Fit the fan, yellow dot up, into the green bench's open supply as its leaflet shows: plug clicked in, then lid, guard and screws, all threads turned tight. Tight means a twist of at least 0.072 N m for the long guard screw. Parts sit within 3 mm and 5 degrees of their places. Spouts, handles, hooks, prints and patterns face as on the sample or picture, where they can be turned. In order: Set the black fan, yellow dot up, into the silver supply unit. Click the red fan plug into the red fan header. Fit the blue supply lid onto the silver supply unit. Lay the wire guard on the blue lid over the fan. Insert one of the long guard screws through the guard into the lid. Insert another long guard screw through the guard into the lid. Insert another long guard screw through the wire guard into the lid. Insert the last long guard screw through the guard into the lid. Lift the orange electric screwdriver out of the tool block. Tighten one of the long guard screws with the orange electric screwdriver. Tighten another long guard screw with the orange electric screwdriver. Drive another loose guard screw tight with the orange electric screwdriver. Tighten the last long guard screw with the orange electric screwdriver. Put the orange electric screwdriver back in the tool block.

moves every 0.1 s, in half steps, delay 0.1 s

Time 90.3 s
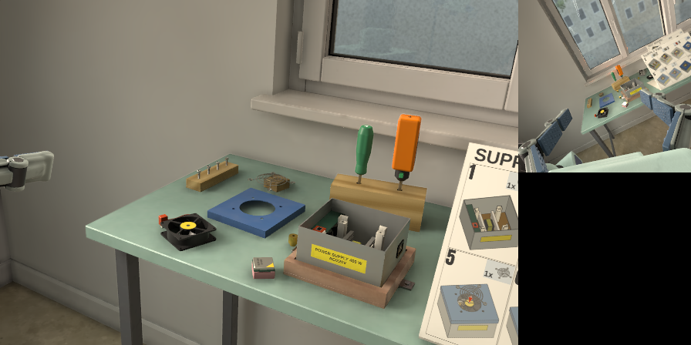C521 R442541373555517582579519442138e354476366

hold
R500496500
R500484500e500484500
R500468500e499468498
R500456500e501456502
R500448500e503454508
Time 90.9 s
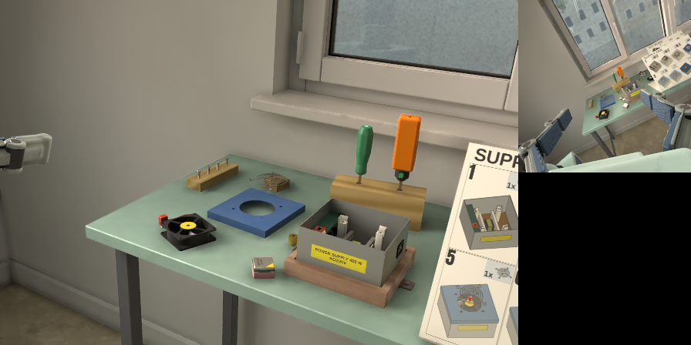C521 R442536373555517582579519442138e354472366

R500452500e501456504
R500458500e500460500
R500462500e499462498
R500464500e499464496
R500462500e499460498
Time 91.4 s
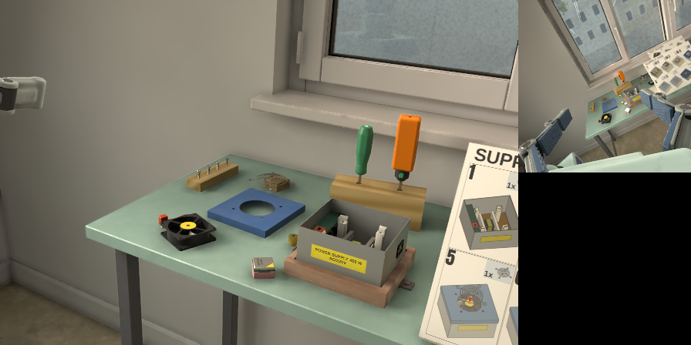C521 R442523374555517582579519442138e354460367

R500462500e499460498
R500466500e499462496
R500474500e497468490
hold
hold
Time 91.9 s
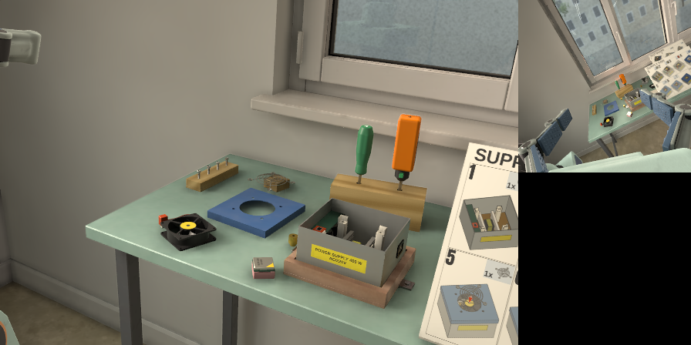C521 R442515374555517582579519442138e354450366

hold
hold
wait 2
R503502500498500501500
R508510504496498505500
R516520511494498509500
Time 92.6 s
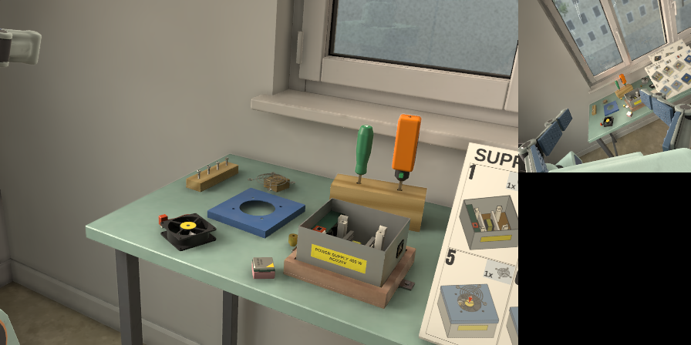C521 R442515373555517582579519442138e354450366

R521530514490498513500
R527540520485496516500
R531548522482494519500
R535558524477494522500
R538564524471494524500
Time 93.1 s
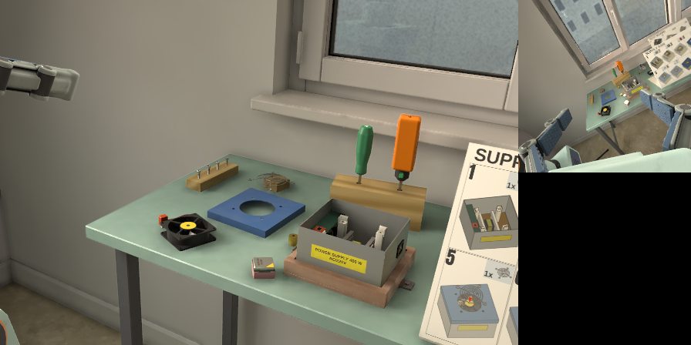C521 R448524378549533581579523443138e361447366

R539568526467494522500
R544568525460494520500
R554554529446484508500
R570534540432468493500
R584520552424456482500
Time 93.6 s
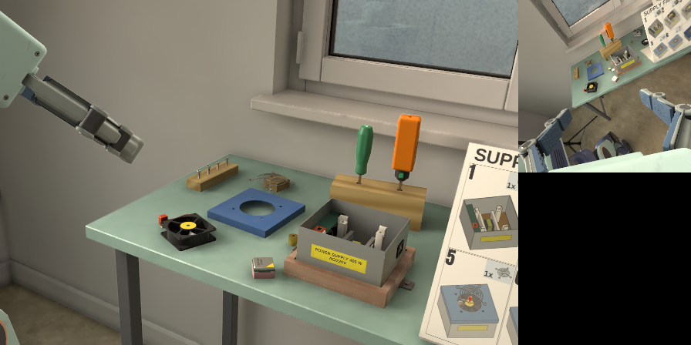C521 R460542385533567566581516443138e376442373

R591506564424450475500
R583488578432440469500
R564474589443428468500
R549476598452420473500
R539490608456416478500
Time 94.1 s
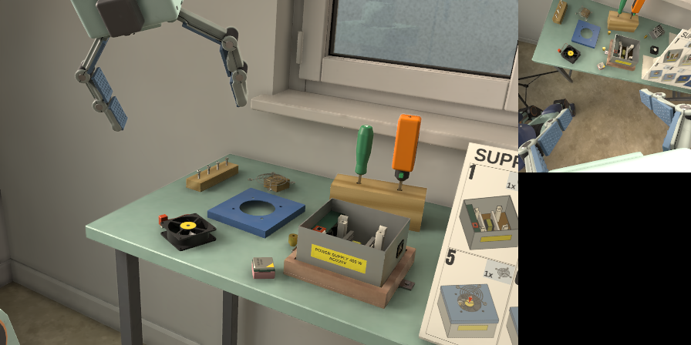C521 R481541404529591529596471498138e387435403

R531504614460414483500e519506586
R518522621462414489500e526512591
R508538624464416492500e525516584
R497548620469418496500e525518576
R485558616473420500500e526522571
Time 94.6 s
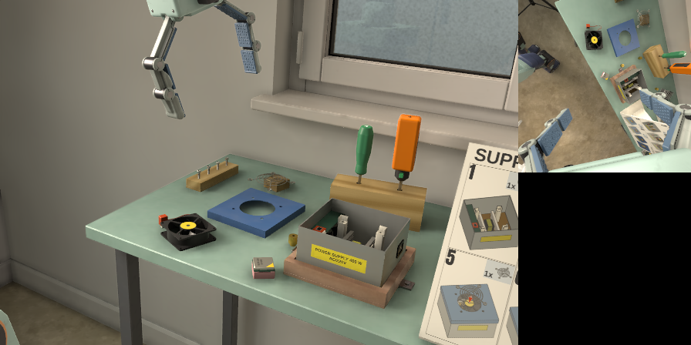C521 R488545435524596513559475577138e393437427

R477568610477424502500e526526565
R467574602479428506500e526528561
R461576592483432508500
R454576582487436510500
R453570570492444509500
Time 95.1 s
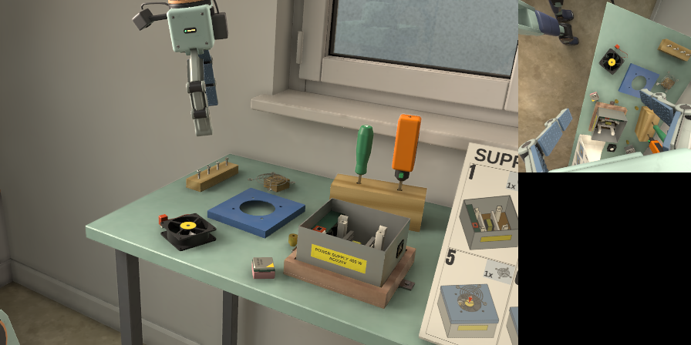C521 R481564465514599504491497600138e401445447

R454564562494452509500
R456558551494460509500
R458550541497466510500
R467538532499472508500e518514511
R474528522499480506500
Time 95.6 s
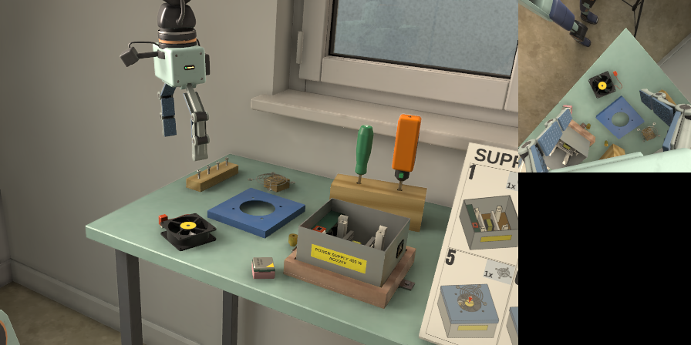C521 R469581481503600500449501586138e406452457

R482518513501486504500
R490508507
R498502501
R500500500500500500500
hold
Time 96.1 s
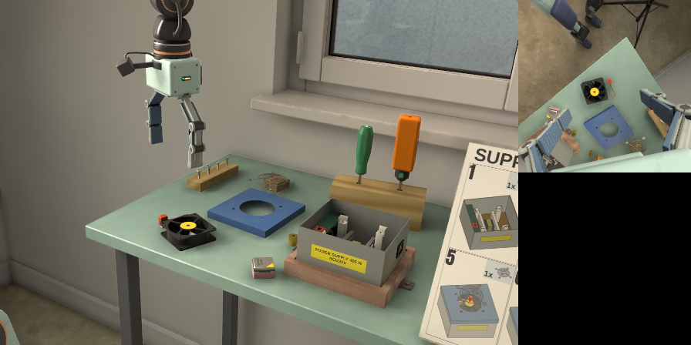C521 R465586484500600500440500580138e408454458

hold
R500510500500500500490
R500522500
R500542500
R500560500
R500568500
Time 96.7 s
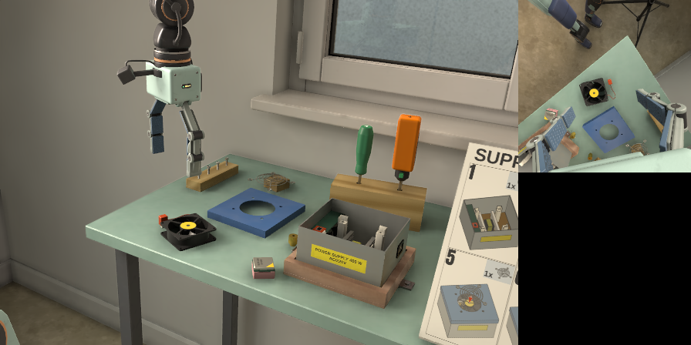C521 R465591484500600500439500580128e410456460

R501566502
R501546502
R500528500
R499512498
R500502500
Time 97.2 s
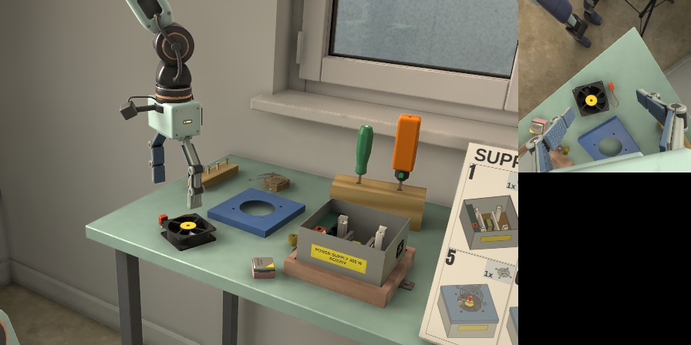C521 R465605484500600500439500580128e417464466

hold
hold
R501510494
R503524488498502501500
R504544479
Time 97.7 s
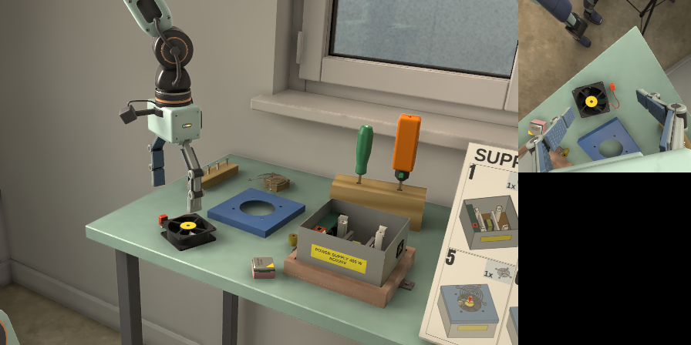C521 R465607483500600500439500580128e417465466

R506556478498502501500
R505550484
R502534493
R499516498
hold
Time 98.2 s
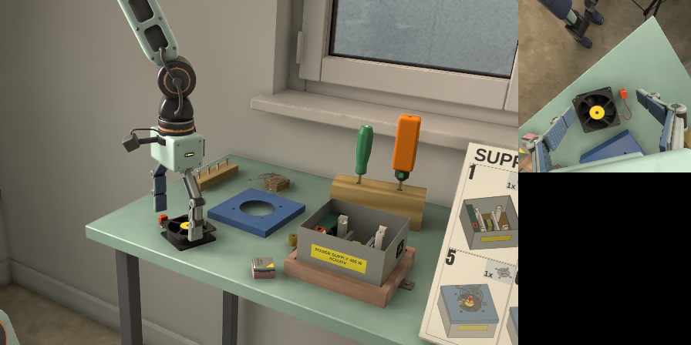C521 R466619479499600499441500580128e425472468

hold
R500502500500500500460
R500504500500500500460
R500504500500500500460
R500502500500500500464
hold
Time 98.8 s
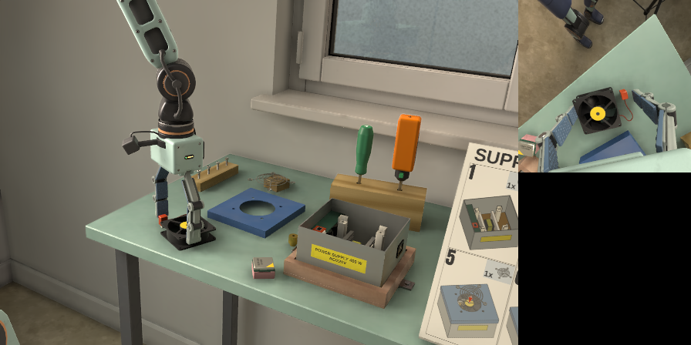C521 R466619479499600499441501580109e425473468

hold
hold
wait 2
R498500501500500500504
hold
R500500500
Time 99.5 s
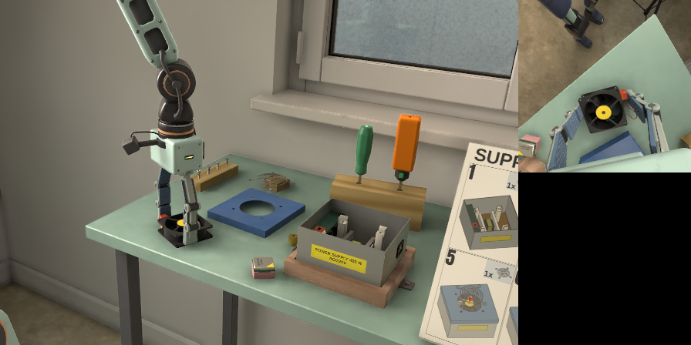C521 R466620480499600499441500580091e425473468

hold
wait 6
R500488500
R503472500
R516452495500496500500
R534436489500490500500
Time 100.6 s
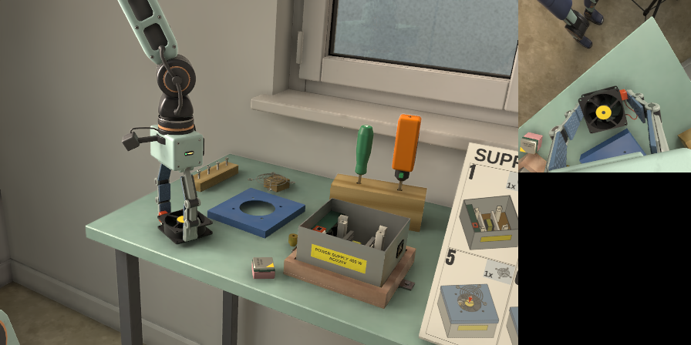C521 R466617480499600499440500580091e424471467

R557432482500486500500
R576438478500486500500
R585448476500486500500
R591454474502486499500
R591458472502488499500
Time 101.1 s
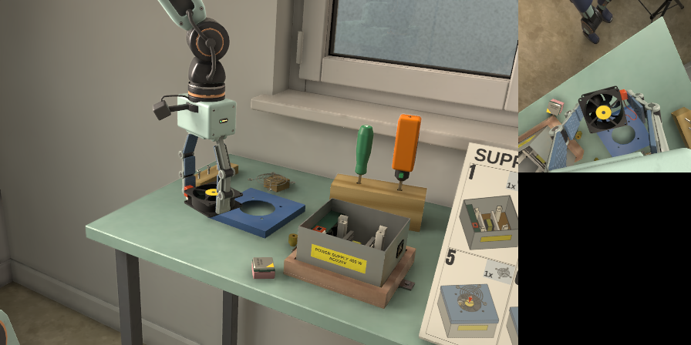C521 R482600475499600499431500573091e426465459

R591464472500490500500e537518482
R594470475500488500500e539526486
R596474475500488497500
R598478471500488497500
R597484470502488499500
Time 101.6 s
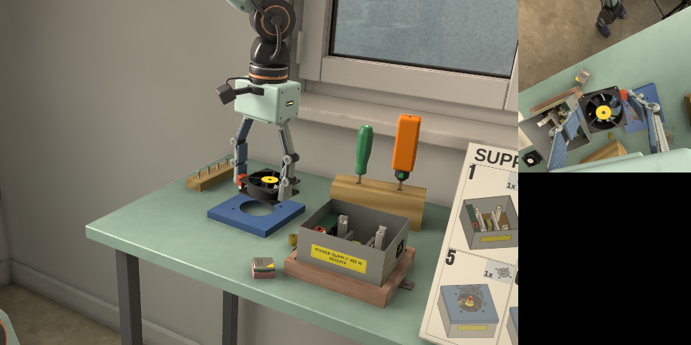C521 R508590467499600499423500564091e438471453

R598492471502486499500
R600500473500486497500
R591514474500486497500
R577524480502488496500
R550526487503492498500
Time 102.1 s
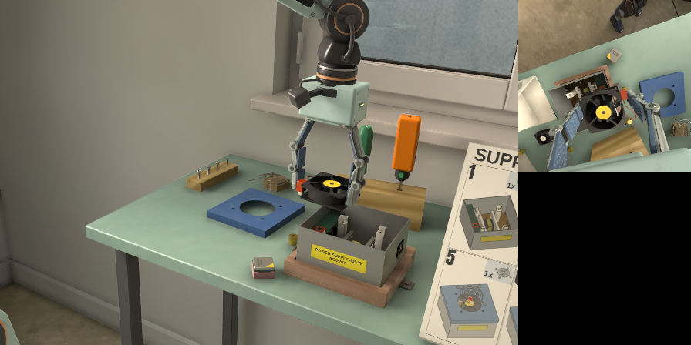C521 R534590460498600499416499554091e455489445

R525522494
R509512498500498497500
hold
hold
hold
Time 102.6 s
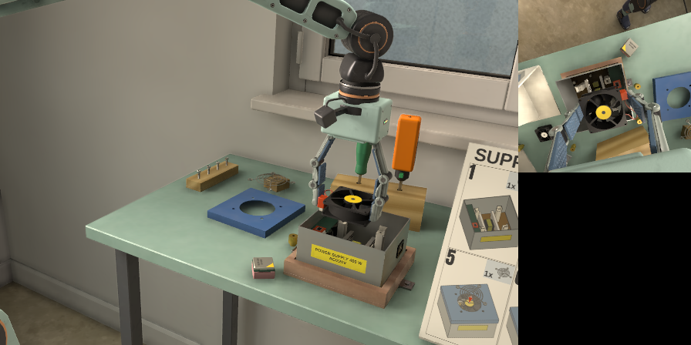C521 R542594458500600500413500550091e460498442

hold
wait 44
R504502492
R506506485498502501500
R508508481
R507508482497500500500
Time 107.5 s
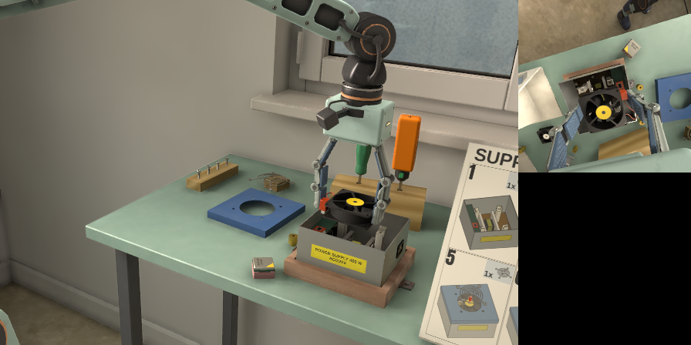C521 R543595456499600500414500551091e460499441

R503504488
hold
hold
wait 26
R500502500
R500506500501500502500
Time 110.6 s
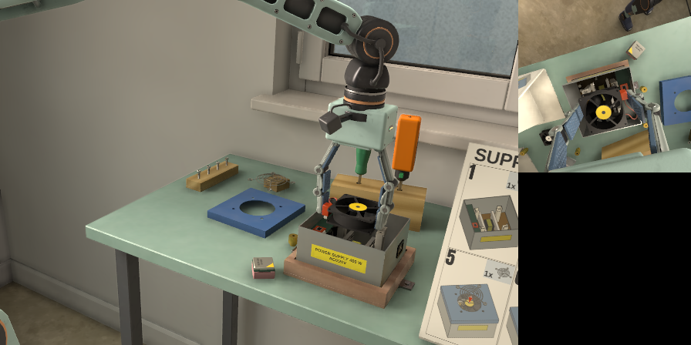C521 R543596453500600499414500550091e461500441

R500510500
R502510499
R500510500
R500510500
R500510500
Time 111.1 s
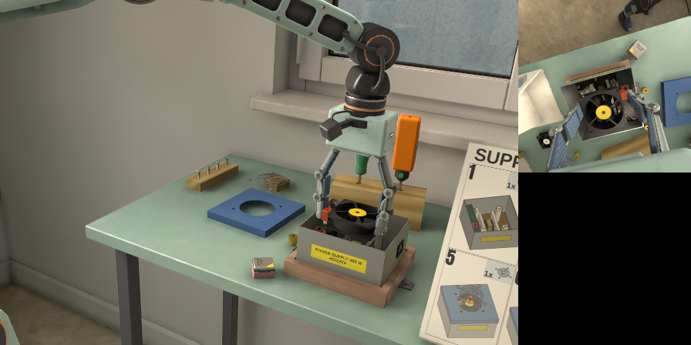C521 R543599453499600499414499551091e462502440

R500510500
R500512500
R500512500
R501510502
R501510502
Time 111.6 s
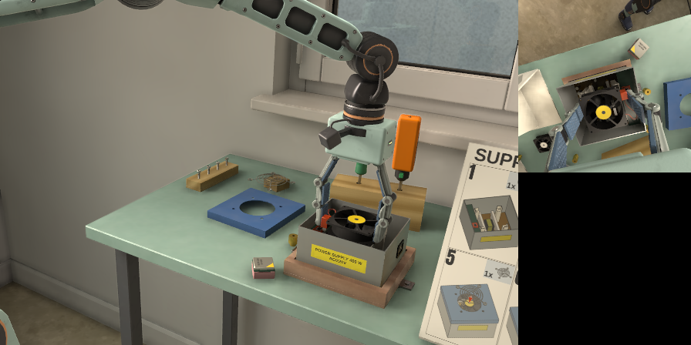C521 R543602453499600499414499550091e462504440

R500510500
R500500500
hold
hold
hold
hold
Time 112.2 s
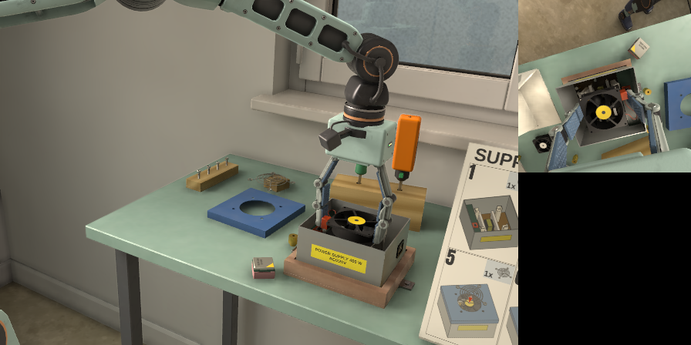C521 R543603453499600499414499550091e462504440

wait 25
R500500500500500500510
R500500500500500500508
hold
hold
hold
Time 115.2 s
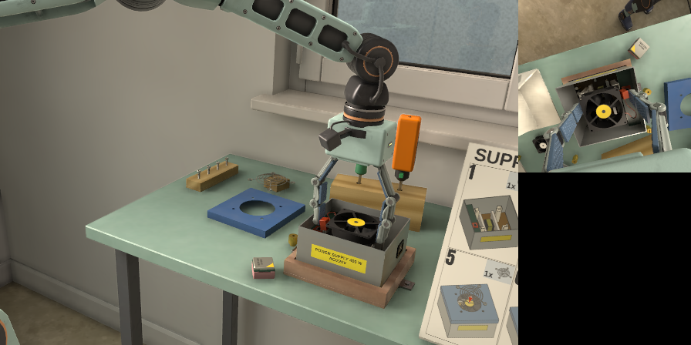C521 R543603453499600499414499550101e462504440

R500494500
R500488500
R500478500
R500468500
R500468500
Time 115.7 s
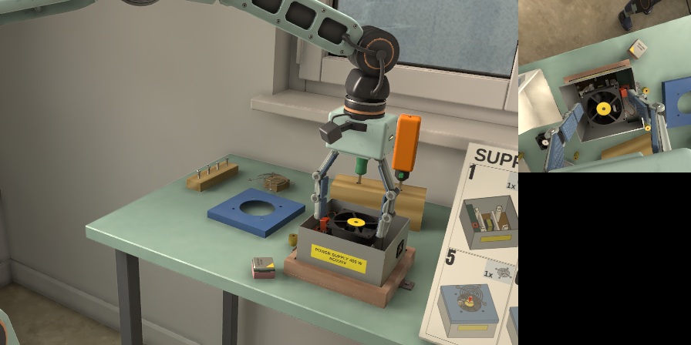C521 R544599453499600499414499550099e462503440

R500476500
R500488500
hold
hold
R500500500
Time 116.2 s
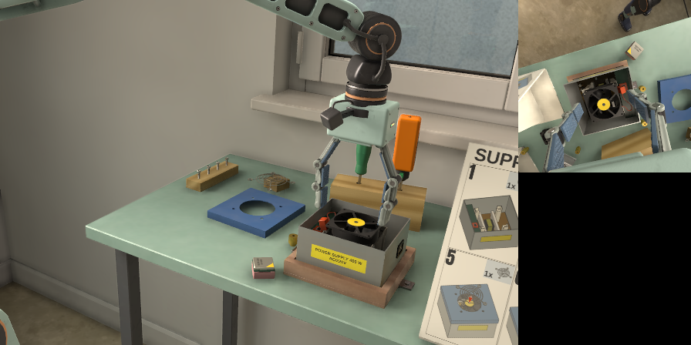C521 R543595453499600499414499550099e461500440

hold
hold
hold
hold
hold
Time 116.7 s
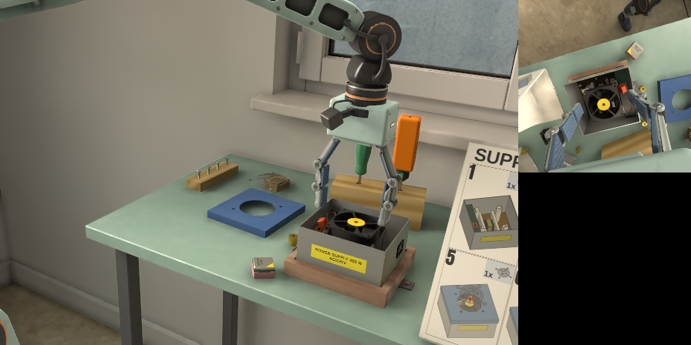C521 R543594453499600499414499550099e461500440

hold
hold
hold
R498500501500504500460
R494500502499510498460
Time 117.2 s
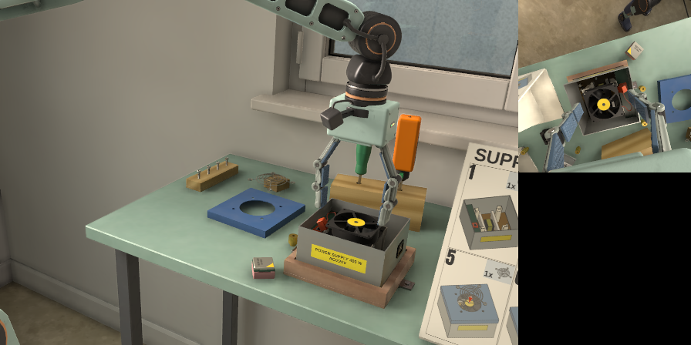C521 R543594453499600499414499551099e461500440

R492500503498518497460
R492498503496526495460
R491500504497534492460
R491500504497536492460
R490498503497534492473
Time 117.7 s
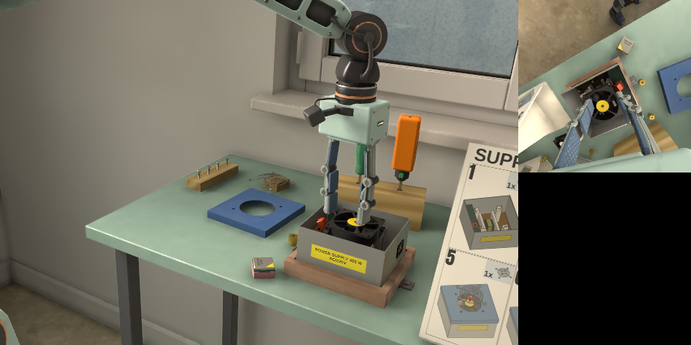C521 R541595454503600497428505569045e458495444

R488500504498536491500
R489498506498536491500
R489498506498536491500
R488498504498536491500
R488500504498536491500
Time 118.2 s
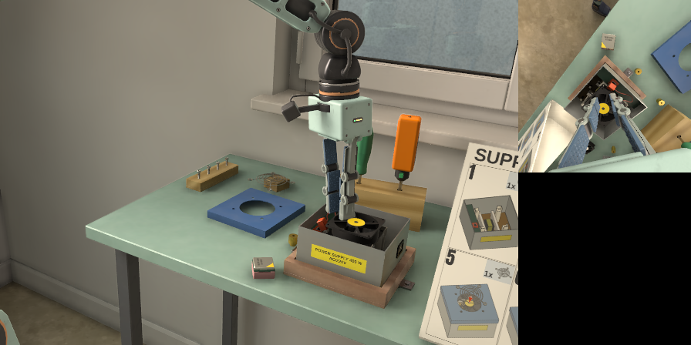C521 R538594456510599493457511590026e452489450

R489500506500534490500
R489498506500534490500
R488498504502536489500
R486500505502536489500
R488500504502534489500
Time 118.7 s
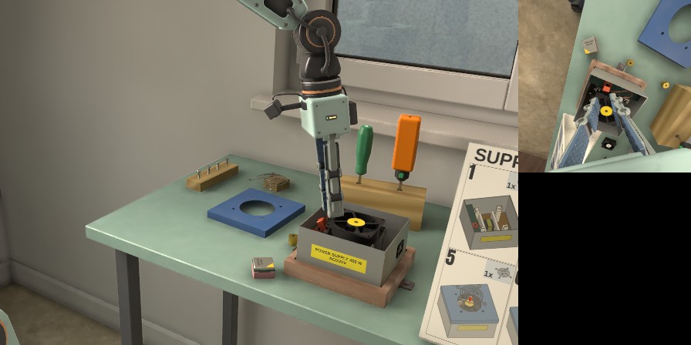C521 R535594457517598489491513599026e446486457

R489498506502536489500
R491498504503534490500
R491498504504534489500
R491500502503534488500e474504532
R491500504503534488500
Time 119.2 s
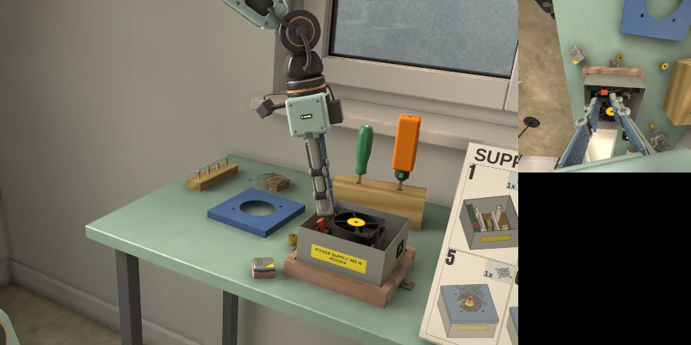C521 R532593458523596485525509596026e440484464

R492500503504532489500
R494500502504528489500
R496500501504520492500
R497500502502512496500
R498500501500506497500
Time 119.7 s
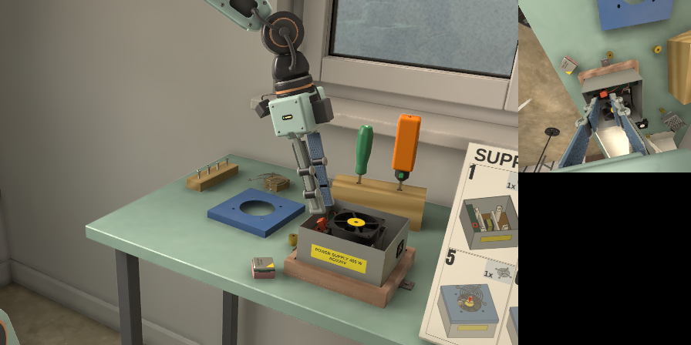C521 R531593458528594482549502587026e434485470

hold
hold
hold
R500504500499500498500
R497510500498500497500
R497520500498500494500
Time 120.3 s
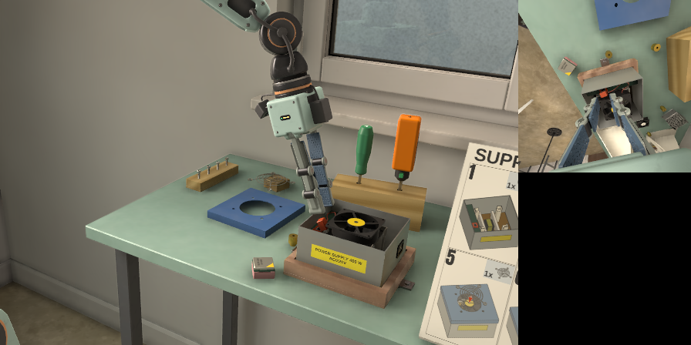C521 R531593459529594482550501587026e433486471

R500528500498500494500
R500526500498500497500
R500518500499500498500
hold
hold
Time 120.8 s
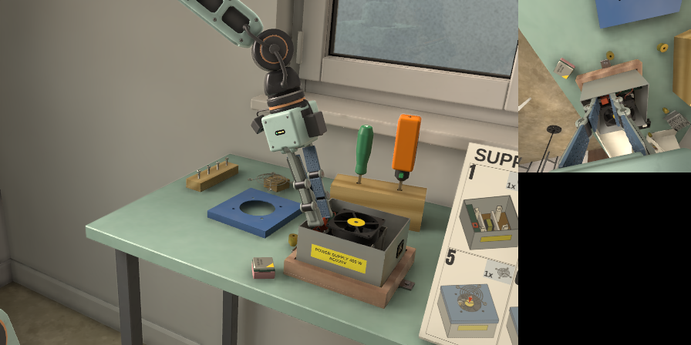C521 R530599459533592480550501586026e432489474

hold
R500500500500500500482
hold
hold
hold
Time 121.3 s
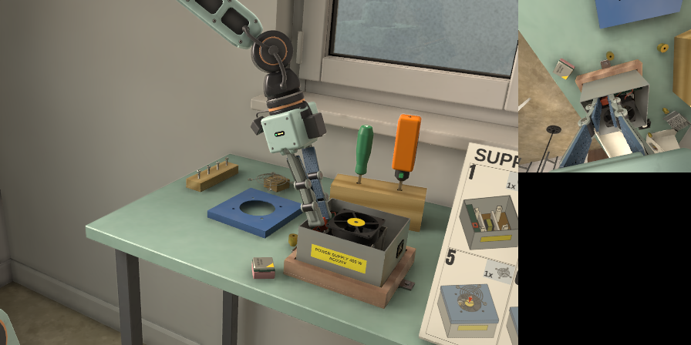C521 R530600459533592480550501586016e432489474

hold
hold
R500496500
R500486500501500502500
R500484500504500509500
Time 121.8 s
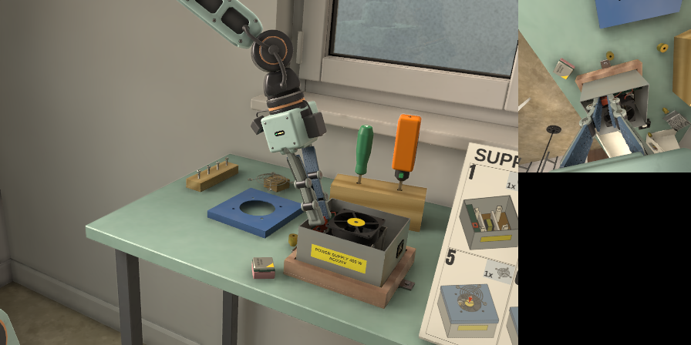C521 R530599459533592480550501587015e432489474

R502492499512500519500
R504498499515500526500
R506498498517500530500
R503498498520500533500
R503498498521500532500
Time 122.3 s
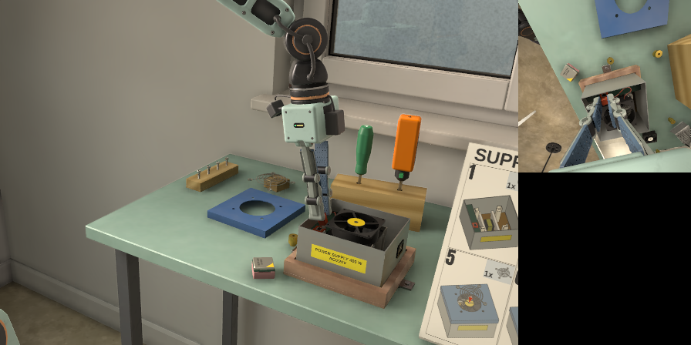C521 R531597458512599491550502586015e442488464

R504496499520500530500
R503498498519500528500
R503498498514500522500
R502498499509500516500
R500500500506500508500
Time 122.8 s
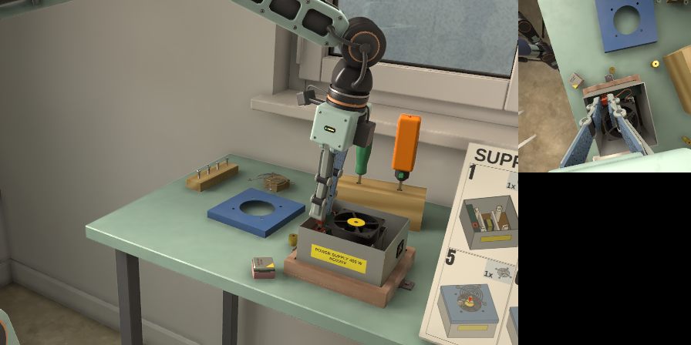C521 R532596458488599506550501587015e457498448

hold
hold
hold
hold
R500500500501502502500
R500502500504504505500
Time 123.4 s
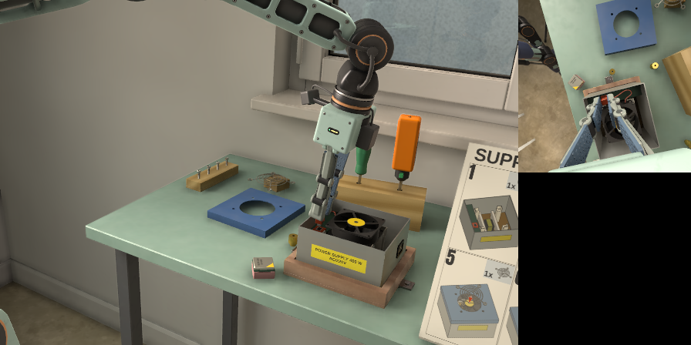C521 R532596458485598508550501587015e459500446

R502504499503504508500
R502506499504502505500
R500508500502502503500
R498510501
R500512500501500502500
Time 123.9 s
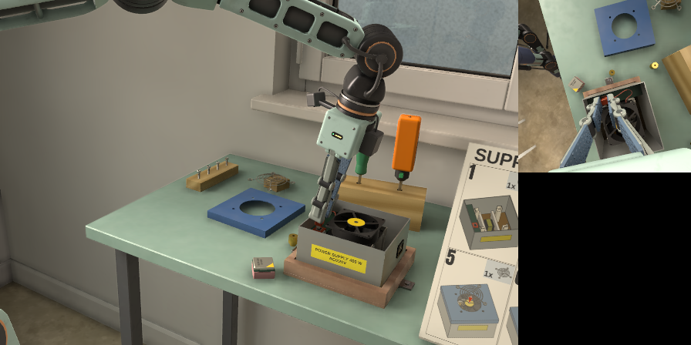C521 R532598458480597511553501585015e461504443

R500514500
R498518501
R497520502
R497524502
R497528502
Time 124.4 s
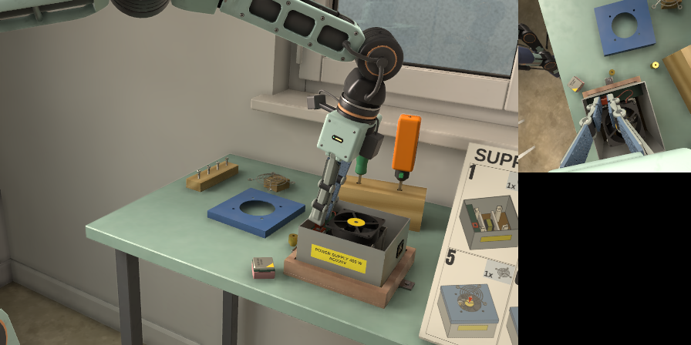C521 R532599458481597512552500585014e462506442

R497526502
R497520502
R498516501
R498514501
hold
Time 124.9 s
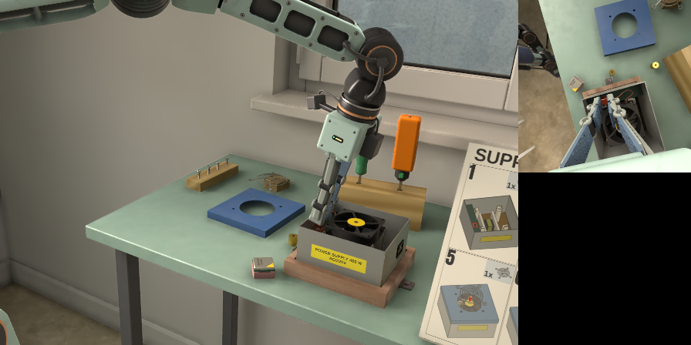C521 R532599458480597512552500585014e462506442

hold
R497516502
R497520502
R497524502
R497530502
R497534502
R495540504
R495544504
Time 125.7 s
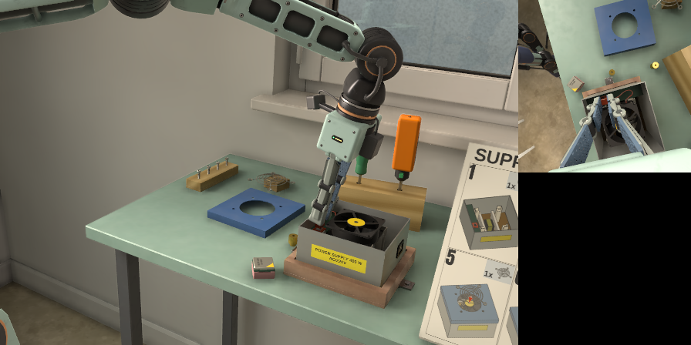C521 R532599458481597512552500585014e462506442

R495550504
R495548504
R495532504
R497528502
R497522502
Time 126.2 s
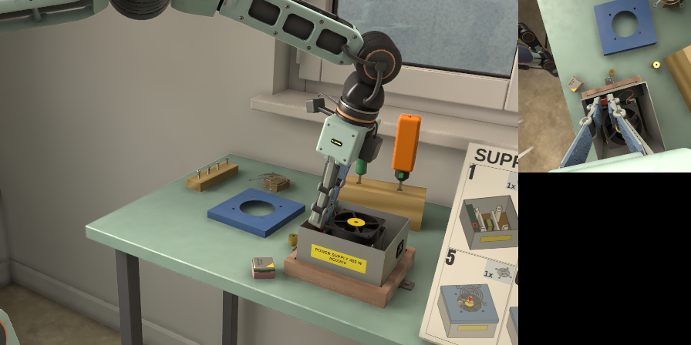C521 R532600458481597512552500585014e462507442

R497518502
hold
hold
R501502502500500500500
hold
hold
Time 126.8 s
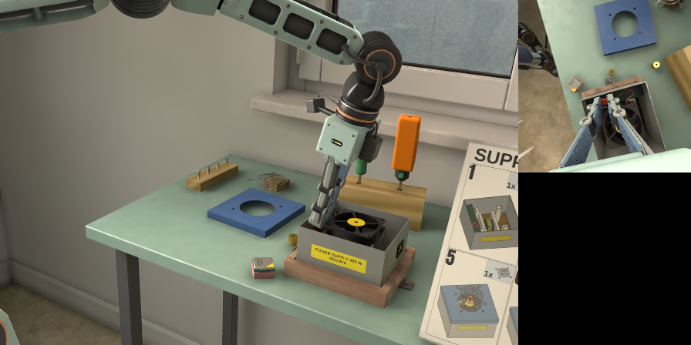C521 R532600458481597512552500585014e462506442

hold
R500500500
hold
hold
hold
R500500500500500500510
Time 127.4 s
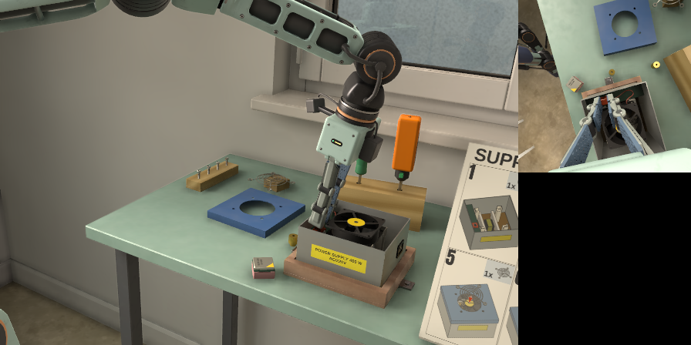C521 R532600458481597512552500585014e462505442

hold
hold
hold
hold
R498504501
hold
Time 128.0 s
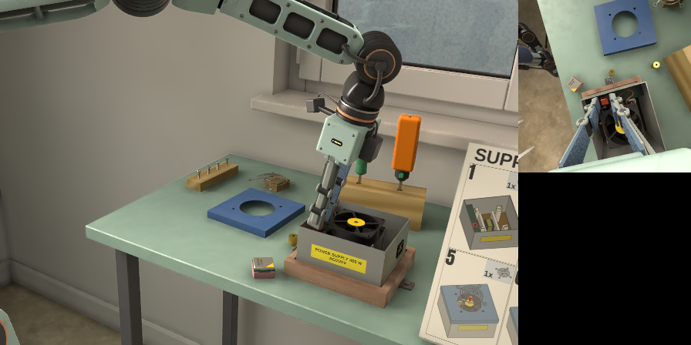C521 R532600458481597512552500585024e462505442

R498490501500500503500
R498472501
R497468502502490496500
R492472509507476492500
R490480513508468491500
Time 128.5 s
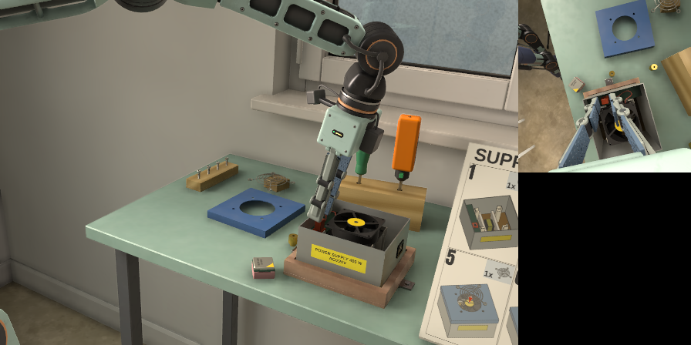C521 R531596458481597512550499587024e461503443

R490488513508466491500
R489490516509466488500
R488490517509466488500
R484490519507466490500
R484492519507466490500
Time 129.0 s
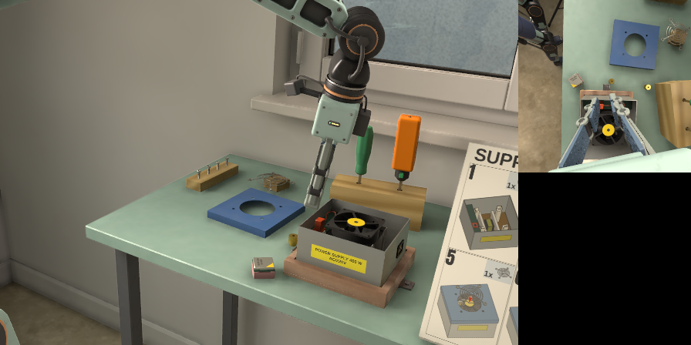C521 R528592462486598515519488597024e456492445

R484492522506466488500
R482492523506466488500
R481492524506466488500
R481494524506466488500
R481494524504466489500
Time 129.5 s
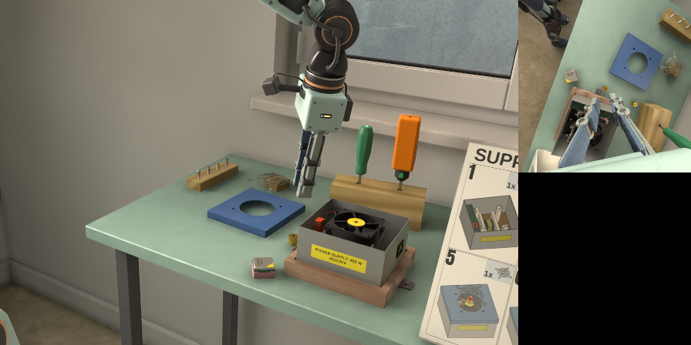C521 R523590468492598517485482597024e451482446

R479494528504466489500
R477494530504466489500
R474494529503466488500
R478494527503466488500
R477494530505466486500
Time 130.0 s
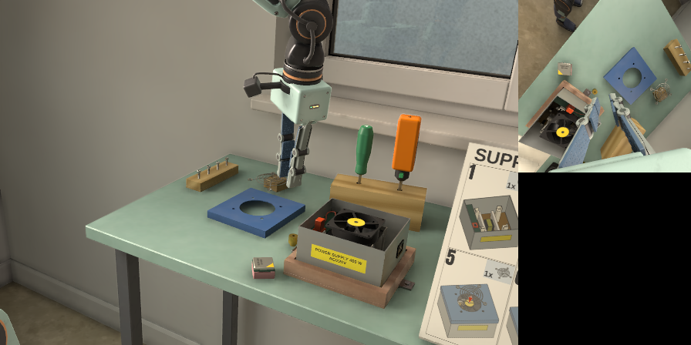C521 R517588476497598519452481586024e445475447

R477496530503466488500
R476496531503466488500
R477496530502466486500
R478496527502466486500
R476496528502466486500
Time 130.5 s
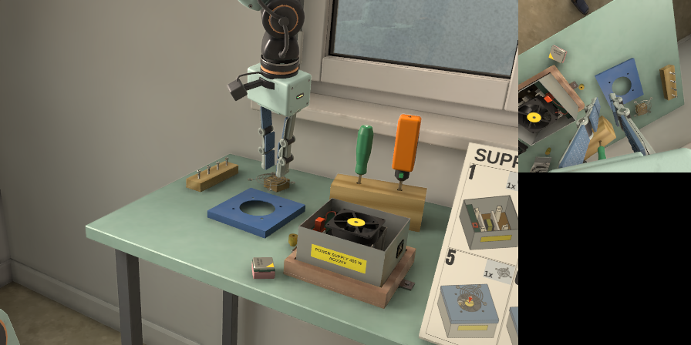C521 R511587484502597522425487564024e440469447

R478498527500468487500
R479496528500468487500e484488505
R480498527500466487500
R479498526501466484500
R480498523501466484500
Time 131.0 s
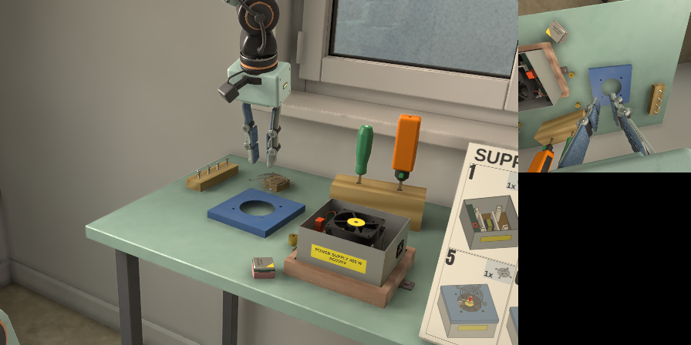C521 R505586492507597525407498536024e436464447

R481496524499466486500
R484498522499468486500
R483500520499468486500
R484498519498468484500
R486498518496468485500
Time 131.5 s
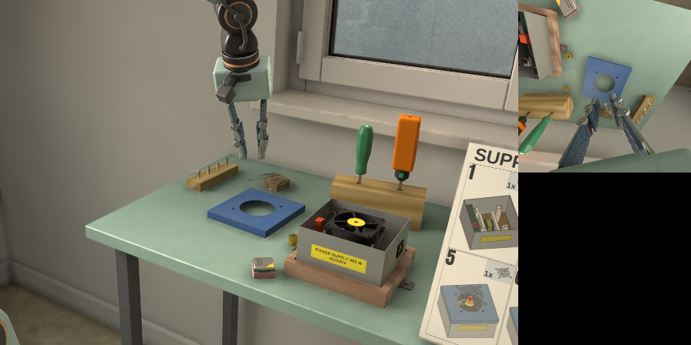C521 R500586498513595528401512505024e433461445

R484498519498470487500
R488500514500478490500
R493500510500488493500
R496500505498494497500
hold
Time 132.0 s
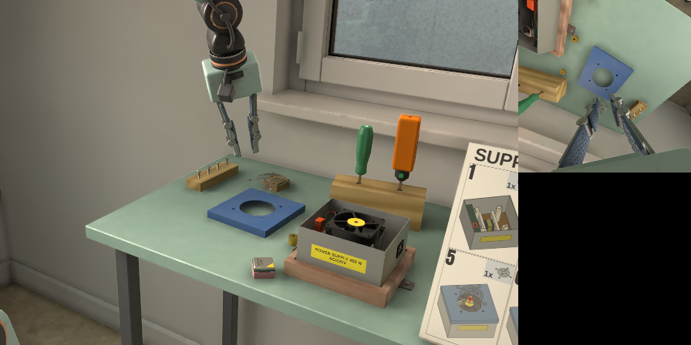C521 R497585502517594530404523482024e432459445

hold
hold
hold
R498502501
R497502502 B500499499
R494500502
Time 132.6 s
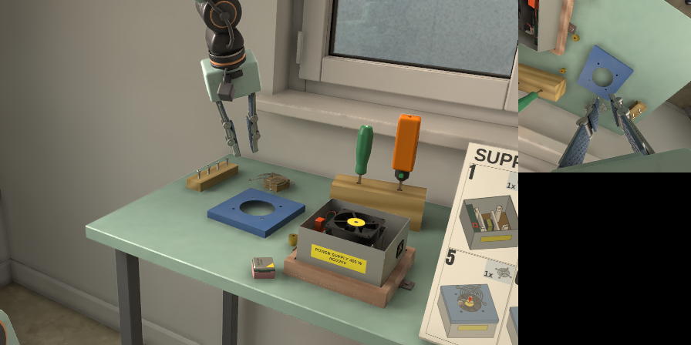C521 R496585502517594529404523481024e431460445

R491500502 B501497498
R490500503502498499500 B501496498
R489500506 B501495497
R486498505 B501495496
R482498506500498500500 B501495496
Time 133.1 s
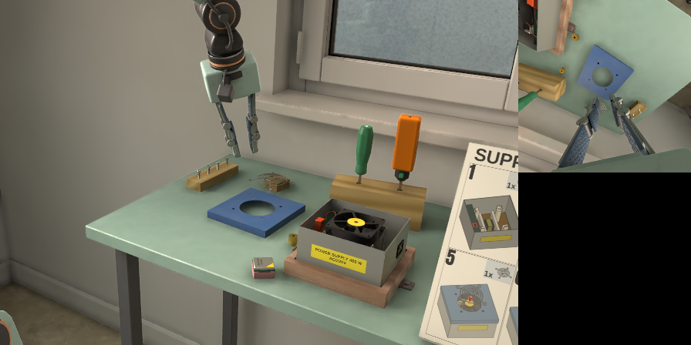C521 R496585503517594530405523481024e432459445

R479500506 B501494496
R478500507498498501500 B501493495
R476502508 B502492494
R475502510501498502500 B502491494
R472500510501496502500 B502490493
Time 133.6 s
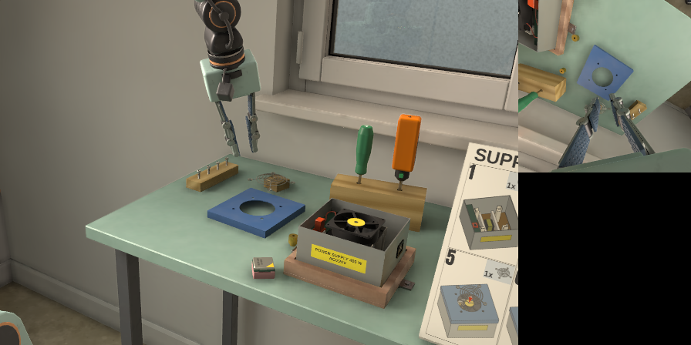C521 R496585503517594529404523482024e434457445

R471498508500496500500 B502490493
R468500511 B502490492
R466500512500496500500 B502489492
R465500511500496500500 B502488492
R463500512500496500500 B502488491
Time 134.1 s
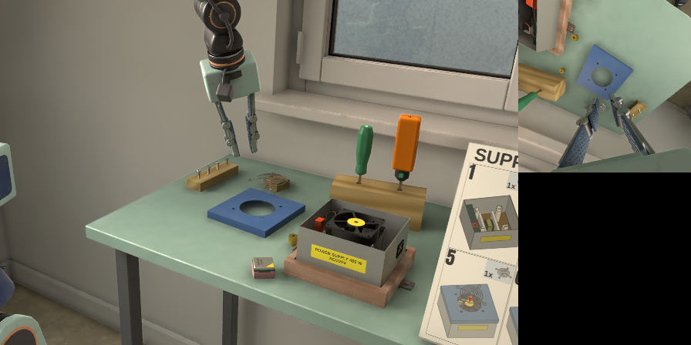C521 R496585503517594530405523481024e438455444

R459500514500496500500 B502487491
R459500514500496500500 B503487490
R459500514500496500500 B503486490
R457500514499496501500 B503485490
R455500513499496501500 B503485490
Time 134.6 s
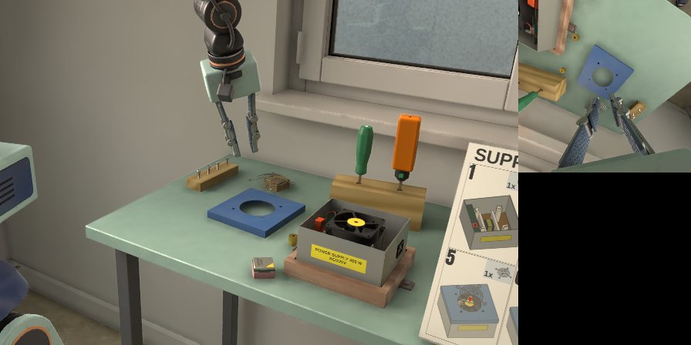C521 R496585503517594530405523481024e441452444

R453502513501496501500 B503485489
R453500517501496501500 B503485488
R453500514500494500500 B503484488
R452500516 B503484489
R452500517500496500500 B503484489
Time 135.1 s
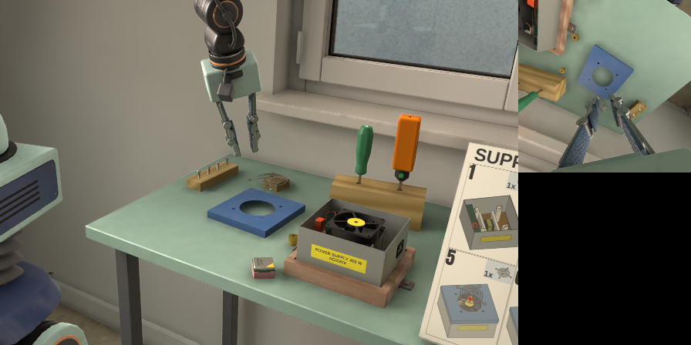C521 R496585502517594530405523481024e446450443

R450500516500494500500 B503483488
R449500517500494500500 B503483488
R448502516499494501500 B503483488
R448500517 B503483488
R450500516500496500500 B503483488
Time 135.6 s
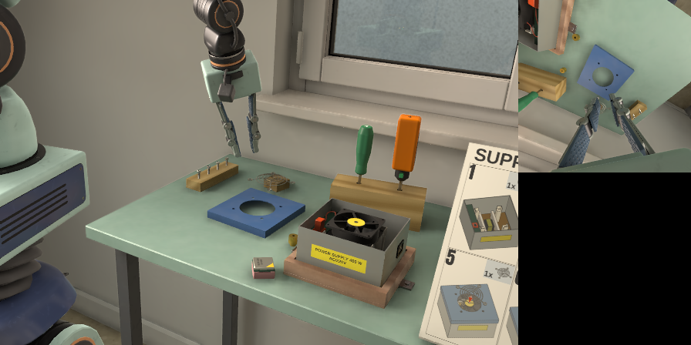C521 R496585503517594530405523481024e451448443

R450500516500494500500 B504483488
R450500517 B504484488
R450500517502496501500 B503483488
R449500517502494501500 B503483488
R451500514500494500500 B503484488
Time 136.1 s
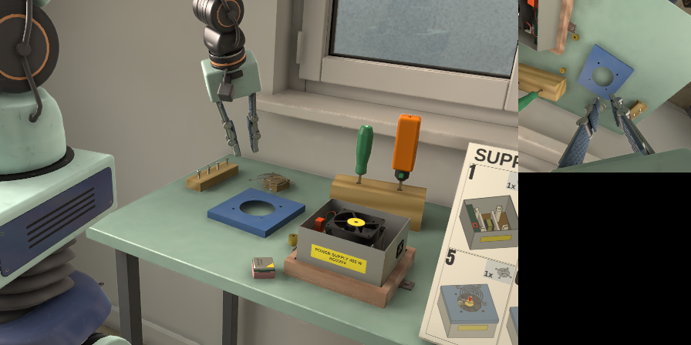C521 R497585503517594530404523482024e455446443

R449500517 B503484488
R450500516500496500500 B503484488
R452500515500494500500 B503484489
R453500514499494502500 B503484489
R453500515 B503485489
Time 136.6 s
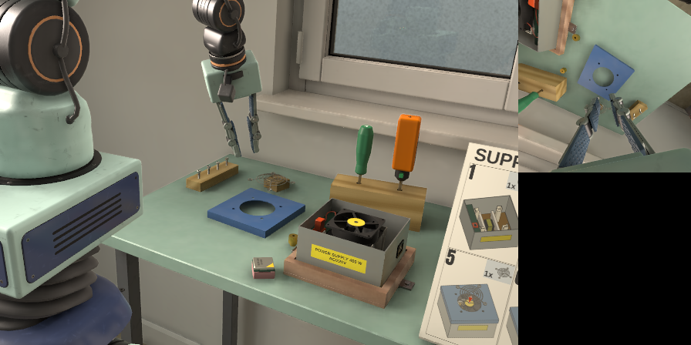C521 R497585502517594530405523481024e458445443

R456500515500496500500 B503485489
R456500515500496500500 B503485490
R458500514500496500500 B503486490
R458500514500496500500 B502487490
R459500513500496500500 B502487490
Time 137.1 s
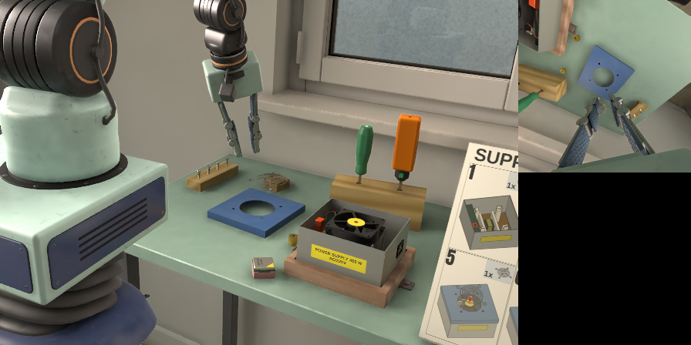C521 R497585502517594529404523481024e461444443

R462500513500496500500 B502487491
R465500512502496501500 B503488492
R463500511500496500500 B503488492
R466500511500496500500 B502489492
R469500511 B502490492
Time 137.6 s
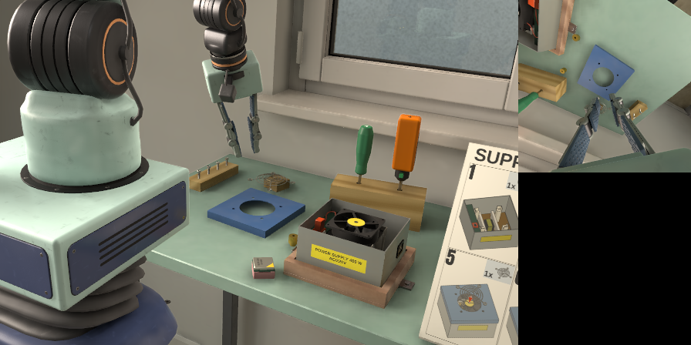C521 R497585502517594530405523481024e463444442

R471500508500498500500 B502491493
R473502509 B502491494
R476500508499498502500 B501491494
R477500507 B501492494
R480500506500498500500 B501493495
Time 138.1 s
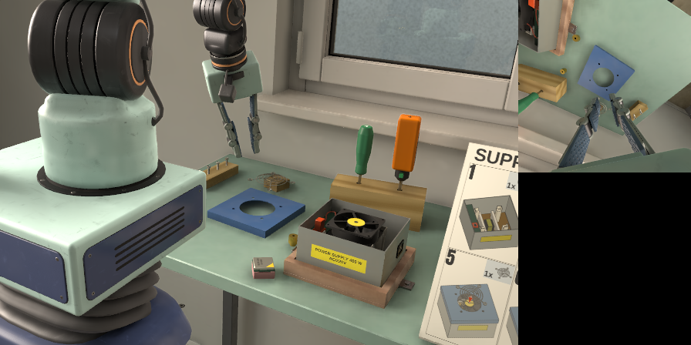C521 R497585502517594529404523482024e464444442

R481500507500496500500 B501494496
R484500507 B501495496
R485500505 B501496497
R488500504 B501496497
R492500502 B501497498
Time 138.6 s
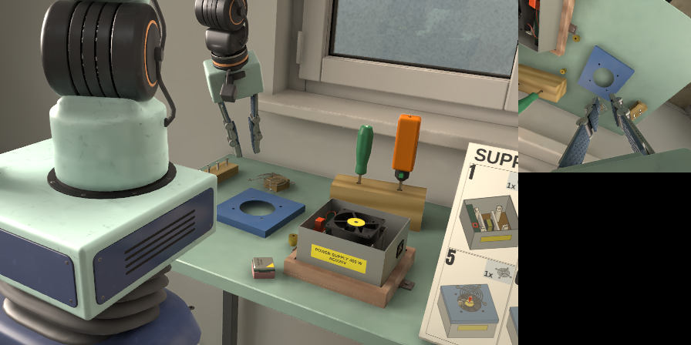C521 R497585502517594529404523481024e465444441

R495500501 B501498498
B500498499
R497500501
R498500499500498500500
hold
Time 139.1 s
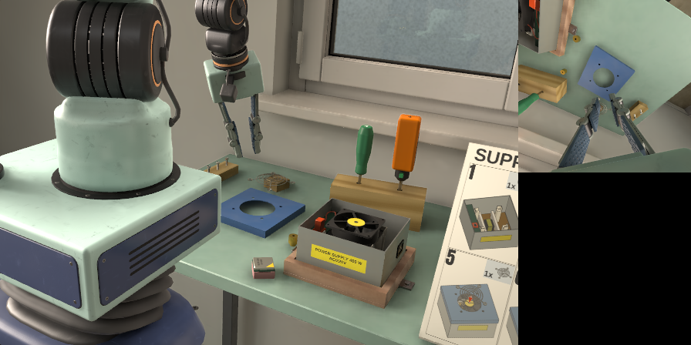C521 R498585502517594529404523482024e465444441

hold
hold
R500500500500500500532
hold
hold
hold
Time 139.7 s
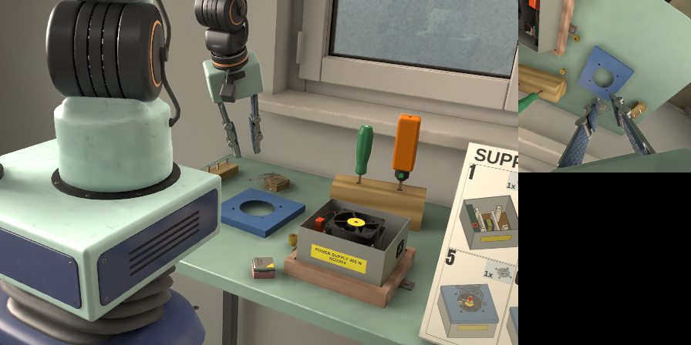C521 R497585502516594529404523481032e465444441

hold
hold
R500500500500498500500
R499500502499494497500
R496502502499488495500
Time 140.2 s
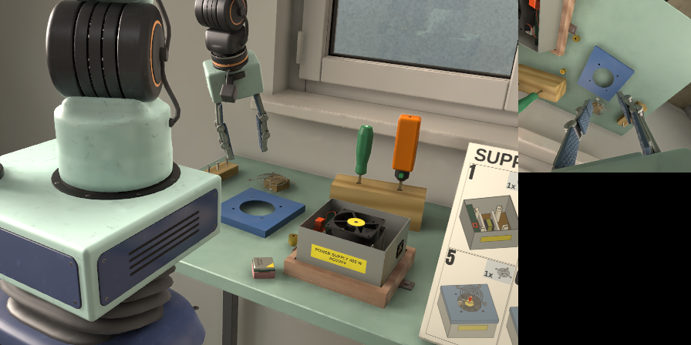C521 R497585502516594529405523480056e465444441

R496506502498480492500
R496508502498472487500
R496508502498468487500
R495508504499466486500
R495508504498466485500
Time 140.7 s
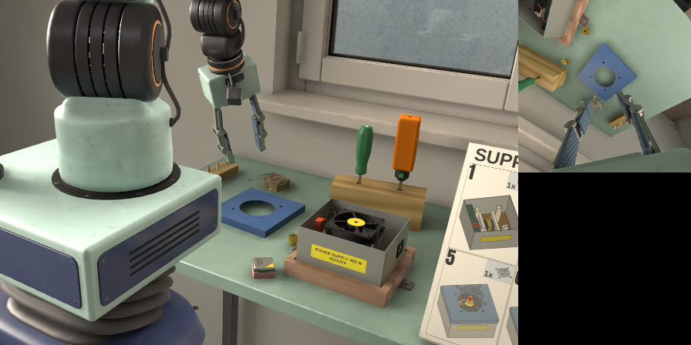C521 R496587503518593532413530460056e465445442

R495510504496466484500
R495512504496466484500
R495514504498468485500
R494514503498468485500
R494514503496466484500
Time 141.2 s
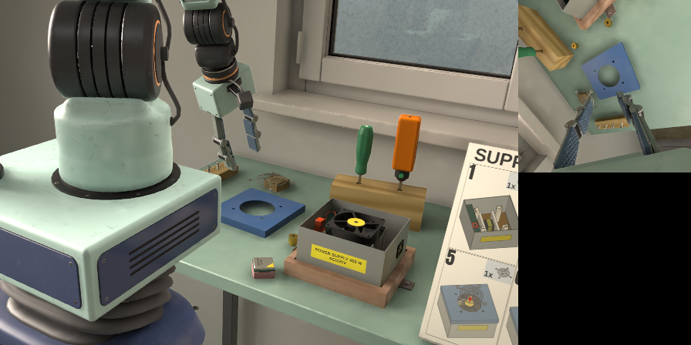C521 R495590504521591535436540434056e462447446

R495514504496466484500
R495516504496468484500
R495516504495468481500
R495516504495468481500
R495516504496468484500
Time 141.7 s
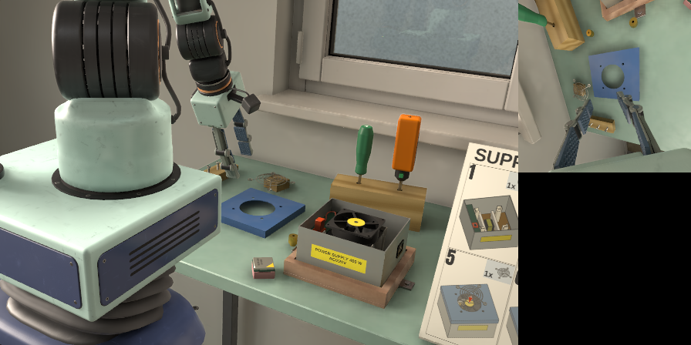C521 R494594505524589539468545417056e455451451

R495518504494468483500
R495518504495468481500
R492516505495468481500
R494516503495468481500
R495516504495468481500
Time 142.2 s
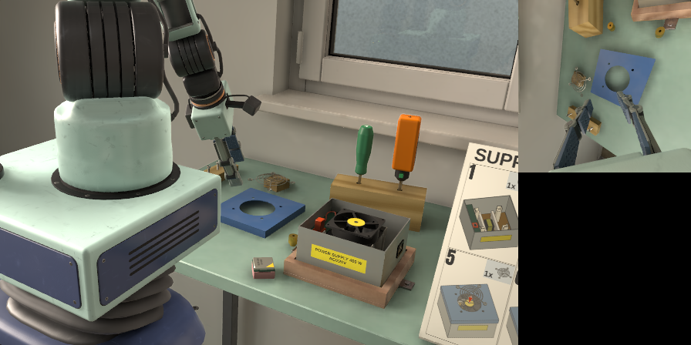C521 R492599506526587542503543410056e446457457

R495516504493470480500
R495514504493470480500
R495514504493468480500e464528514
R496514502493470480500
R496514502493470480500
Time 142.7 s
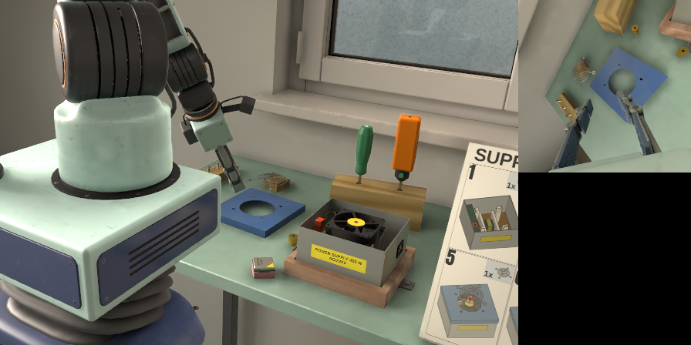C521 R491603507529584545538534414056e435465461

R494512503493470480500
R496512502493470480500
R496512502493470480500
R496510502493470477500
R496508502493470477500
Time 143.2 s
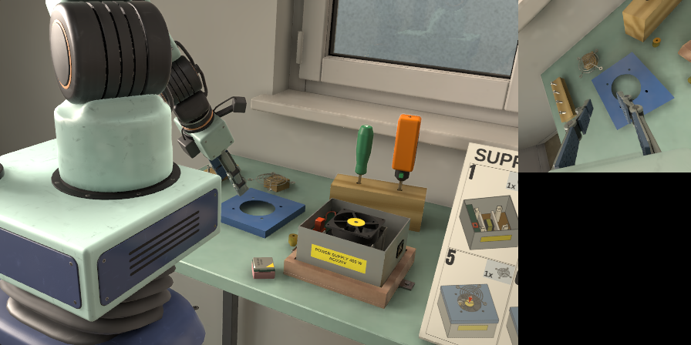C521 R490606508531582548563520425056e423474464

R496508502493472480500
R499506502493478484500
R499504502495484488500
R499502502500492493500
R500502500499498497500
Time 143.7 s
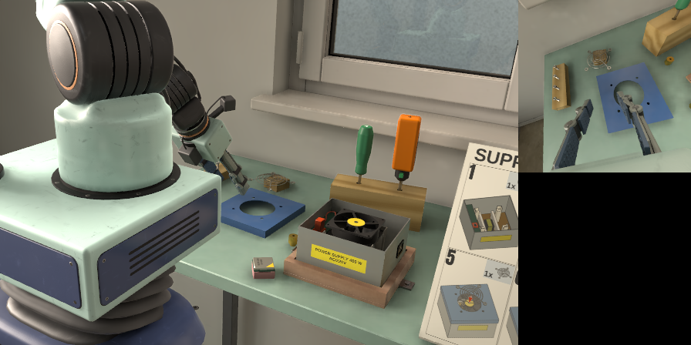C521 R489608509533579551583501444056e413483463

hold
R499500502500500500500
hold
R502502501500500500496
R507508504
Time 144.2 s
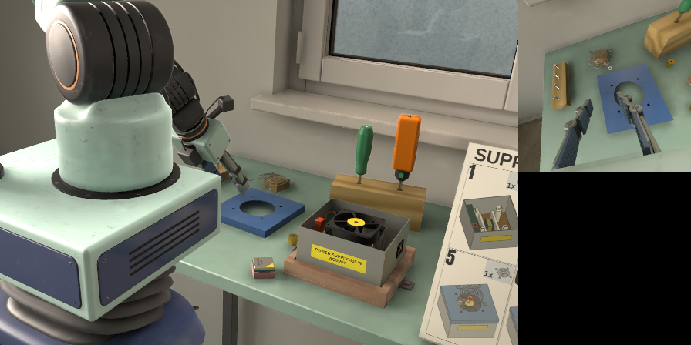C521 R489608509534579551584500445056e412484463

R511518509
R515530514501502498500
R515536514
R509530508
R503518502
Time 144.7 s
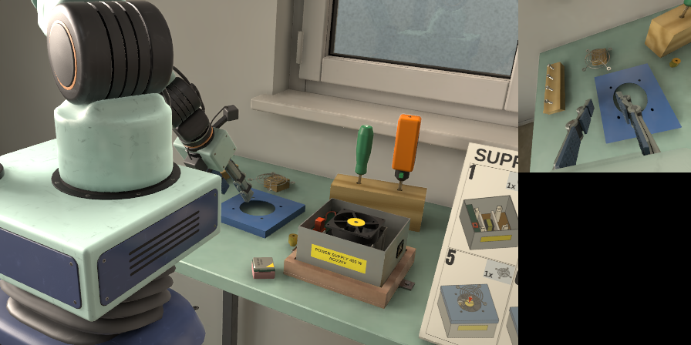C521 R492614512535578551583499444052e412491467

R501508498
hold
R500500500
hold
R500500500500500500476
hold
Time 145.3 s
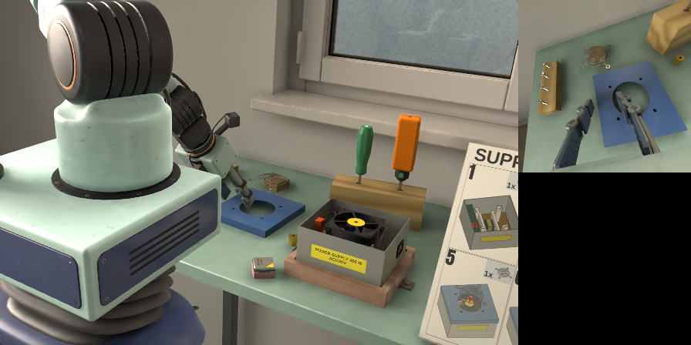C521 R493617512535578551583499444052e412494469

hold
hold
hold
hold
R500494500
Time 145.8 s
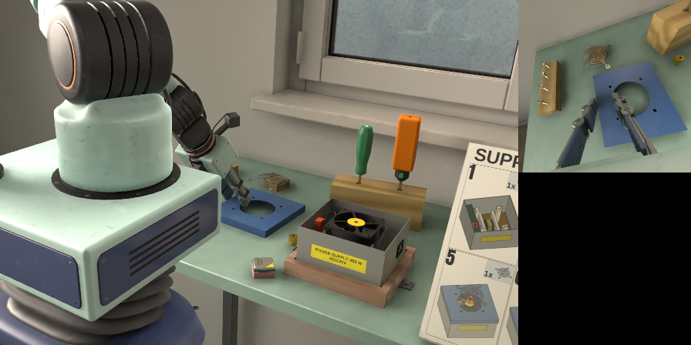C521 R493617512535578551583500444035e412494469

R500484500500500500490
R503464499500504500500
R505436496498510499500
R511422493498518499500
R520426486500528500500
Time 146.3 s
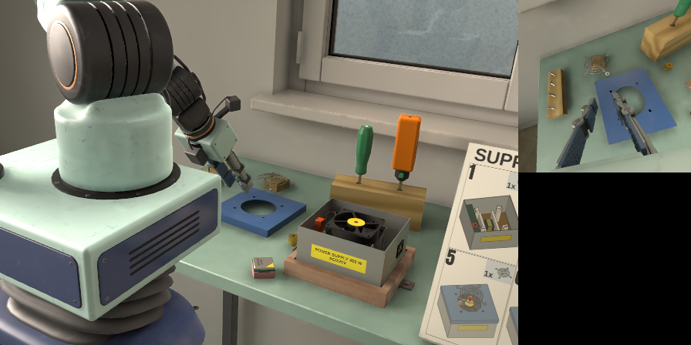C521 R493606511538579549580499440035e414485465

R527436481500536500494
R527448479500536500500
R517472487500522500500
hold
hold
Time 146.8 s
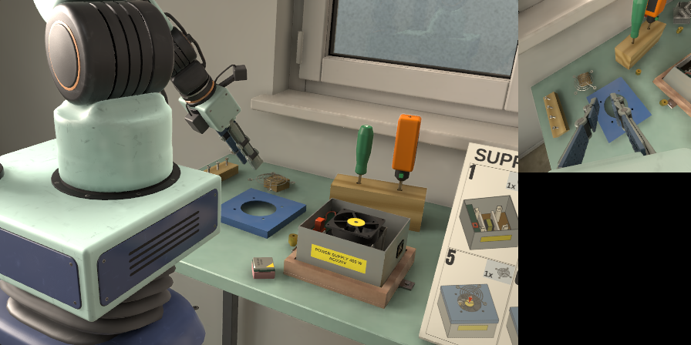C521 R499593507548579538562500422027e417469455

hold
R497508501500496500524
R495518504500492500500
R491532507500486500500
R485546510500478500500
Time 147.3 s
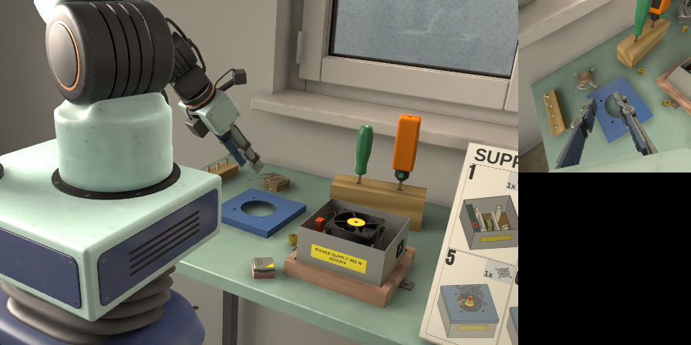C521 R498596508547579540566499425045e417471456

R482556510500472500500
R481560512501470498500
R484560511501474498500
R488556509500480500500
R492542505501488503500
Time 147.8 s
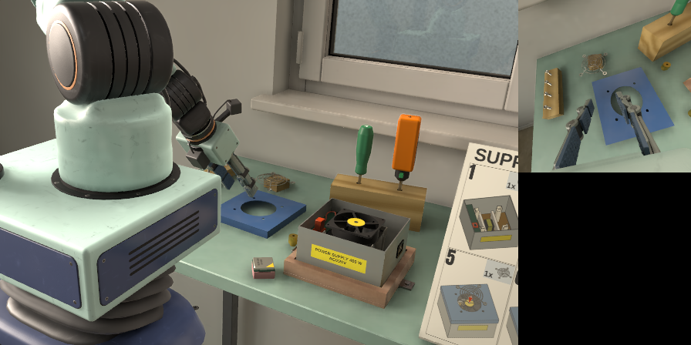C521 R494611511537578550582499442051e412488465

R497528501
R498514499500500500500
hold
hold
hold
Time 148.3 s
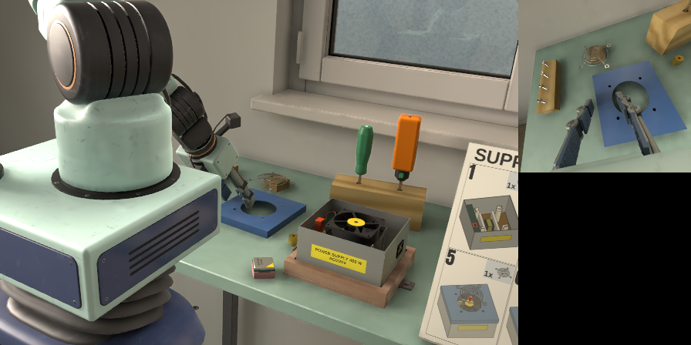C521 R493617511535578552584499445051e412496469

R500500500500500500473
hold
hold
hold
hold
hold
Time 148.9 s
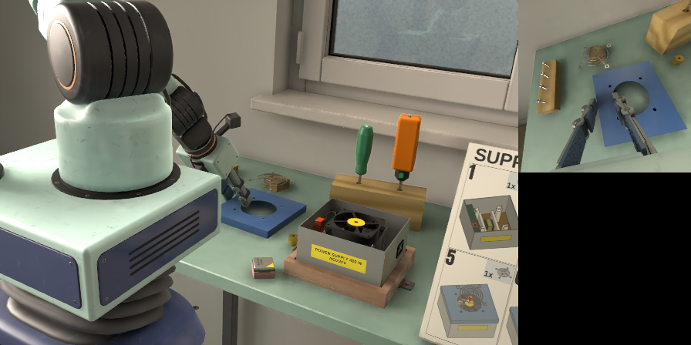C521 R493617511534578552584499445035e412495469

hold
hold
hold
hold
R500492500
R502480501
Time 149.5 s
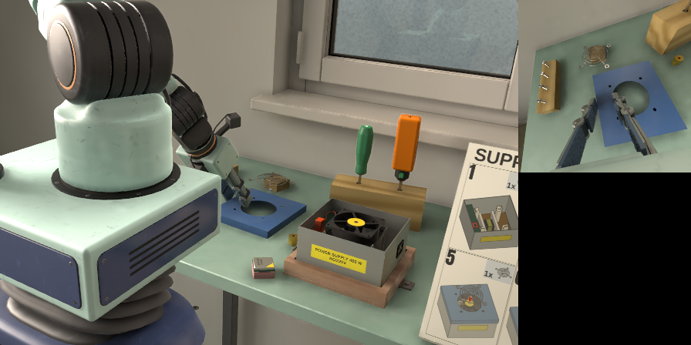C521 R493617511534578552584499445034e412495469

R504458498500504500500
R508430495500512500500
R512420491500522500500
R520424486498530499500
R527438481498534499500
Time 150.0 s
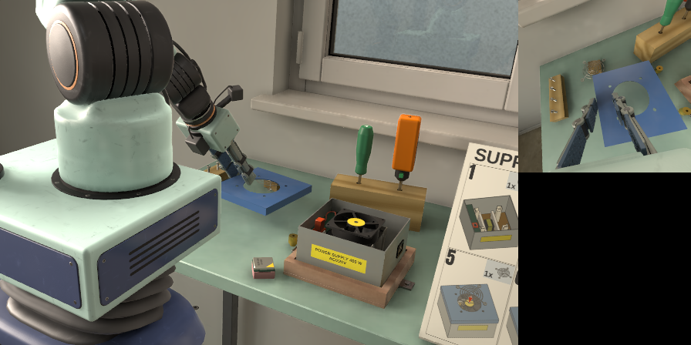C521 R495603510539579548578500438034e414480462

R532446477501538498500
R536456475501538498500
R537462473500536500500
R543468470500536500500
R545474466500536500500
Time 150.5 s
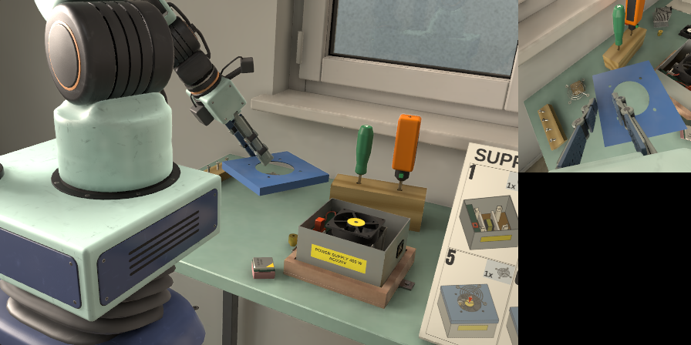C521 R505588503554579530549500413034e419466453

R546480465498538499500
R548484466498538499500
R549490464501536498500
R549494464501536498500
R547498463498536499500
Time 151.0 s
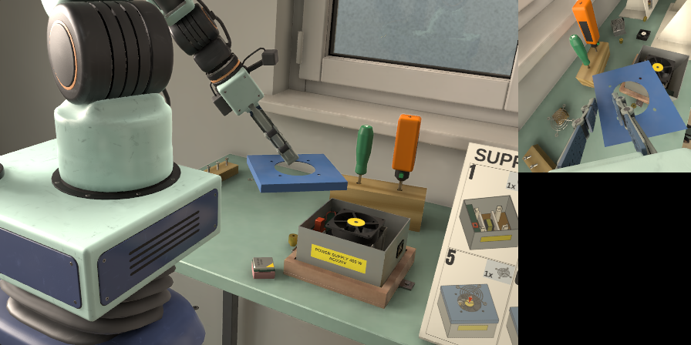C521 R518584493561579510516500401034e424464454

R546500465498536499500e522516529
R546504465500536500500e523520532
R544508468500536500500
R542510469500536500500
R538512471498536499500
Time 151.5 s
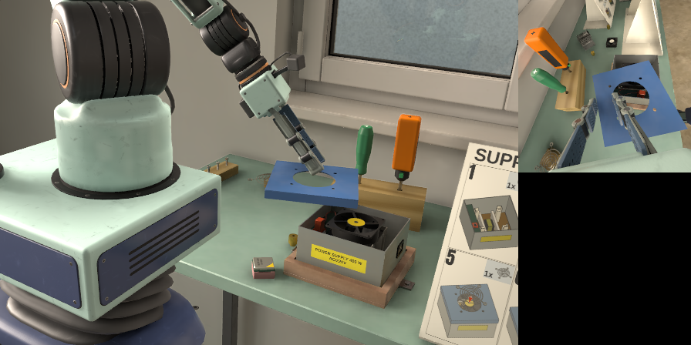C521 R531585483561579487481499402034e431468463

R532514473500536500500
R528518477500532500500
R525518482500526500500
R517516487500516500500
R510510492500508500500
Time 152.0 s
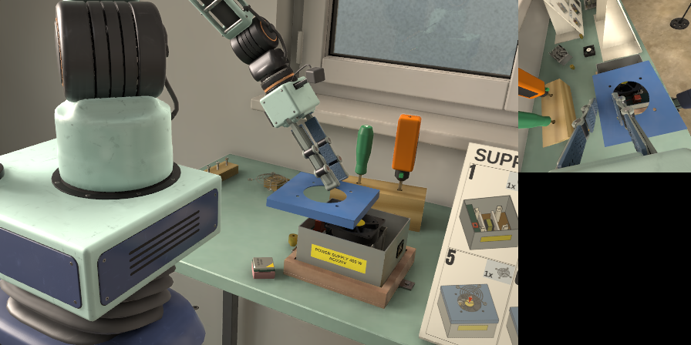C521 R539589477554579470453499412034e440475472

hold
R500500500
hold
hold
R511502493499500502500
R525504485
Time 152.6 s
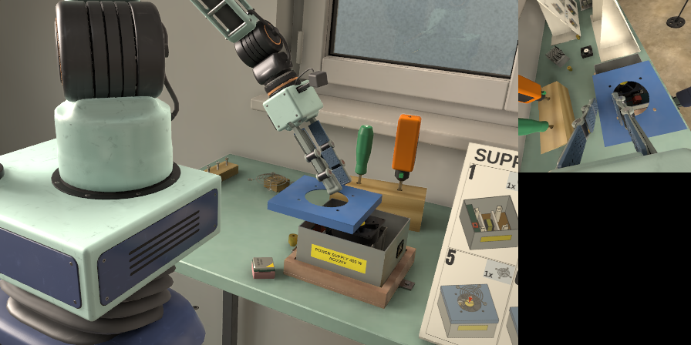C521 R540590476554579469451499413034e442476473

R543510474497500501500
R553514469497500501500e541514517
R546512474497500501500
R531506483
R514508492
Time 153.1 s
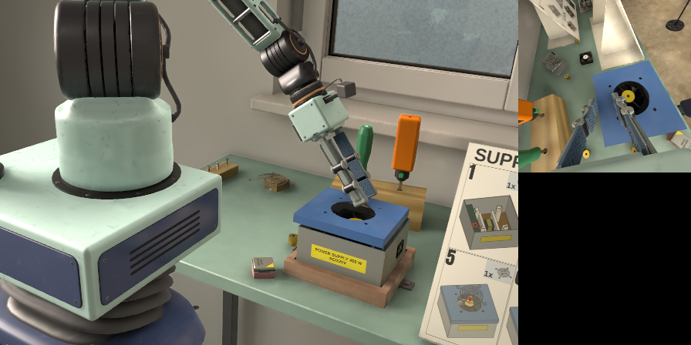C521 R551593469553579467450497413034e451478476

R504514498
R500516500
R500512500
R500508500
R500504500500500500500
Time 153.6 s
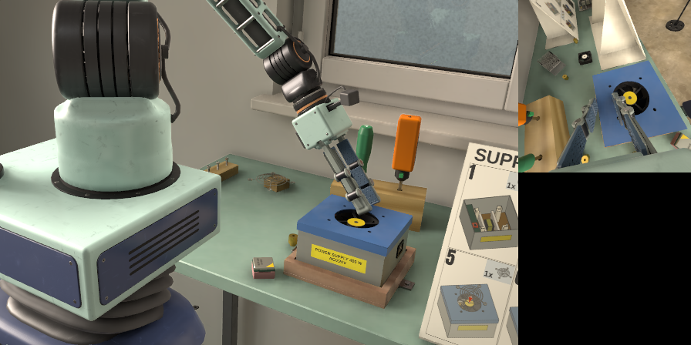C521 R552596469553578467450497413034e453481478

hold
hold
R500500500500500500500
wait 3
R500500500500500500540
R500500500500500500540
R500502500500500500540
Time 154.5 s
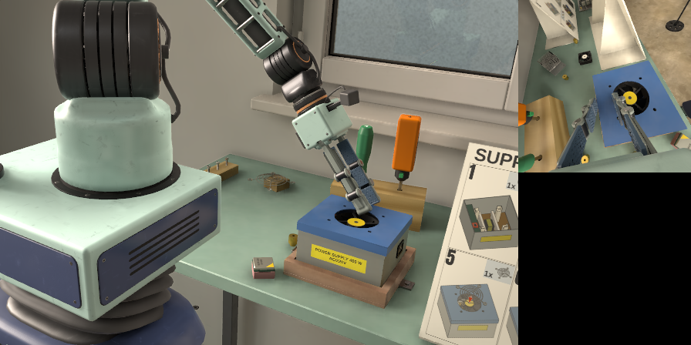C521 R552596469553578467450497413035e453481478

R500500500500500500540
R500500500500500500528
hold
hold
hold
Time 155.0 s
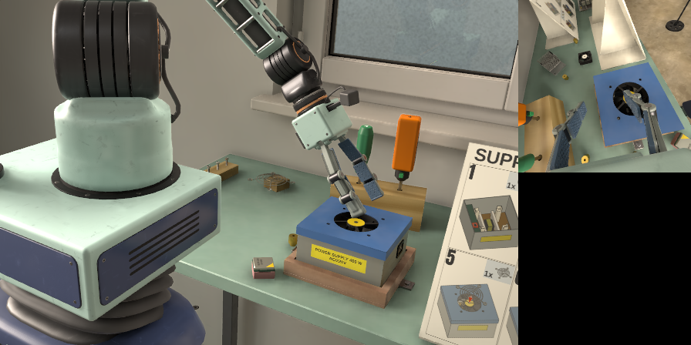C521 R552596469553578467450497413084e453481478

R500496500
R499490497
R493486484502500501500
R484488460503498499500
R475496444504498498500
R476508446505498499500
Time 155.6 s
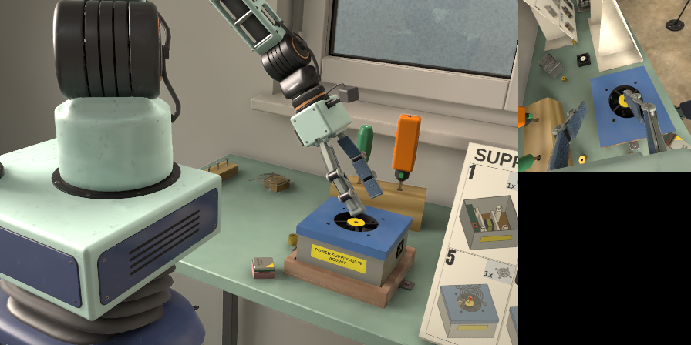C521 R550594464553579468451498413084e452477476

R482516459
R492520479
R497518494
hold
hold
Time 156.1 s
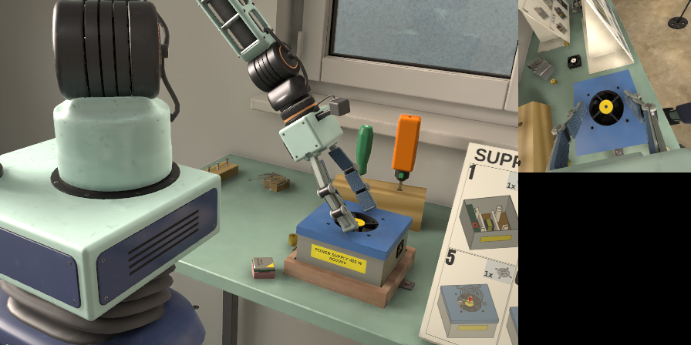C521 R547597455554579470452500412084e451476475

R499498502500500500505
R498486503501498503500
R494476515501490505500
R487474530502478508500
R477480547502470508500
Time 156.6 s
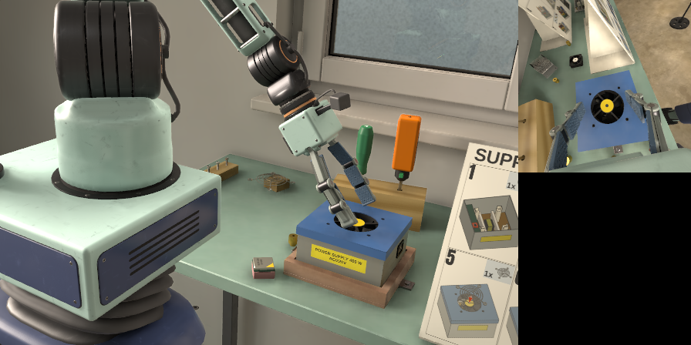C521 R546594457554580473455500411090e450472472

R472486560501466510500
R466492573502464508500
R463496583503464506500
R457498593501462505500
R454500598502462504500
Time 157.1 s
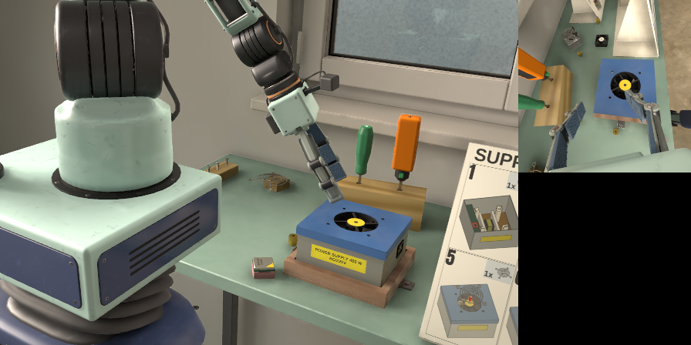C521 R538590474553584491485499401090e449462464

R453506600503464502500
R453508600503464502500
R454512598503464499500
R453514600504464498500
R452518597504464498500
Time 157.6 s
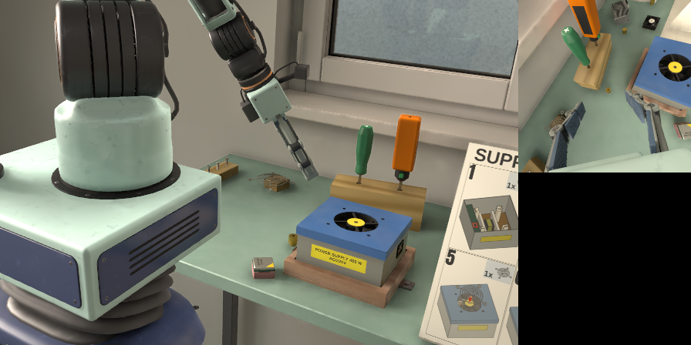C521 R525592501551585511520501402090e444463463

R454522594505464496500
R457526588506464494500
R462530580505464491500
R467536571505466491500
R472538560505470491500
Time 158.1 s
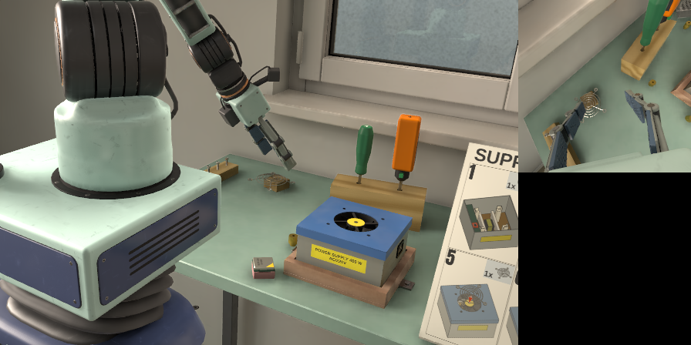C521 R513599527549582531552501415090e438473469

R481534540504480493500
R488526521502490497500e490528513
R497512510e505510508
Re501502503
hold
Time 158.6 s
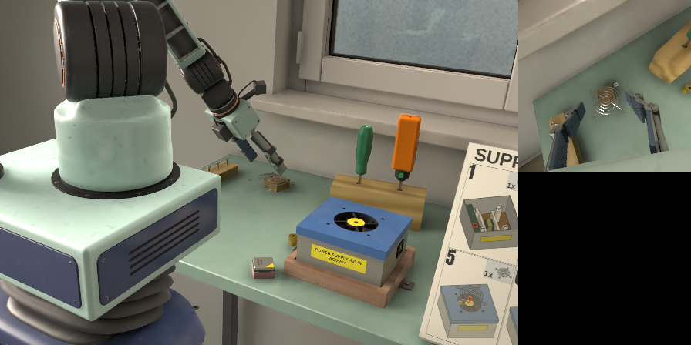C521 R508606537547579540565500424090e433483474

hold
R505508503
R511516509
R516526512501502498500
R517534515
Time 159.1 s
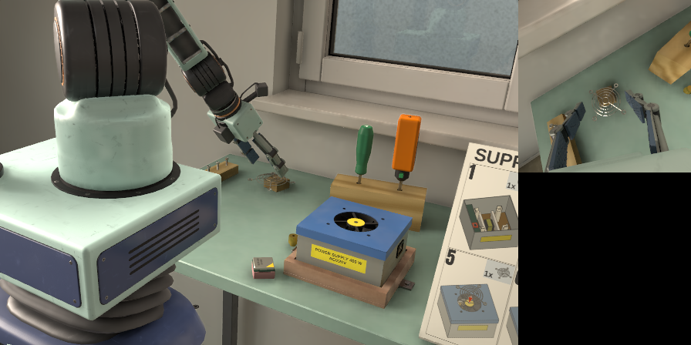C521 R509608538547579540565500424090e434484475

R513532510
R505524503
R500512500
hold
hold
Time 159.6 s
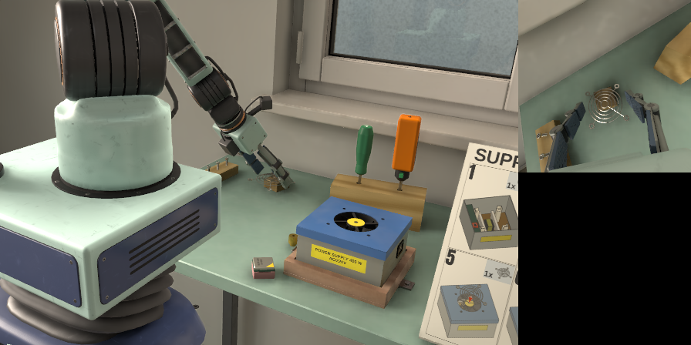C521 R512615540548578540564500424090e434492479

hold
R500498500500500500477
hold
R500500500
hold
hold
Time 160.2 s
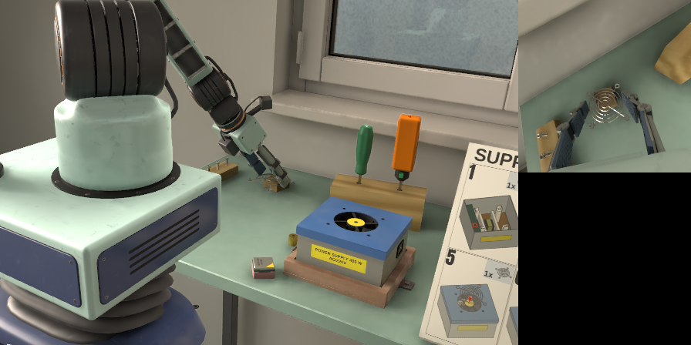C521 R512615540548578540565500424073e434492479

hold
R500494500500502500493
R500482500500502500504
R504470489500508500500
R512464472498520499500
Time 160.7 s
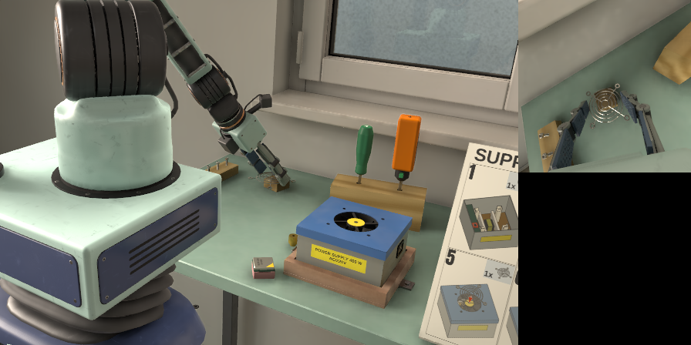C521 R512613540548578540564500423072e434490478

R518462457498530499500
R524460440500536500500
R528460428500536500500
R534460418498538499500
R537460410498538499500
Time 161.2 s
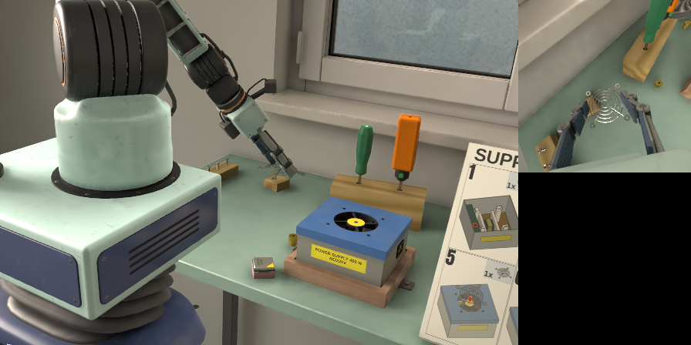C521 R517602526557578526541500409072e431482473

R536462408498536499500
R539466407498534499500
R541468403498534499500e504478486
R540472401498534499500e507480488
R539474402498534499500e512482491
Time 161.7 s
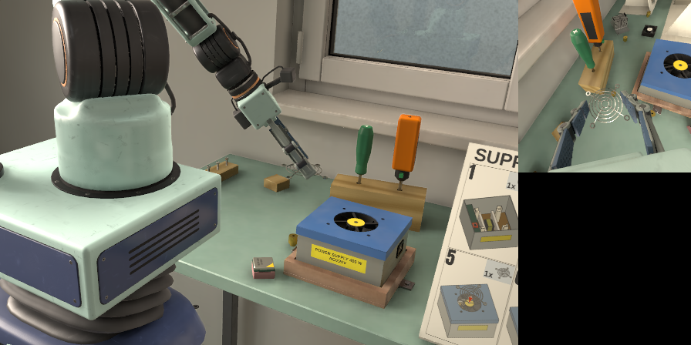C521 R527592501562578505508500400072e431474468

R539478402500534500500e516484496
R539482402499536502500e523488500
R539490407497536501500e526496506
R536498412498536499500
R532506419498536499500
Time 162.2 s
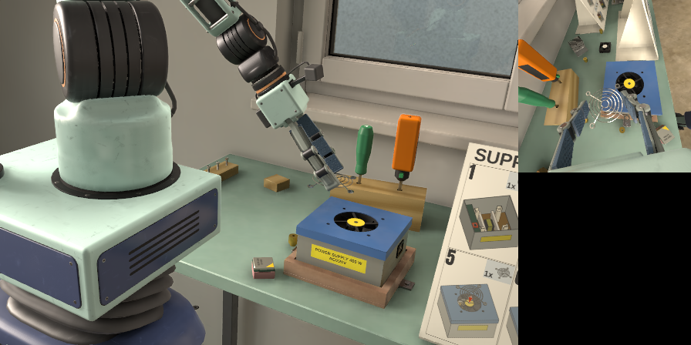C521 R538587474560579484476499403072e437470467

R526514432500534500500
R521522449500526500500
R513524466500514500500
R506518482500506500500
hold
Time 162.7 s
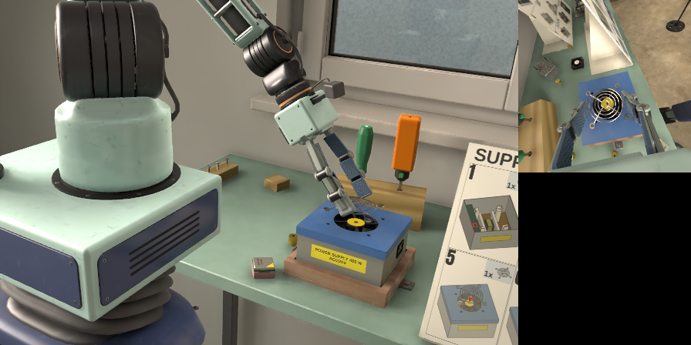C521 R545591457554578469451499413072e445474472

hold
hold
hold
R504508498501500498500
R506516497504500498500
R505520499
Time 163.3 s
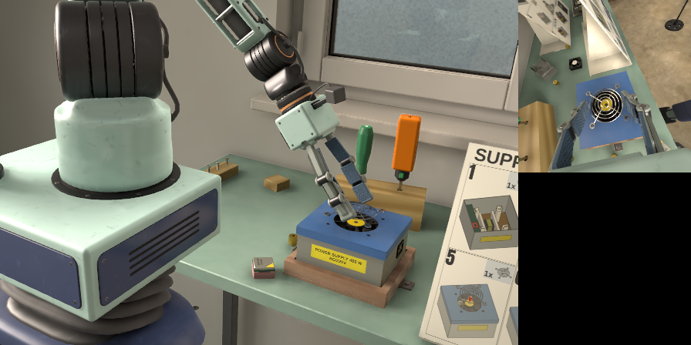C521 R545593456554578469450500413072e446475473

R502516501
R500510500
hold
hold
R500500500500500500516
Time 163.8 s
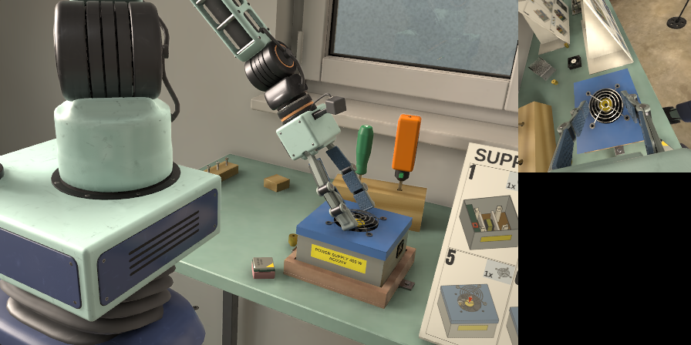C521 R546596456555578470450501413072e448477475

hold
hold
hold
hold
hold
R500494500
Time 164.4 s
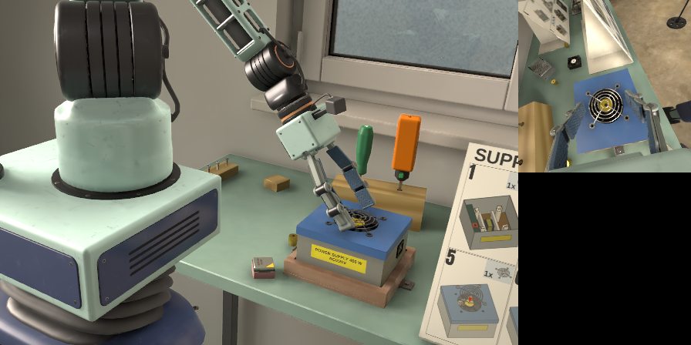C521 R546596456555578470450501413088e447477475

R500480500
R490468508500496504500
R477460523499490513500
R459462541498484520500
R443476561498480522500e501446454
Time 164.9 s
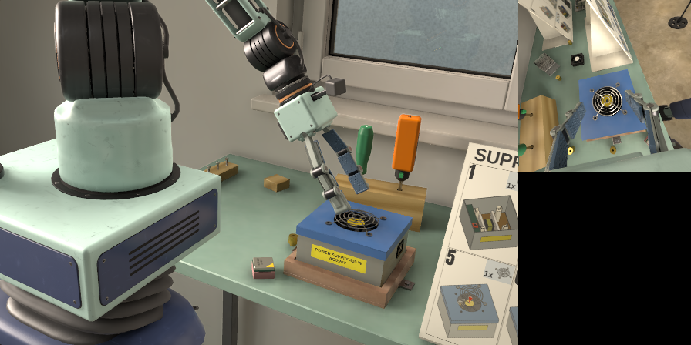C521 R542588460551582472455498411088e447469469

R431490573499480525500e501462466
R424500578499480525500e504472474
R424506578499482521500
R425508579500482519500
R425512579503482518500
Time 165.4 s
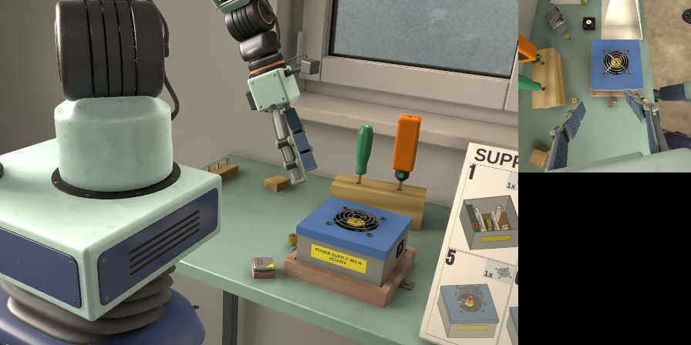C521 R522587480537591480474489404088e447459460

R426516577503484518500
R424518578503484518500e501508510
R426518577504484516500
R424520578504484516500
R427522576504484516500
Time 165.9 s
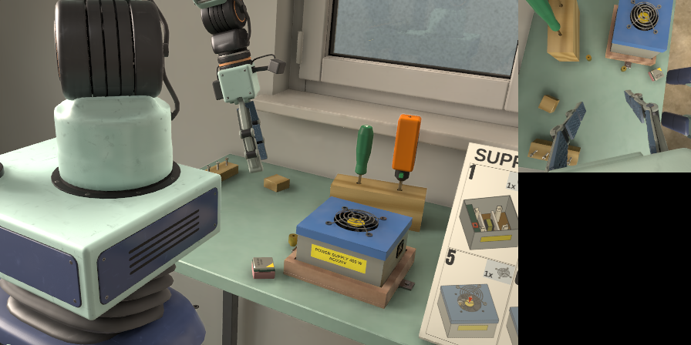C521 R502591502525596487492489401088e447460462

R427524576504482516500
R427524576504482516500e505526524
R427526576506480517500e505528524
R428530574508480518500
R434530572509480517500
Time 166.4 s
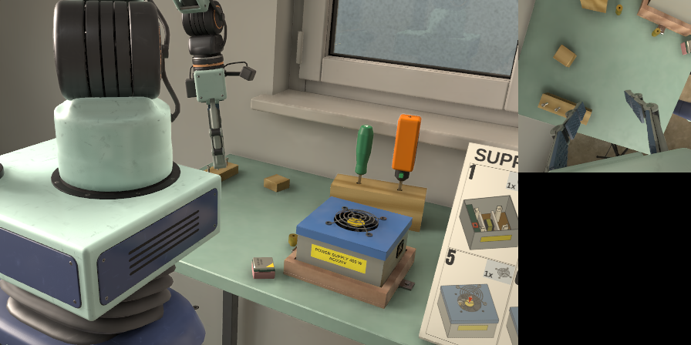C521 R481598523512599493511492401088e449467468

R437530567510480518500
R448528553508482514500
R468522535507490509500
R484512519504496505500
hold
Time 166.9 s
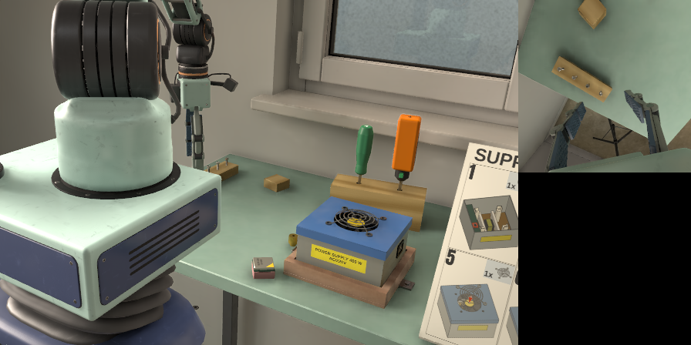C521 R468606537501600500525499403088e452475474

hold
hold
hold
R505512503500500500460
R511522504499500502460
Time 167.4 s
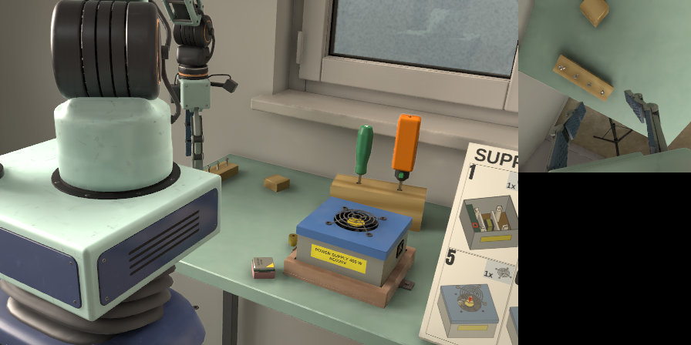C521 R468606537500600500526500403088e453475475

R510526503499500502460
R506526501500500500460e498518511
R499516502500500500460
R499506502500500500472
hold
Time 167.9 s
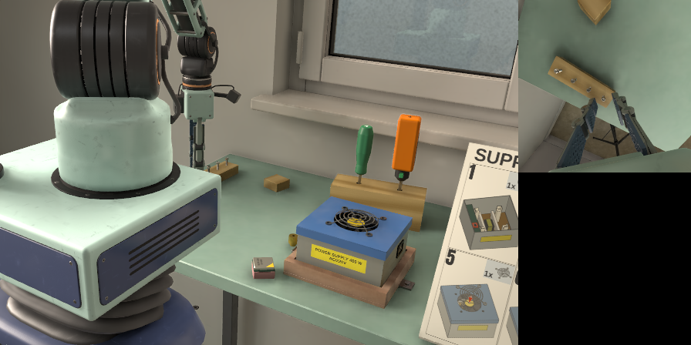C521 R469612538500600500526500403036e454480477

hold
hold
hold
R500498500500500500478
hold
hold
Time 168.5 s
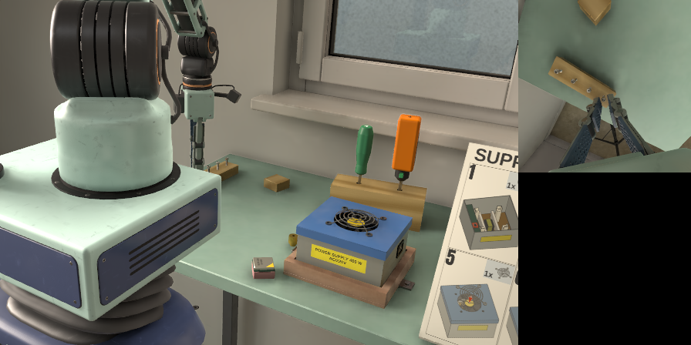C521 R469611538500600500526500403011e454480477

hold
hold
hold
R500498500
R500490500
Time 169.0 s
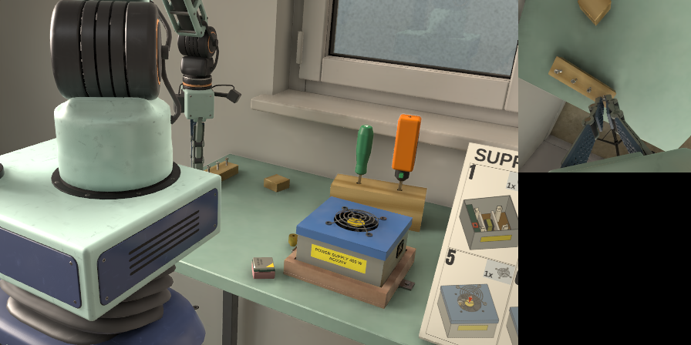C521 R469611538500600500526500403007e454480477

R500478500
R500466500
R507458488
R524452468
R540454447
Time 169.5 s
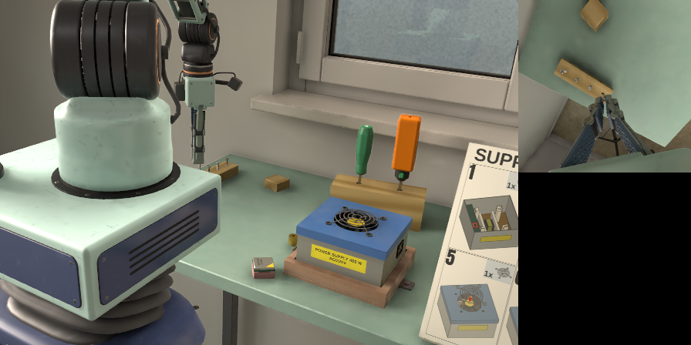C521 R470603536500600500526500403007e454475474

R553456434500500500500e519442456
R554462428
R559464423
R559468423498500499500
R559470423
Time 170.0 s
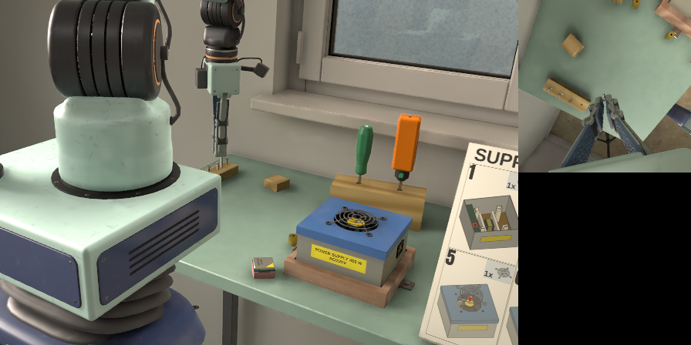C521 R485592517500600501526501403007e461459462

R558472421
R560476422498500499500
R560478422e519470456
R560478422e517474456
R560480422
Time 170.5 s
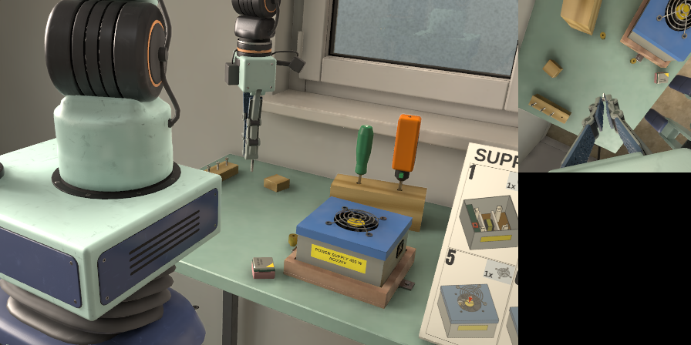C521 R502585495500600501526501403007e469449448

R560484422498500499500
R563486421
R562490418
R562494418
R561500420
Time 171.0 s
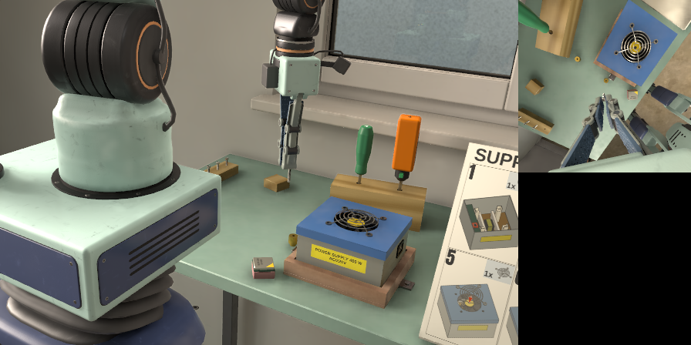C521 R518581473500600501526501403007e476443436

R559510423
R552520431499500497500e542502481
R539524449e542504483
R525522470e532506493
R511516486e519506500
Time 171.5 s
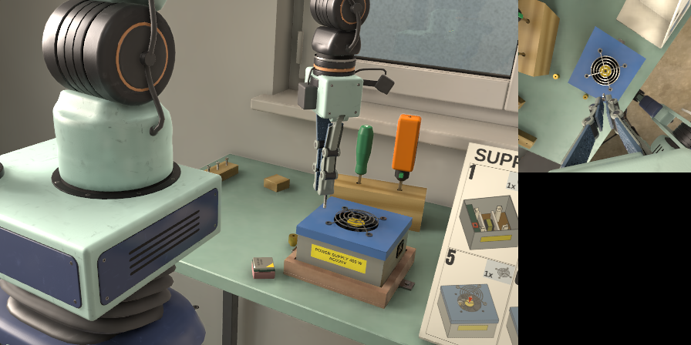C521 R532585455500600501526501403007e487443429

hold
hold
hold
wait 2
R501504498
R501508494
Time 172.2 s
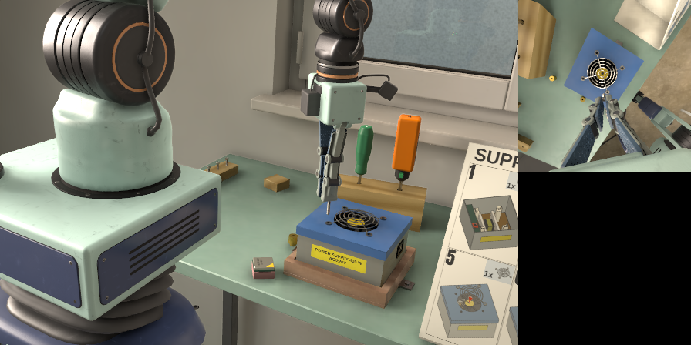C521 R533586454501600500526500403007e489444429

R502510492497500501500
R501510494e513504498
R500510496
R500510493
R499510497
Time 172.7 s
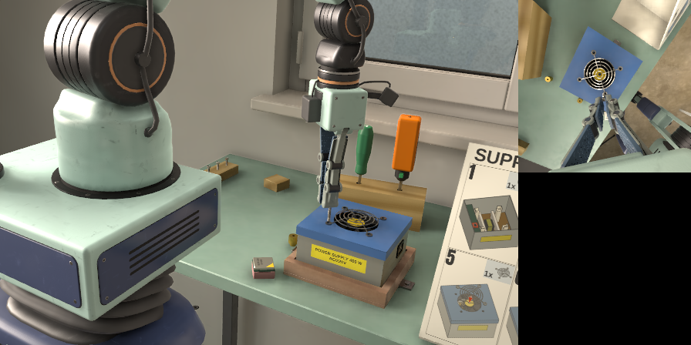C521 R533589452501600499526499403007e492445429

R500510500
R500510500e513506501
R500510500e514506499
R500512500e512506503
R500512500e510506503
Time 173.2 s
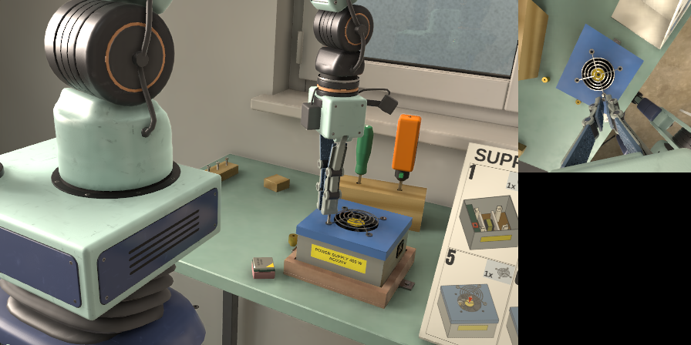C521 R533592452500600499526499403007e494446430

R500512500e511506502
R500510500e511506502
R500510500e510506503
R500512500e510506503
R500512500e510508503
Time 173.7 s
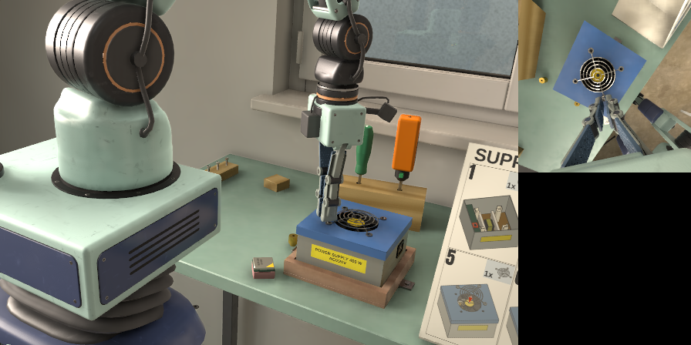C521 R533595452500600499526499403007e497447431

R500510500e511506502
R500500500
hold
hold
hold
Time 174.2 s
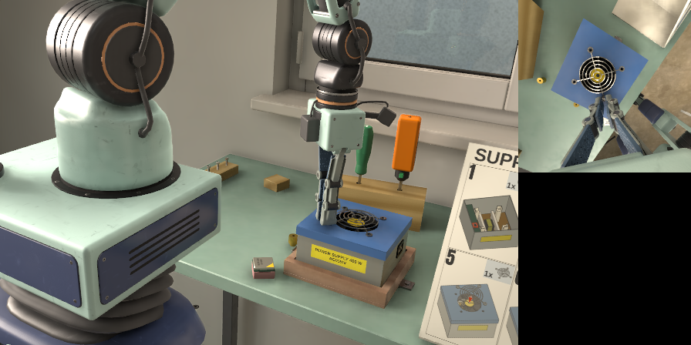C521 R533596452500600499526499403007e498448431

hold
hold
R500500500500500500514
hold
hold
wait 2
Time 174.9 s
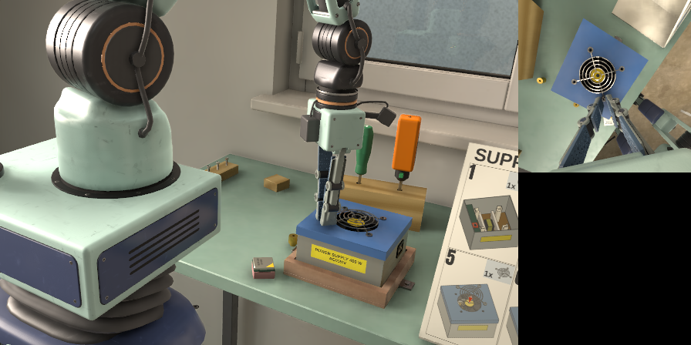C521 R533596452500600499526499403019e499448431

R500490500500502500500
R499478502
R491462515500510500500e475482483
R475454534500522500500e461480491
R461460558500530500500
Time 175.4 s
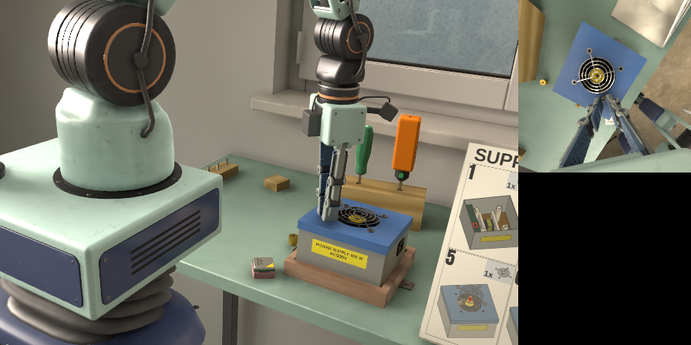C521 R533593453500600499522499403020e496446430

R453482575500534500500
R449496586500534500500
R443500592502532501500
R443506592502530501500
R443510592502528501500
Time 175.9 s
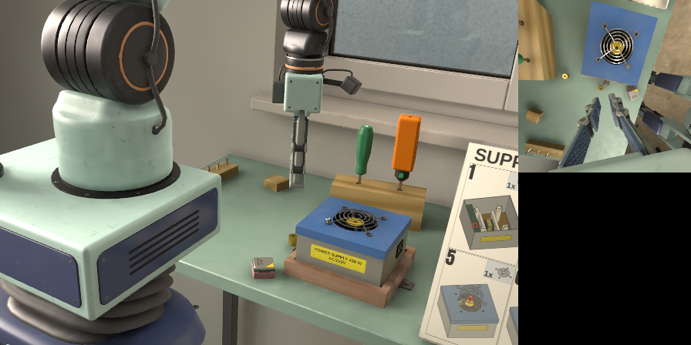C521 R520587474500600499492499400021e486446437

R444512590502526501500
R443514592502526501500e465528556
R443516592502526501500
R443518592500526500500
R445520589500524500500
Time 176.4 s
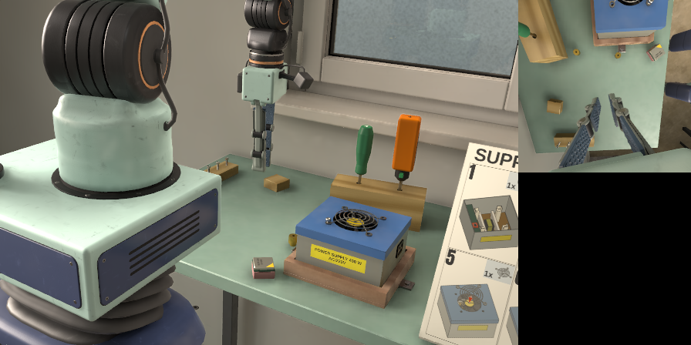C521 R504591499500600499467499406022e476453452

R445522588502524501500
R444522590502526501500
R444524590502528501500
R444528590503528499500
R445530589503530499500e457560549
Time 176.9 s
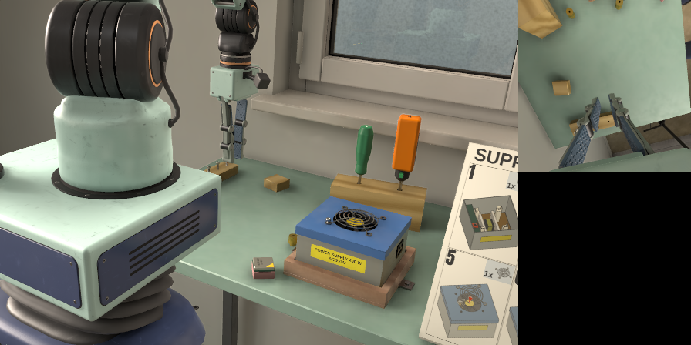C521 R489597524500600498445499417021e467465467

R449530582502532501500e460562544
R453530575502530501500
R465526559503522499500
R480520534503512499500
R493510517
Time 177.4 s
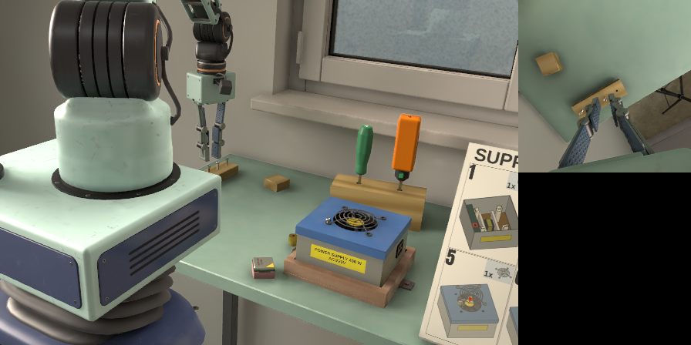C521 R476605546500600499424499435021e457482479

hold
R500500500502500501500
hold
hold
R501506498
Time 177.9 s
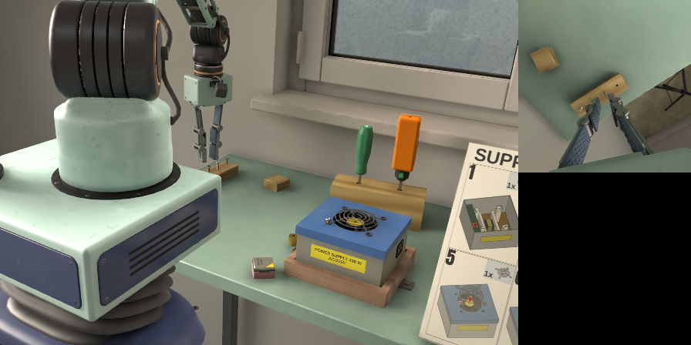C521 R475607548500600500423500436021e457484480

R499514495
R499522495
R498524499
R498516499
hold
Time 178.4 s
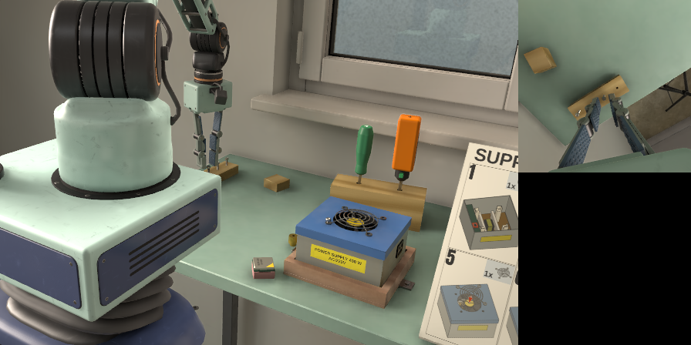C521 R475611547500600500423500436021e457486481

R500500500
hold
R500500500500500500478
hold
hold
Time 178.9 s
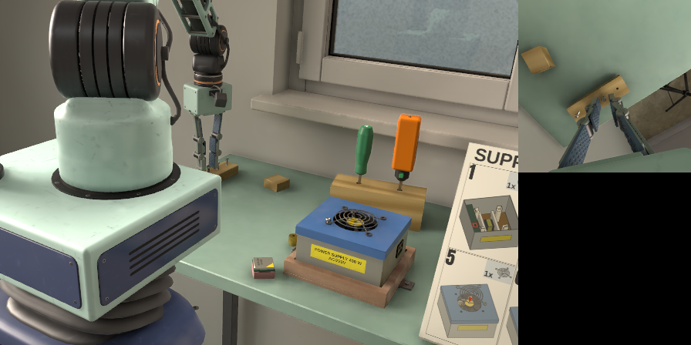C521 R474612547500600500423500436021e457486481

hold
hold
hold
hold
R500496500
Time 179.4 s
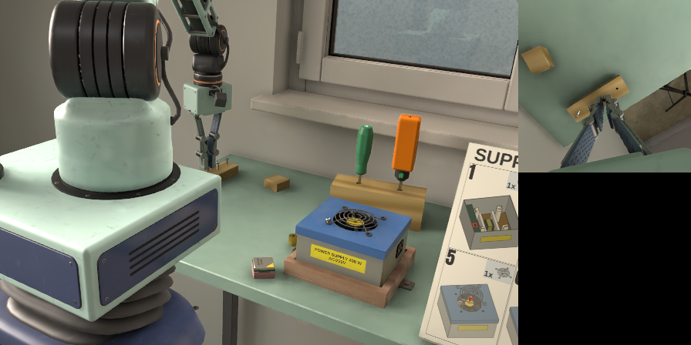C521 R474611547500600500423500436007e457486481

R500488500
R500476500
R500464500
R513458487500502500500
R528454468500508500500
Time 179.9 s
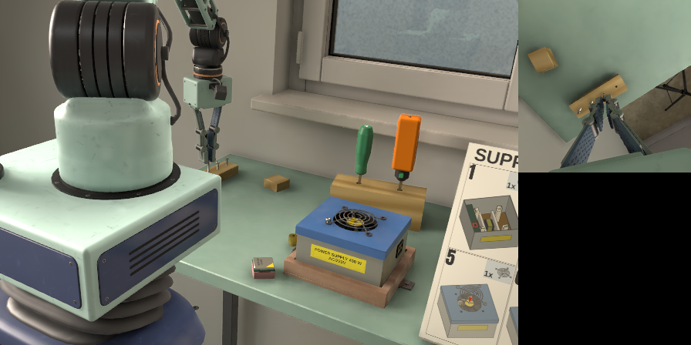C521 R474607547500600500423500436007e457483479

R546456450500512500500
R557458439497514501500
R565462434497514501500e520450466
R567466430498512499500e519454465
R566470428498510499500e525456461
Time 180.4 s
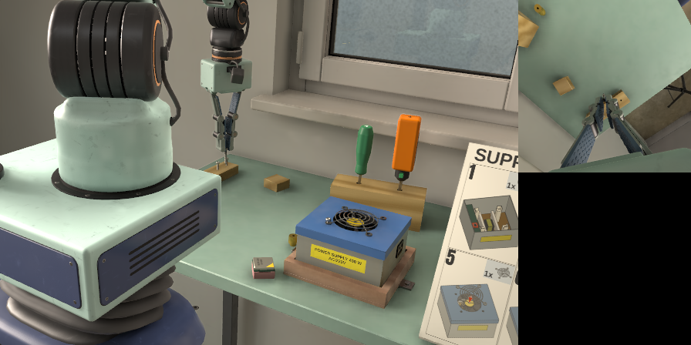C521 R487595533500600500417500444007e462468470

R569472427498510499500e528460461
R568474429498510499500e527464462
R566476428498510499500e526468464
R569476427498510499500e529470463
R569480427500510500500e529476466
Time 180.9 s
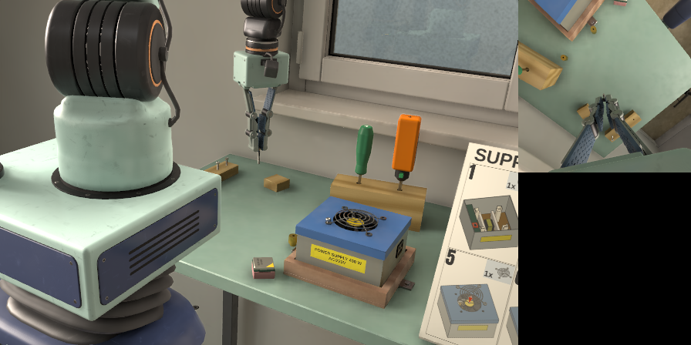C521 R506587513500600500412500453007e469457459

R572482426500510500500
R569484427498510499500
R569488427498510499500
R570492425498510499500
R570496425498510499500
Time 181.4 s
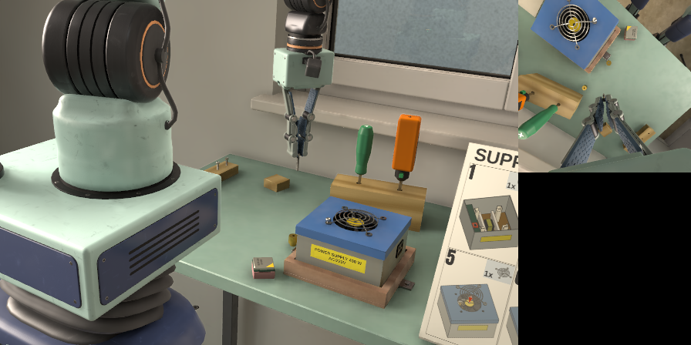C521 R524582493500600500408501462007e478451449

R569502427498512499500
R564512431498512499500e534506494
R556522440500512500500e534512501
R542524457500508500500e531512502
R524522475498504499500
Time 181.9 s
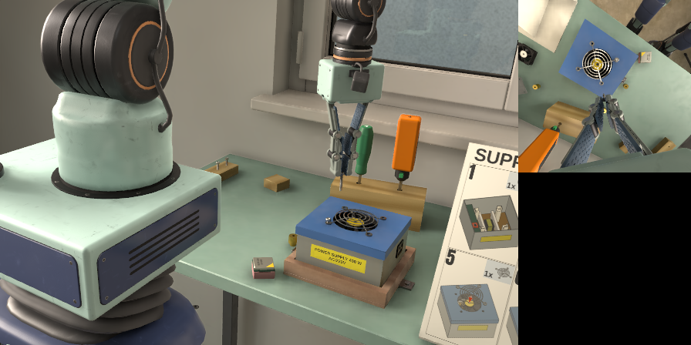C521 R542584473500600500404500472007e488451445

R511514490
hold
R500500500
hold
hold
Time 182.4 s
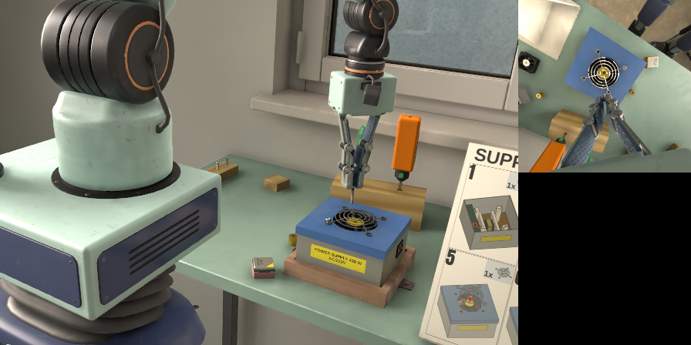C521 R546587470501600499404500474007e491453446

R496502500502500501500
R492502498501500503500
R490504497501500503500
R489504498502500504500
R489504498501500505500
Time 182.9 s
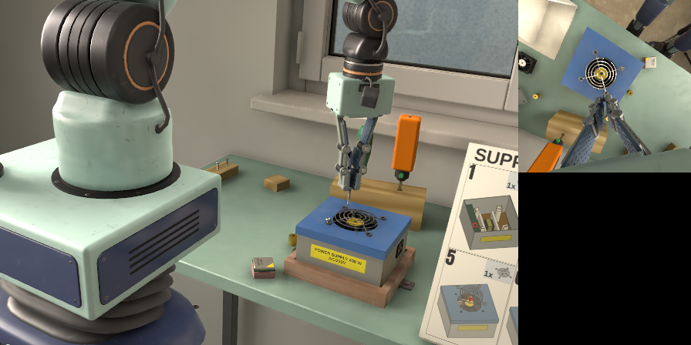C521 R544588469499600500404499474007e491452446

R493506496
R497510498
R498512499
R500512500
R500512500
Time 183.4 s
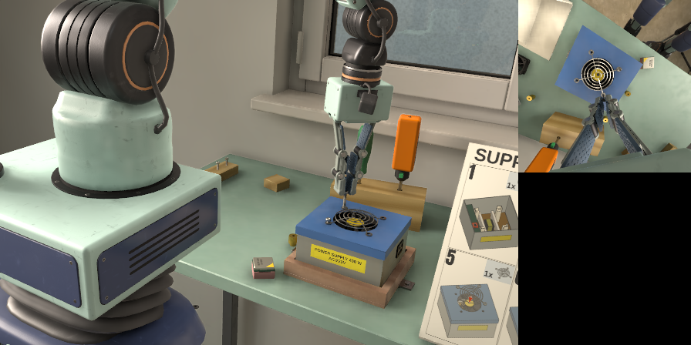C521 R543590469497600500404497473007e493453446

R500510500
R500510500
R500510500
R500512500
R500512500
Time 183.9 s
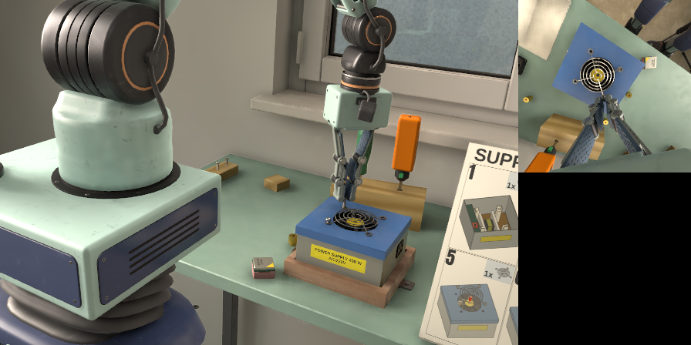C521 R543593469497600500404497474007e494455447

R500510500
R500510500
R500512500
R500512500
R500500500
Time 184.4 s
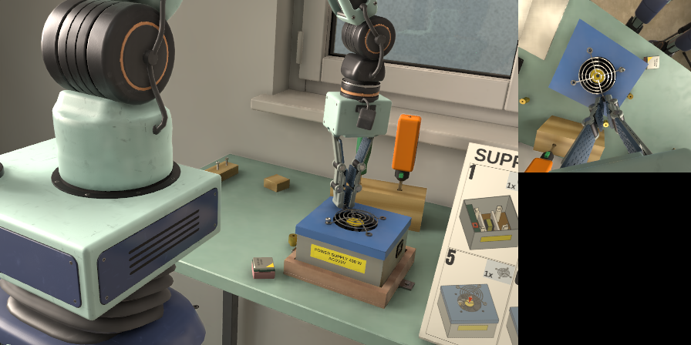C521 R543596469497600500404497474007e496456448

hold
hold
hold
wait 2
R500500500500500500514
hold
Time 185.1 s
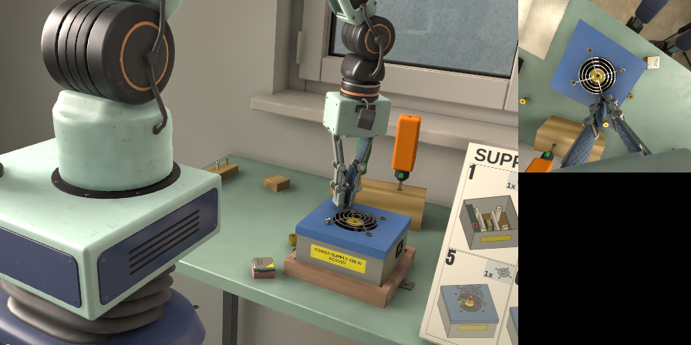C521 R543596469497600500404497474007e496456448

hold
hold
hold
R502492501
R501478503500502500500
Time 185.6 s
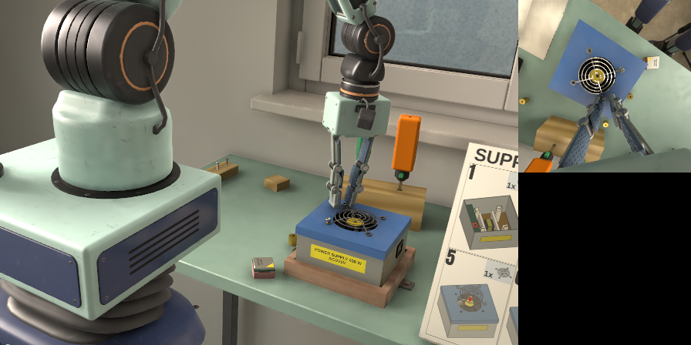C521 R542596469496600500404497473020e496456448

R496466511501510498500
R486460524501522498500
R472472535498532499500
R469482544498536499500
R462490552497538501500
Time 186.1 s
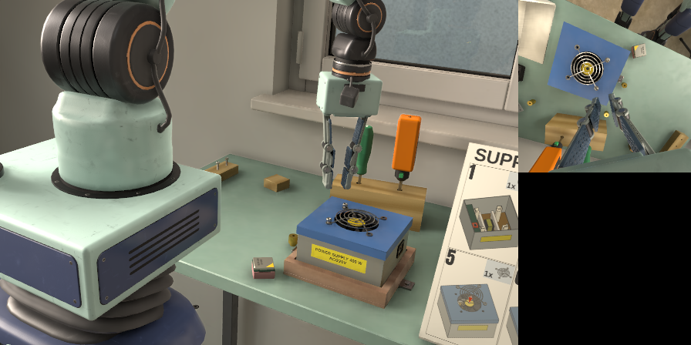C521 R539588475498600500400498492021e489453448

R458494559499538502500
R453500568500536500500
R448504572500536500500
R444508579498538499500e448522541
R439512583498538499500e446528545
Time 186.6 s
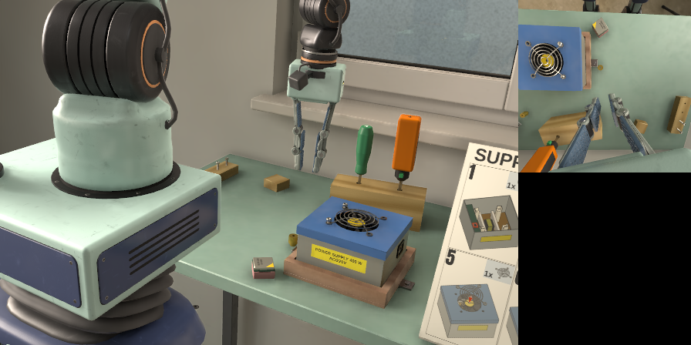C521 R526588492498600500404498527021e478455455

R437514586500538500500e450530542
R441516584502538501500e453534540
R440518585500538500500
R437520586500536500500
R437522586501536498500
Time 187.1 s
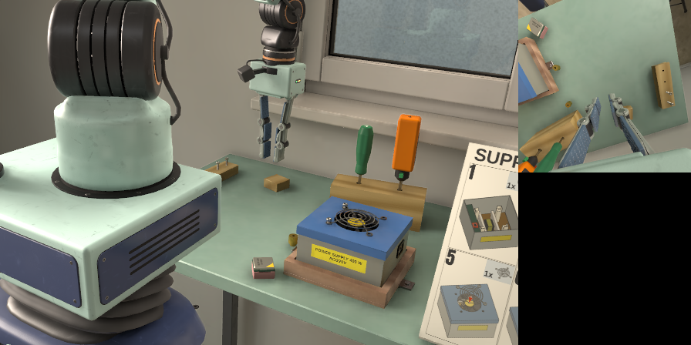C521 R509592516499600499420499560021e464465467

R439524583501538498500
R443524580502538501500
R444526579502538501500
R450526573500538500500
R452526565500538500500
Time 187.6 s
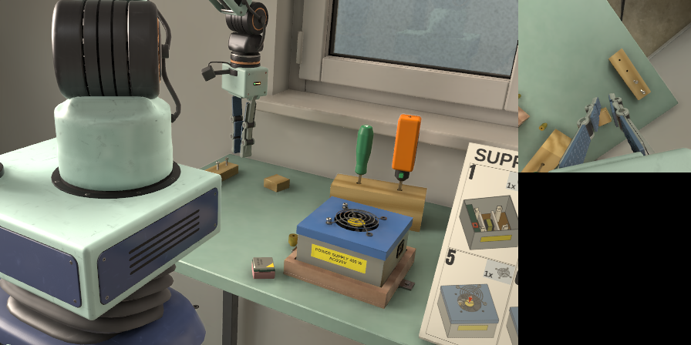C521 R493599538500600499446500584021e453479477

R458526559503536499500e473554521
R461526554503534499500
R471522541502526501500
R481518528502516501500
R490510517
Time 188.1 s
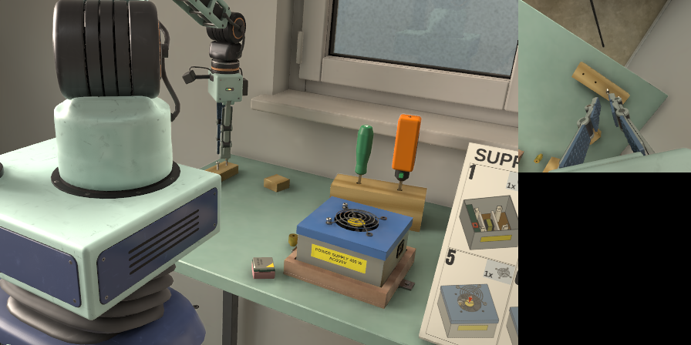C521 R483606553500600499473500596021e448494483

R496504507
hold
R501500498500502500500
hold
hold
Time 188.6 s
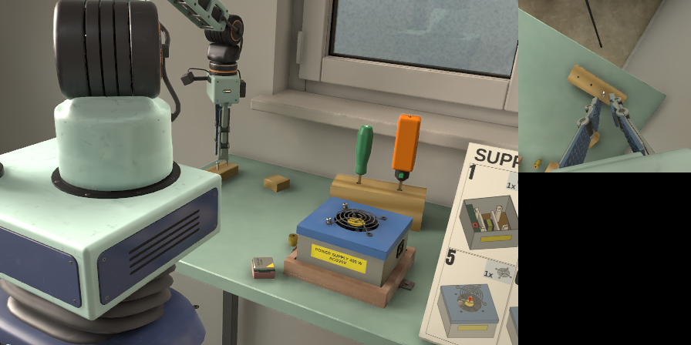C521 R482607554500600500475500597021e448497484

hold
R497508501500498500500
R493516500
R493522500
R497520501
R500514500
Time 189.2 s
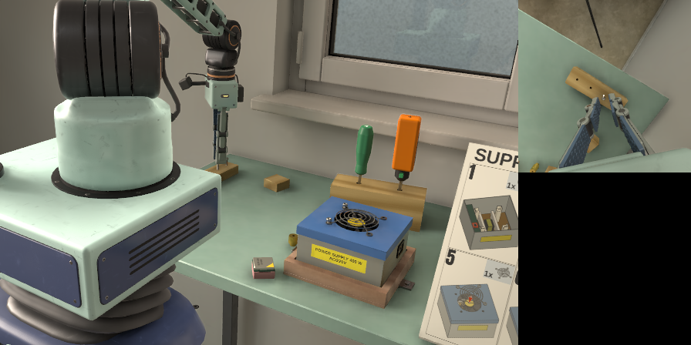C521 R481610554500600500474500597021e447498484

hold
hold
hold
R500500500502500501478
hold
R500500500500500500500
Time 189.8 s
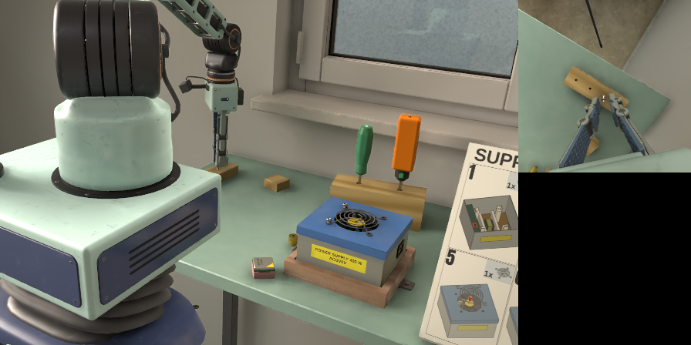C521 R481611554500600500474500597020e447499485

R500500500
hold
hold
R500496500
R500490500
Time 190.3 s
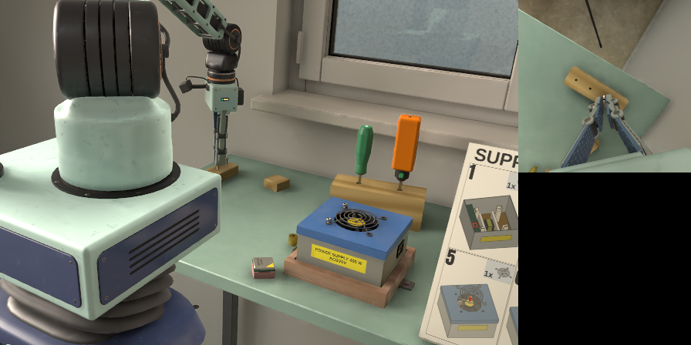C521 R481611554500600500474500597008e447499485

R500478500
R500466500
R510458487
R527456467
R544456445e502444478
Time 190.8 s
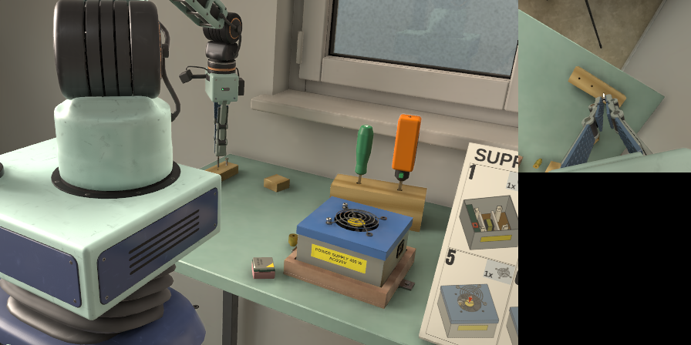C521 R482604553500600500474500597008e447494483

R558458430
R562464423
R568468420
R567472419
R567474419e525456473
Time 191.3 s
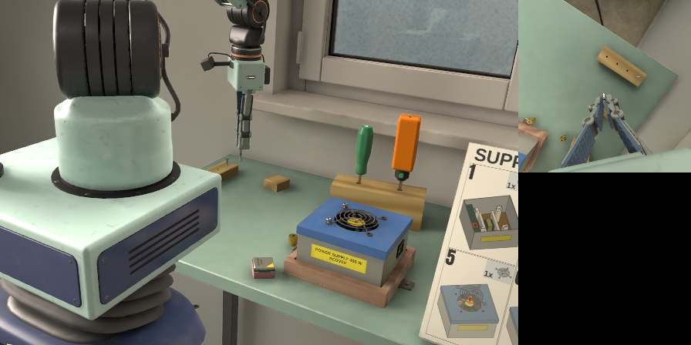C521 R497593534500600501474499597008e451477475

R567474419e524462475
R567476419
R569478418
R568482417
R568482417
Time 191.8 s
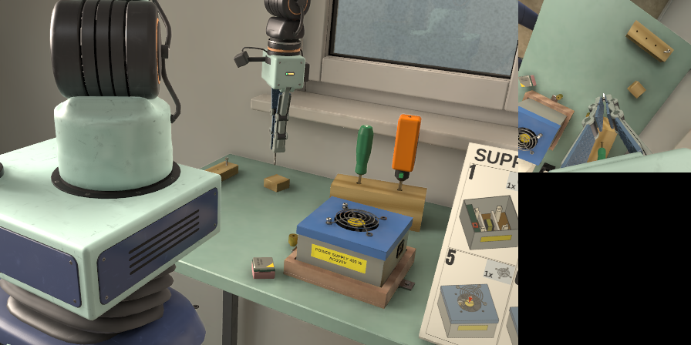C521 R516587511499600501474499597008e460465468

R567484419
R569486418e536482479
R569488418e537486480
R569490415e543488479
R569492415e546490481
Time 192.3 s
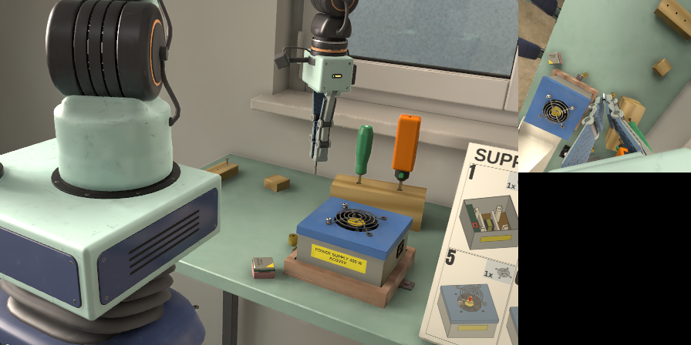C521 R534582488499600501474499597008e471459461

R569496415e550494483
R568502417
R566512420
R562520427
R547524444
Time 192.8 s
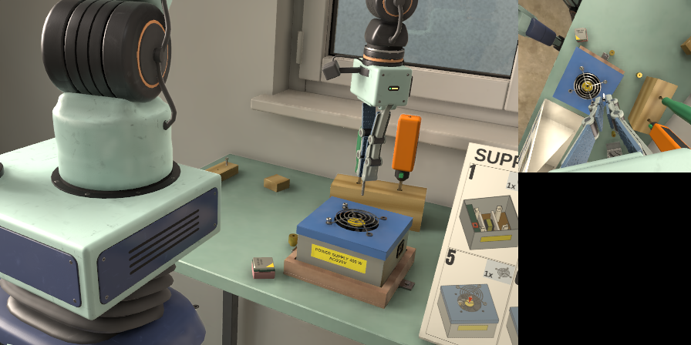C521 R553582465499600501474499597008e486458455

R530524464
R514516485
R503506495
hold
hold
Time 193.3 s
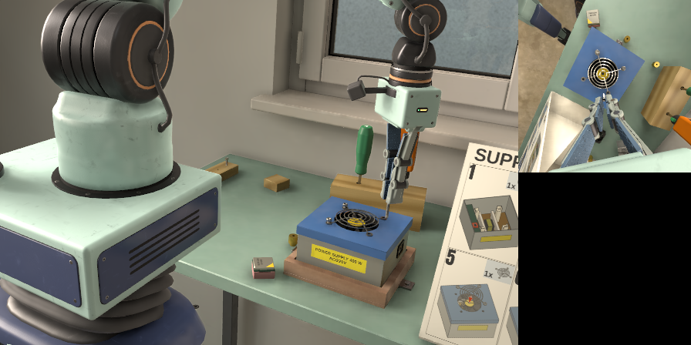C521 R560587456499600500474500597008e494460454

hold
R500500504
R500502507501500498500
R498506511503500499500
R498506511
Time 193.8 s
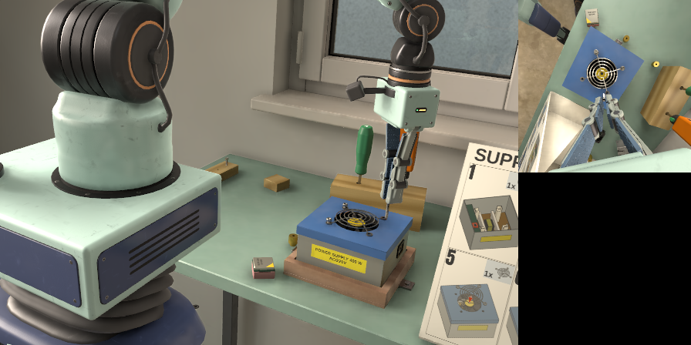C521 R560588457500600501474499597008e494460454

R499504509
R500506507501500498500
R500510504
R498512499
R500500500
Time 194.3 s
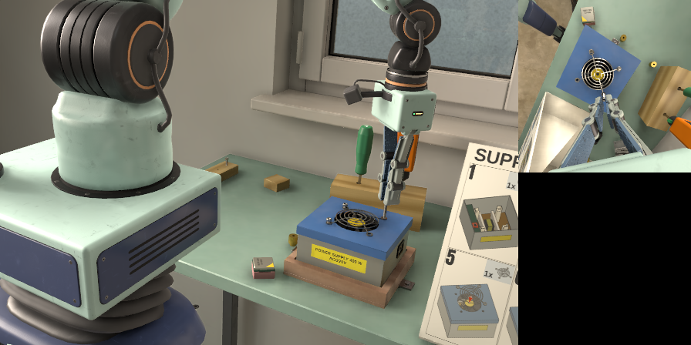C521 R560589459500600502474498597008e494461455

hold
hold
hold
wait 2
R500494496
R501488494
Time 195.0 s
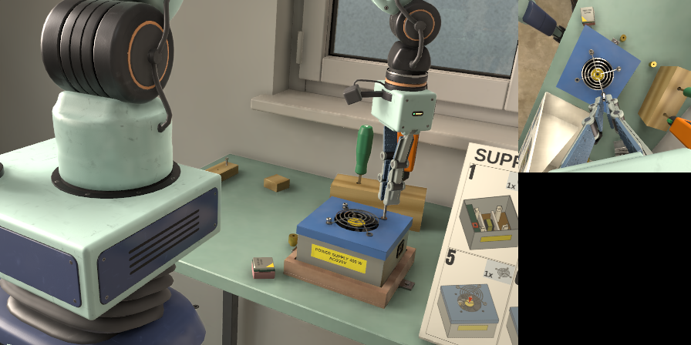C521 R560589459500600502474498597008e494461455

R502488489
R504492486499500502500
R502498489
hold
hold
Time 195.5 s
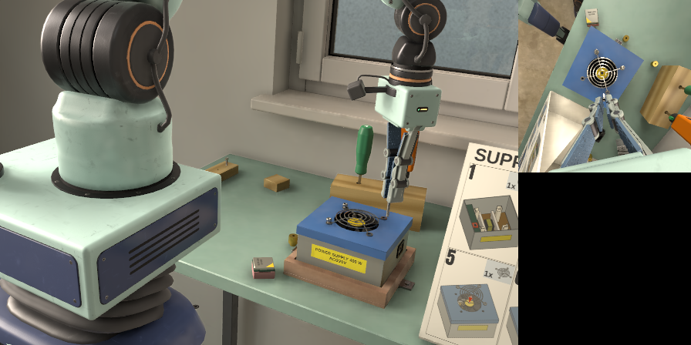C521 R561587457500600502474498597008e494460453

hold
R501502503
R499504506
R499506509502500501500
R498506511
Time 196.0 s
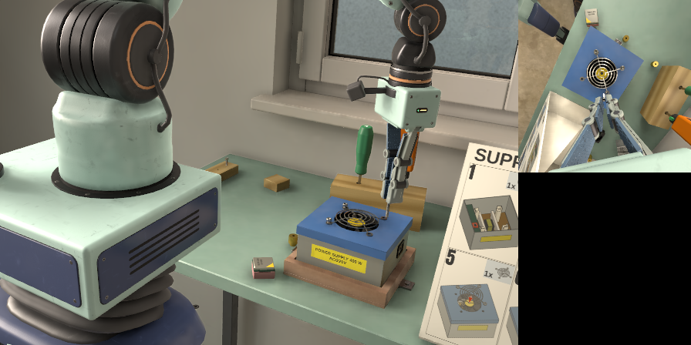C521 R560587457500600501474499597008e494460454

R498506508
R499506506
R500508504
R500512500
R500500500
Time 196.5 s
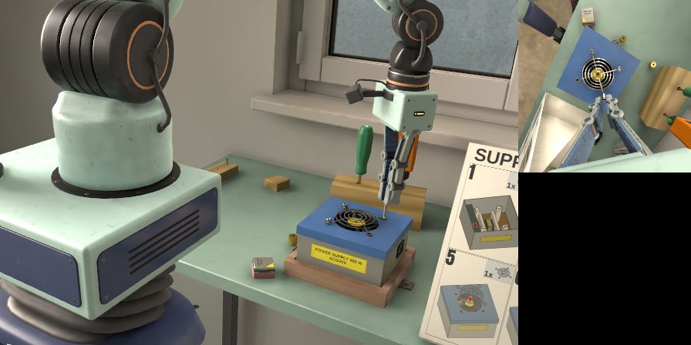C521 R560589459499600502474498597008e495461455

hold
hold
hold
hold
hold
R499494497
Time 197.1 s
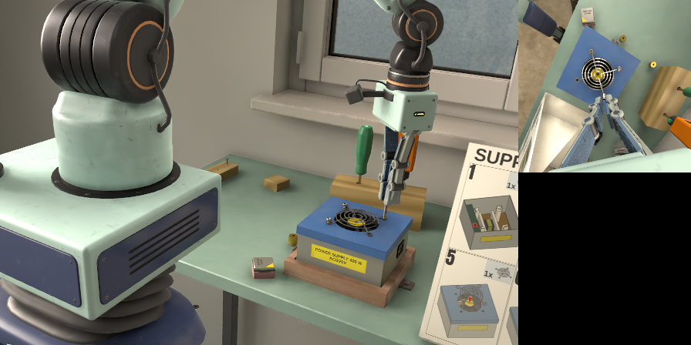C521 R560589459499600502474498597008e495461455

R500490493
R502490489
R504494486
R503496490
hold
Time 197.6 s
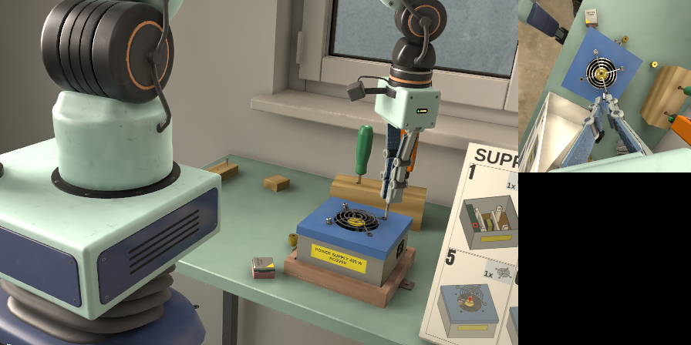C521 R560587457499600502474498597008e495460453

R500500500
hold
hold
R498502503
R498506508
R498508511
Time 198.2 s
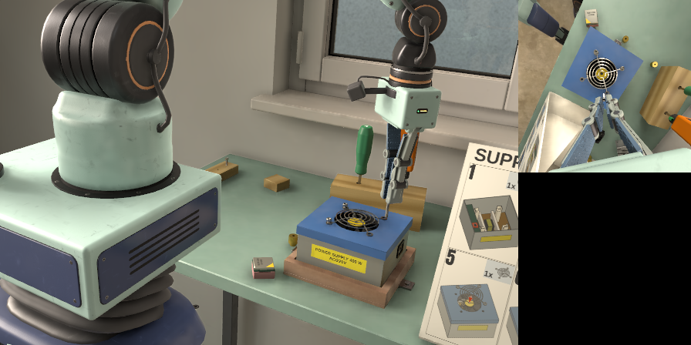C521 R560588457499600502474498597008e495460453

R499508509501500498500
R499508506
R498508503
R500500500
R499500502
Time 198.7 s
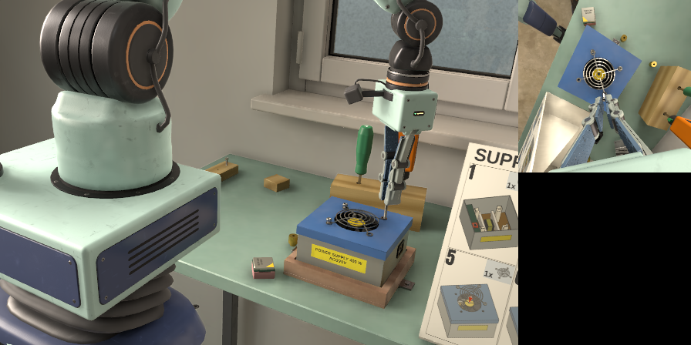C521 R560589459500600502474498597008e495460454

hold
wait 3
R501496498
R501492494
R501492491499500502500
R502496489
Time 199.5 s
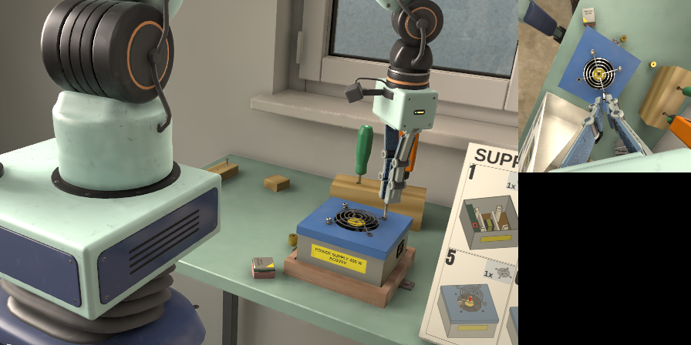C521 R560588458500600503474497597008e495460453

R501498494
hold
hold
hold
hold
R501504503
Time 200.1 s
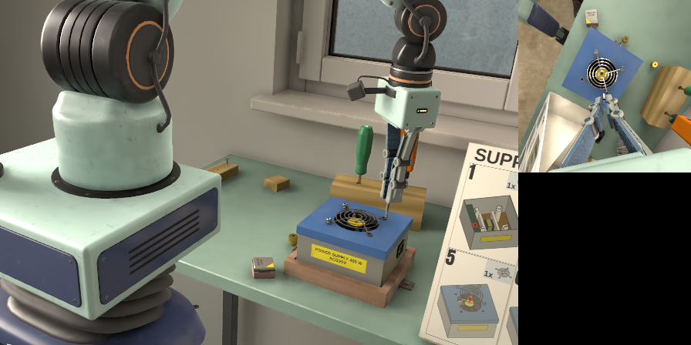C521 R560587457499600502474498597008e495459453

R500506507
R501508510
R499508509
R500508504
R500500500
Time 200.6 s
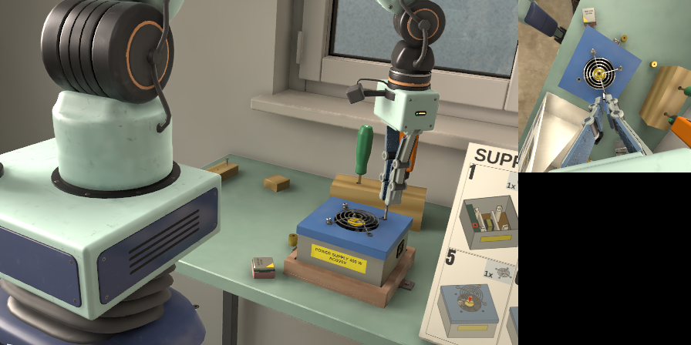C521 R560589459499600502474498597008e495461454

hold
R500500500
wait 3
R500496500
R502492497503500499500
R502492492
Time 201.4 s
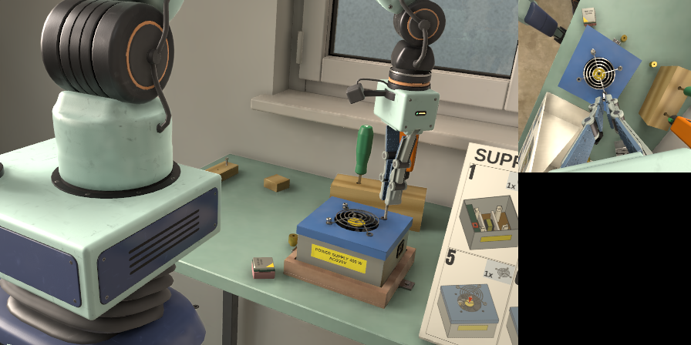C521 R560589459499600502474498597008e495460454

R502496489
R501498494
hold
hold
hold
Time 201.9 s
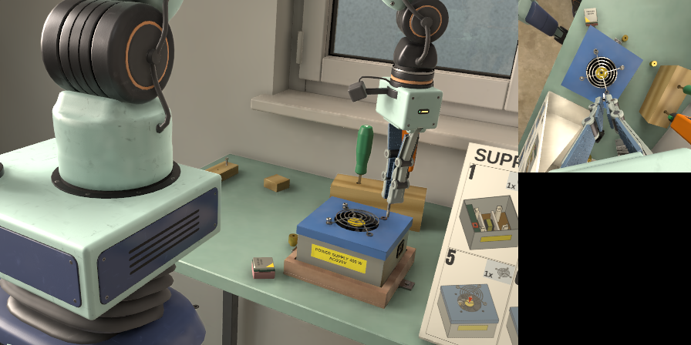C521 R561587457499600503474497597008e495459452

R499502502
R499504506
R497506510
R497506510498500499500
R498506508
R500508504
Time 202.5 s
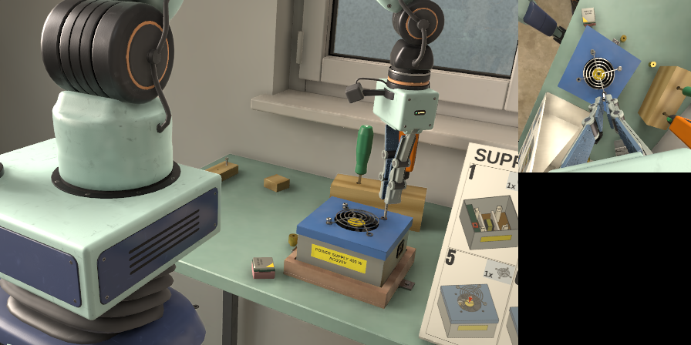C521 R560589459500600503474498597008e495460453

R499510502
R500512500
R500500500
hold
hold
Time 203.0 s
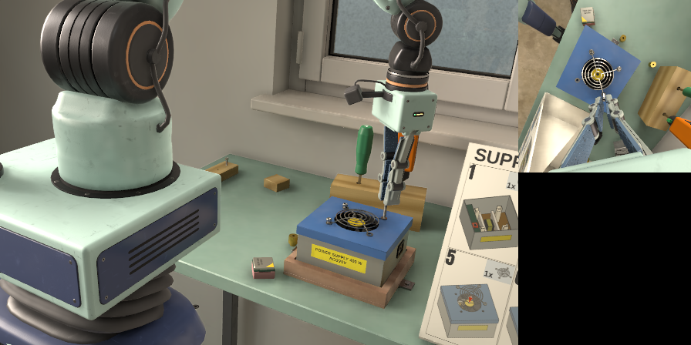C521 R560589459500600503474497597008e495460454

hold
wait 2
R501496498
R503490495
R503490490
R503494488501502503500
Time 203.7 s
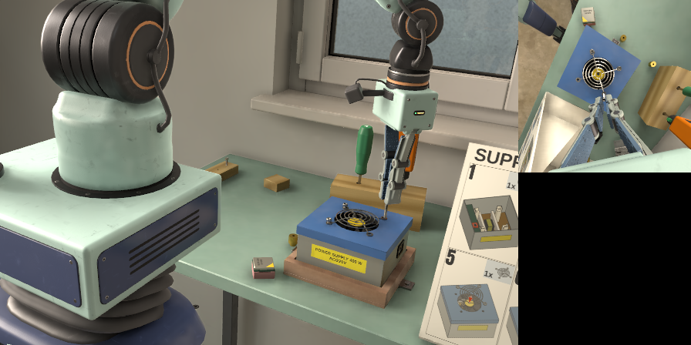C521 R560588459500600503474498597008e495460453

hold
R501498498500500500500
hold
hold
R498504503
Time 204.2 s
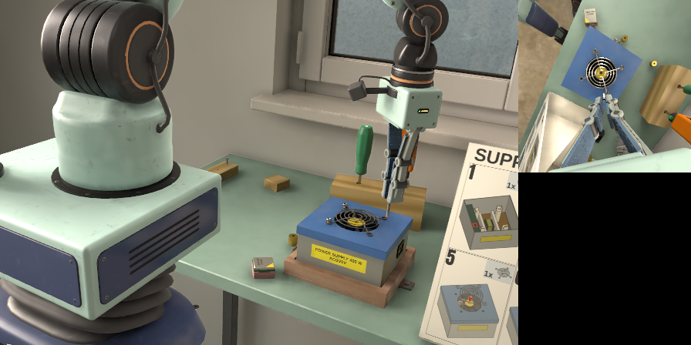C521 R561587457499600503475497597008e495459452

R498504508
R497504510
R496504507
R498504503
hold
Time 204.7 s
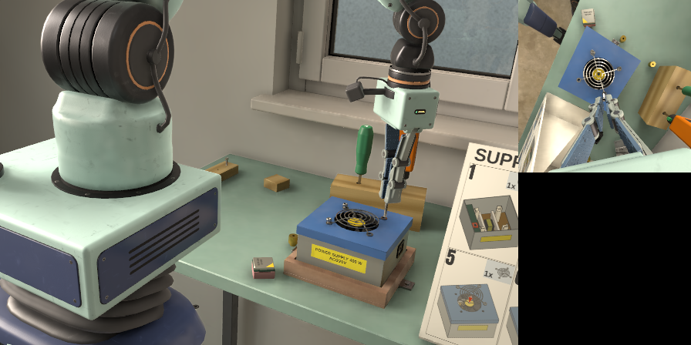C521 R560588459499600503475497597008e495460453

hold
hold
R500502500
R500506500
R500510500
R500512500
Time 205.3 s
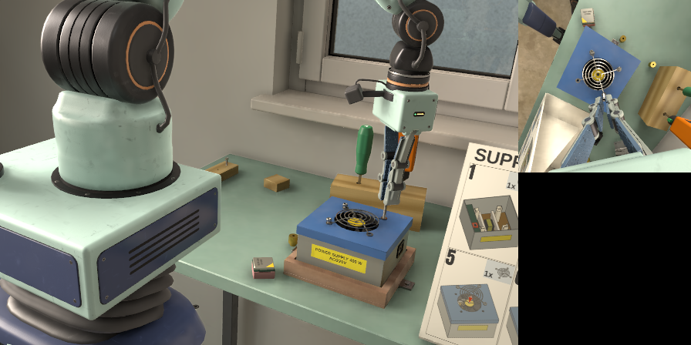C521 R560589459499600503475497597008e495460453

R500512500
R500510500
R500510500
R500512500
R500512500
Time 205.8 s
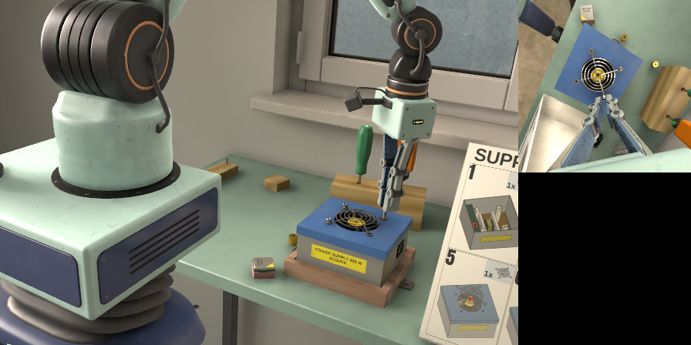C521 R560592459499600503475497597008e497462454

R500512500
R500510500
R500510500
R500512500
R500512500
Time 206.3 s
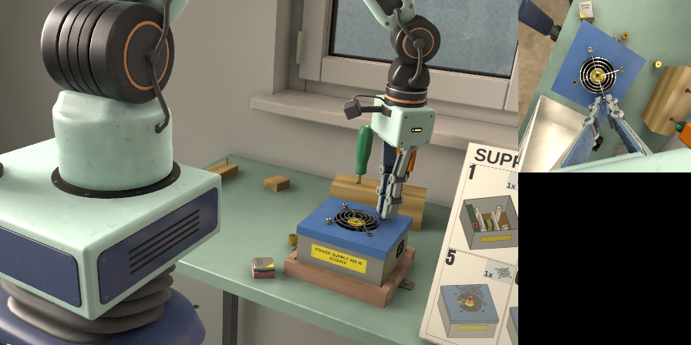C521 R560596459499600503475497597008e498463455

R500500500
hold
hold
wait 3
R500500500500500500514
hold
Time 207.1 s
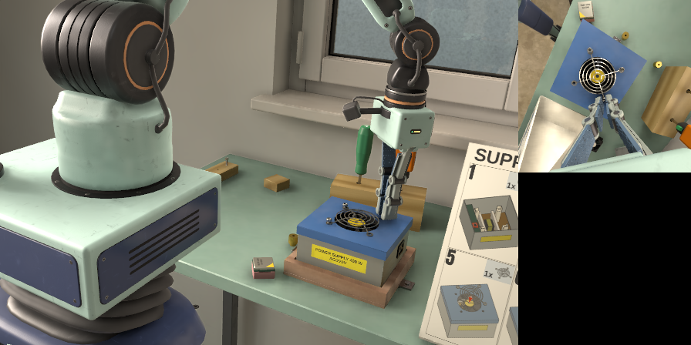C521 R560596459499600503475497597008e499463455

hold
hold
R502500501
R500490500
R499478502
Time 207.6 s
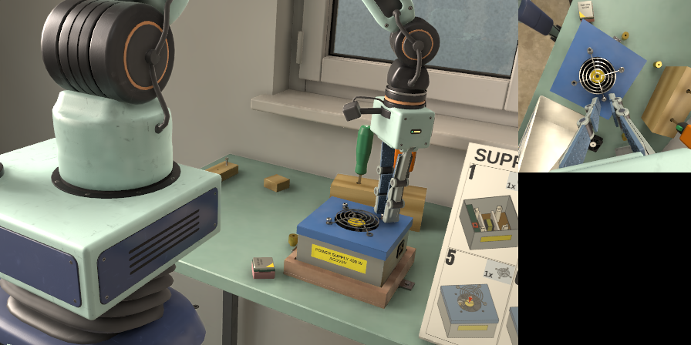C521 R560596459499600503475497597022e499463455

R485466521500508500500
R468460546500516500500
R449470567499520502500
R442484579497522501500
R439494587497520501500
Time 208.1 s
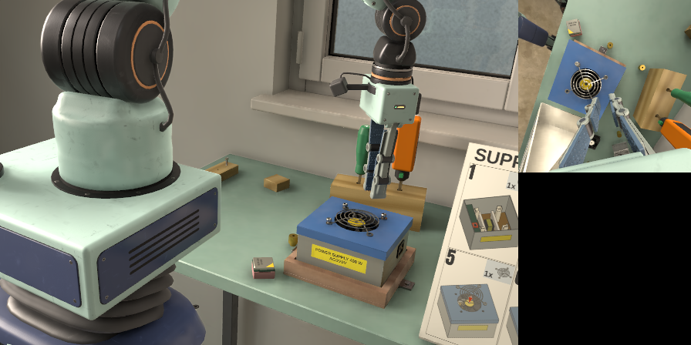C521 R553588468499600503484497599022e489459456

R436500588499518502500e441512533
R436506585500516500500e444516532
R438508584500514500500e450518529
R437510586502514501500e453522528
R437512586502514501500
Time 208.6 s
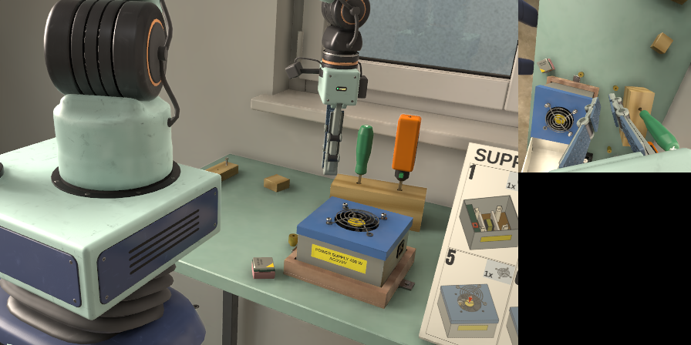C521 R536588492500600501501499600022e473463465

R438514584500514500500
R437516586499514502500
R438516584499514502500
R437518586502514501500
R438518584502512501500
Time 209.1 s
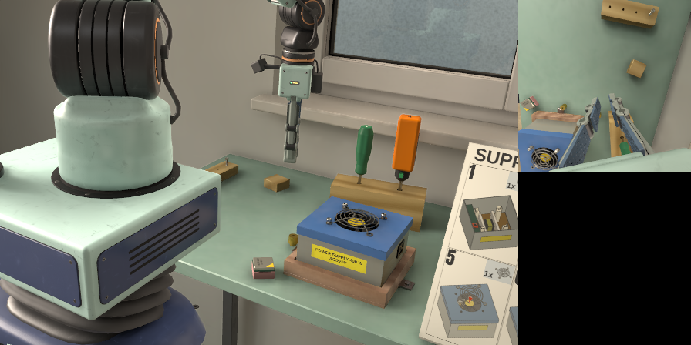C521 R519592515499600500515500599022e461472473

R439520583500512500500e463548527
R438522584500514500500e465554528
R439524583502516501500
R438524584502518501500
R439526583500518500500
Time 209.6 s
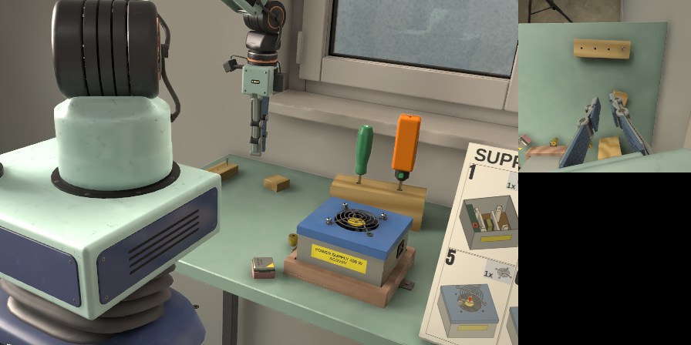C521 R502598539500600500528500596022e453485480

R443528578500516500500
R450528568502516501500
R465522551502512501500
R479516532503506499500
R491510515
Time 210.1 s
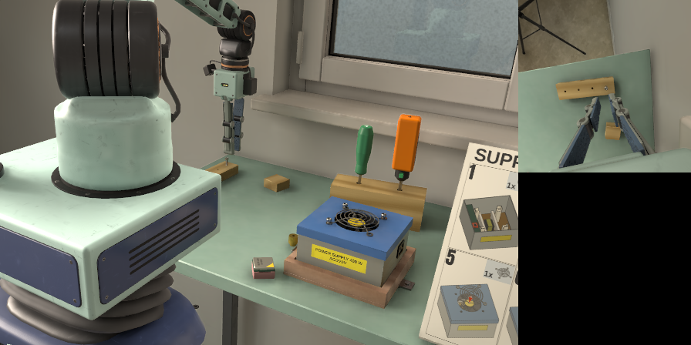C521 R488605558500600499542501591022e451502486

R498504503502500501500
R502500501
hold
hold
R499508502
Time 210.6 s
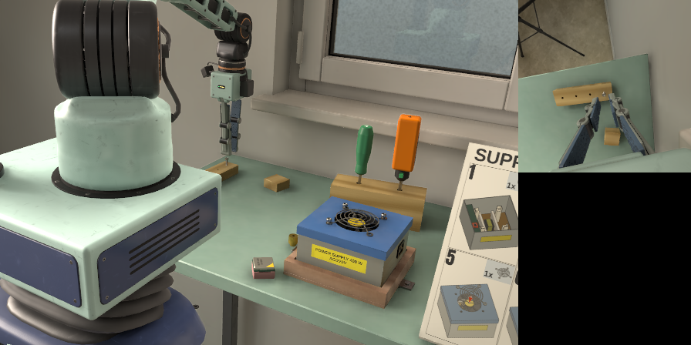C521 R487606560500600500543500590022e452504487

R495516504
R495522504
R498522503
R500516500
hold
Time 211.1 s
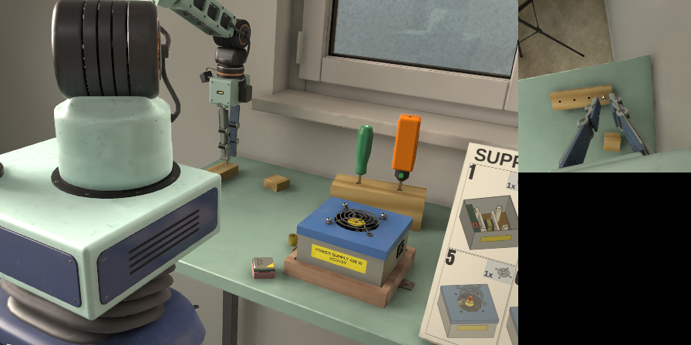C521 R486610561500600500543500590022e452507487

hold
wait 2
R500502500
R501504498
hold
hold
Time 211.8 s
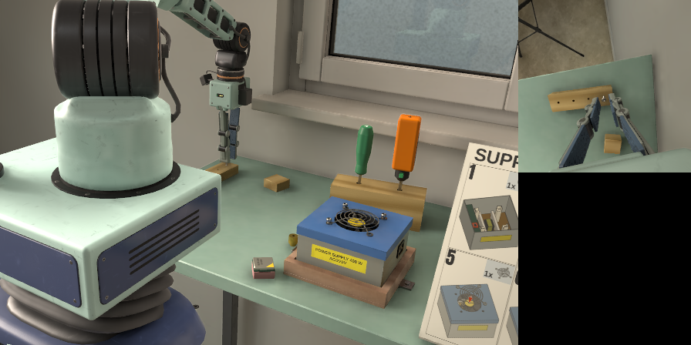C521 R486611561500600500543500590022e452507487

hold
R500500500501500498478
hold
hold
hold
hold
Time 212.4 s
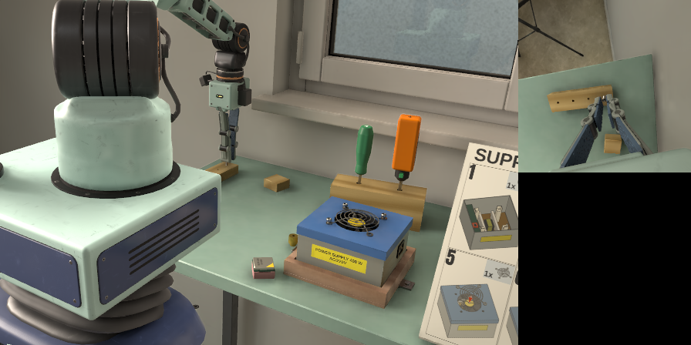C521 R486611561500600500543499590008e451507487

hold
hold
hold
R500496500
R500490500
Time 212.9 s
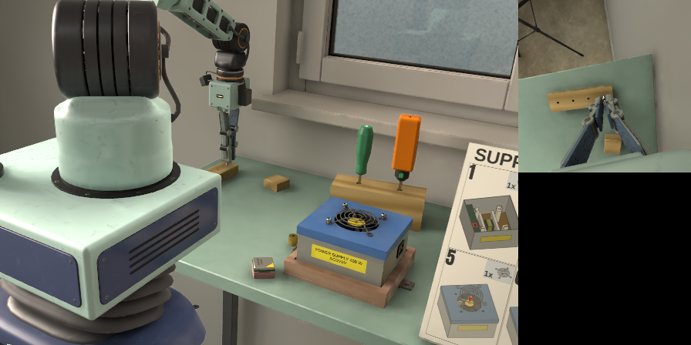C521 R486611561500600500543499590007e451507487

R500478500
R500466500e495484497
R507458488500506500500e489470491
R519456465499514502500e484452484
R531458439499522502500
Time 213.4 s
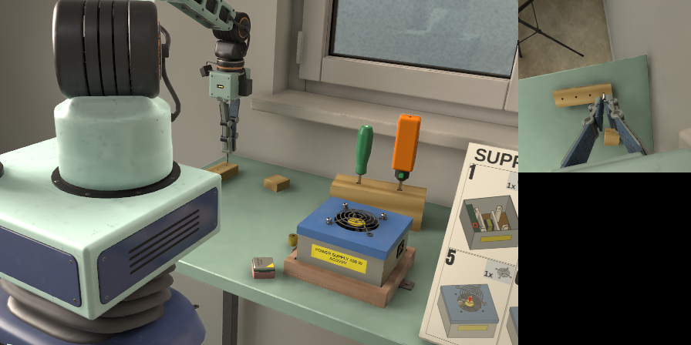C521 R487604560501600501545499590007e450502486

R540462421498524499500
R546466411498524499500
R545470408497522501500
R548472407497520501500
R548474407498518499500e499454474
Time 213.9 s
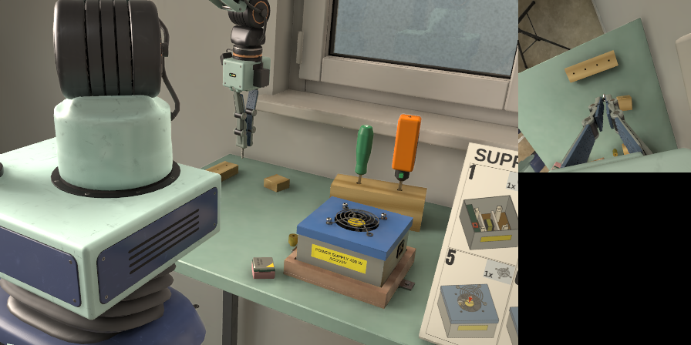C521 R497594539500600501563499578007e447484479

R548476407498518499500
R547478409498516499500
R549478408496516500500
R549480406497516501500
R548482407497516501500
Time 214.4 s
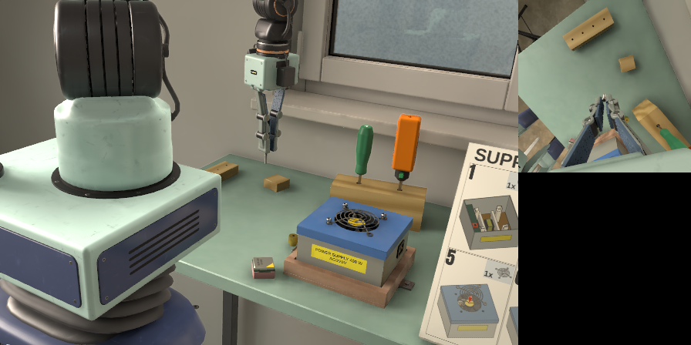C521 R510588513500600501575499567007e449471471

R548482407498516499500e518472481
R549484406498516499500e520474482
R548486407498514499500e527476481
R551488407498516499500e533478480
R548492407497516501500e535482484
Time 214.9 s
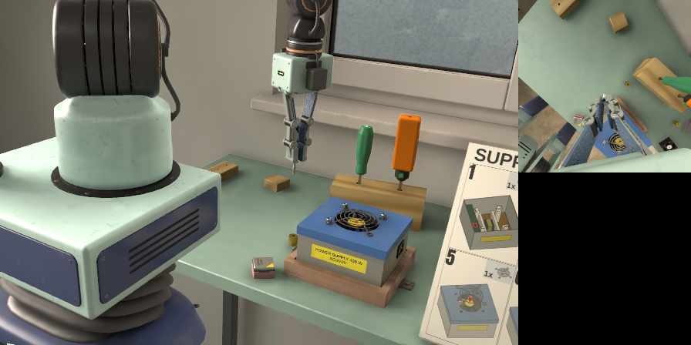C521 R523583487500600501584500555007e456461464

R549492406497518501500e539486486
R549494406498518499500e540488487
R549500406498520499500e546492490
R549504406498522499500e551498493
R548512410500520500500e556504496
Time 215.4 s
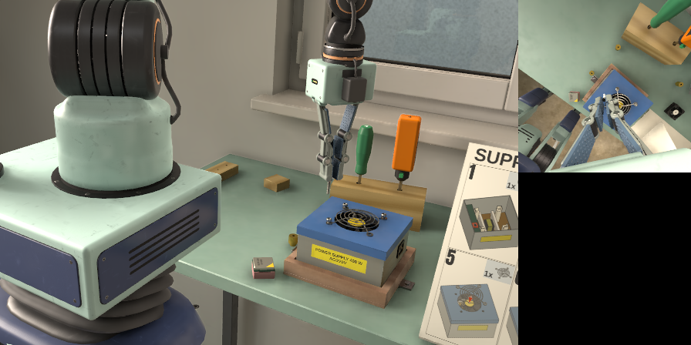C521 R537581461500600500592500539007e468457460

R541520422500518500500
R532524438498516499500
R521522461
R509514480498502499500
hold
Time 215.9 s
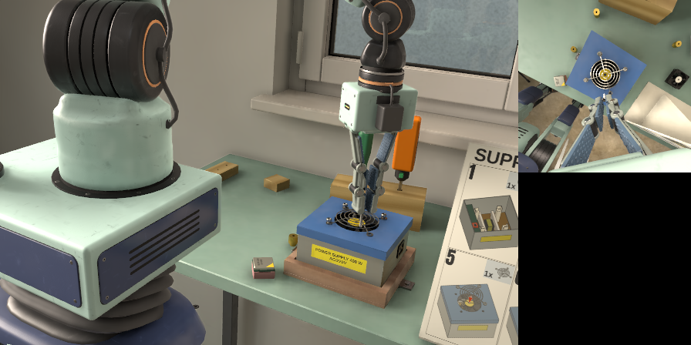C521 R547586442500600500597500525007e482460459

hold
R500500500
hold
R503502502
R510504503
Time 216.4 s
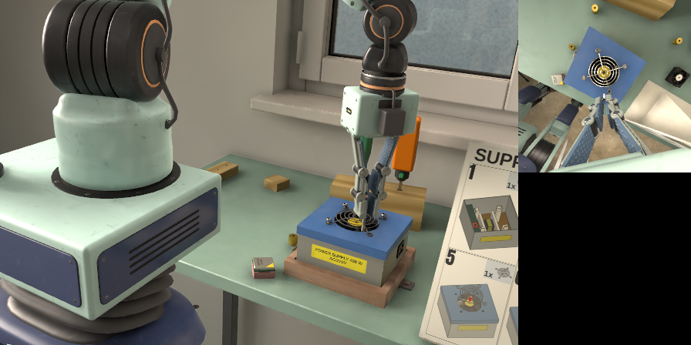C521 R547587441500600499597500525007e483460459

R514504504
R516504505
R511504504
R505502503
hold
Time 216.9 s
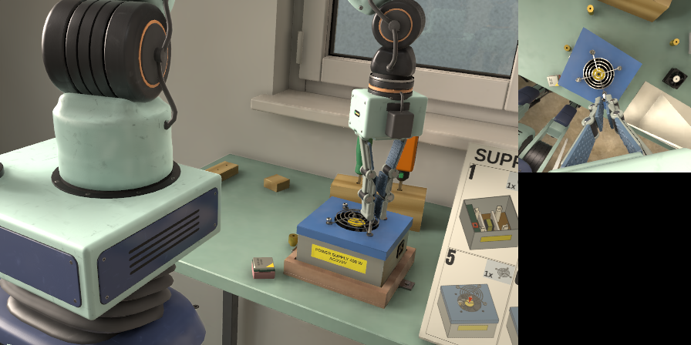C521 R550588442500600499597500525007e485462460

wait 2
R500502500
R500504500
R500508500
R500510500
R500512500
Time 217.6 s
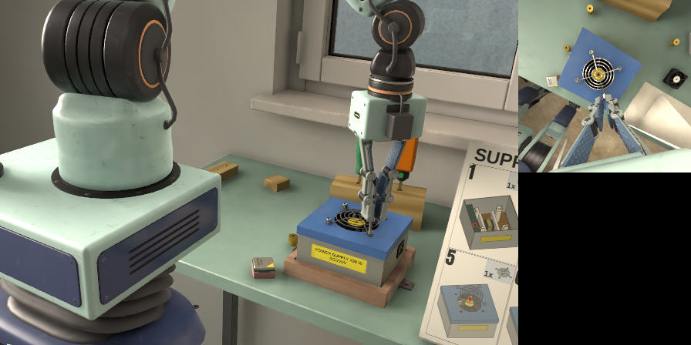C521 R550589442500600499597500525007e486462461

R500512500
R500510500
R500510500
R500512500
R502512501
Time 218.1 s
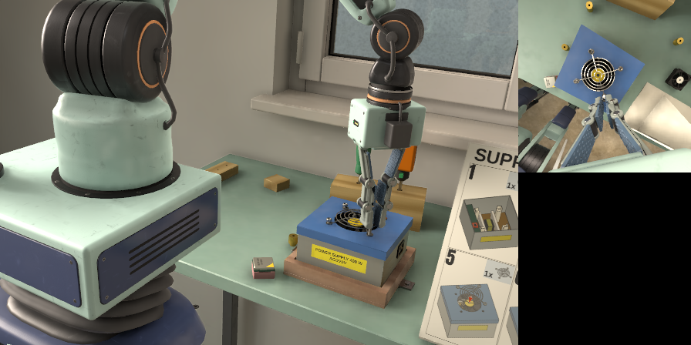C521 R550592442500600499597500525007e487464461

R500510500
R500510500
R500512500
R500512500
R500510500
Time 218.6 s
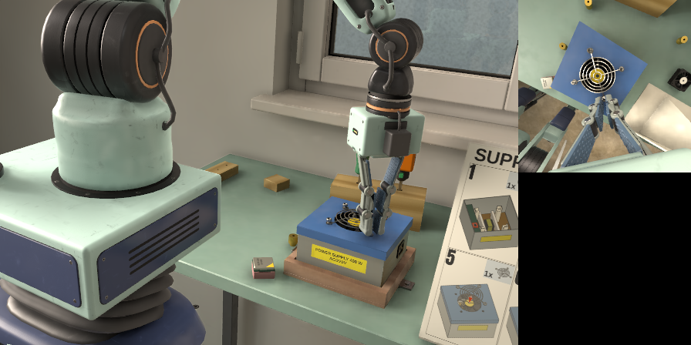C521 R550595442500600499597500525007e489466462

R500500500
hold
hold
hold
hold
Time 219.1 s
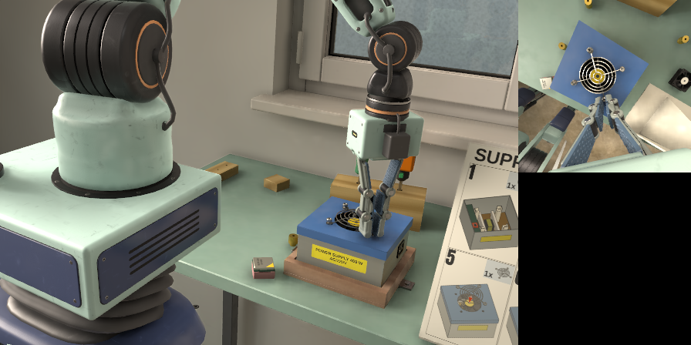C521 R550596442500600500597500525007e489466462

hold
R502500501500500500540
R502500501500502500540
R502500501500502500540
R502500501500500500540
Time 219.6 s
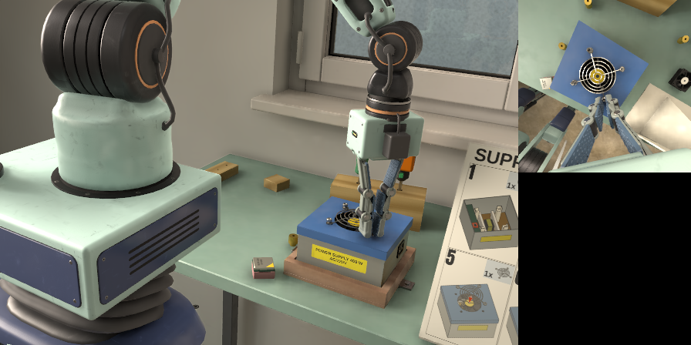C521 R550596442500600499597500524012e490466462

R500498500500500500538
R500496500
hold
hold
hold
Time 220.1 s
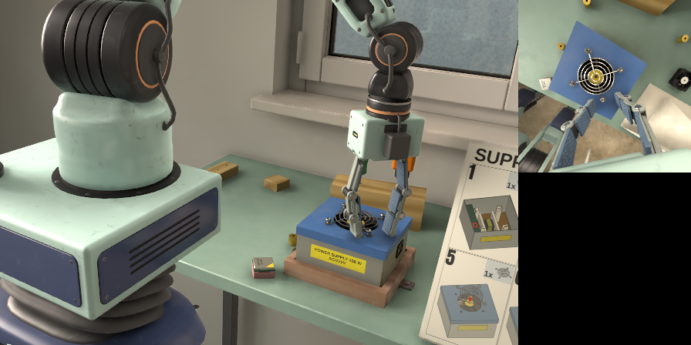C521 R550596442500600499597500524060e490466462

R502492501
R501478503
R507460516500508500500
R514444536500516500500
R523434555500522500500
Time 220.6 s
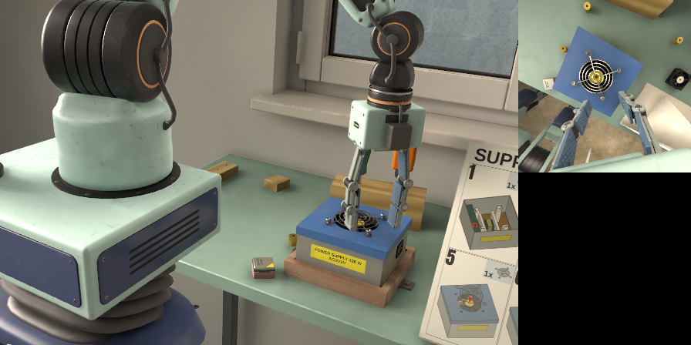C521 R551591444500600500598500522062e487464462

R528432567500522500500
R533436573500520500500e478512517
R535438579500520500500e488518521
R534442580500520500500e496520519
R534444583502518501500e506522517
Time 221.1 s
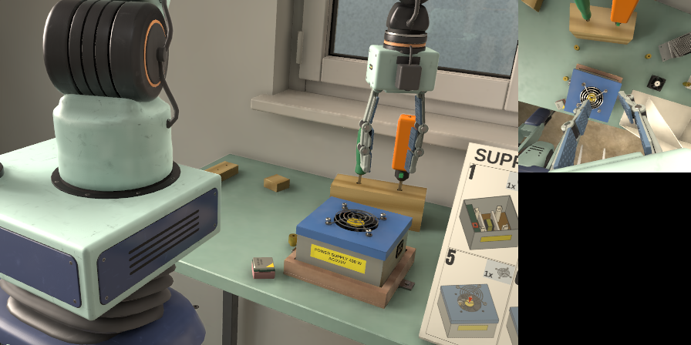C521 R559573462500600499600500502062e480465465

R536448584502518501500
R536452584502520501500
R539458588502520501500
R539464591501522498500
R537482587501524498500
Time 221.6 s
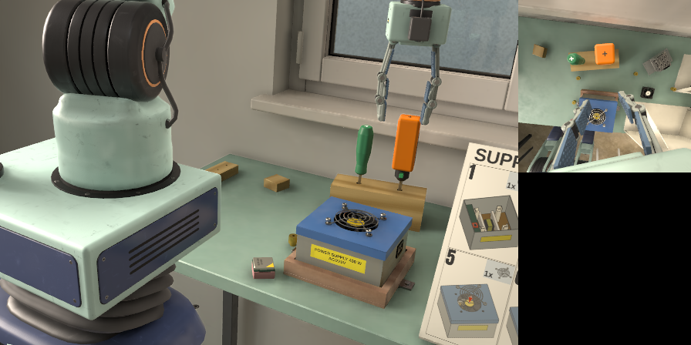C521 R569559486499600500599501483062e485473470

R534500583503524499500
R525516559503518499500
R516522532503510499500
R506516513
hold
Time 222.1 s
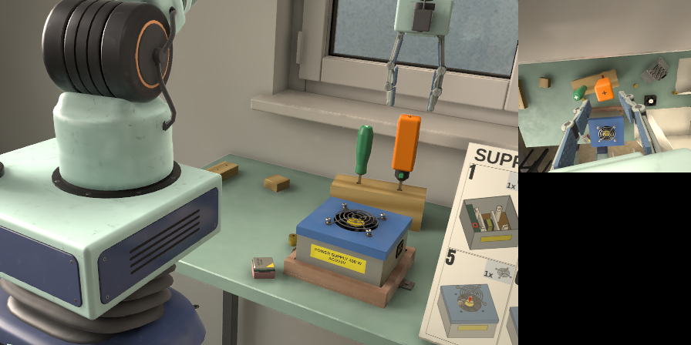C521 R576558503500600499594500467062e495483473

hold
hold
R504508505
R508522507
R508546507499498502500e508530510
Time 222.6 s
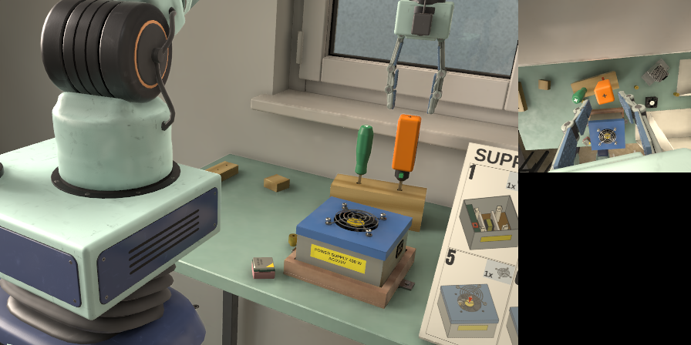C521 R577560504500600500594500466062e495484473

R502566504e505536515
R502576501e499532513
R500580500e500530512
R500580500e502534513
R500572500
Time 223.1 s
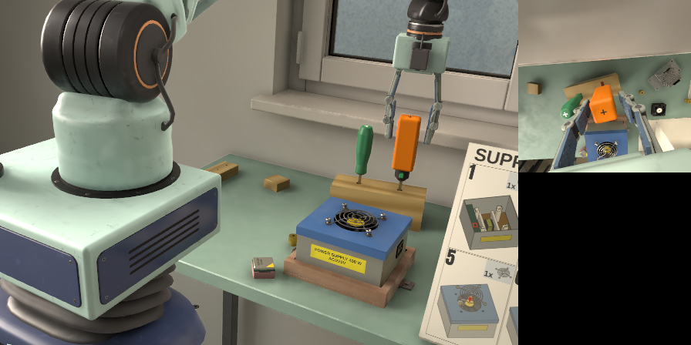C521 R578578505499600500594500467062e497493476

R500552500
R500532500
R500514500
R500504500
hold
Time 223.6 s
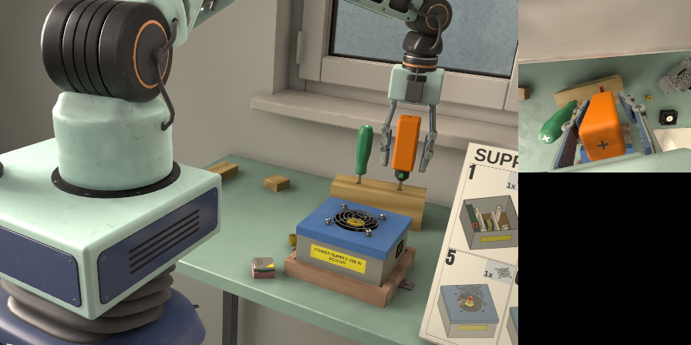C521 R578590505499600500594500467062e498498478

hold
R500500500500500500470
hold
hold
hold
hold
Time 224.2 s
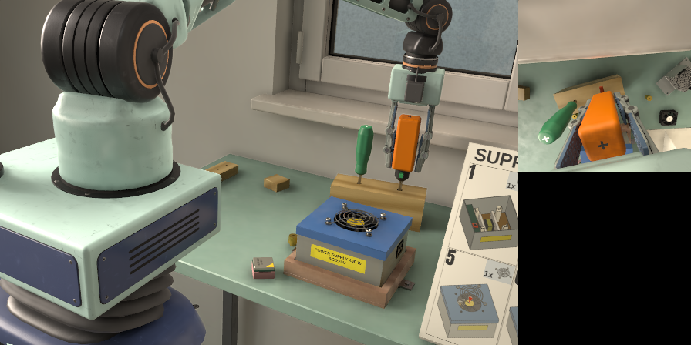C521 R578590505500600500594500467041e498498478

hold
hold
hold
R500494500
R500482500
R500464500
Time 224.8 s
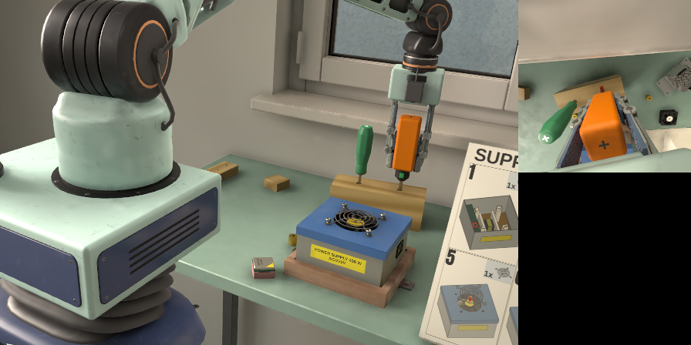C521 R578590505499600500594500467041e498498478

R500446500
R500436500
R500436500
R500436500e496476491
R501434498e493480491
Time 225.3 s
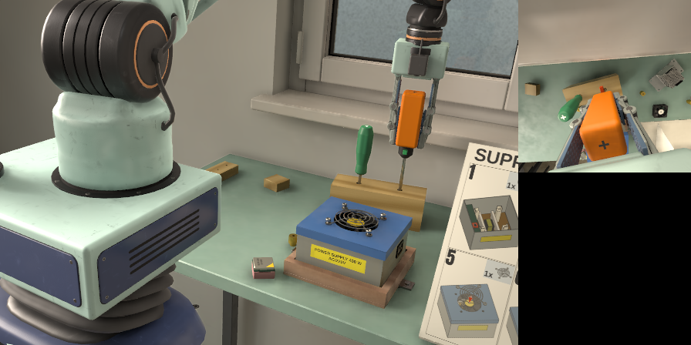C521 R578576505500600500594500467041e497491476

R487434499
R463430499
R441434486
R427444462
R427466438500500500500
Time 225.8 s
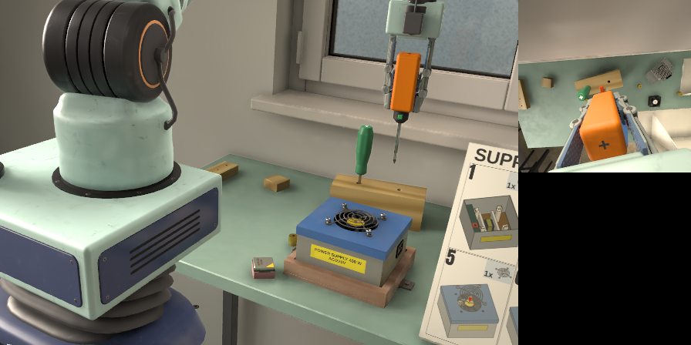C521 R571558504500600500594500467041e488481474

R433484421e423444480
R442498410
R451508406
R458516403
R462522399
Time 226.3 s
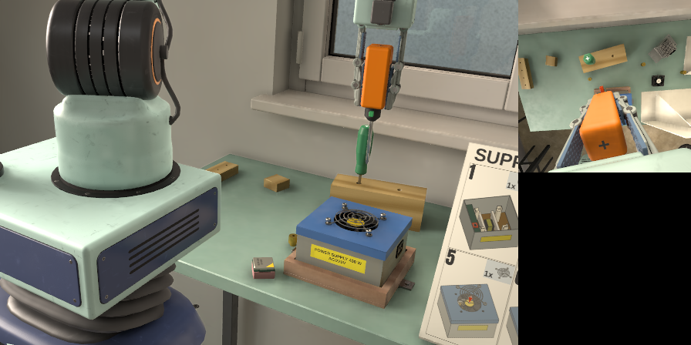C521 R553554483500600502594500467041e469465467

R471524399e481476477
R480524396
R494522401
R508520405498502499500
R516516426
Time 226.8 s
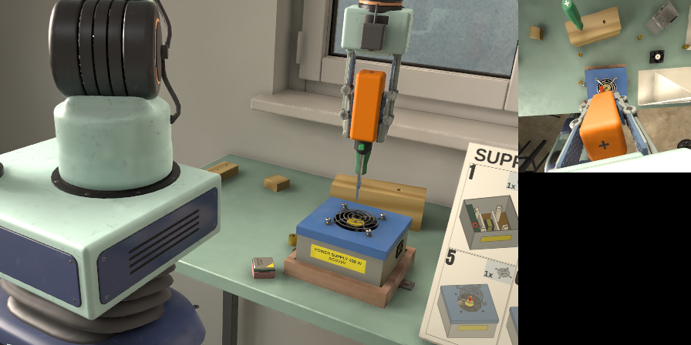C521 R546561455500600501594501467041e466456459

R518508455
R513502478
hold
R501498498498500499500
hold
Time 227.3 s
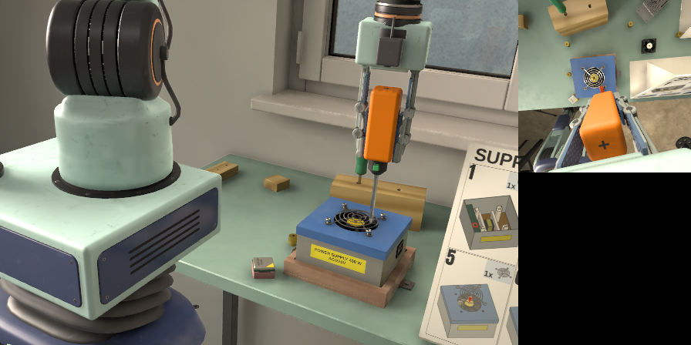C521 R550563443500600501594500466041e471455457

hold
R499502502
R499506502
R498508499
R498508499
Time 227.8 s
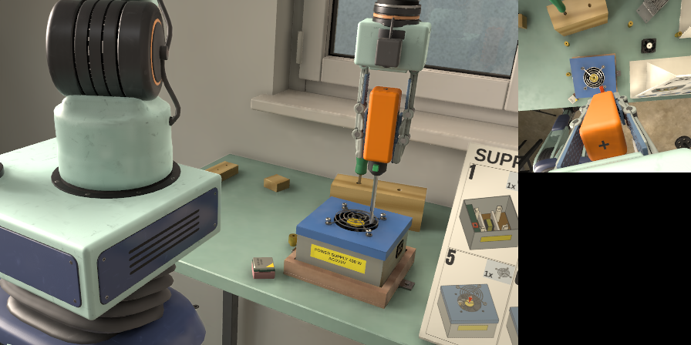C521 R550564444500600500594500466041e471456457

hold
hold
hold
R500504500
R500512500500502500500
R500516500500506500500
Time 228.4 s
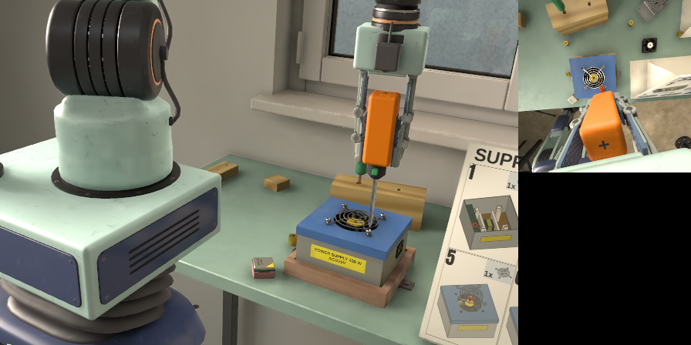C521 R549565443501600500594500466041e472456458

R500514500500506500500
R500514500
R500518500
R500520500
R499522502
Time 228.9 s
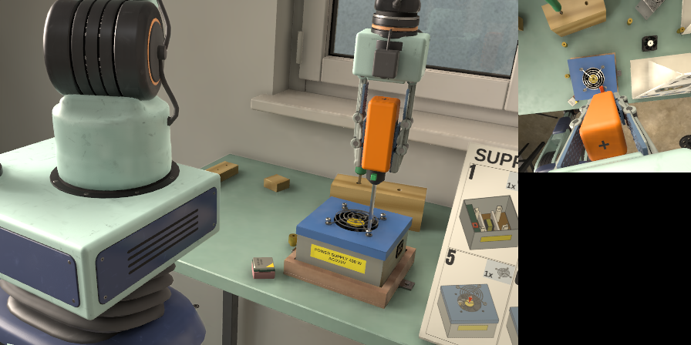C521 R549567443500600501593500463041e473457458

R499522502498502499500
hold
hold
hold
hold
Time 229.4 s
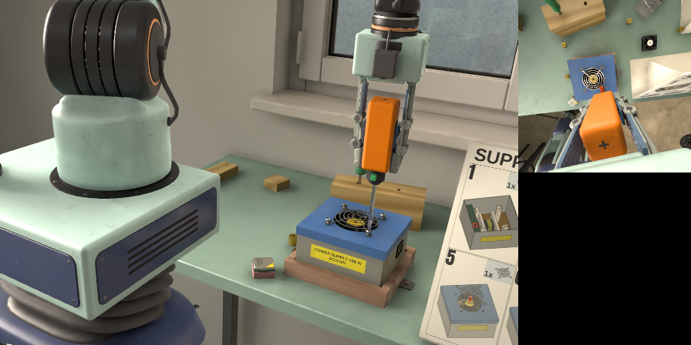C521 R549567444501600501593500462041e473457459

hold
R500522500
hold
hold
hold
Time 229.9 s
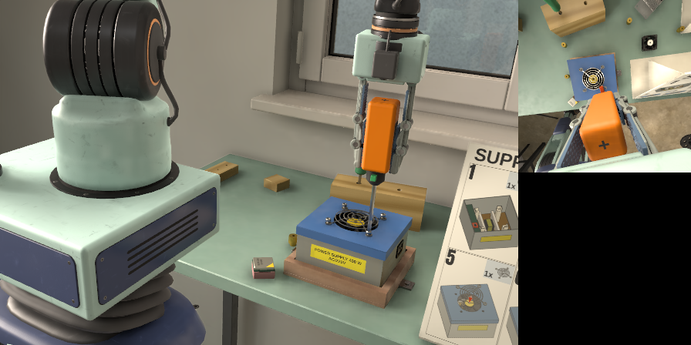C521 R549567443500600501593500462041e473457459

hold
hold
R500522500
hold
hold
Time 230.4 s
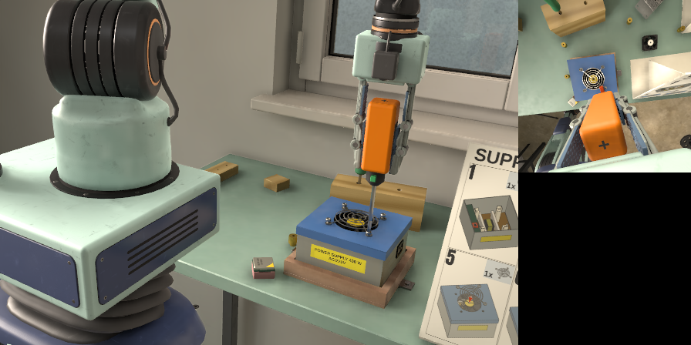C521 R549568444500600501593500462041e473457459

hold
R499522502
hold
R500522500
hold
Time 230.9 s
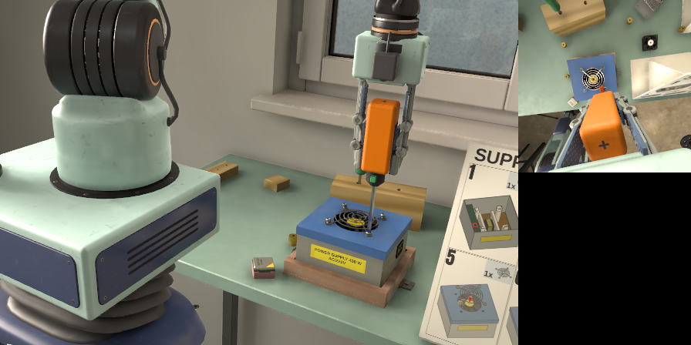C521 R549568444500600501593500462041e473457459

hold
hold
R502500501500502500500
hold
hold
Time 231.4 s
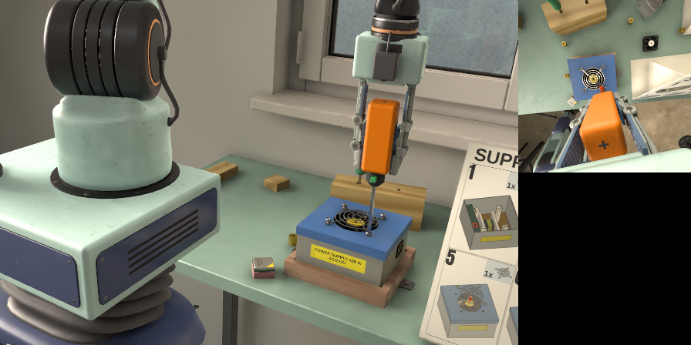C521 R549568444500600500593500464041e473457459

hold
hold
R502498501500498500500
R502494501500496500500
R501486498501496498500
R498478499
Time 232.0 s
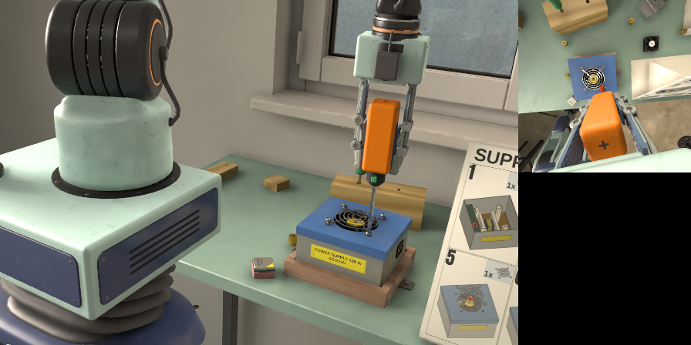C521 R550568444500600500594500465041e473457459

R488480505
R480486514
R463492523
R451496527
R448502529
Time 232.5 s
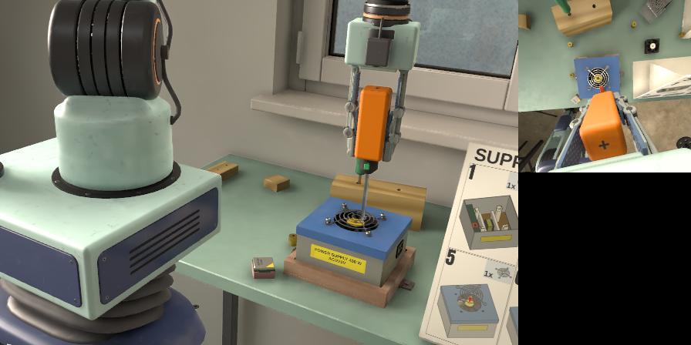C521 R545563446501600501594499466041e467454456

R453508528
R467510520
R482508510
R491504504
hold
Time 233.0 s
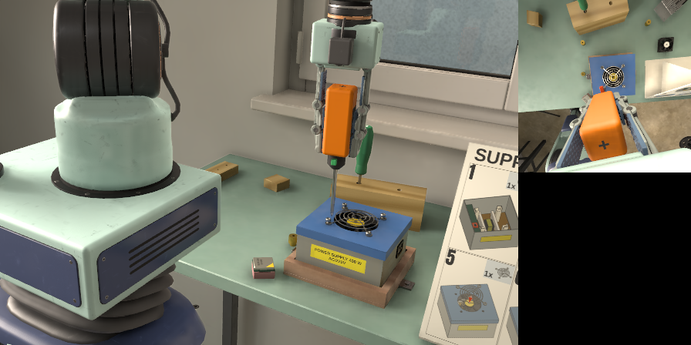C521 R535565452501600500594499466041e457454455

hold
hold
R500500500
R498500499
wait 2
R500500500
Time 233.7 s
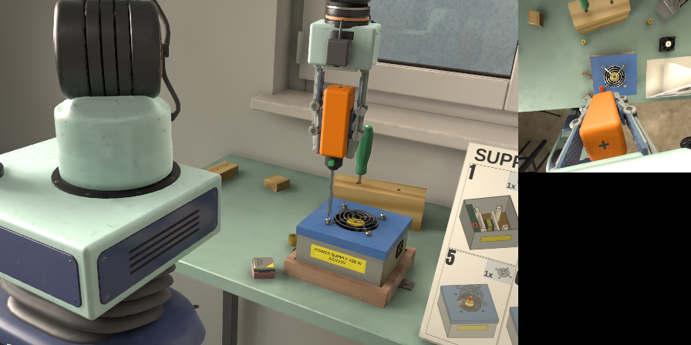C521 R534565453501600501594500466041e456453455

hold
R500502500
R500508500499502502500
R500516500499504502500
R500516500500506500500
R498518499
R499520502500502500500
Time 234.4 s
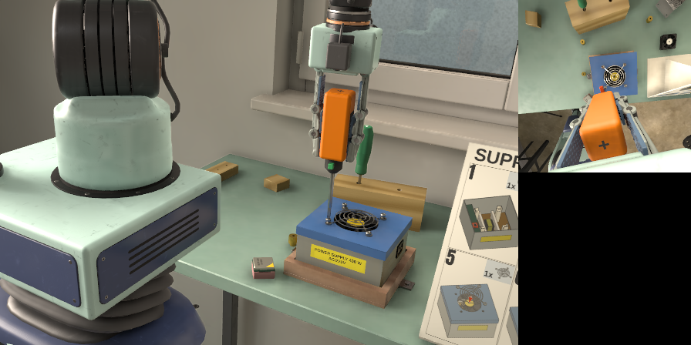C521 R534567453500600501593500463041e458454457

R499520502
hold
hold
hold
R499522502
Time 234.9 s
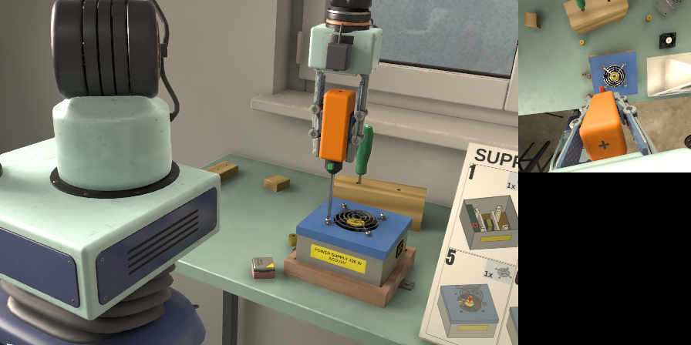C521 R534567453500600501593500462041e458455457

hold
hold
R497520501
hold
hold
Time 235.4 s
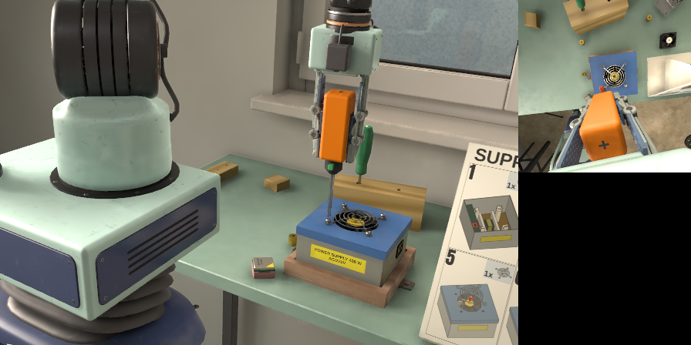C521 R534567453500600501593500462041e458455457

R499520502
hold
hold
R498520499
hold
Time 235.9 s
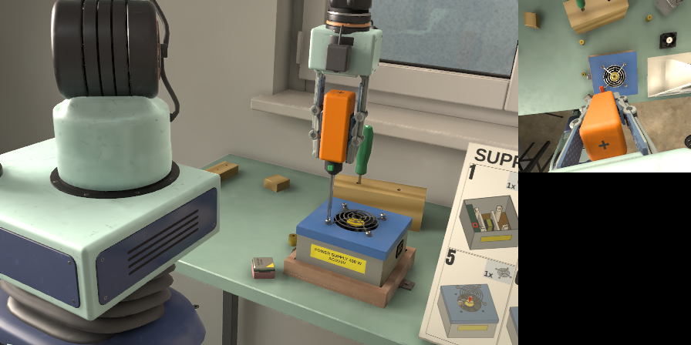C521 R534567453500600500593500462041e458455457

R499520502
R499522502
hold
hold
hold
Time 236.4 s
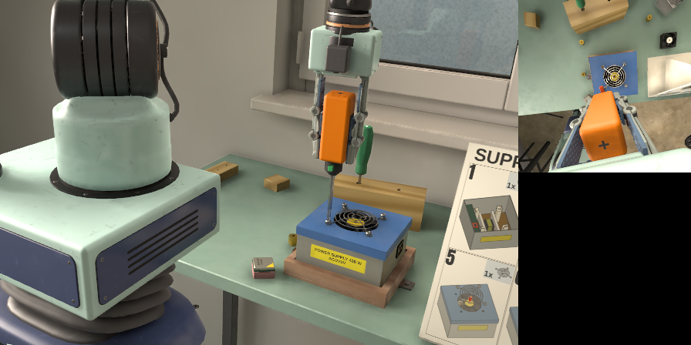C521 R534568453500600501593500462041e458455457

hold
hold
hold
hold
R502500501500500500500
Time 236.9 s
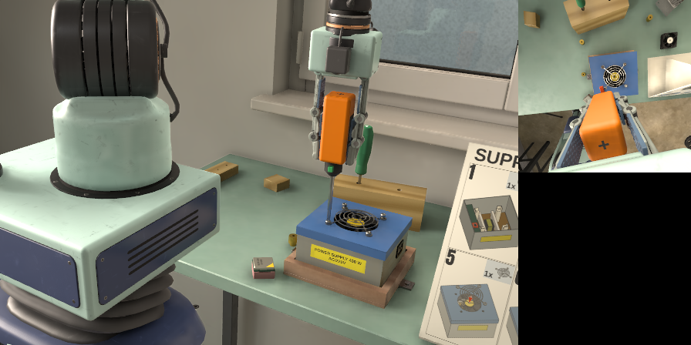C521 R534568453500600501593500463041e458455457

hold
hold
hold
hold
R502498501500498500500
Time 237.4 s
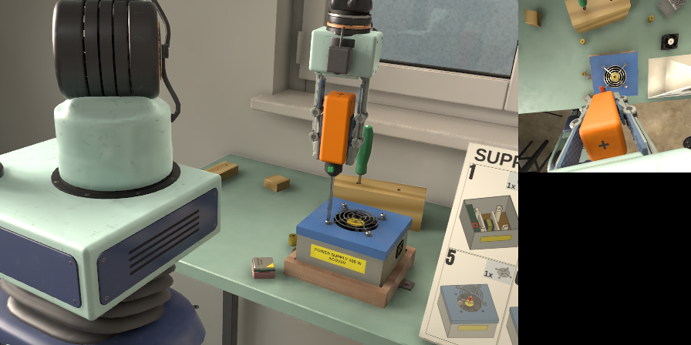C521 R534568453499600501594501465041e459455457

R502494501500494500500
R500484500
R500478500
R504482509
R513486522
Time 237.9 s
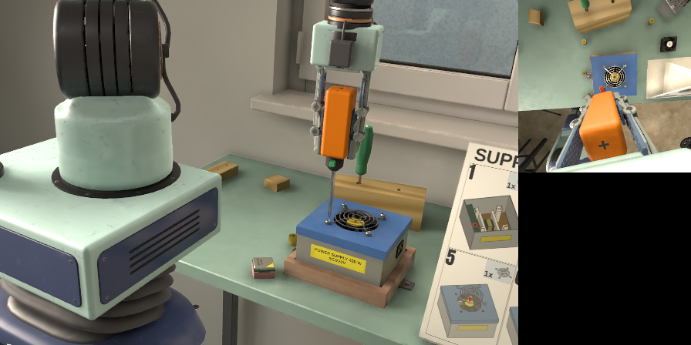C521 R534565453500600501594501467041e458453455

R521492536
R528498547
R532502552
R528506547
R520508533
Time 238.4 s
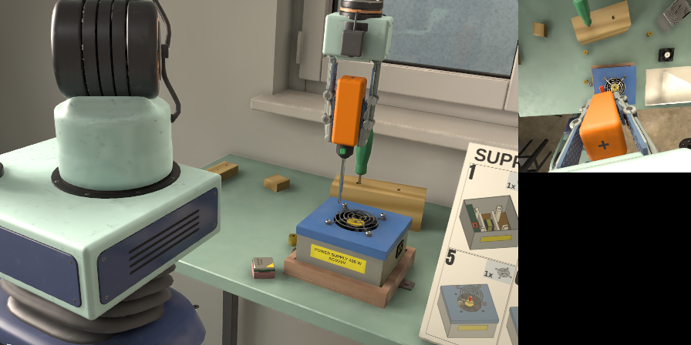C521 R541564463499600500594501467041e461457460

R512508519
R505506508
R501502503
hold
hold
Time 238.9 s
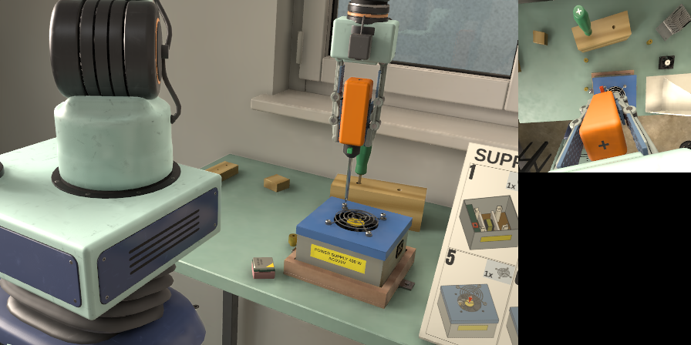C521 R544565468500600501594501467041e464460463

R498498499
R496498500
R496500500
hold
hold
hold
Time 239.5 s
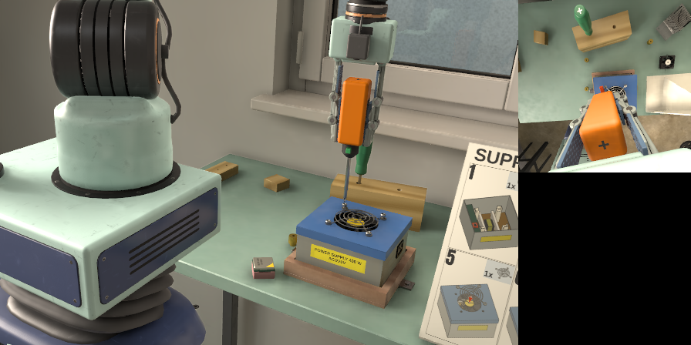C521 R543565468500600501594501467041e463460463

R500504500
R500512500500502500500
R500516500500506500500
R500514500500506500500
R498518499500504500500
R500522500
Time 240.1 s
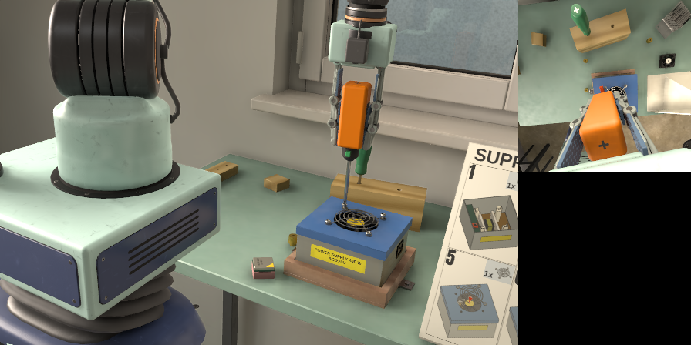C521 R543567468500600501593500464041e464461464

hold
R499522502
hold
hold
R500524500
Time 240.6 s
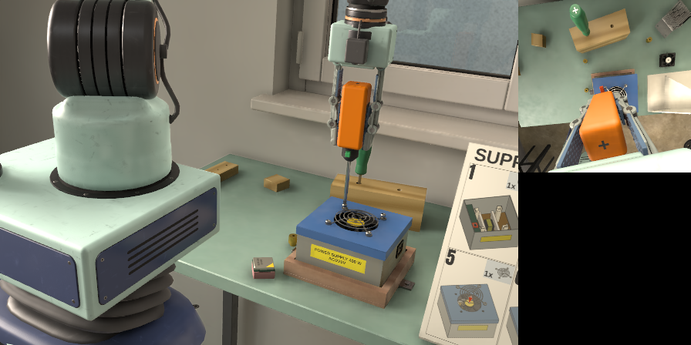C521 R543567468500600501593500463041e464461464

hold
R499522502
hold
hold
R500522500
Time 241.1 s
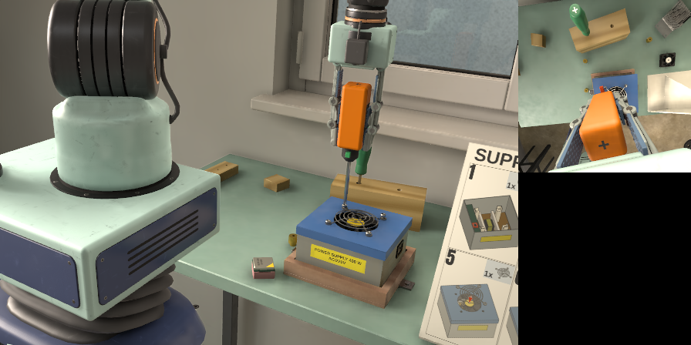C521 R543567468500600501593500463041e464461464

R500524500
hold
hold
R499522502
R499522502
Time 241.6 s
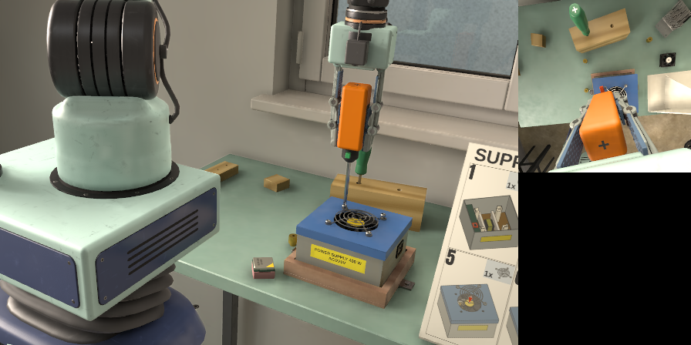C521 R543568468500600501593501463041e464461464

hold
hold
R499524502
hold
hold
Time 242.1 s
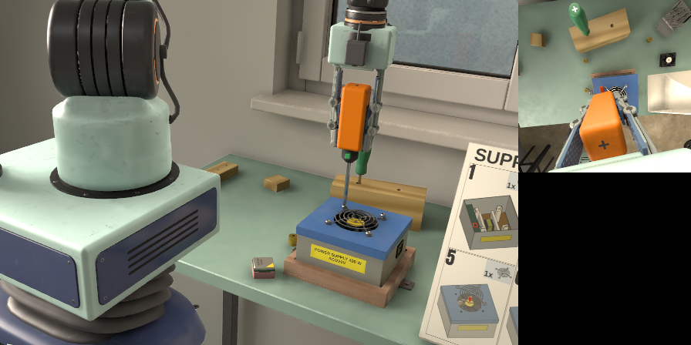C521 R543568468500600501593500463041e464461464

hold
hold
hold
R500522500
hold
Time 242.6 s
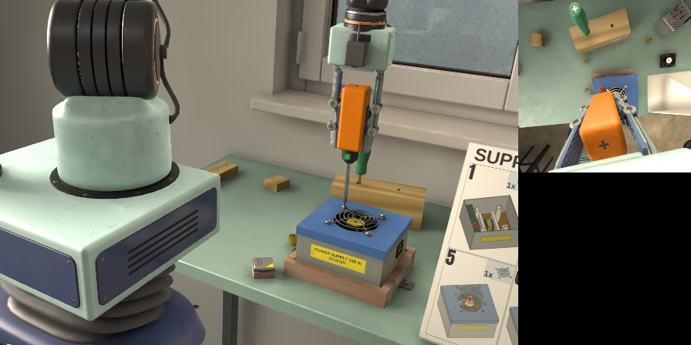C521 R543568468500600501593500464041e464461464

R502500501500500500500
hold
hold
hold
hold
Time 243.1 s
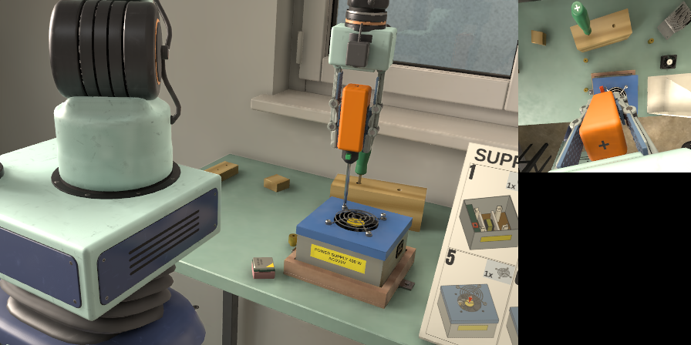C521 R543568468500600501594501466041e464461463

R502498501500502500500
R502494501500500500500
R502486501
R503476499501500498500
R507474492
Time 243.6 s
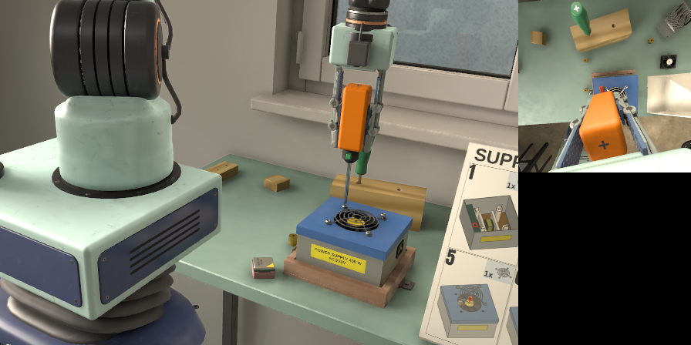C521 R544567468500600501594500466040e464461463

R519482488
R536490479
R548496470
R550502467
R546506469
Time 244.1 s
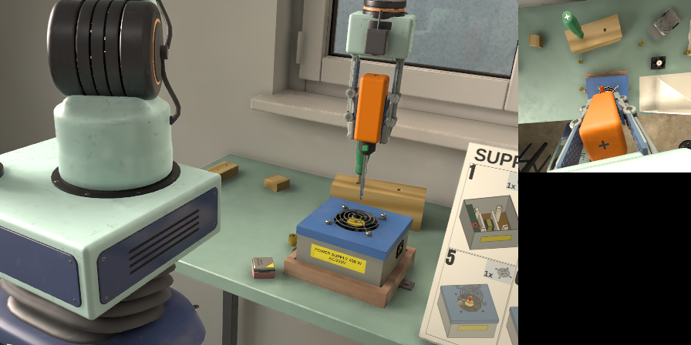C521 R551563464500600501594500466040e470460462

R533508480
R519508488
R508504495
hold
R500500500
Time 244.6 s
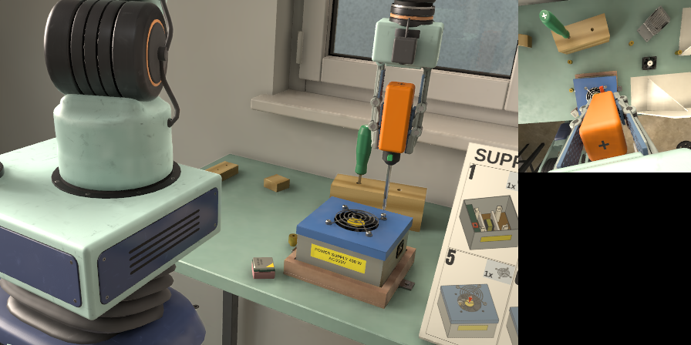C521 R559565459500600501594500466040e477461462

hold
R500502500
R500510500500502500500
R500518500500504500500
R500518500500504500500
R498514499500504500500
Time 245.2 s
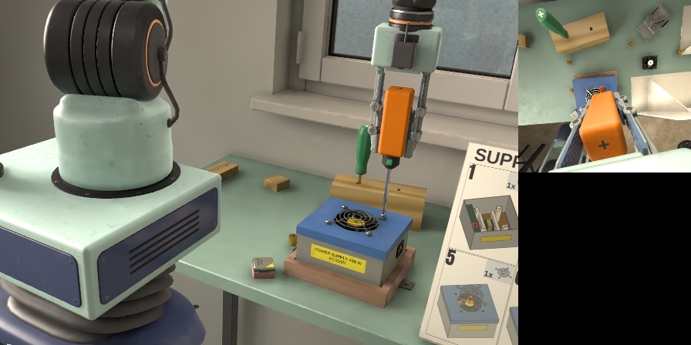C521 R559567459500600501593500465041e478462463

R499518502
R499520502497502501500
R499522502
hold
R500524500
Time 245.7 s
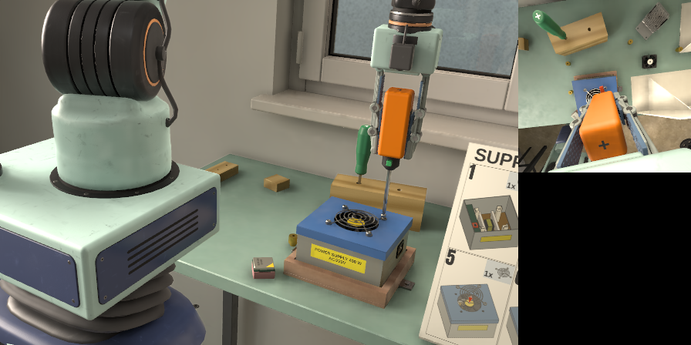C521 R559567459500600501593500462041e478463463

hold
hold
hold
hold
hold
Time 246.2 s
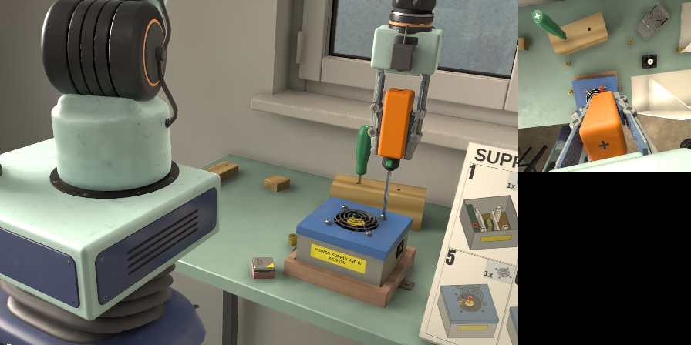C521 R559567459500600501593500462041e479463464

hold
R498524499
hold
hold
hold
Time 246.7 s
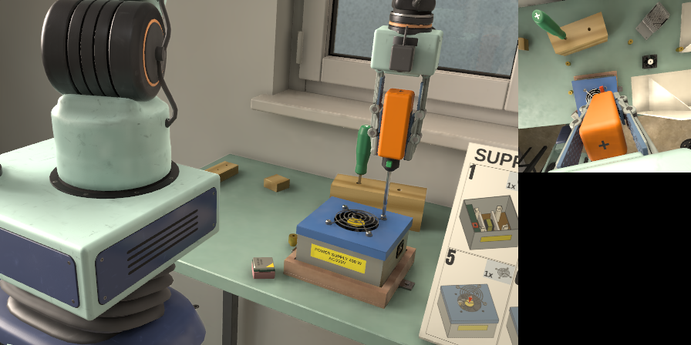C521 R559567459500600501593500462041e479463463

hold
R499524502
hold
hold
hold
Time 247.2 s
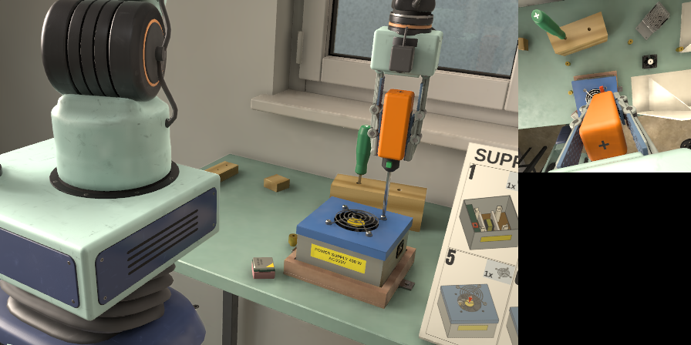C521 R559568459500600501593500462041e479463464

hold
R498524499
hold
hold
R500522500
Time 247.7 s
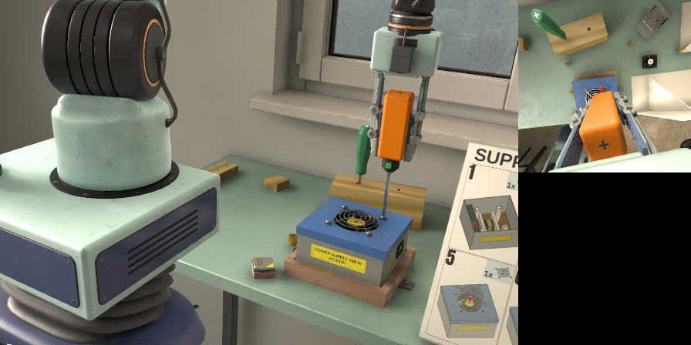C521 R559568459500600501593500462041e479463464

R499524502
R503502502500502500500
hold
hold
hold
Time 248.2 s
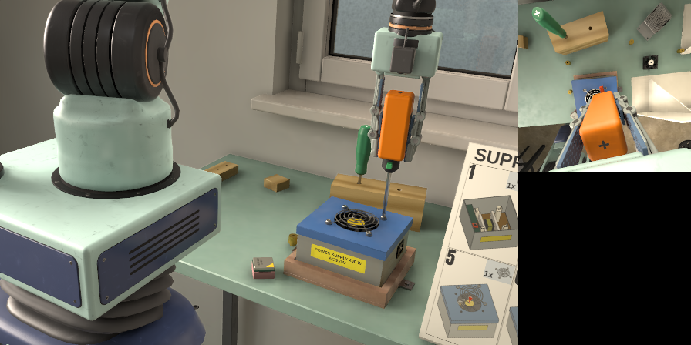C521 R559568459500600501593500464040e479463463

hold
R500500500501502498500
R500500500501500498500
R502498501501496498500
R502494501501494498500
R502486501
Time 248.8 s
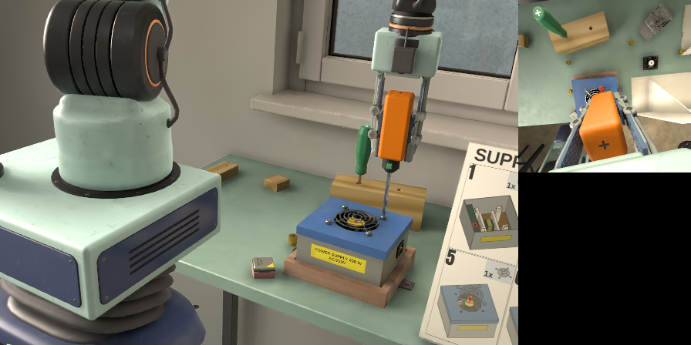C521 R559568459500600501594500466040e479463463

R502476501
R500466507500504500500
R507462520499508502500
R521472552
R536486581
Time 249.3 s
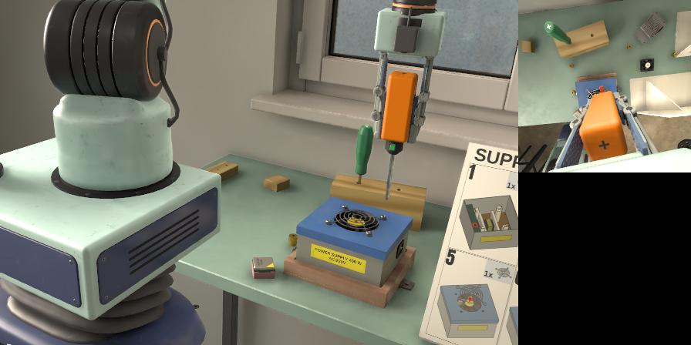C521 R560560462500600501593500463040e477461462

R542500597500498500500
R541510599e536552533
R540518598e539558532
R539526595503498499500e545558526
R538534590
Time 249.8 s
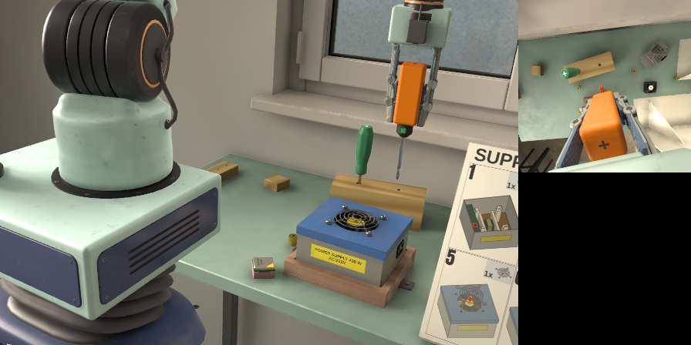C521 R571562489500600500593500464040e486474470

R533536578
R522530553
R513522529
R506512510
hold
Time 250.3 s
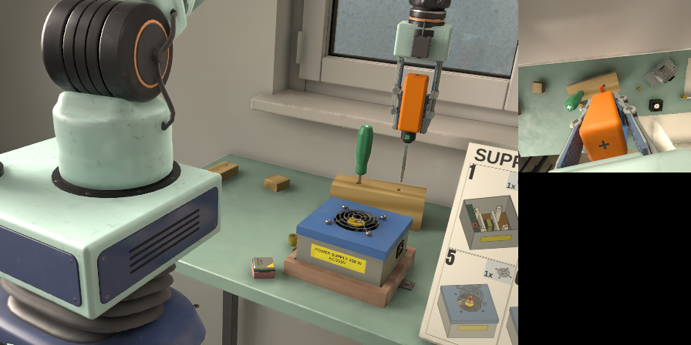C521 R578570504500600501594500465040e496486474

hold
hold
R501504503500498500500
R501510503
R501512503499498502500
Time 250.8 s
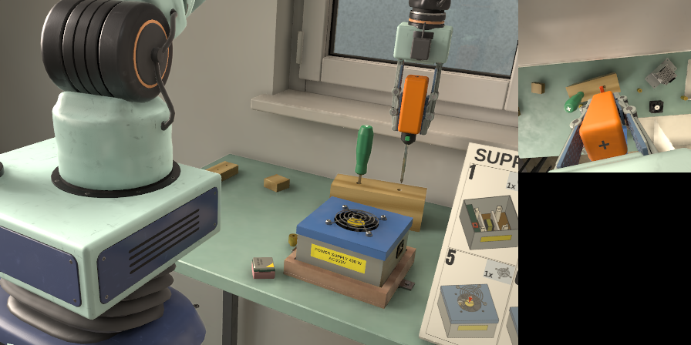C521 R578571504500600501594500466040e496487474

R501512503
R501518503
R499526502
R500540500
R500552500
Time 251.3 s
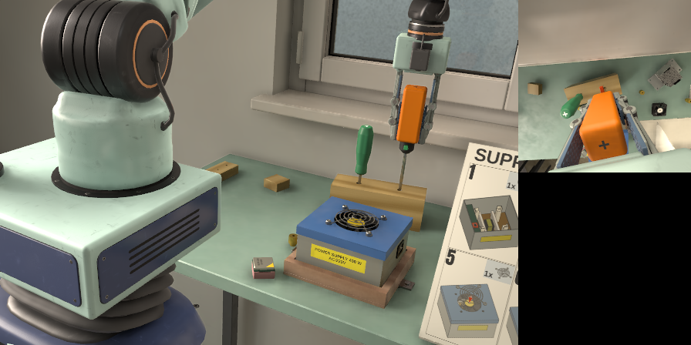C521 R578577505499600501594501466040e498490475

R500556500
R498552499e503528511
R498536499
R500522500
R500510500
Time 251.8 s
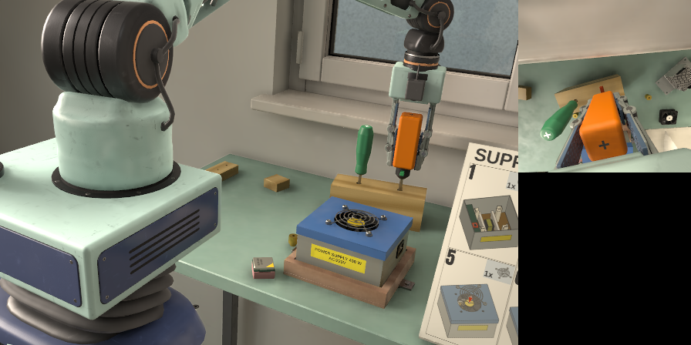C521 R578590505499600501594501466040e498496477

hold
hold
R500500500500500500521
hold
hold
hold
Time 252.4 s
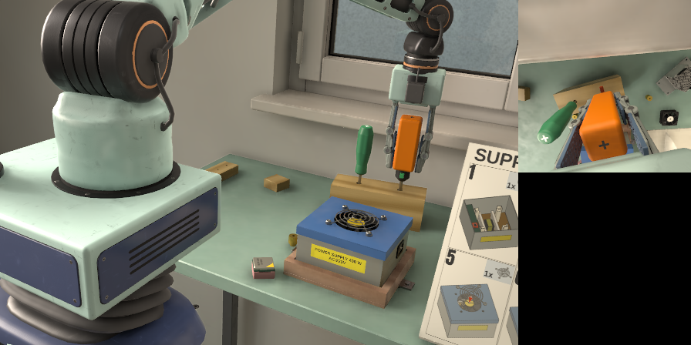C521 R578591505499600501594501466050e499497477

hold
hold
R500498500
R500488500
R500472500
R500448500
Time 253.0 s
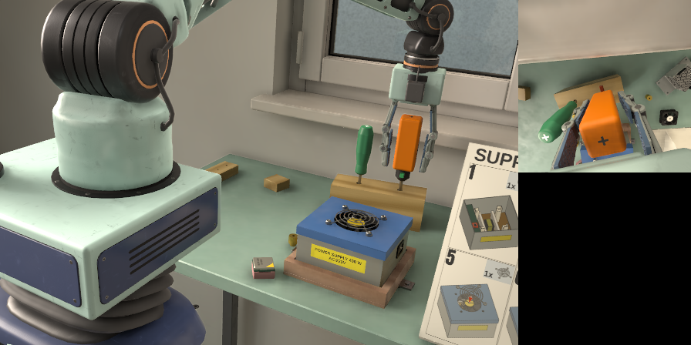C521 R578590505499600501594501466062e499496477

R500428500
R500410500
R500406500
R500410500e498472487
R503420499
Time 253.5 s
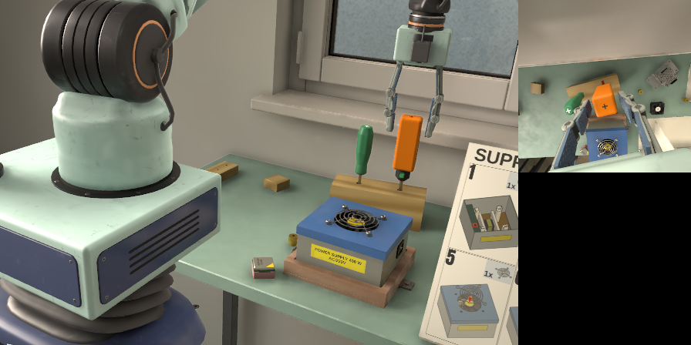C521 R578569505499600501594501466062e497487473

R499442502499498502500
R500464500
R500484500
hold
hold
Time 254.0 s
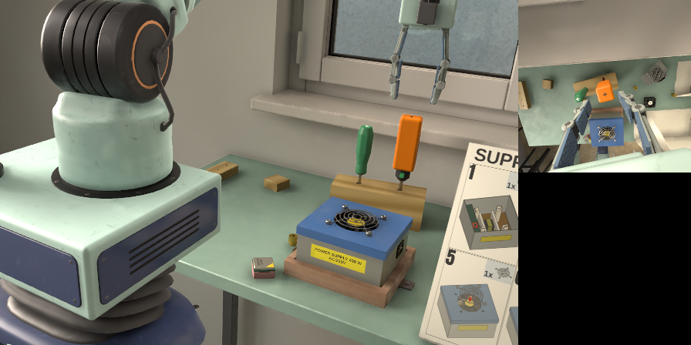C521 R578555505499600500594501467062e498483471

hold
hold
hold
hold
hold
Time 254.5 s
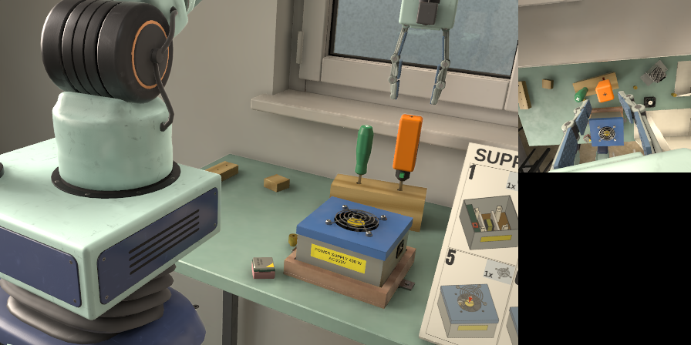C521 R578555505499600500594501467062e498483471

hold
hold
hold
hold
hold
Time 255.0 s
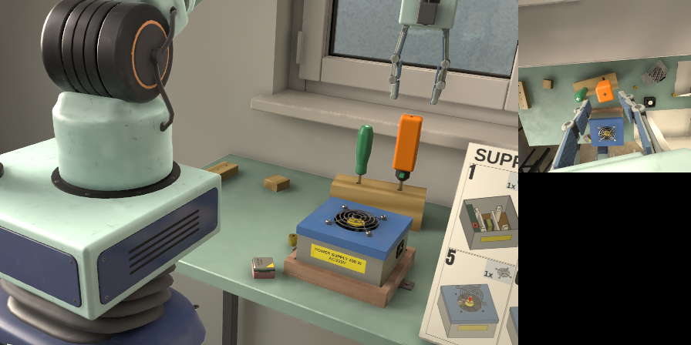C521 R578555505499600500594501467062e498483471

done
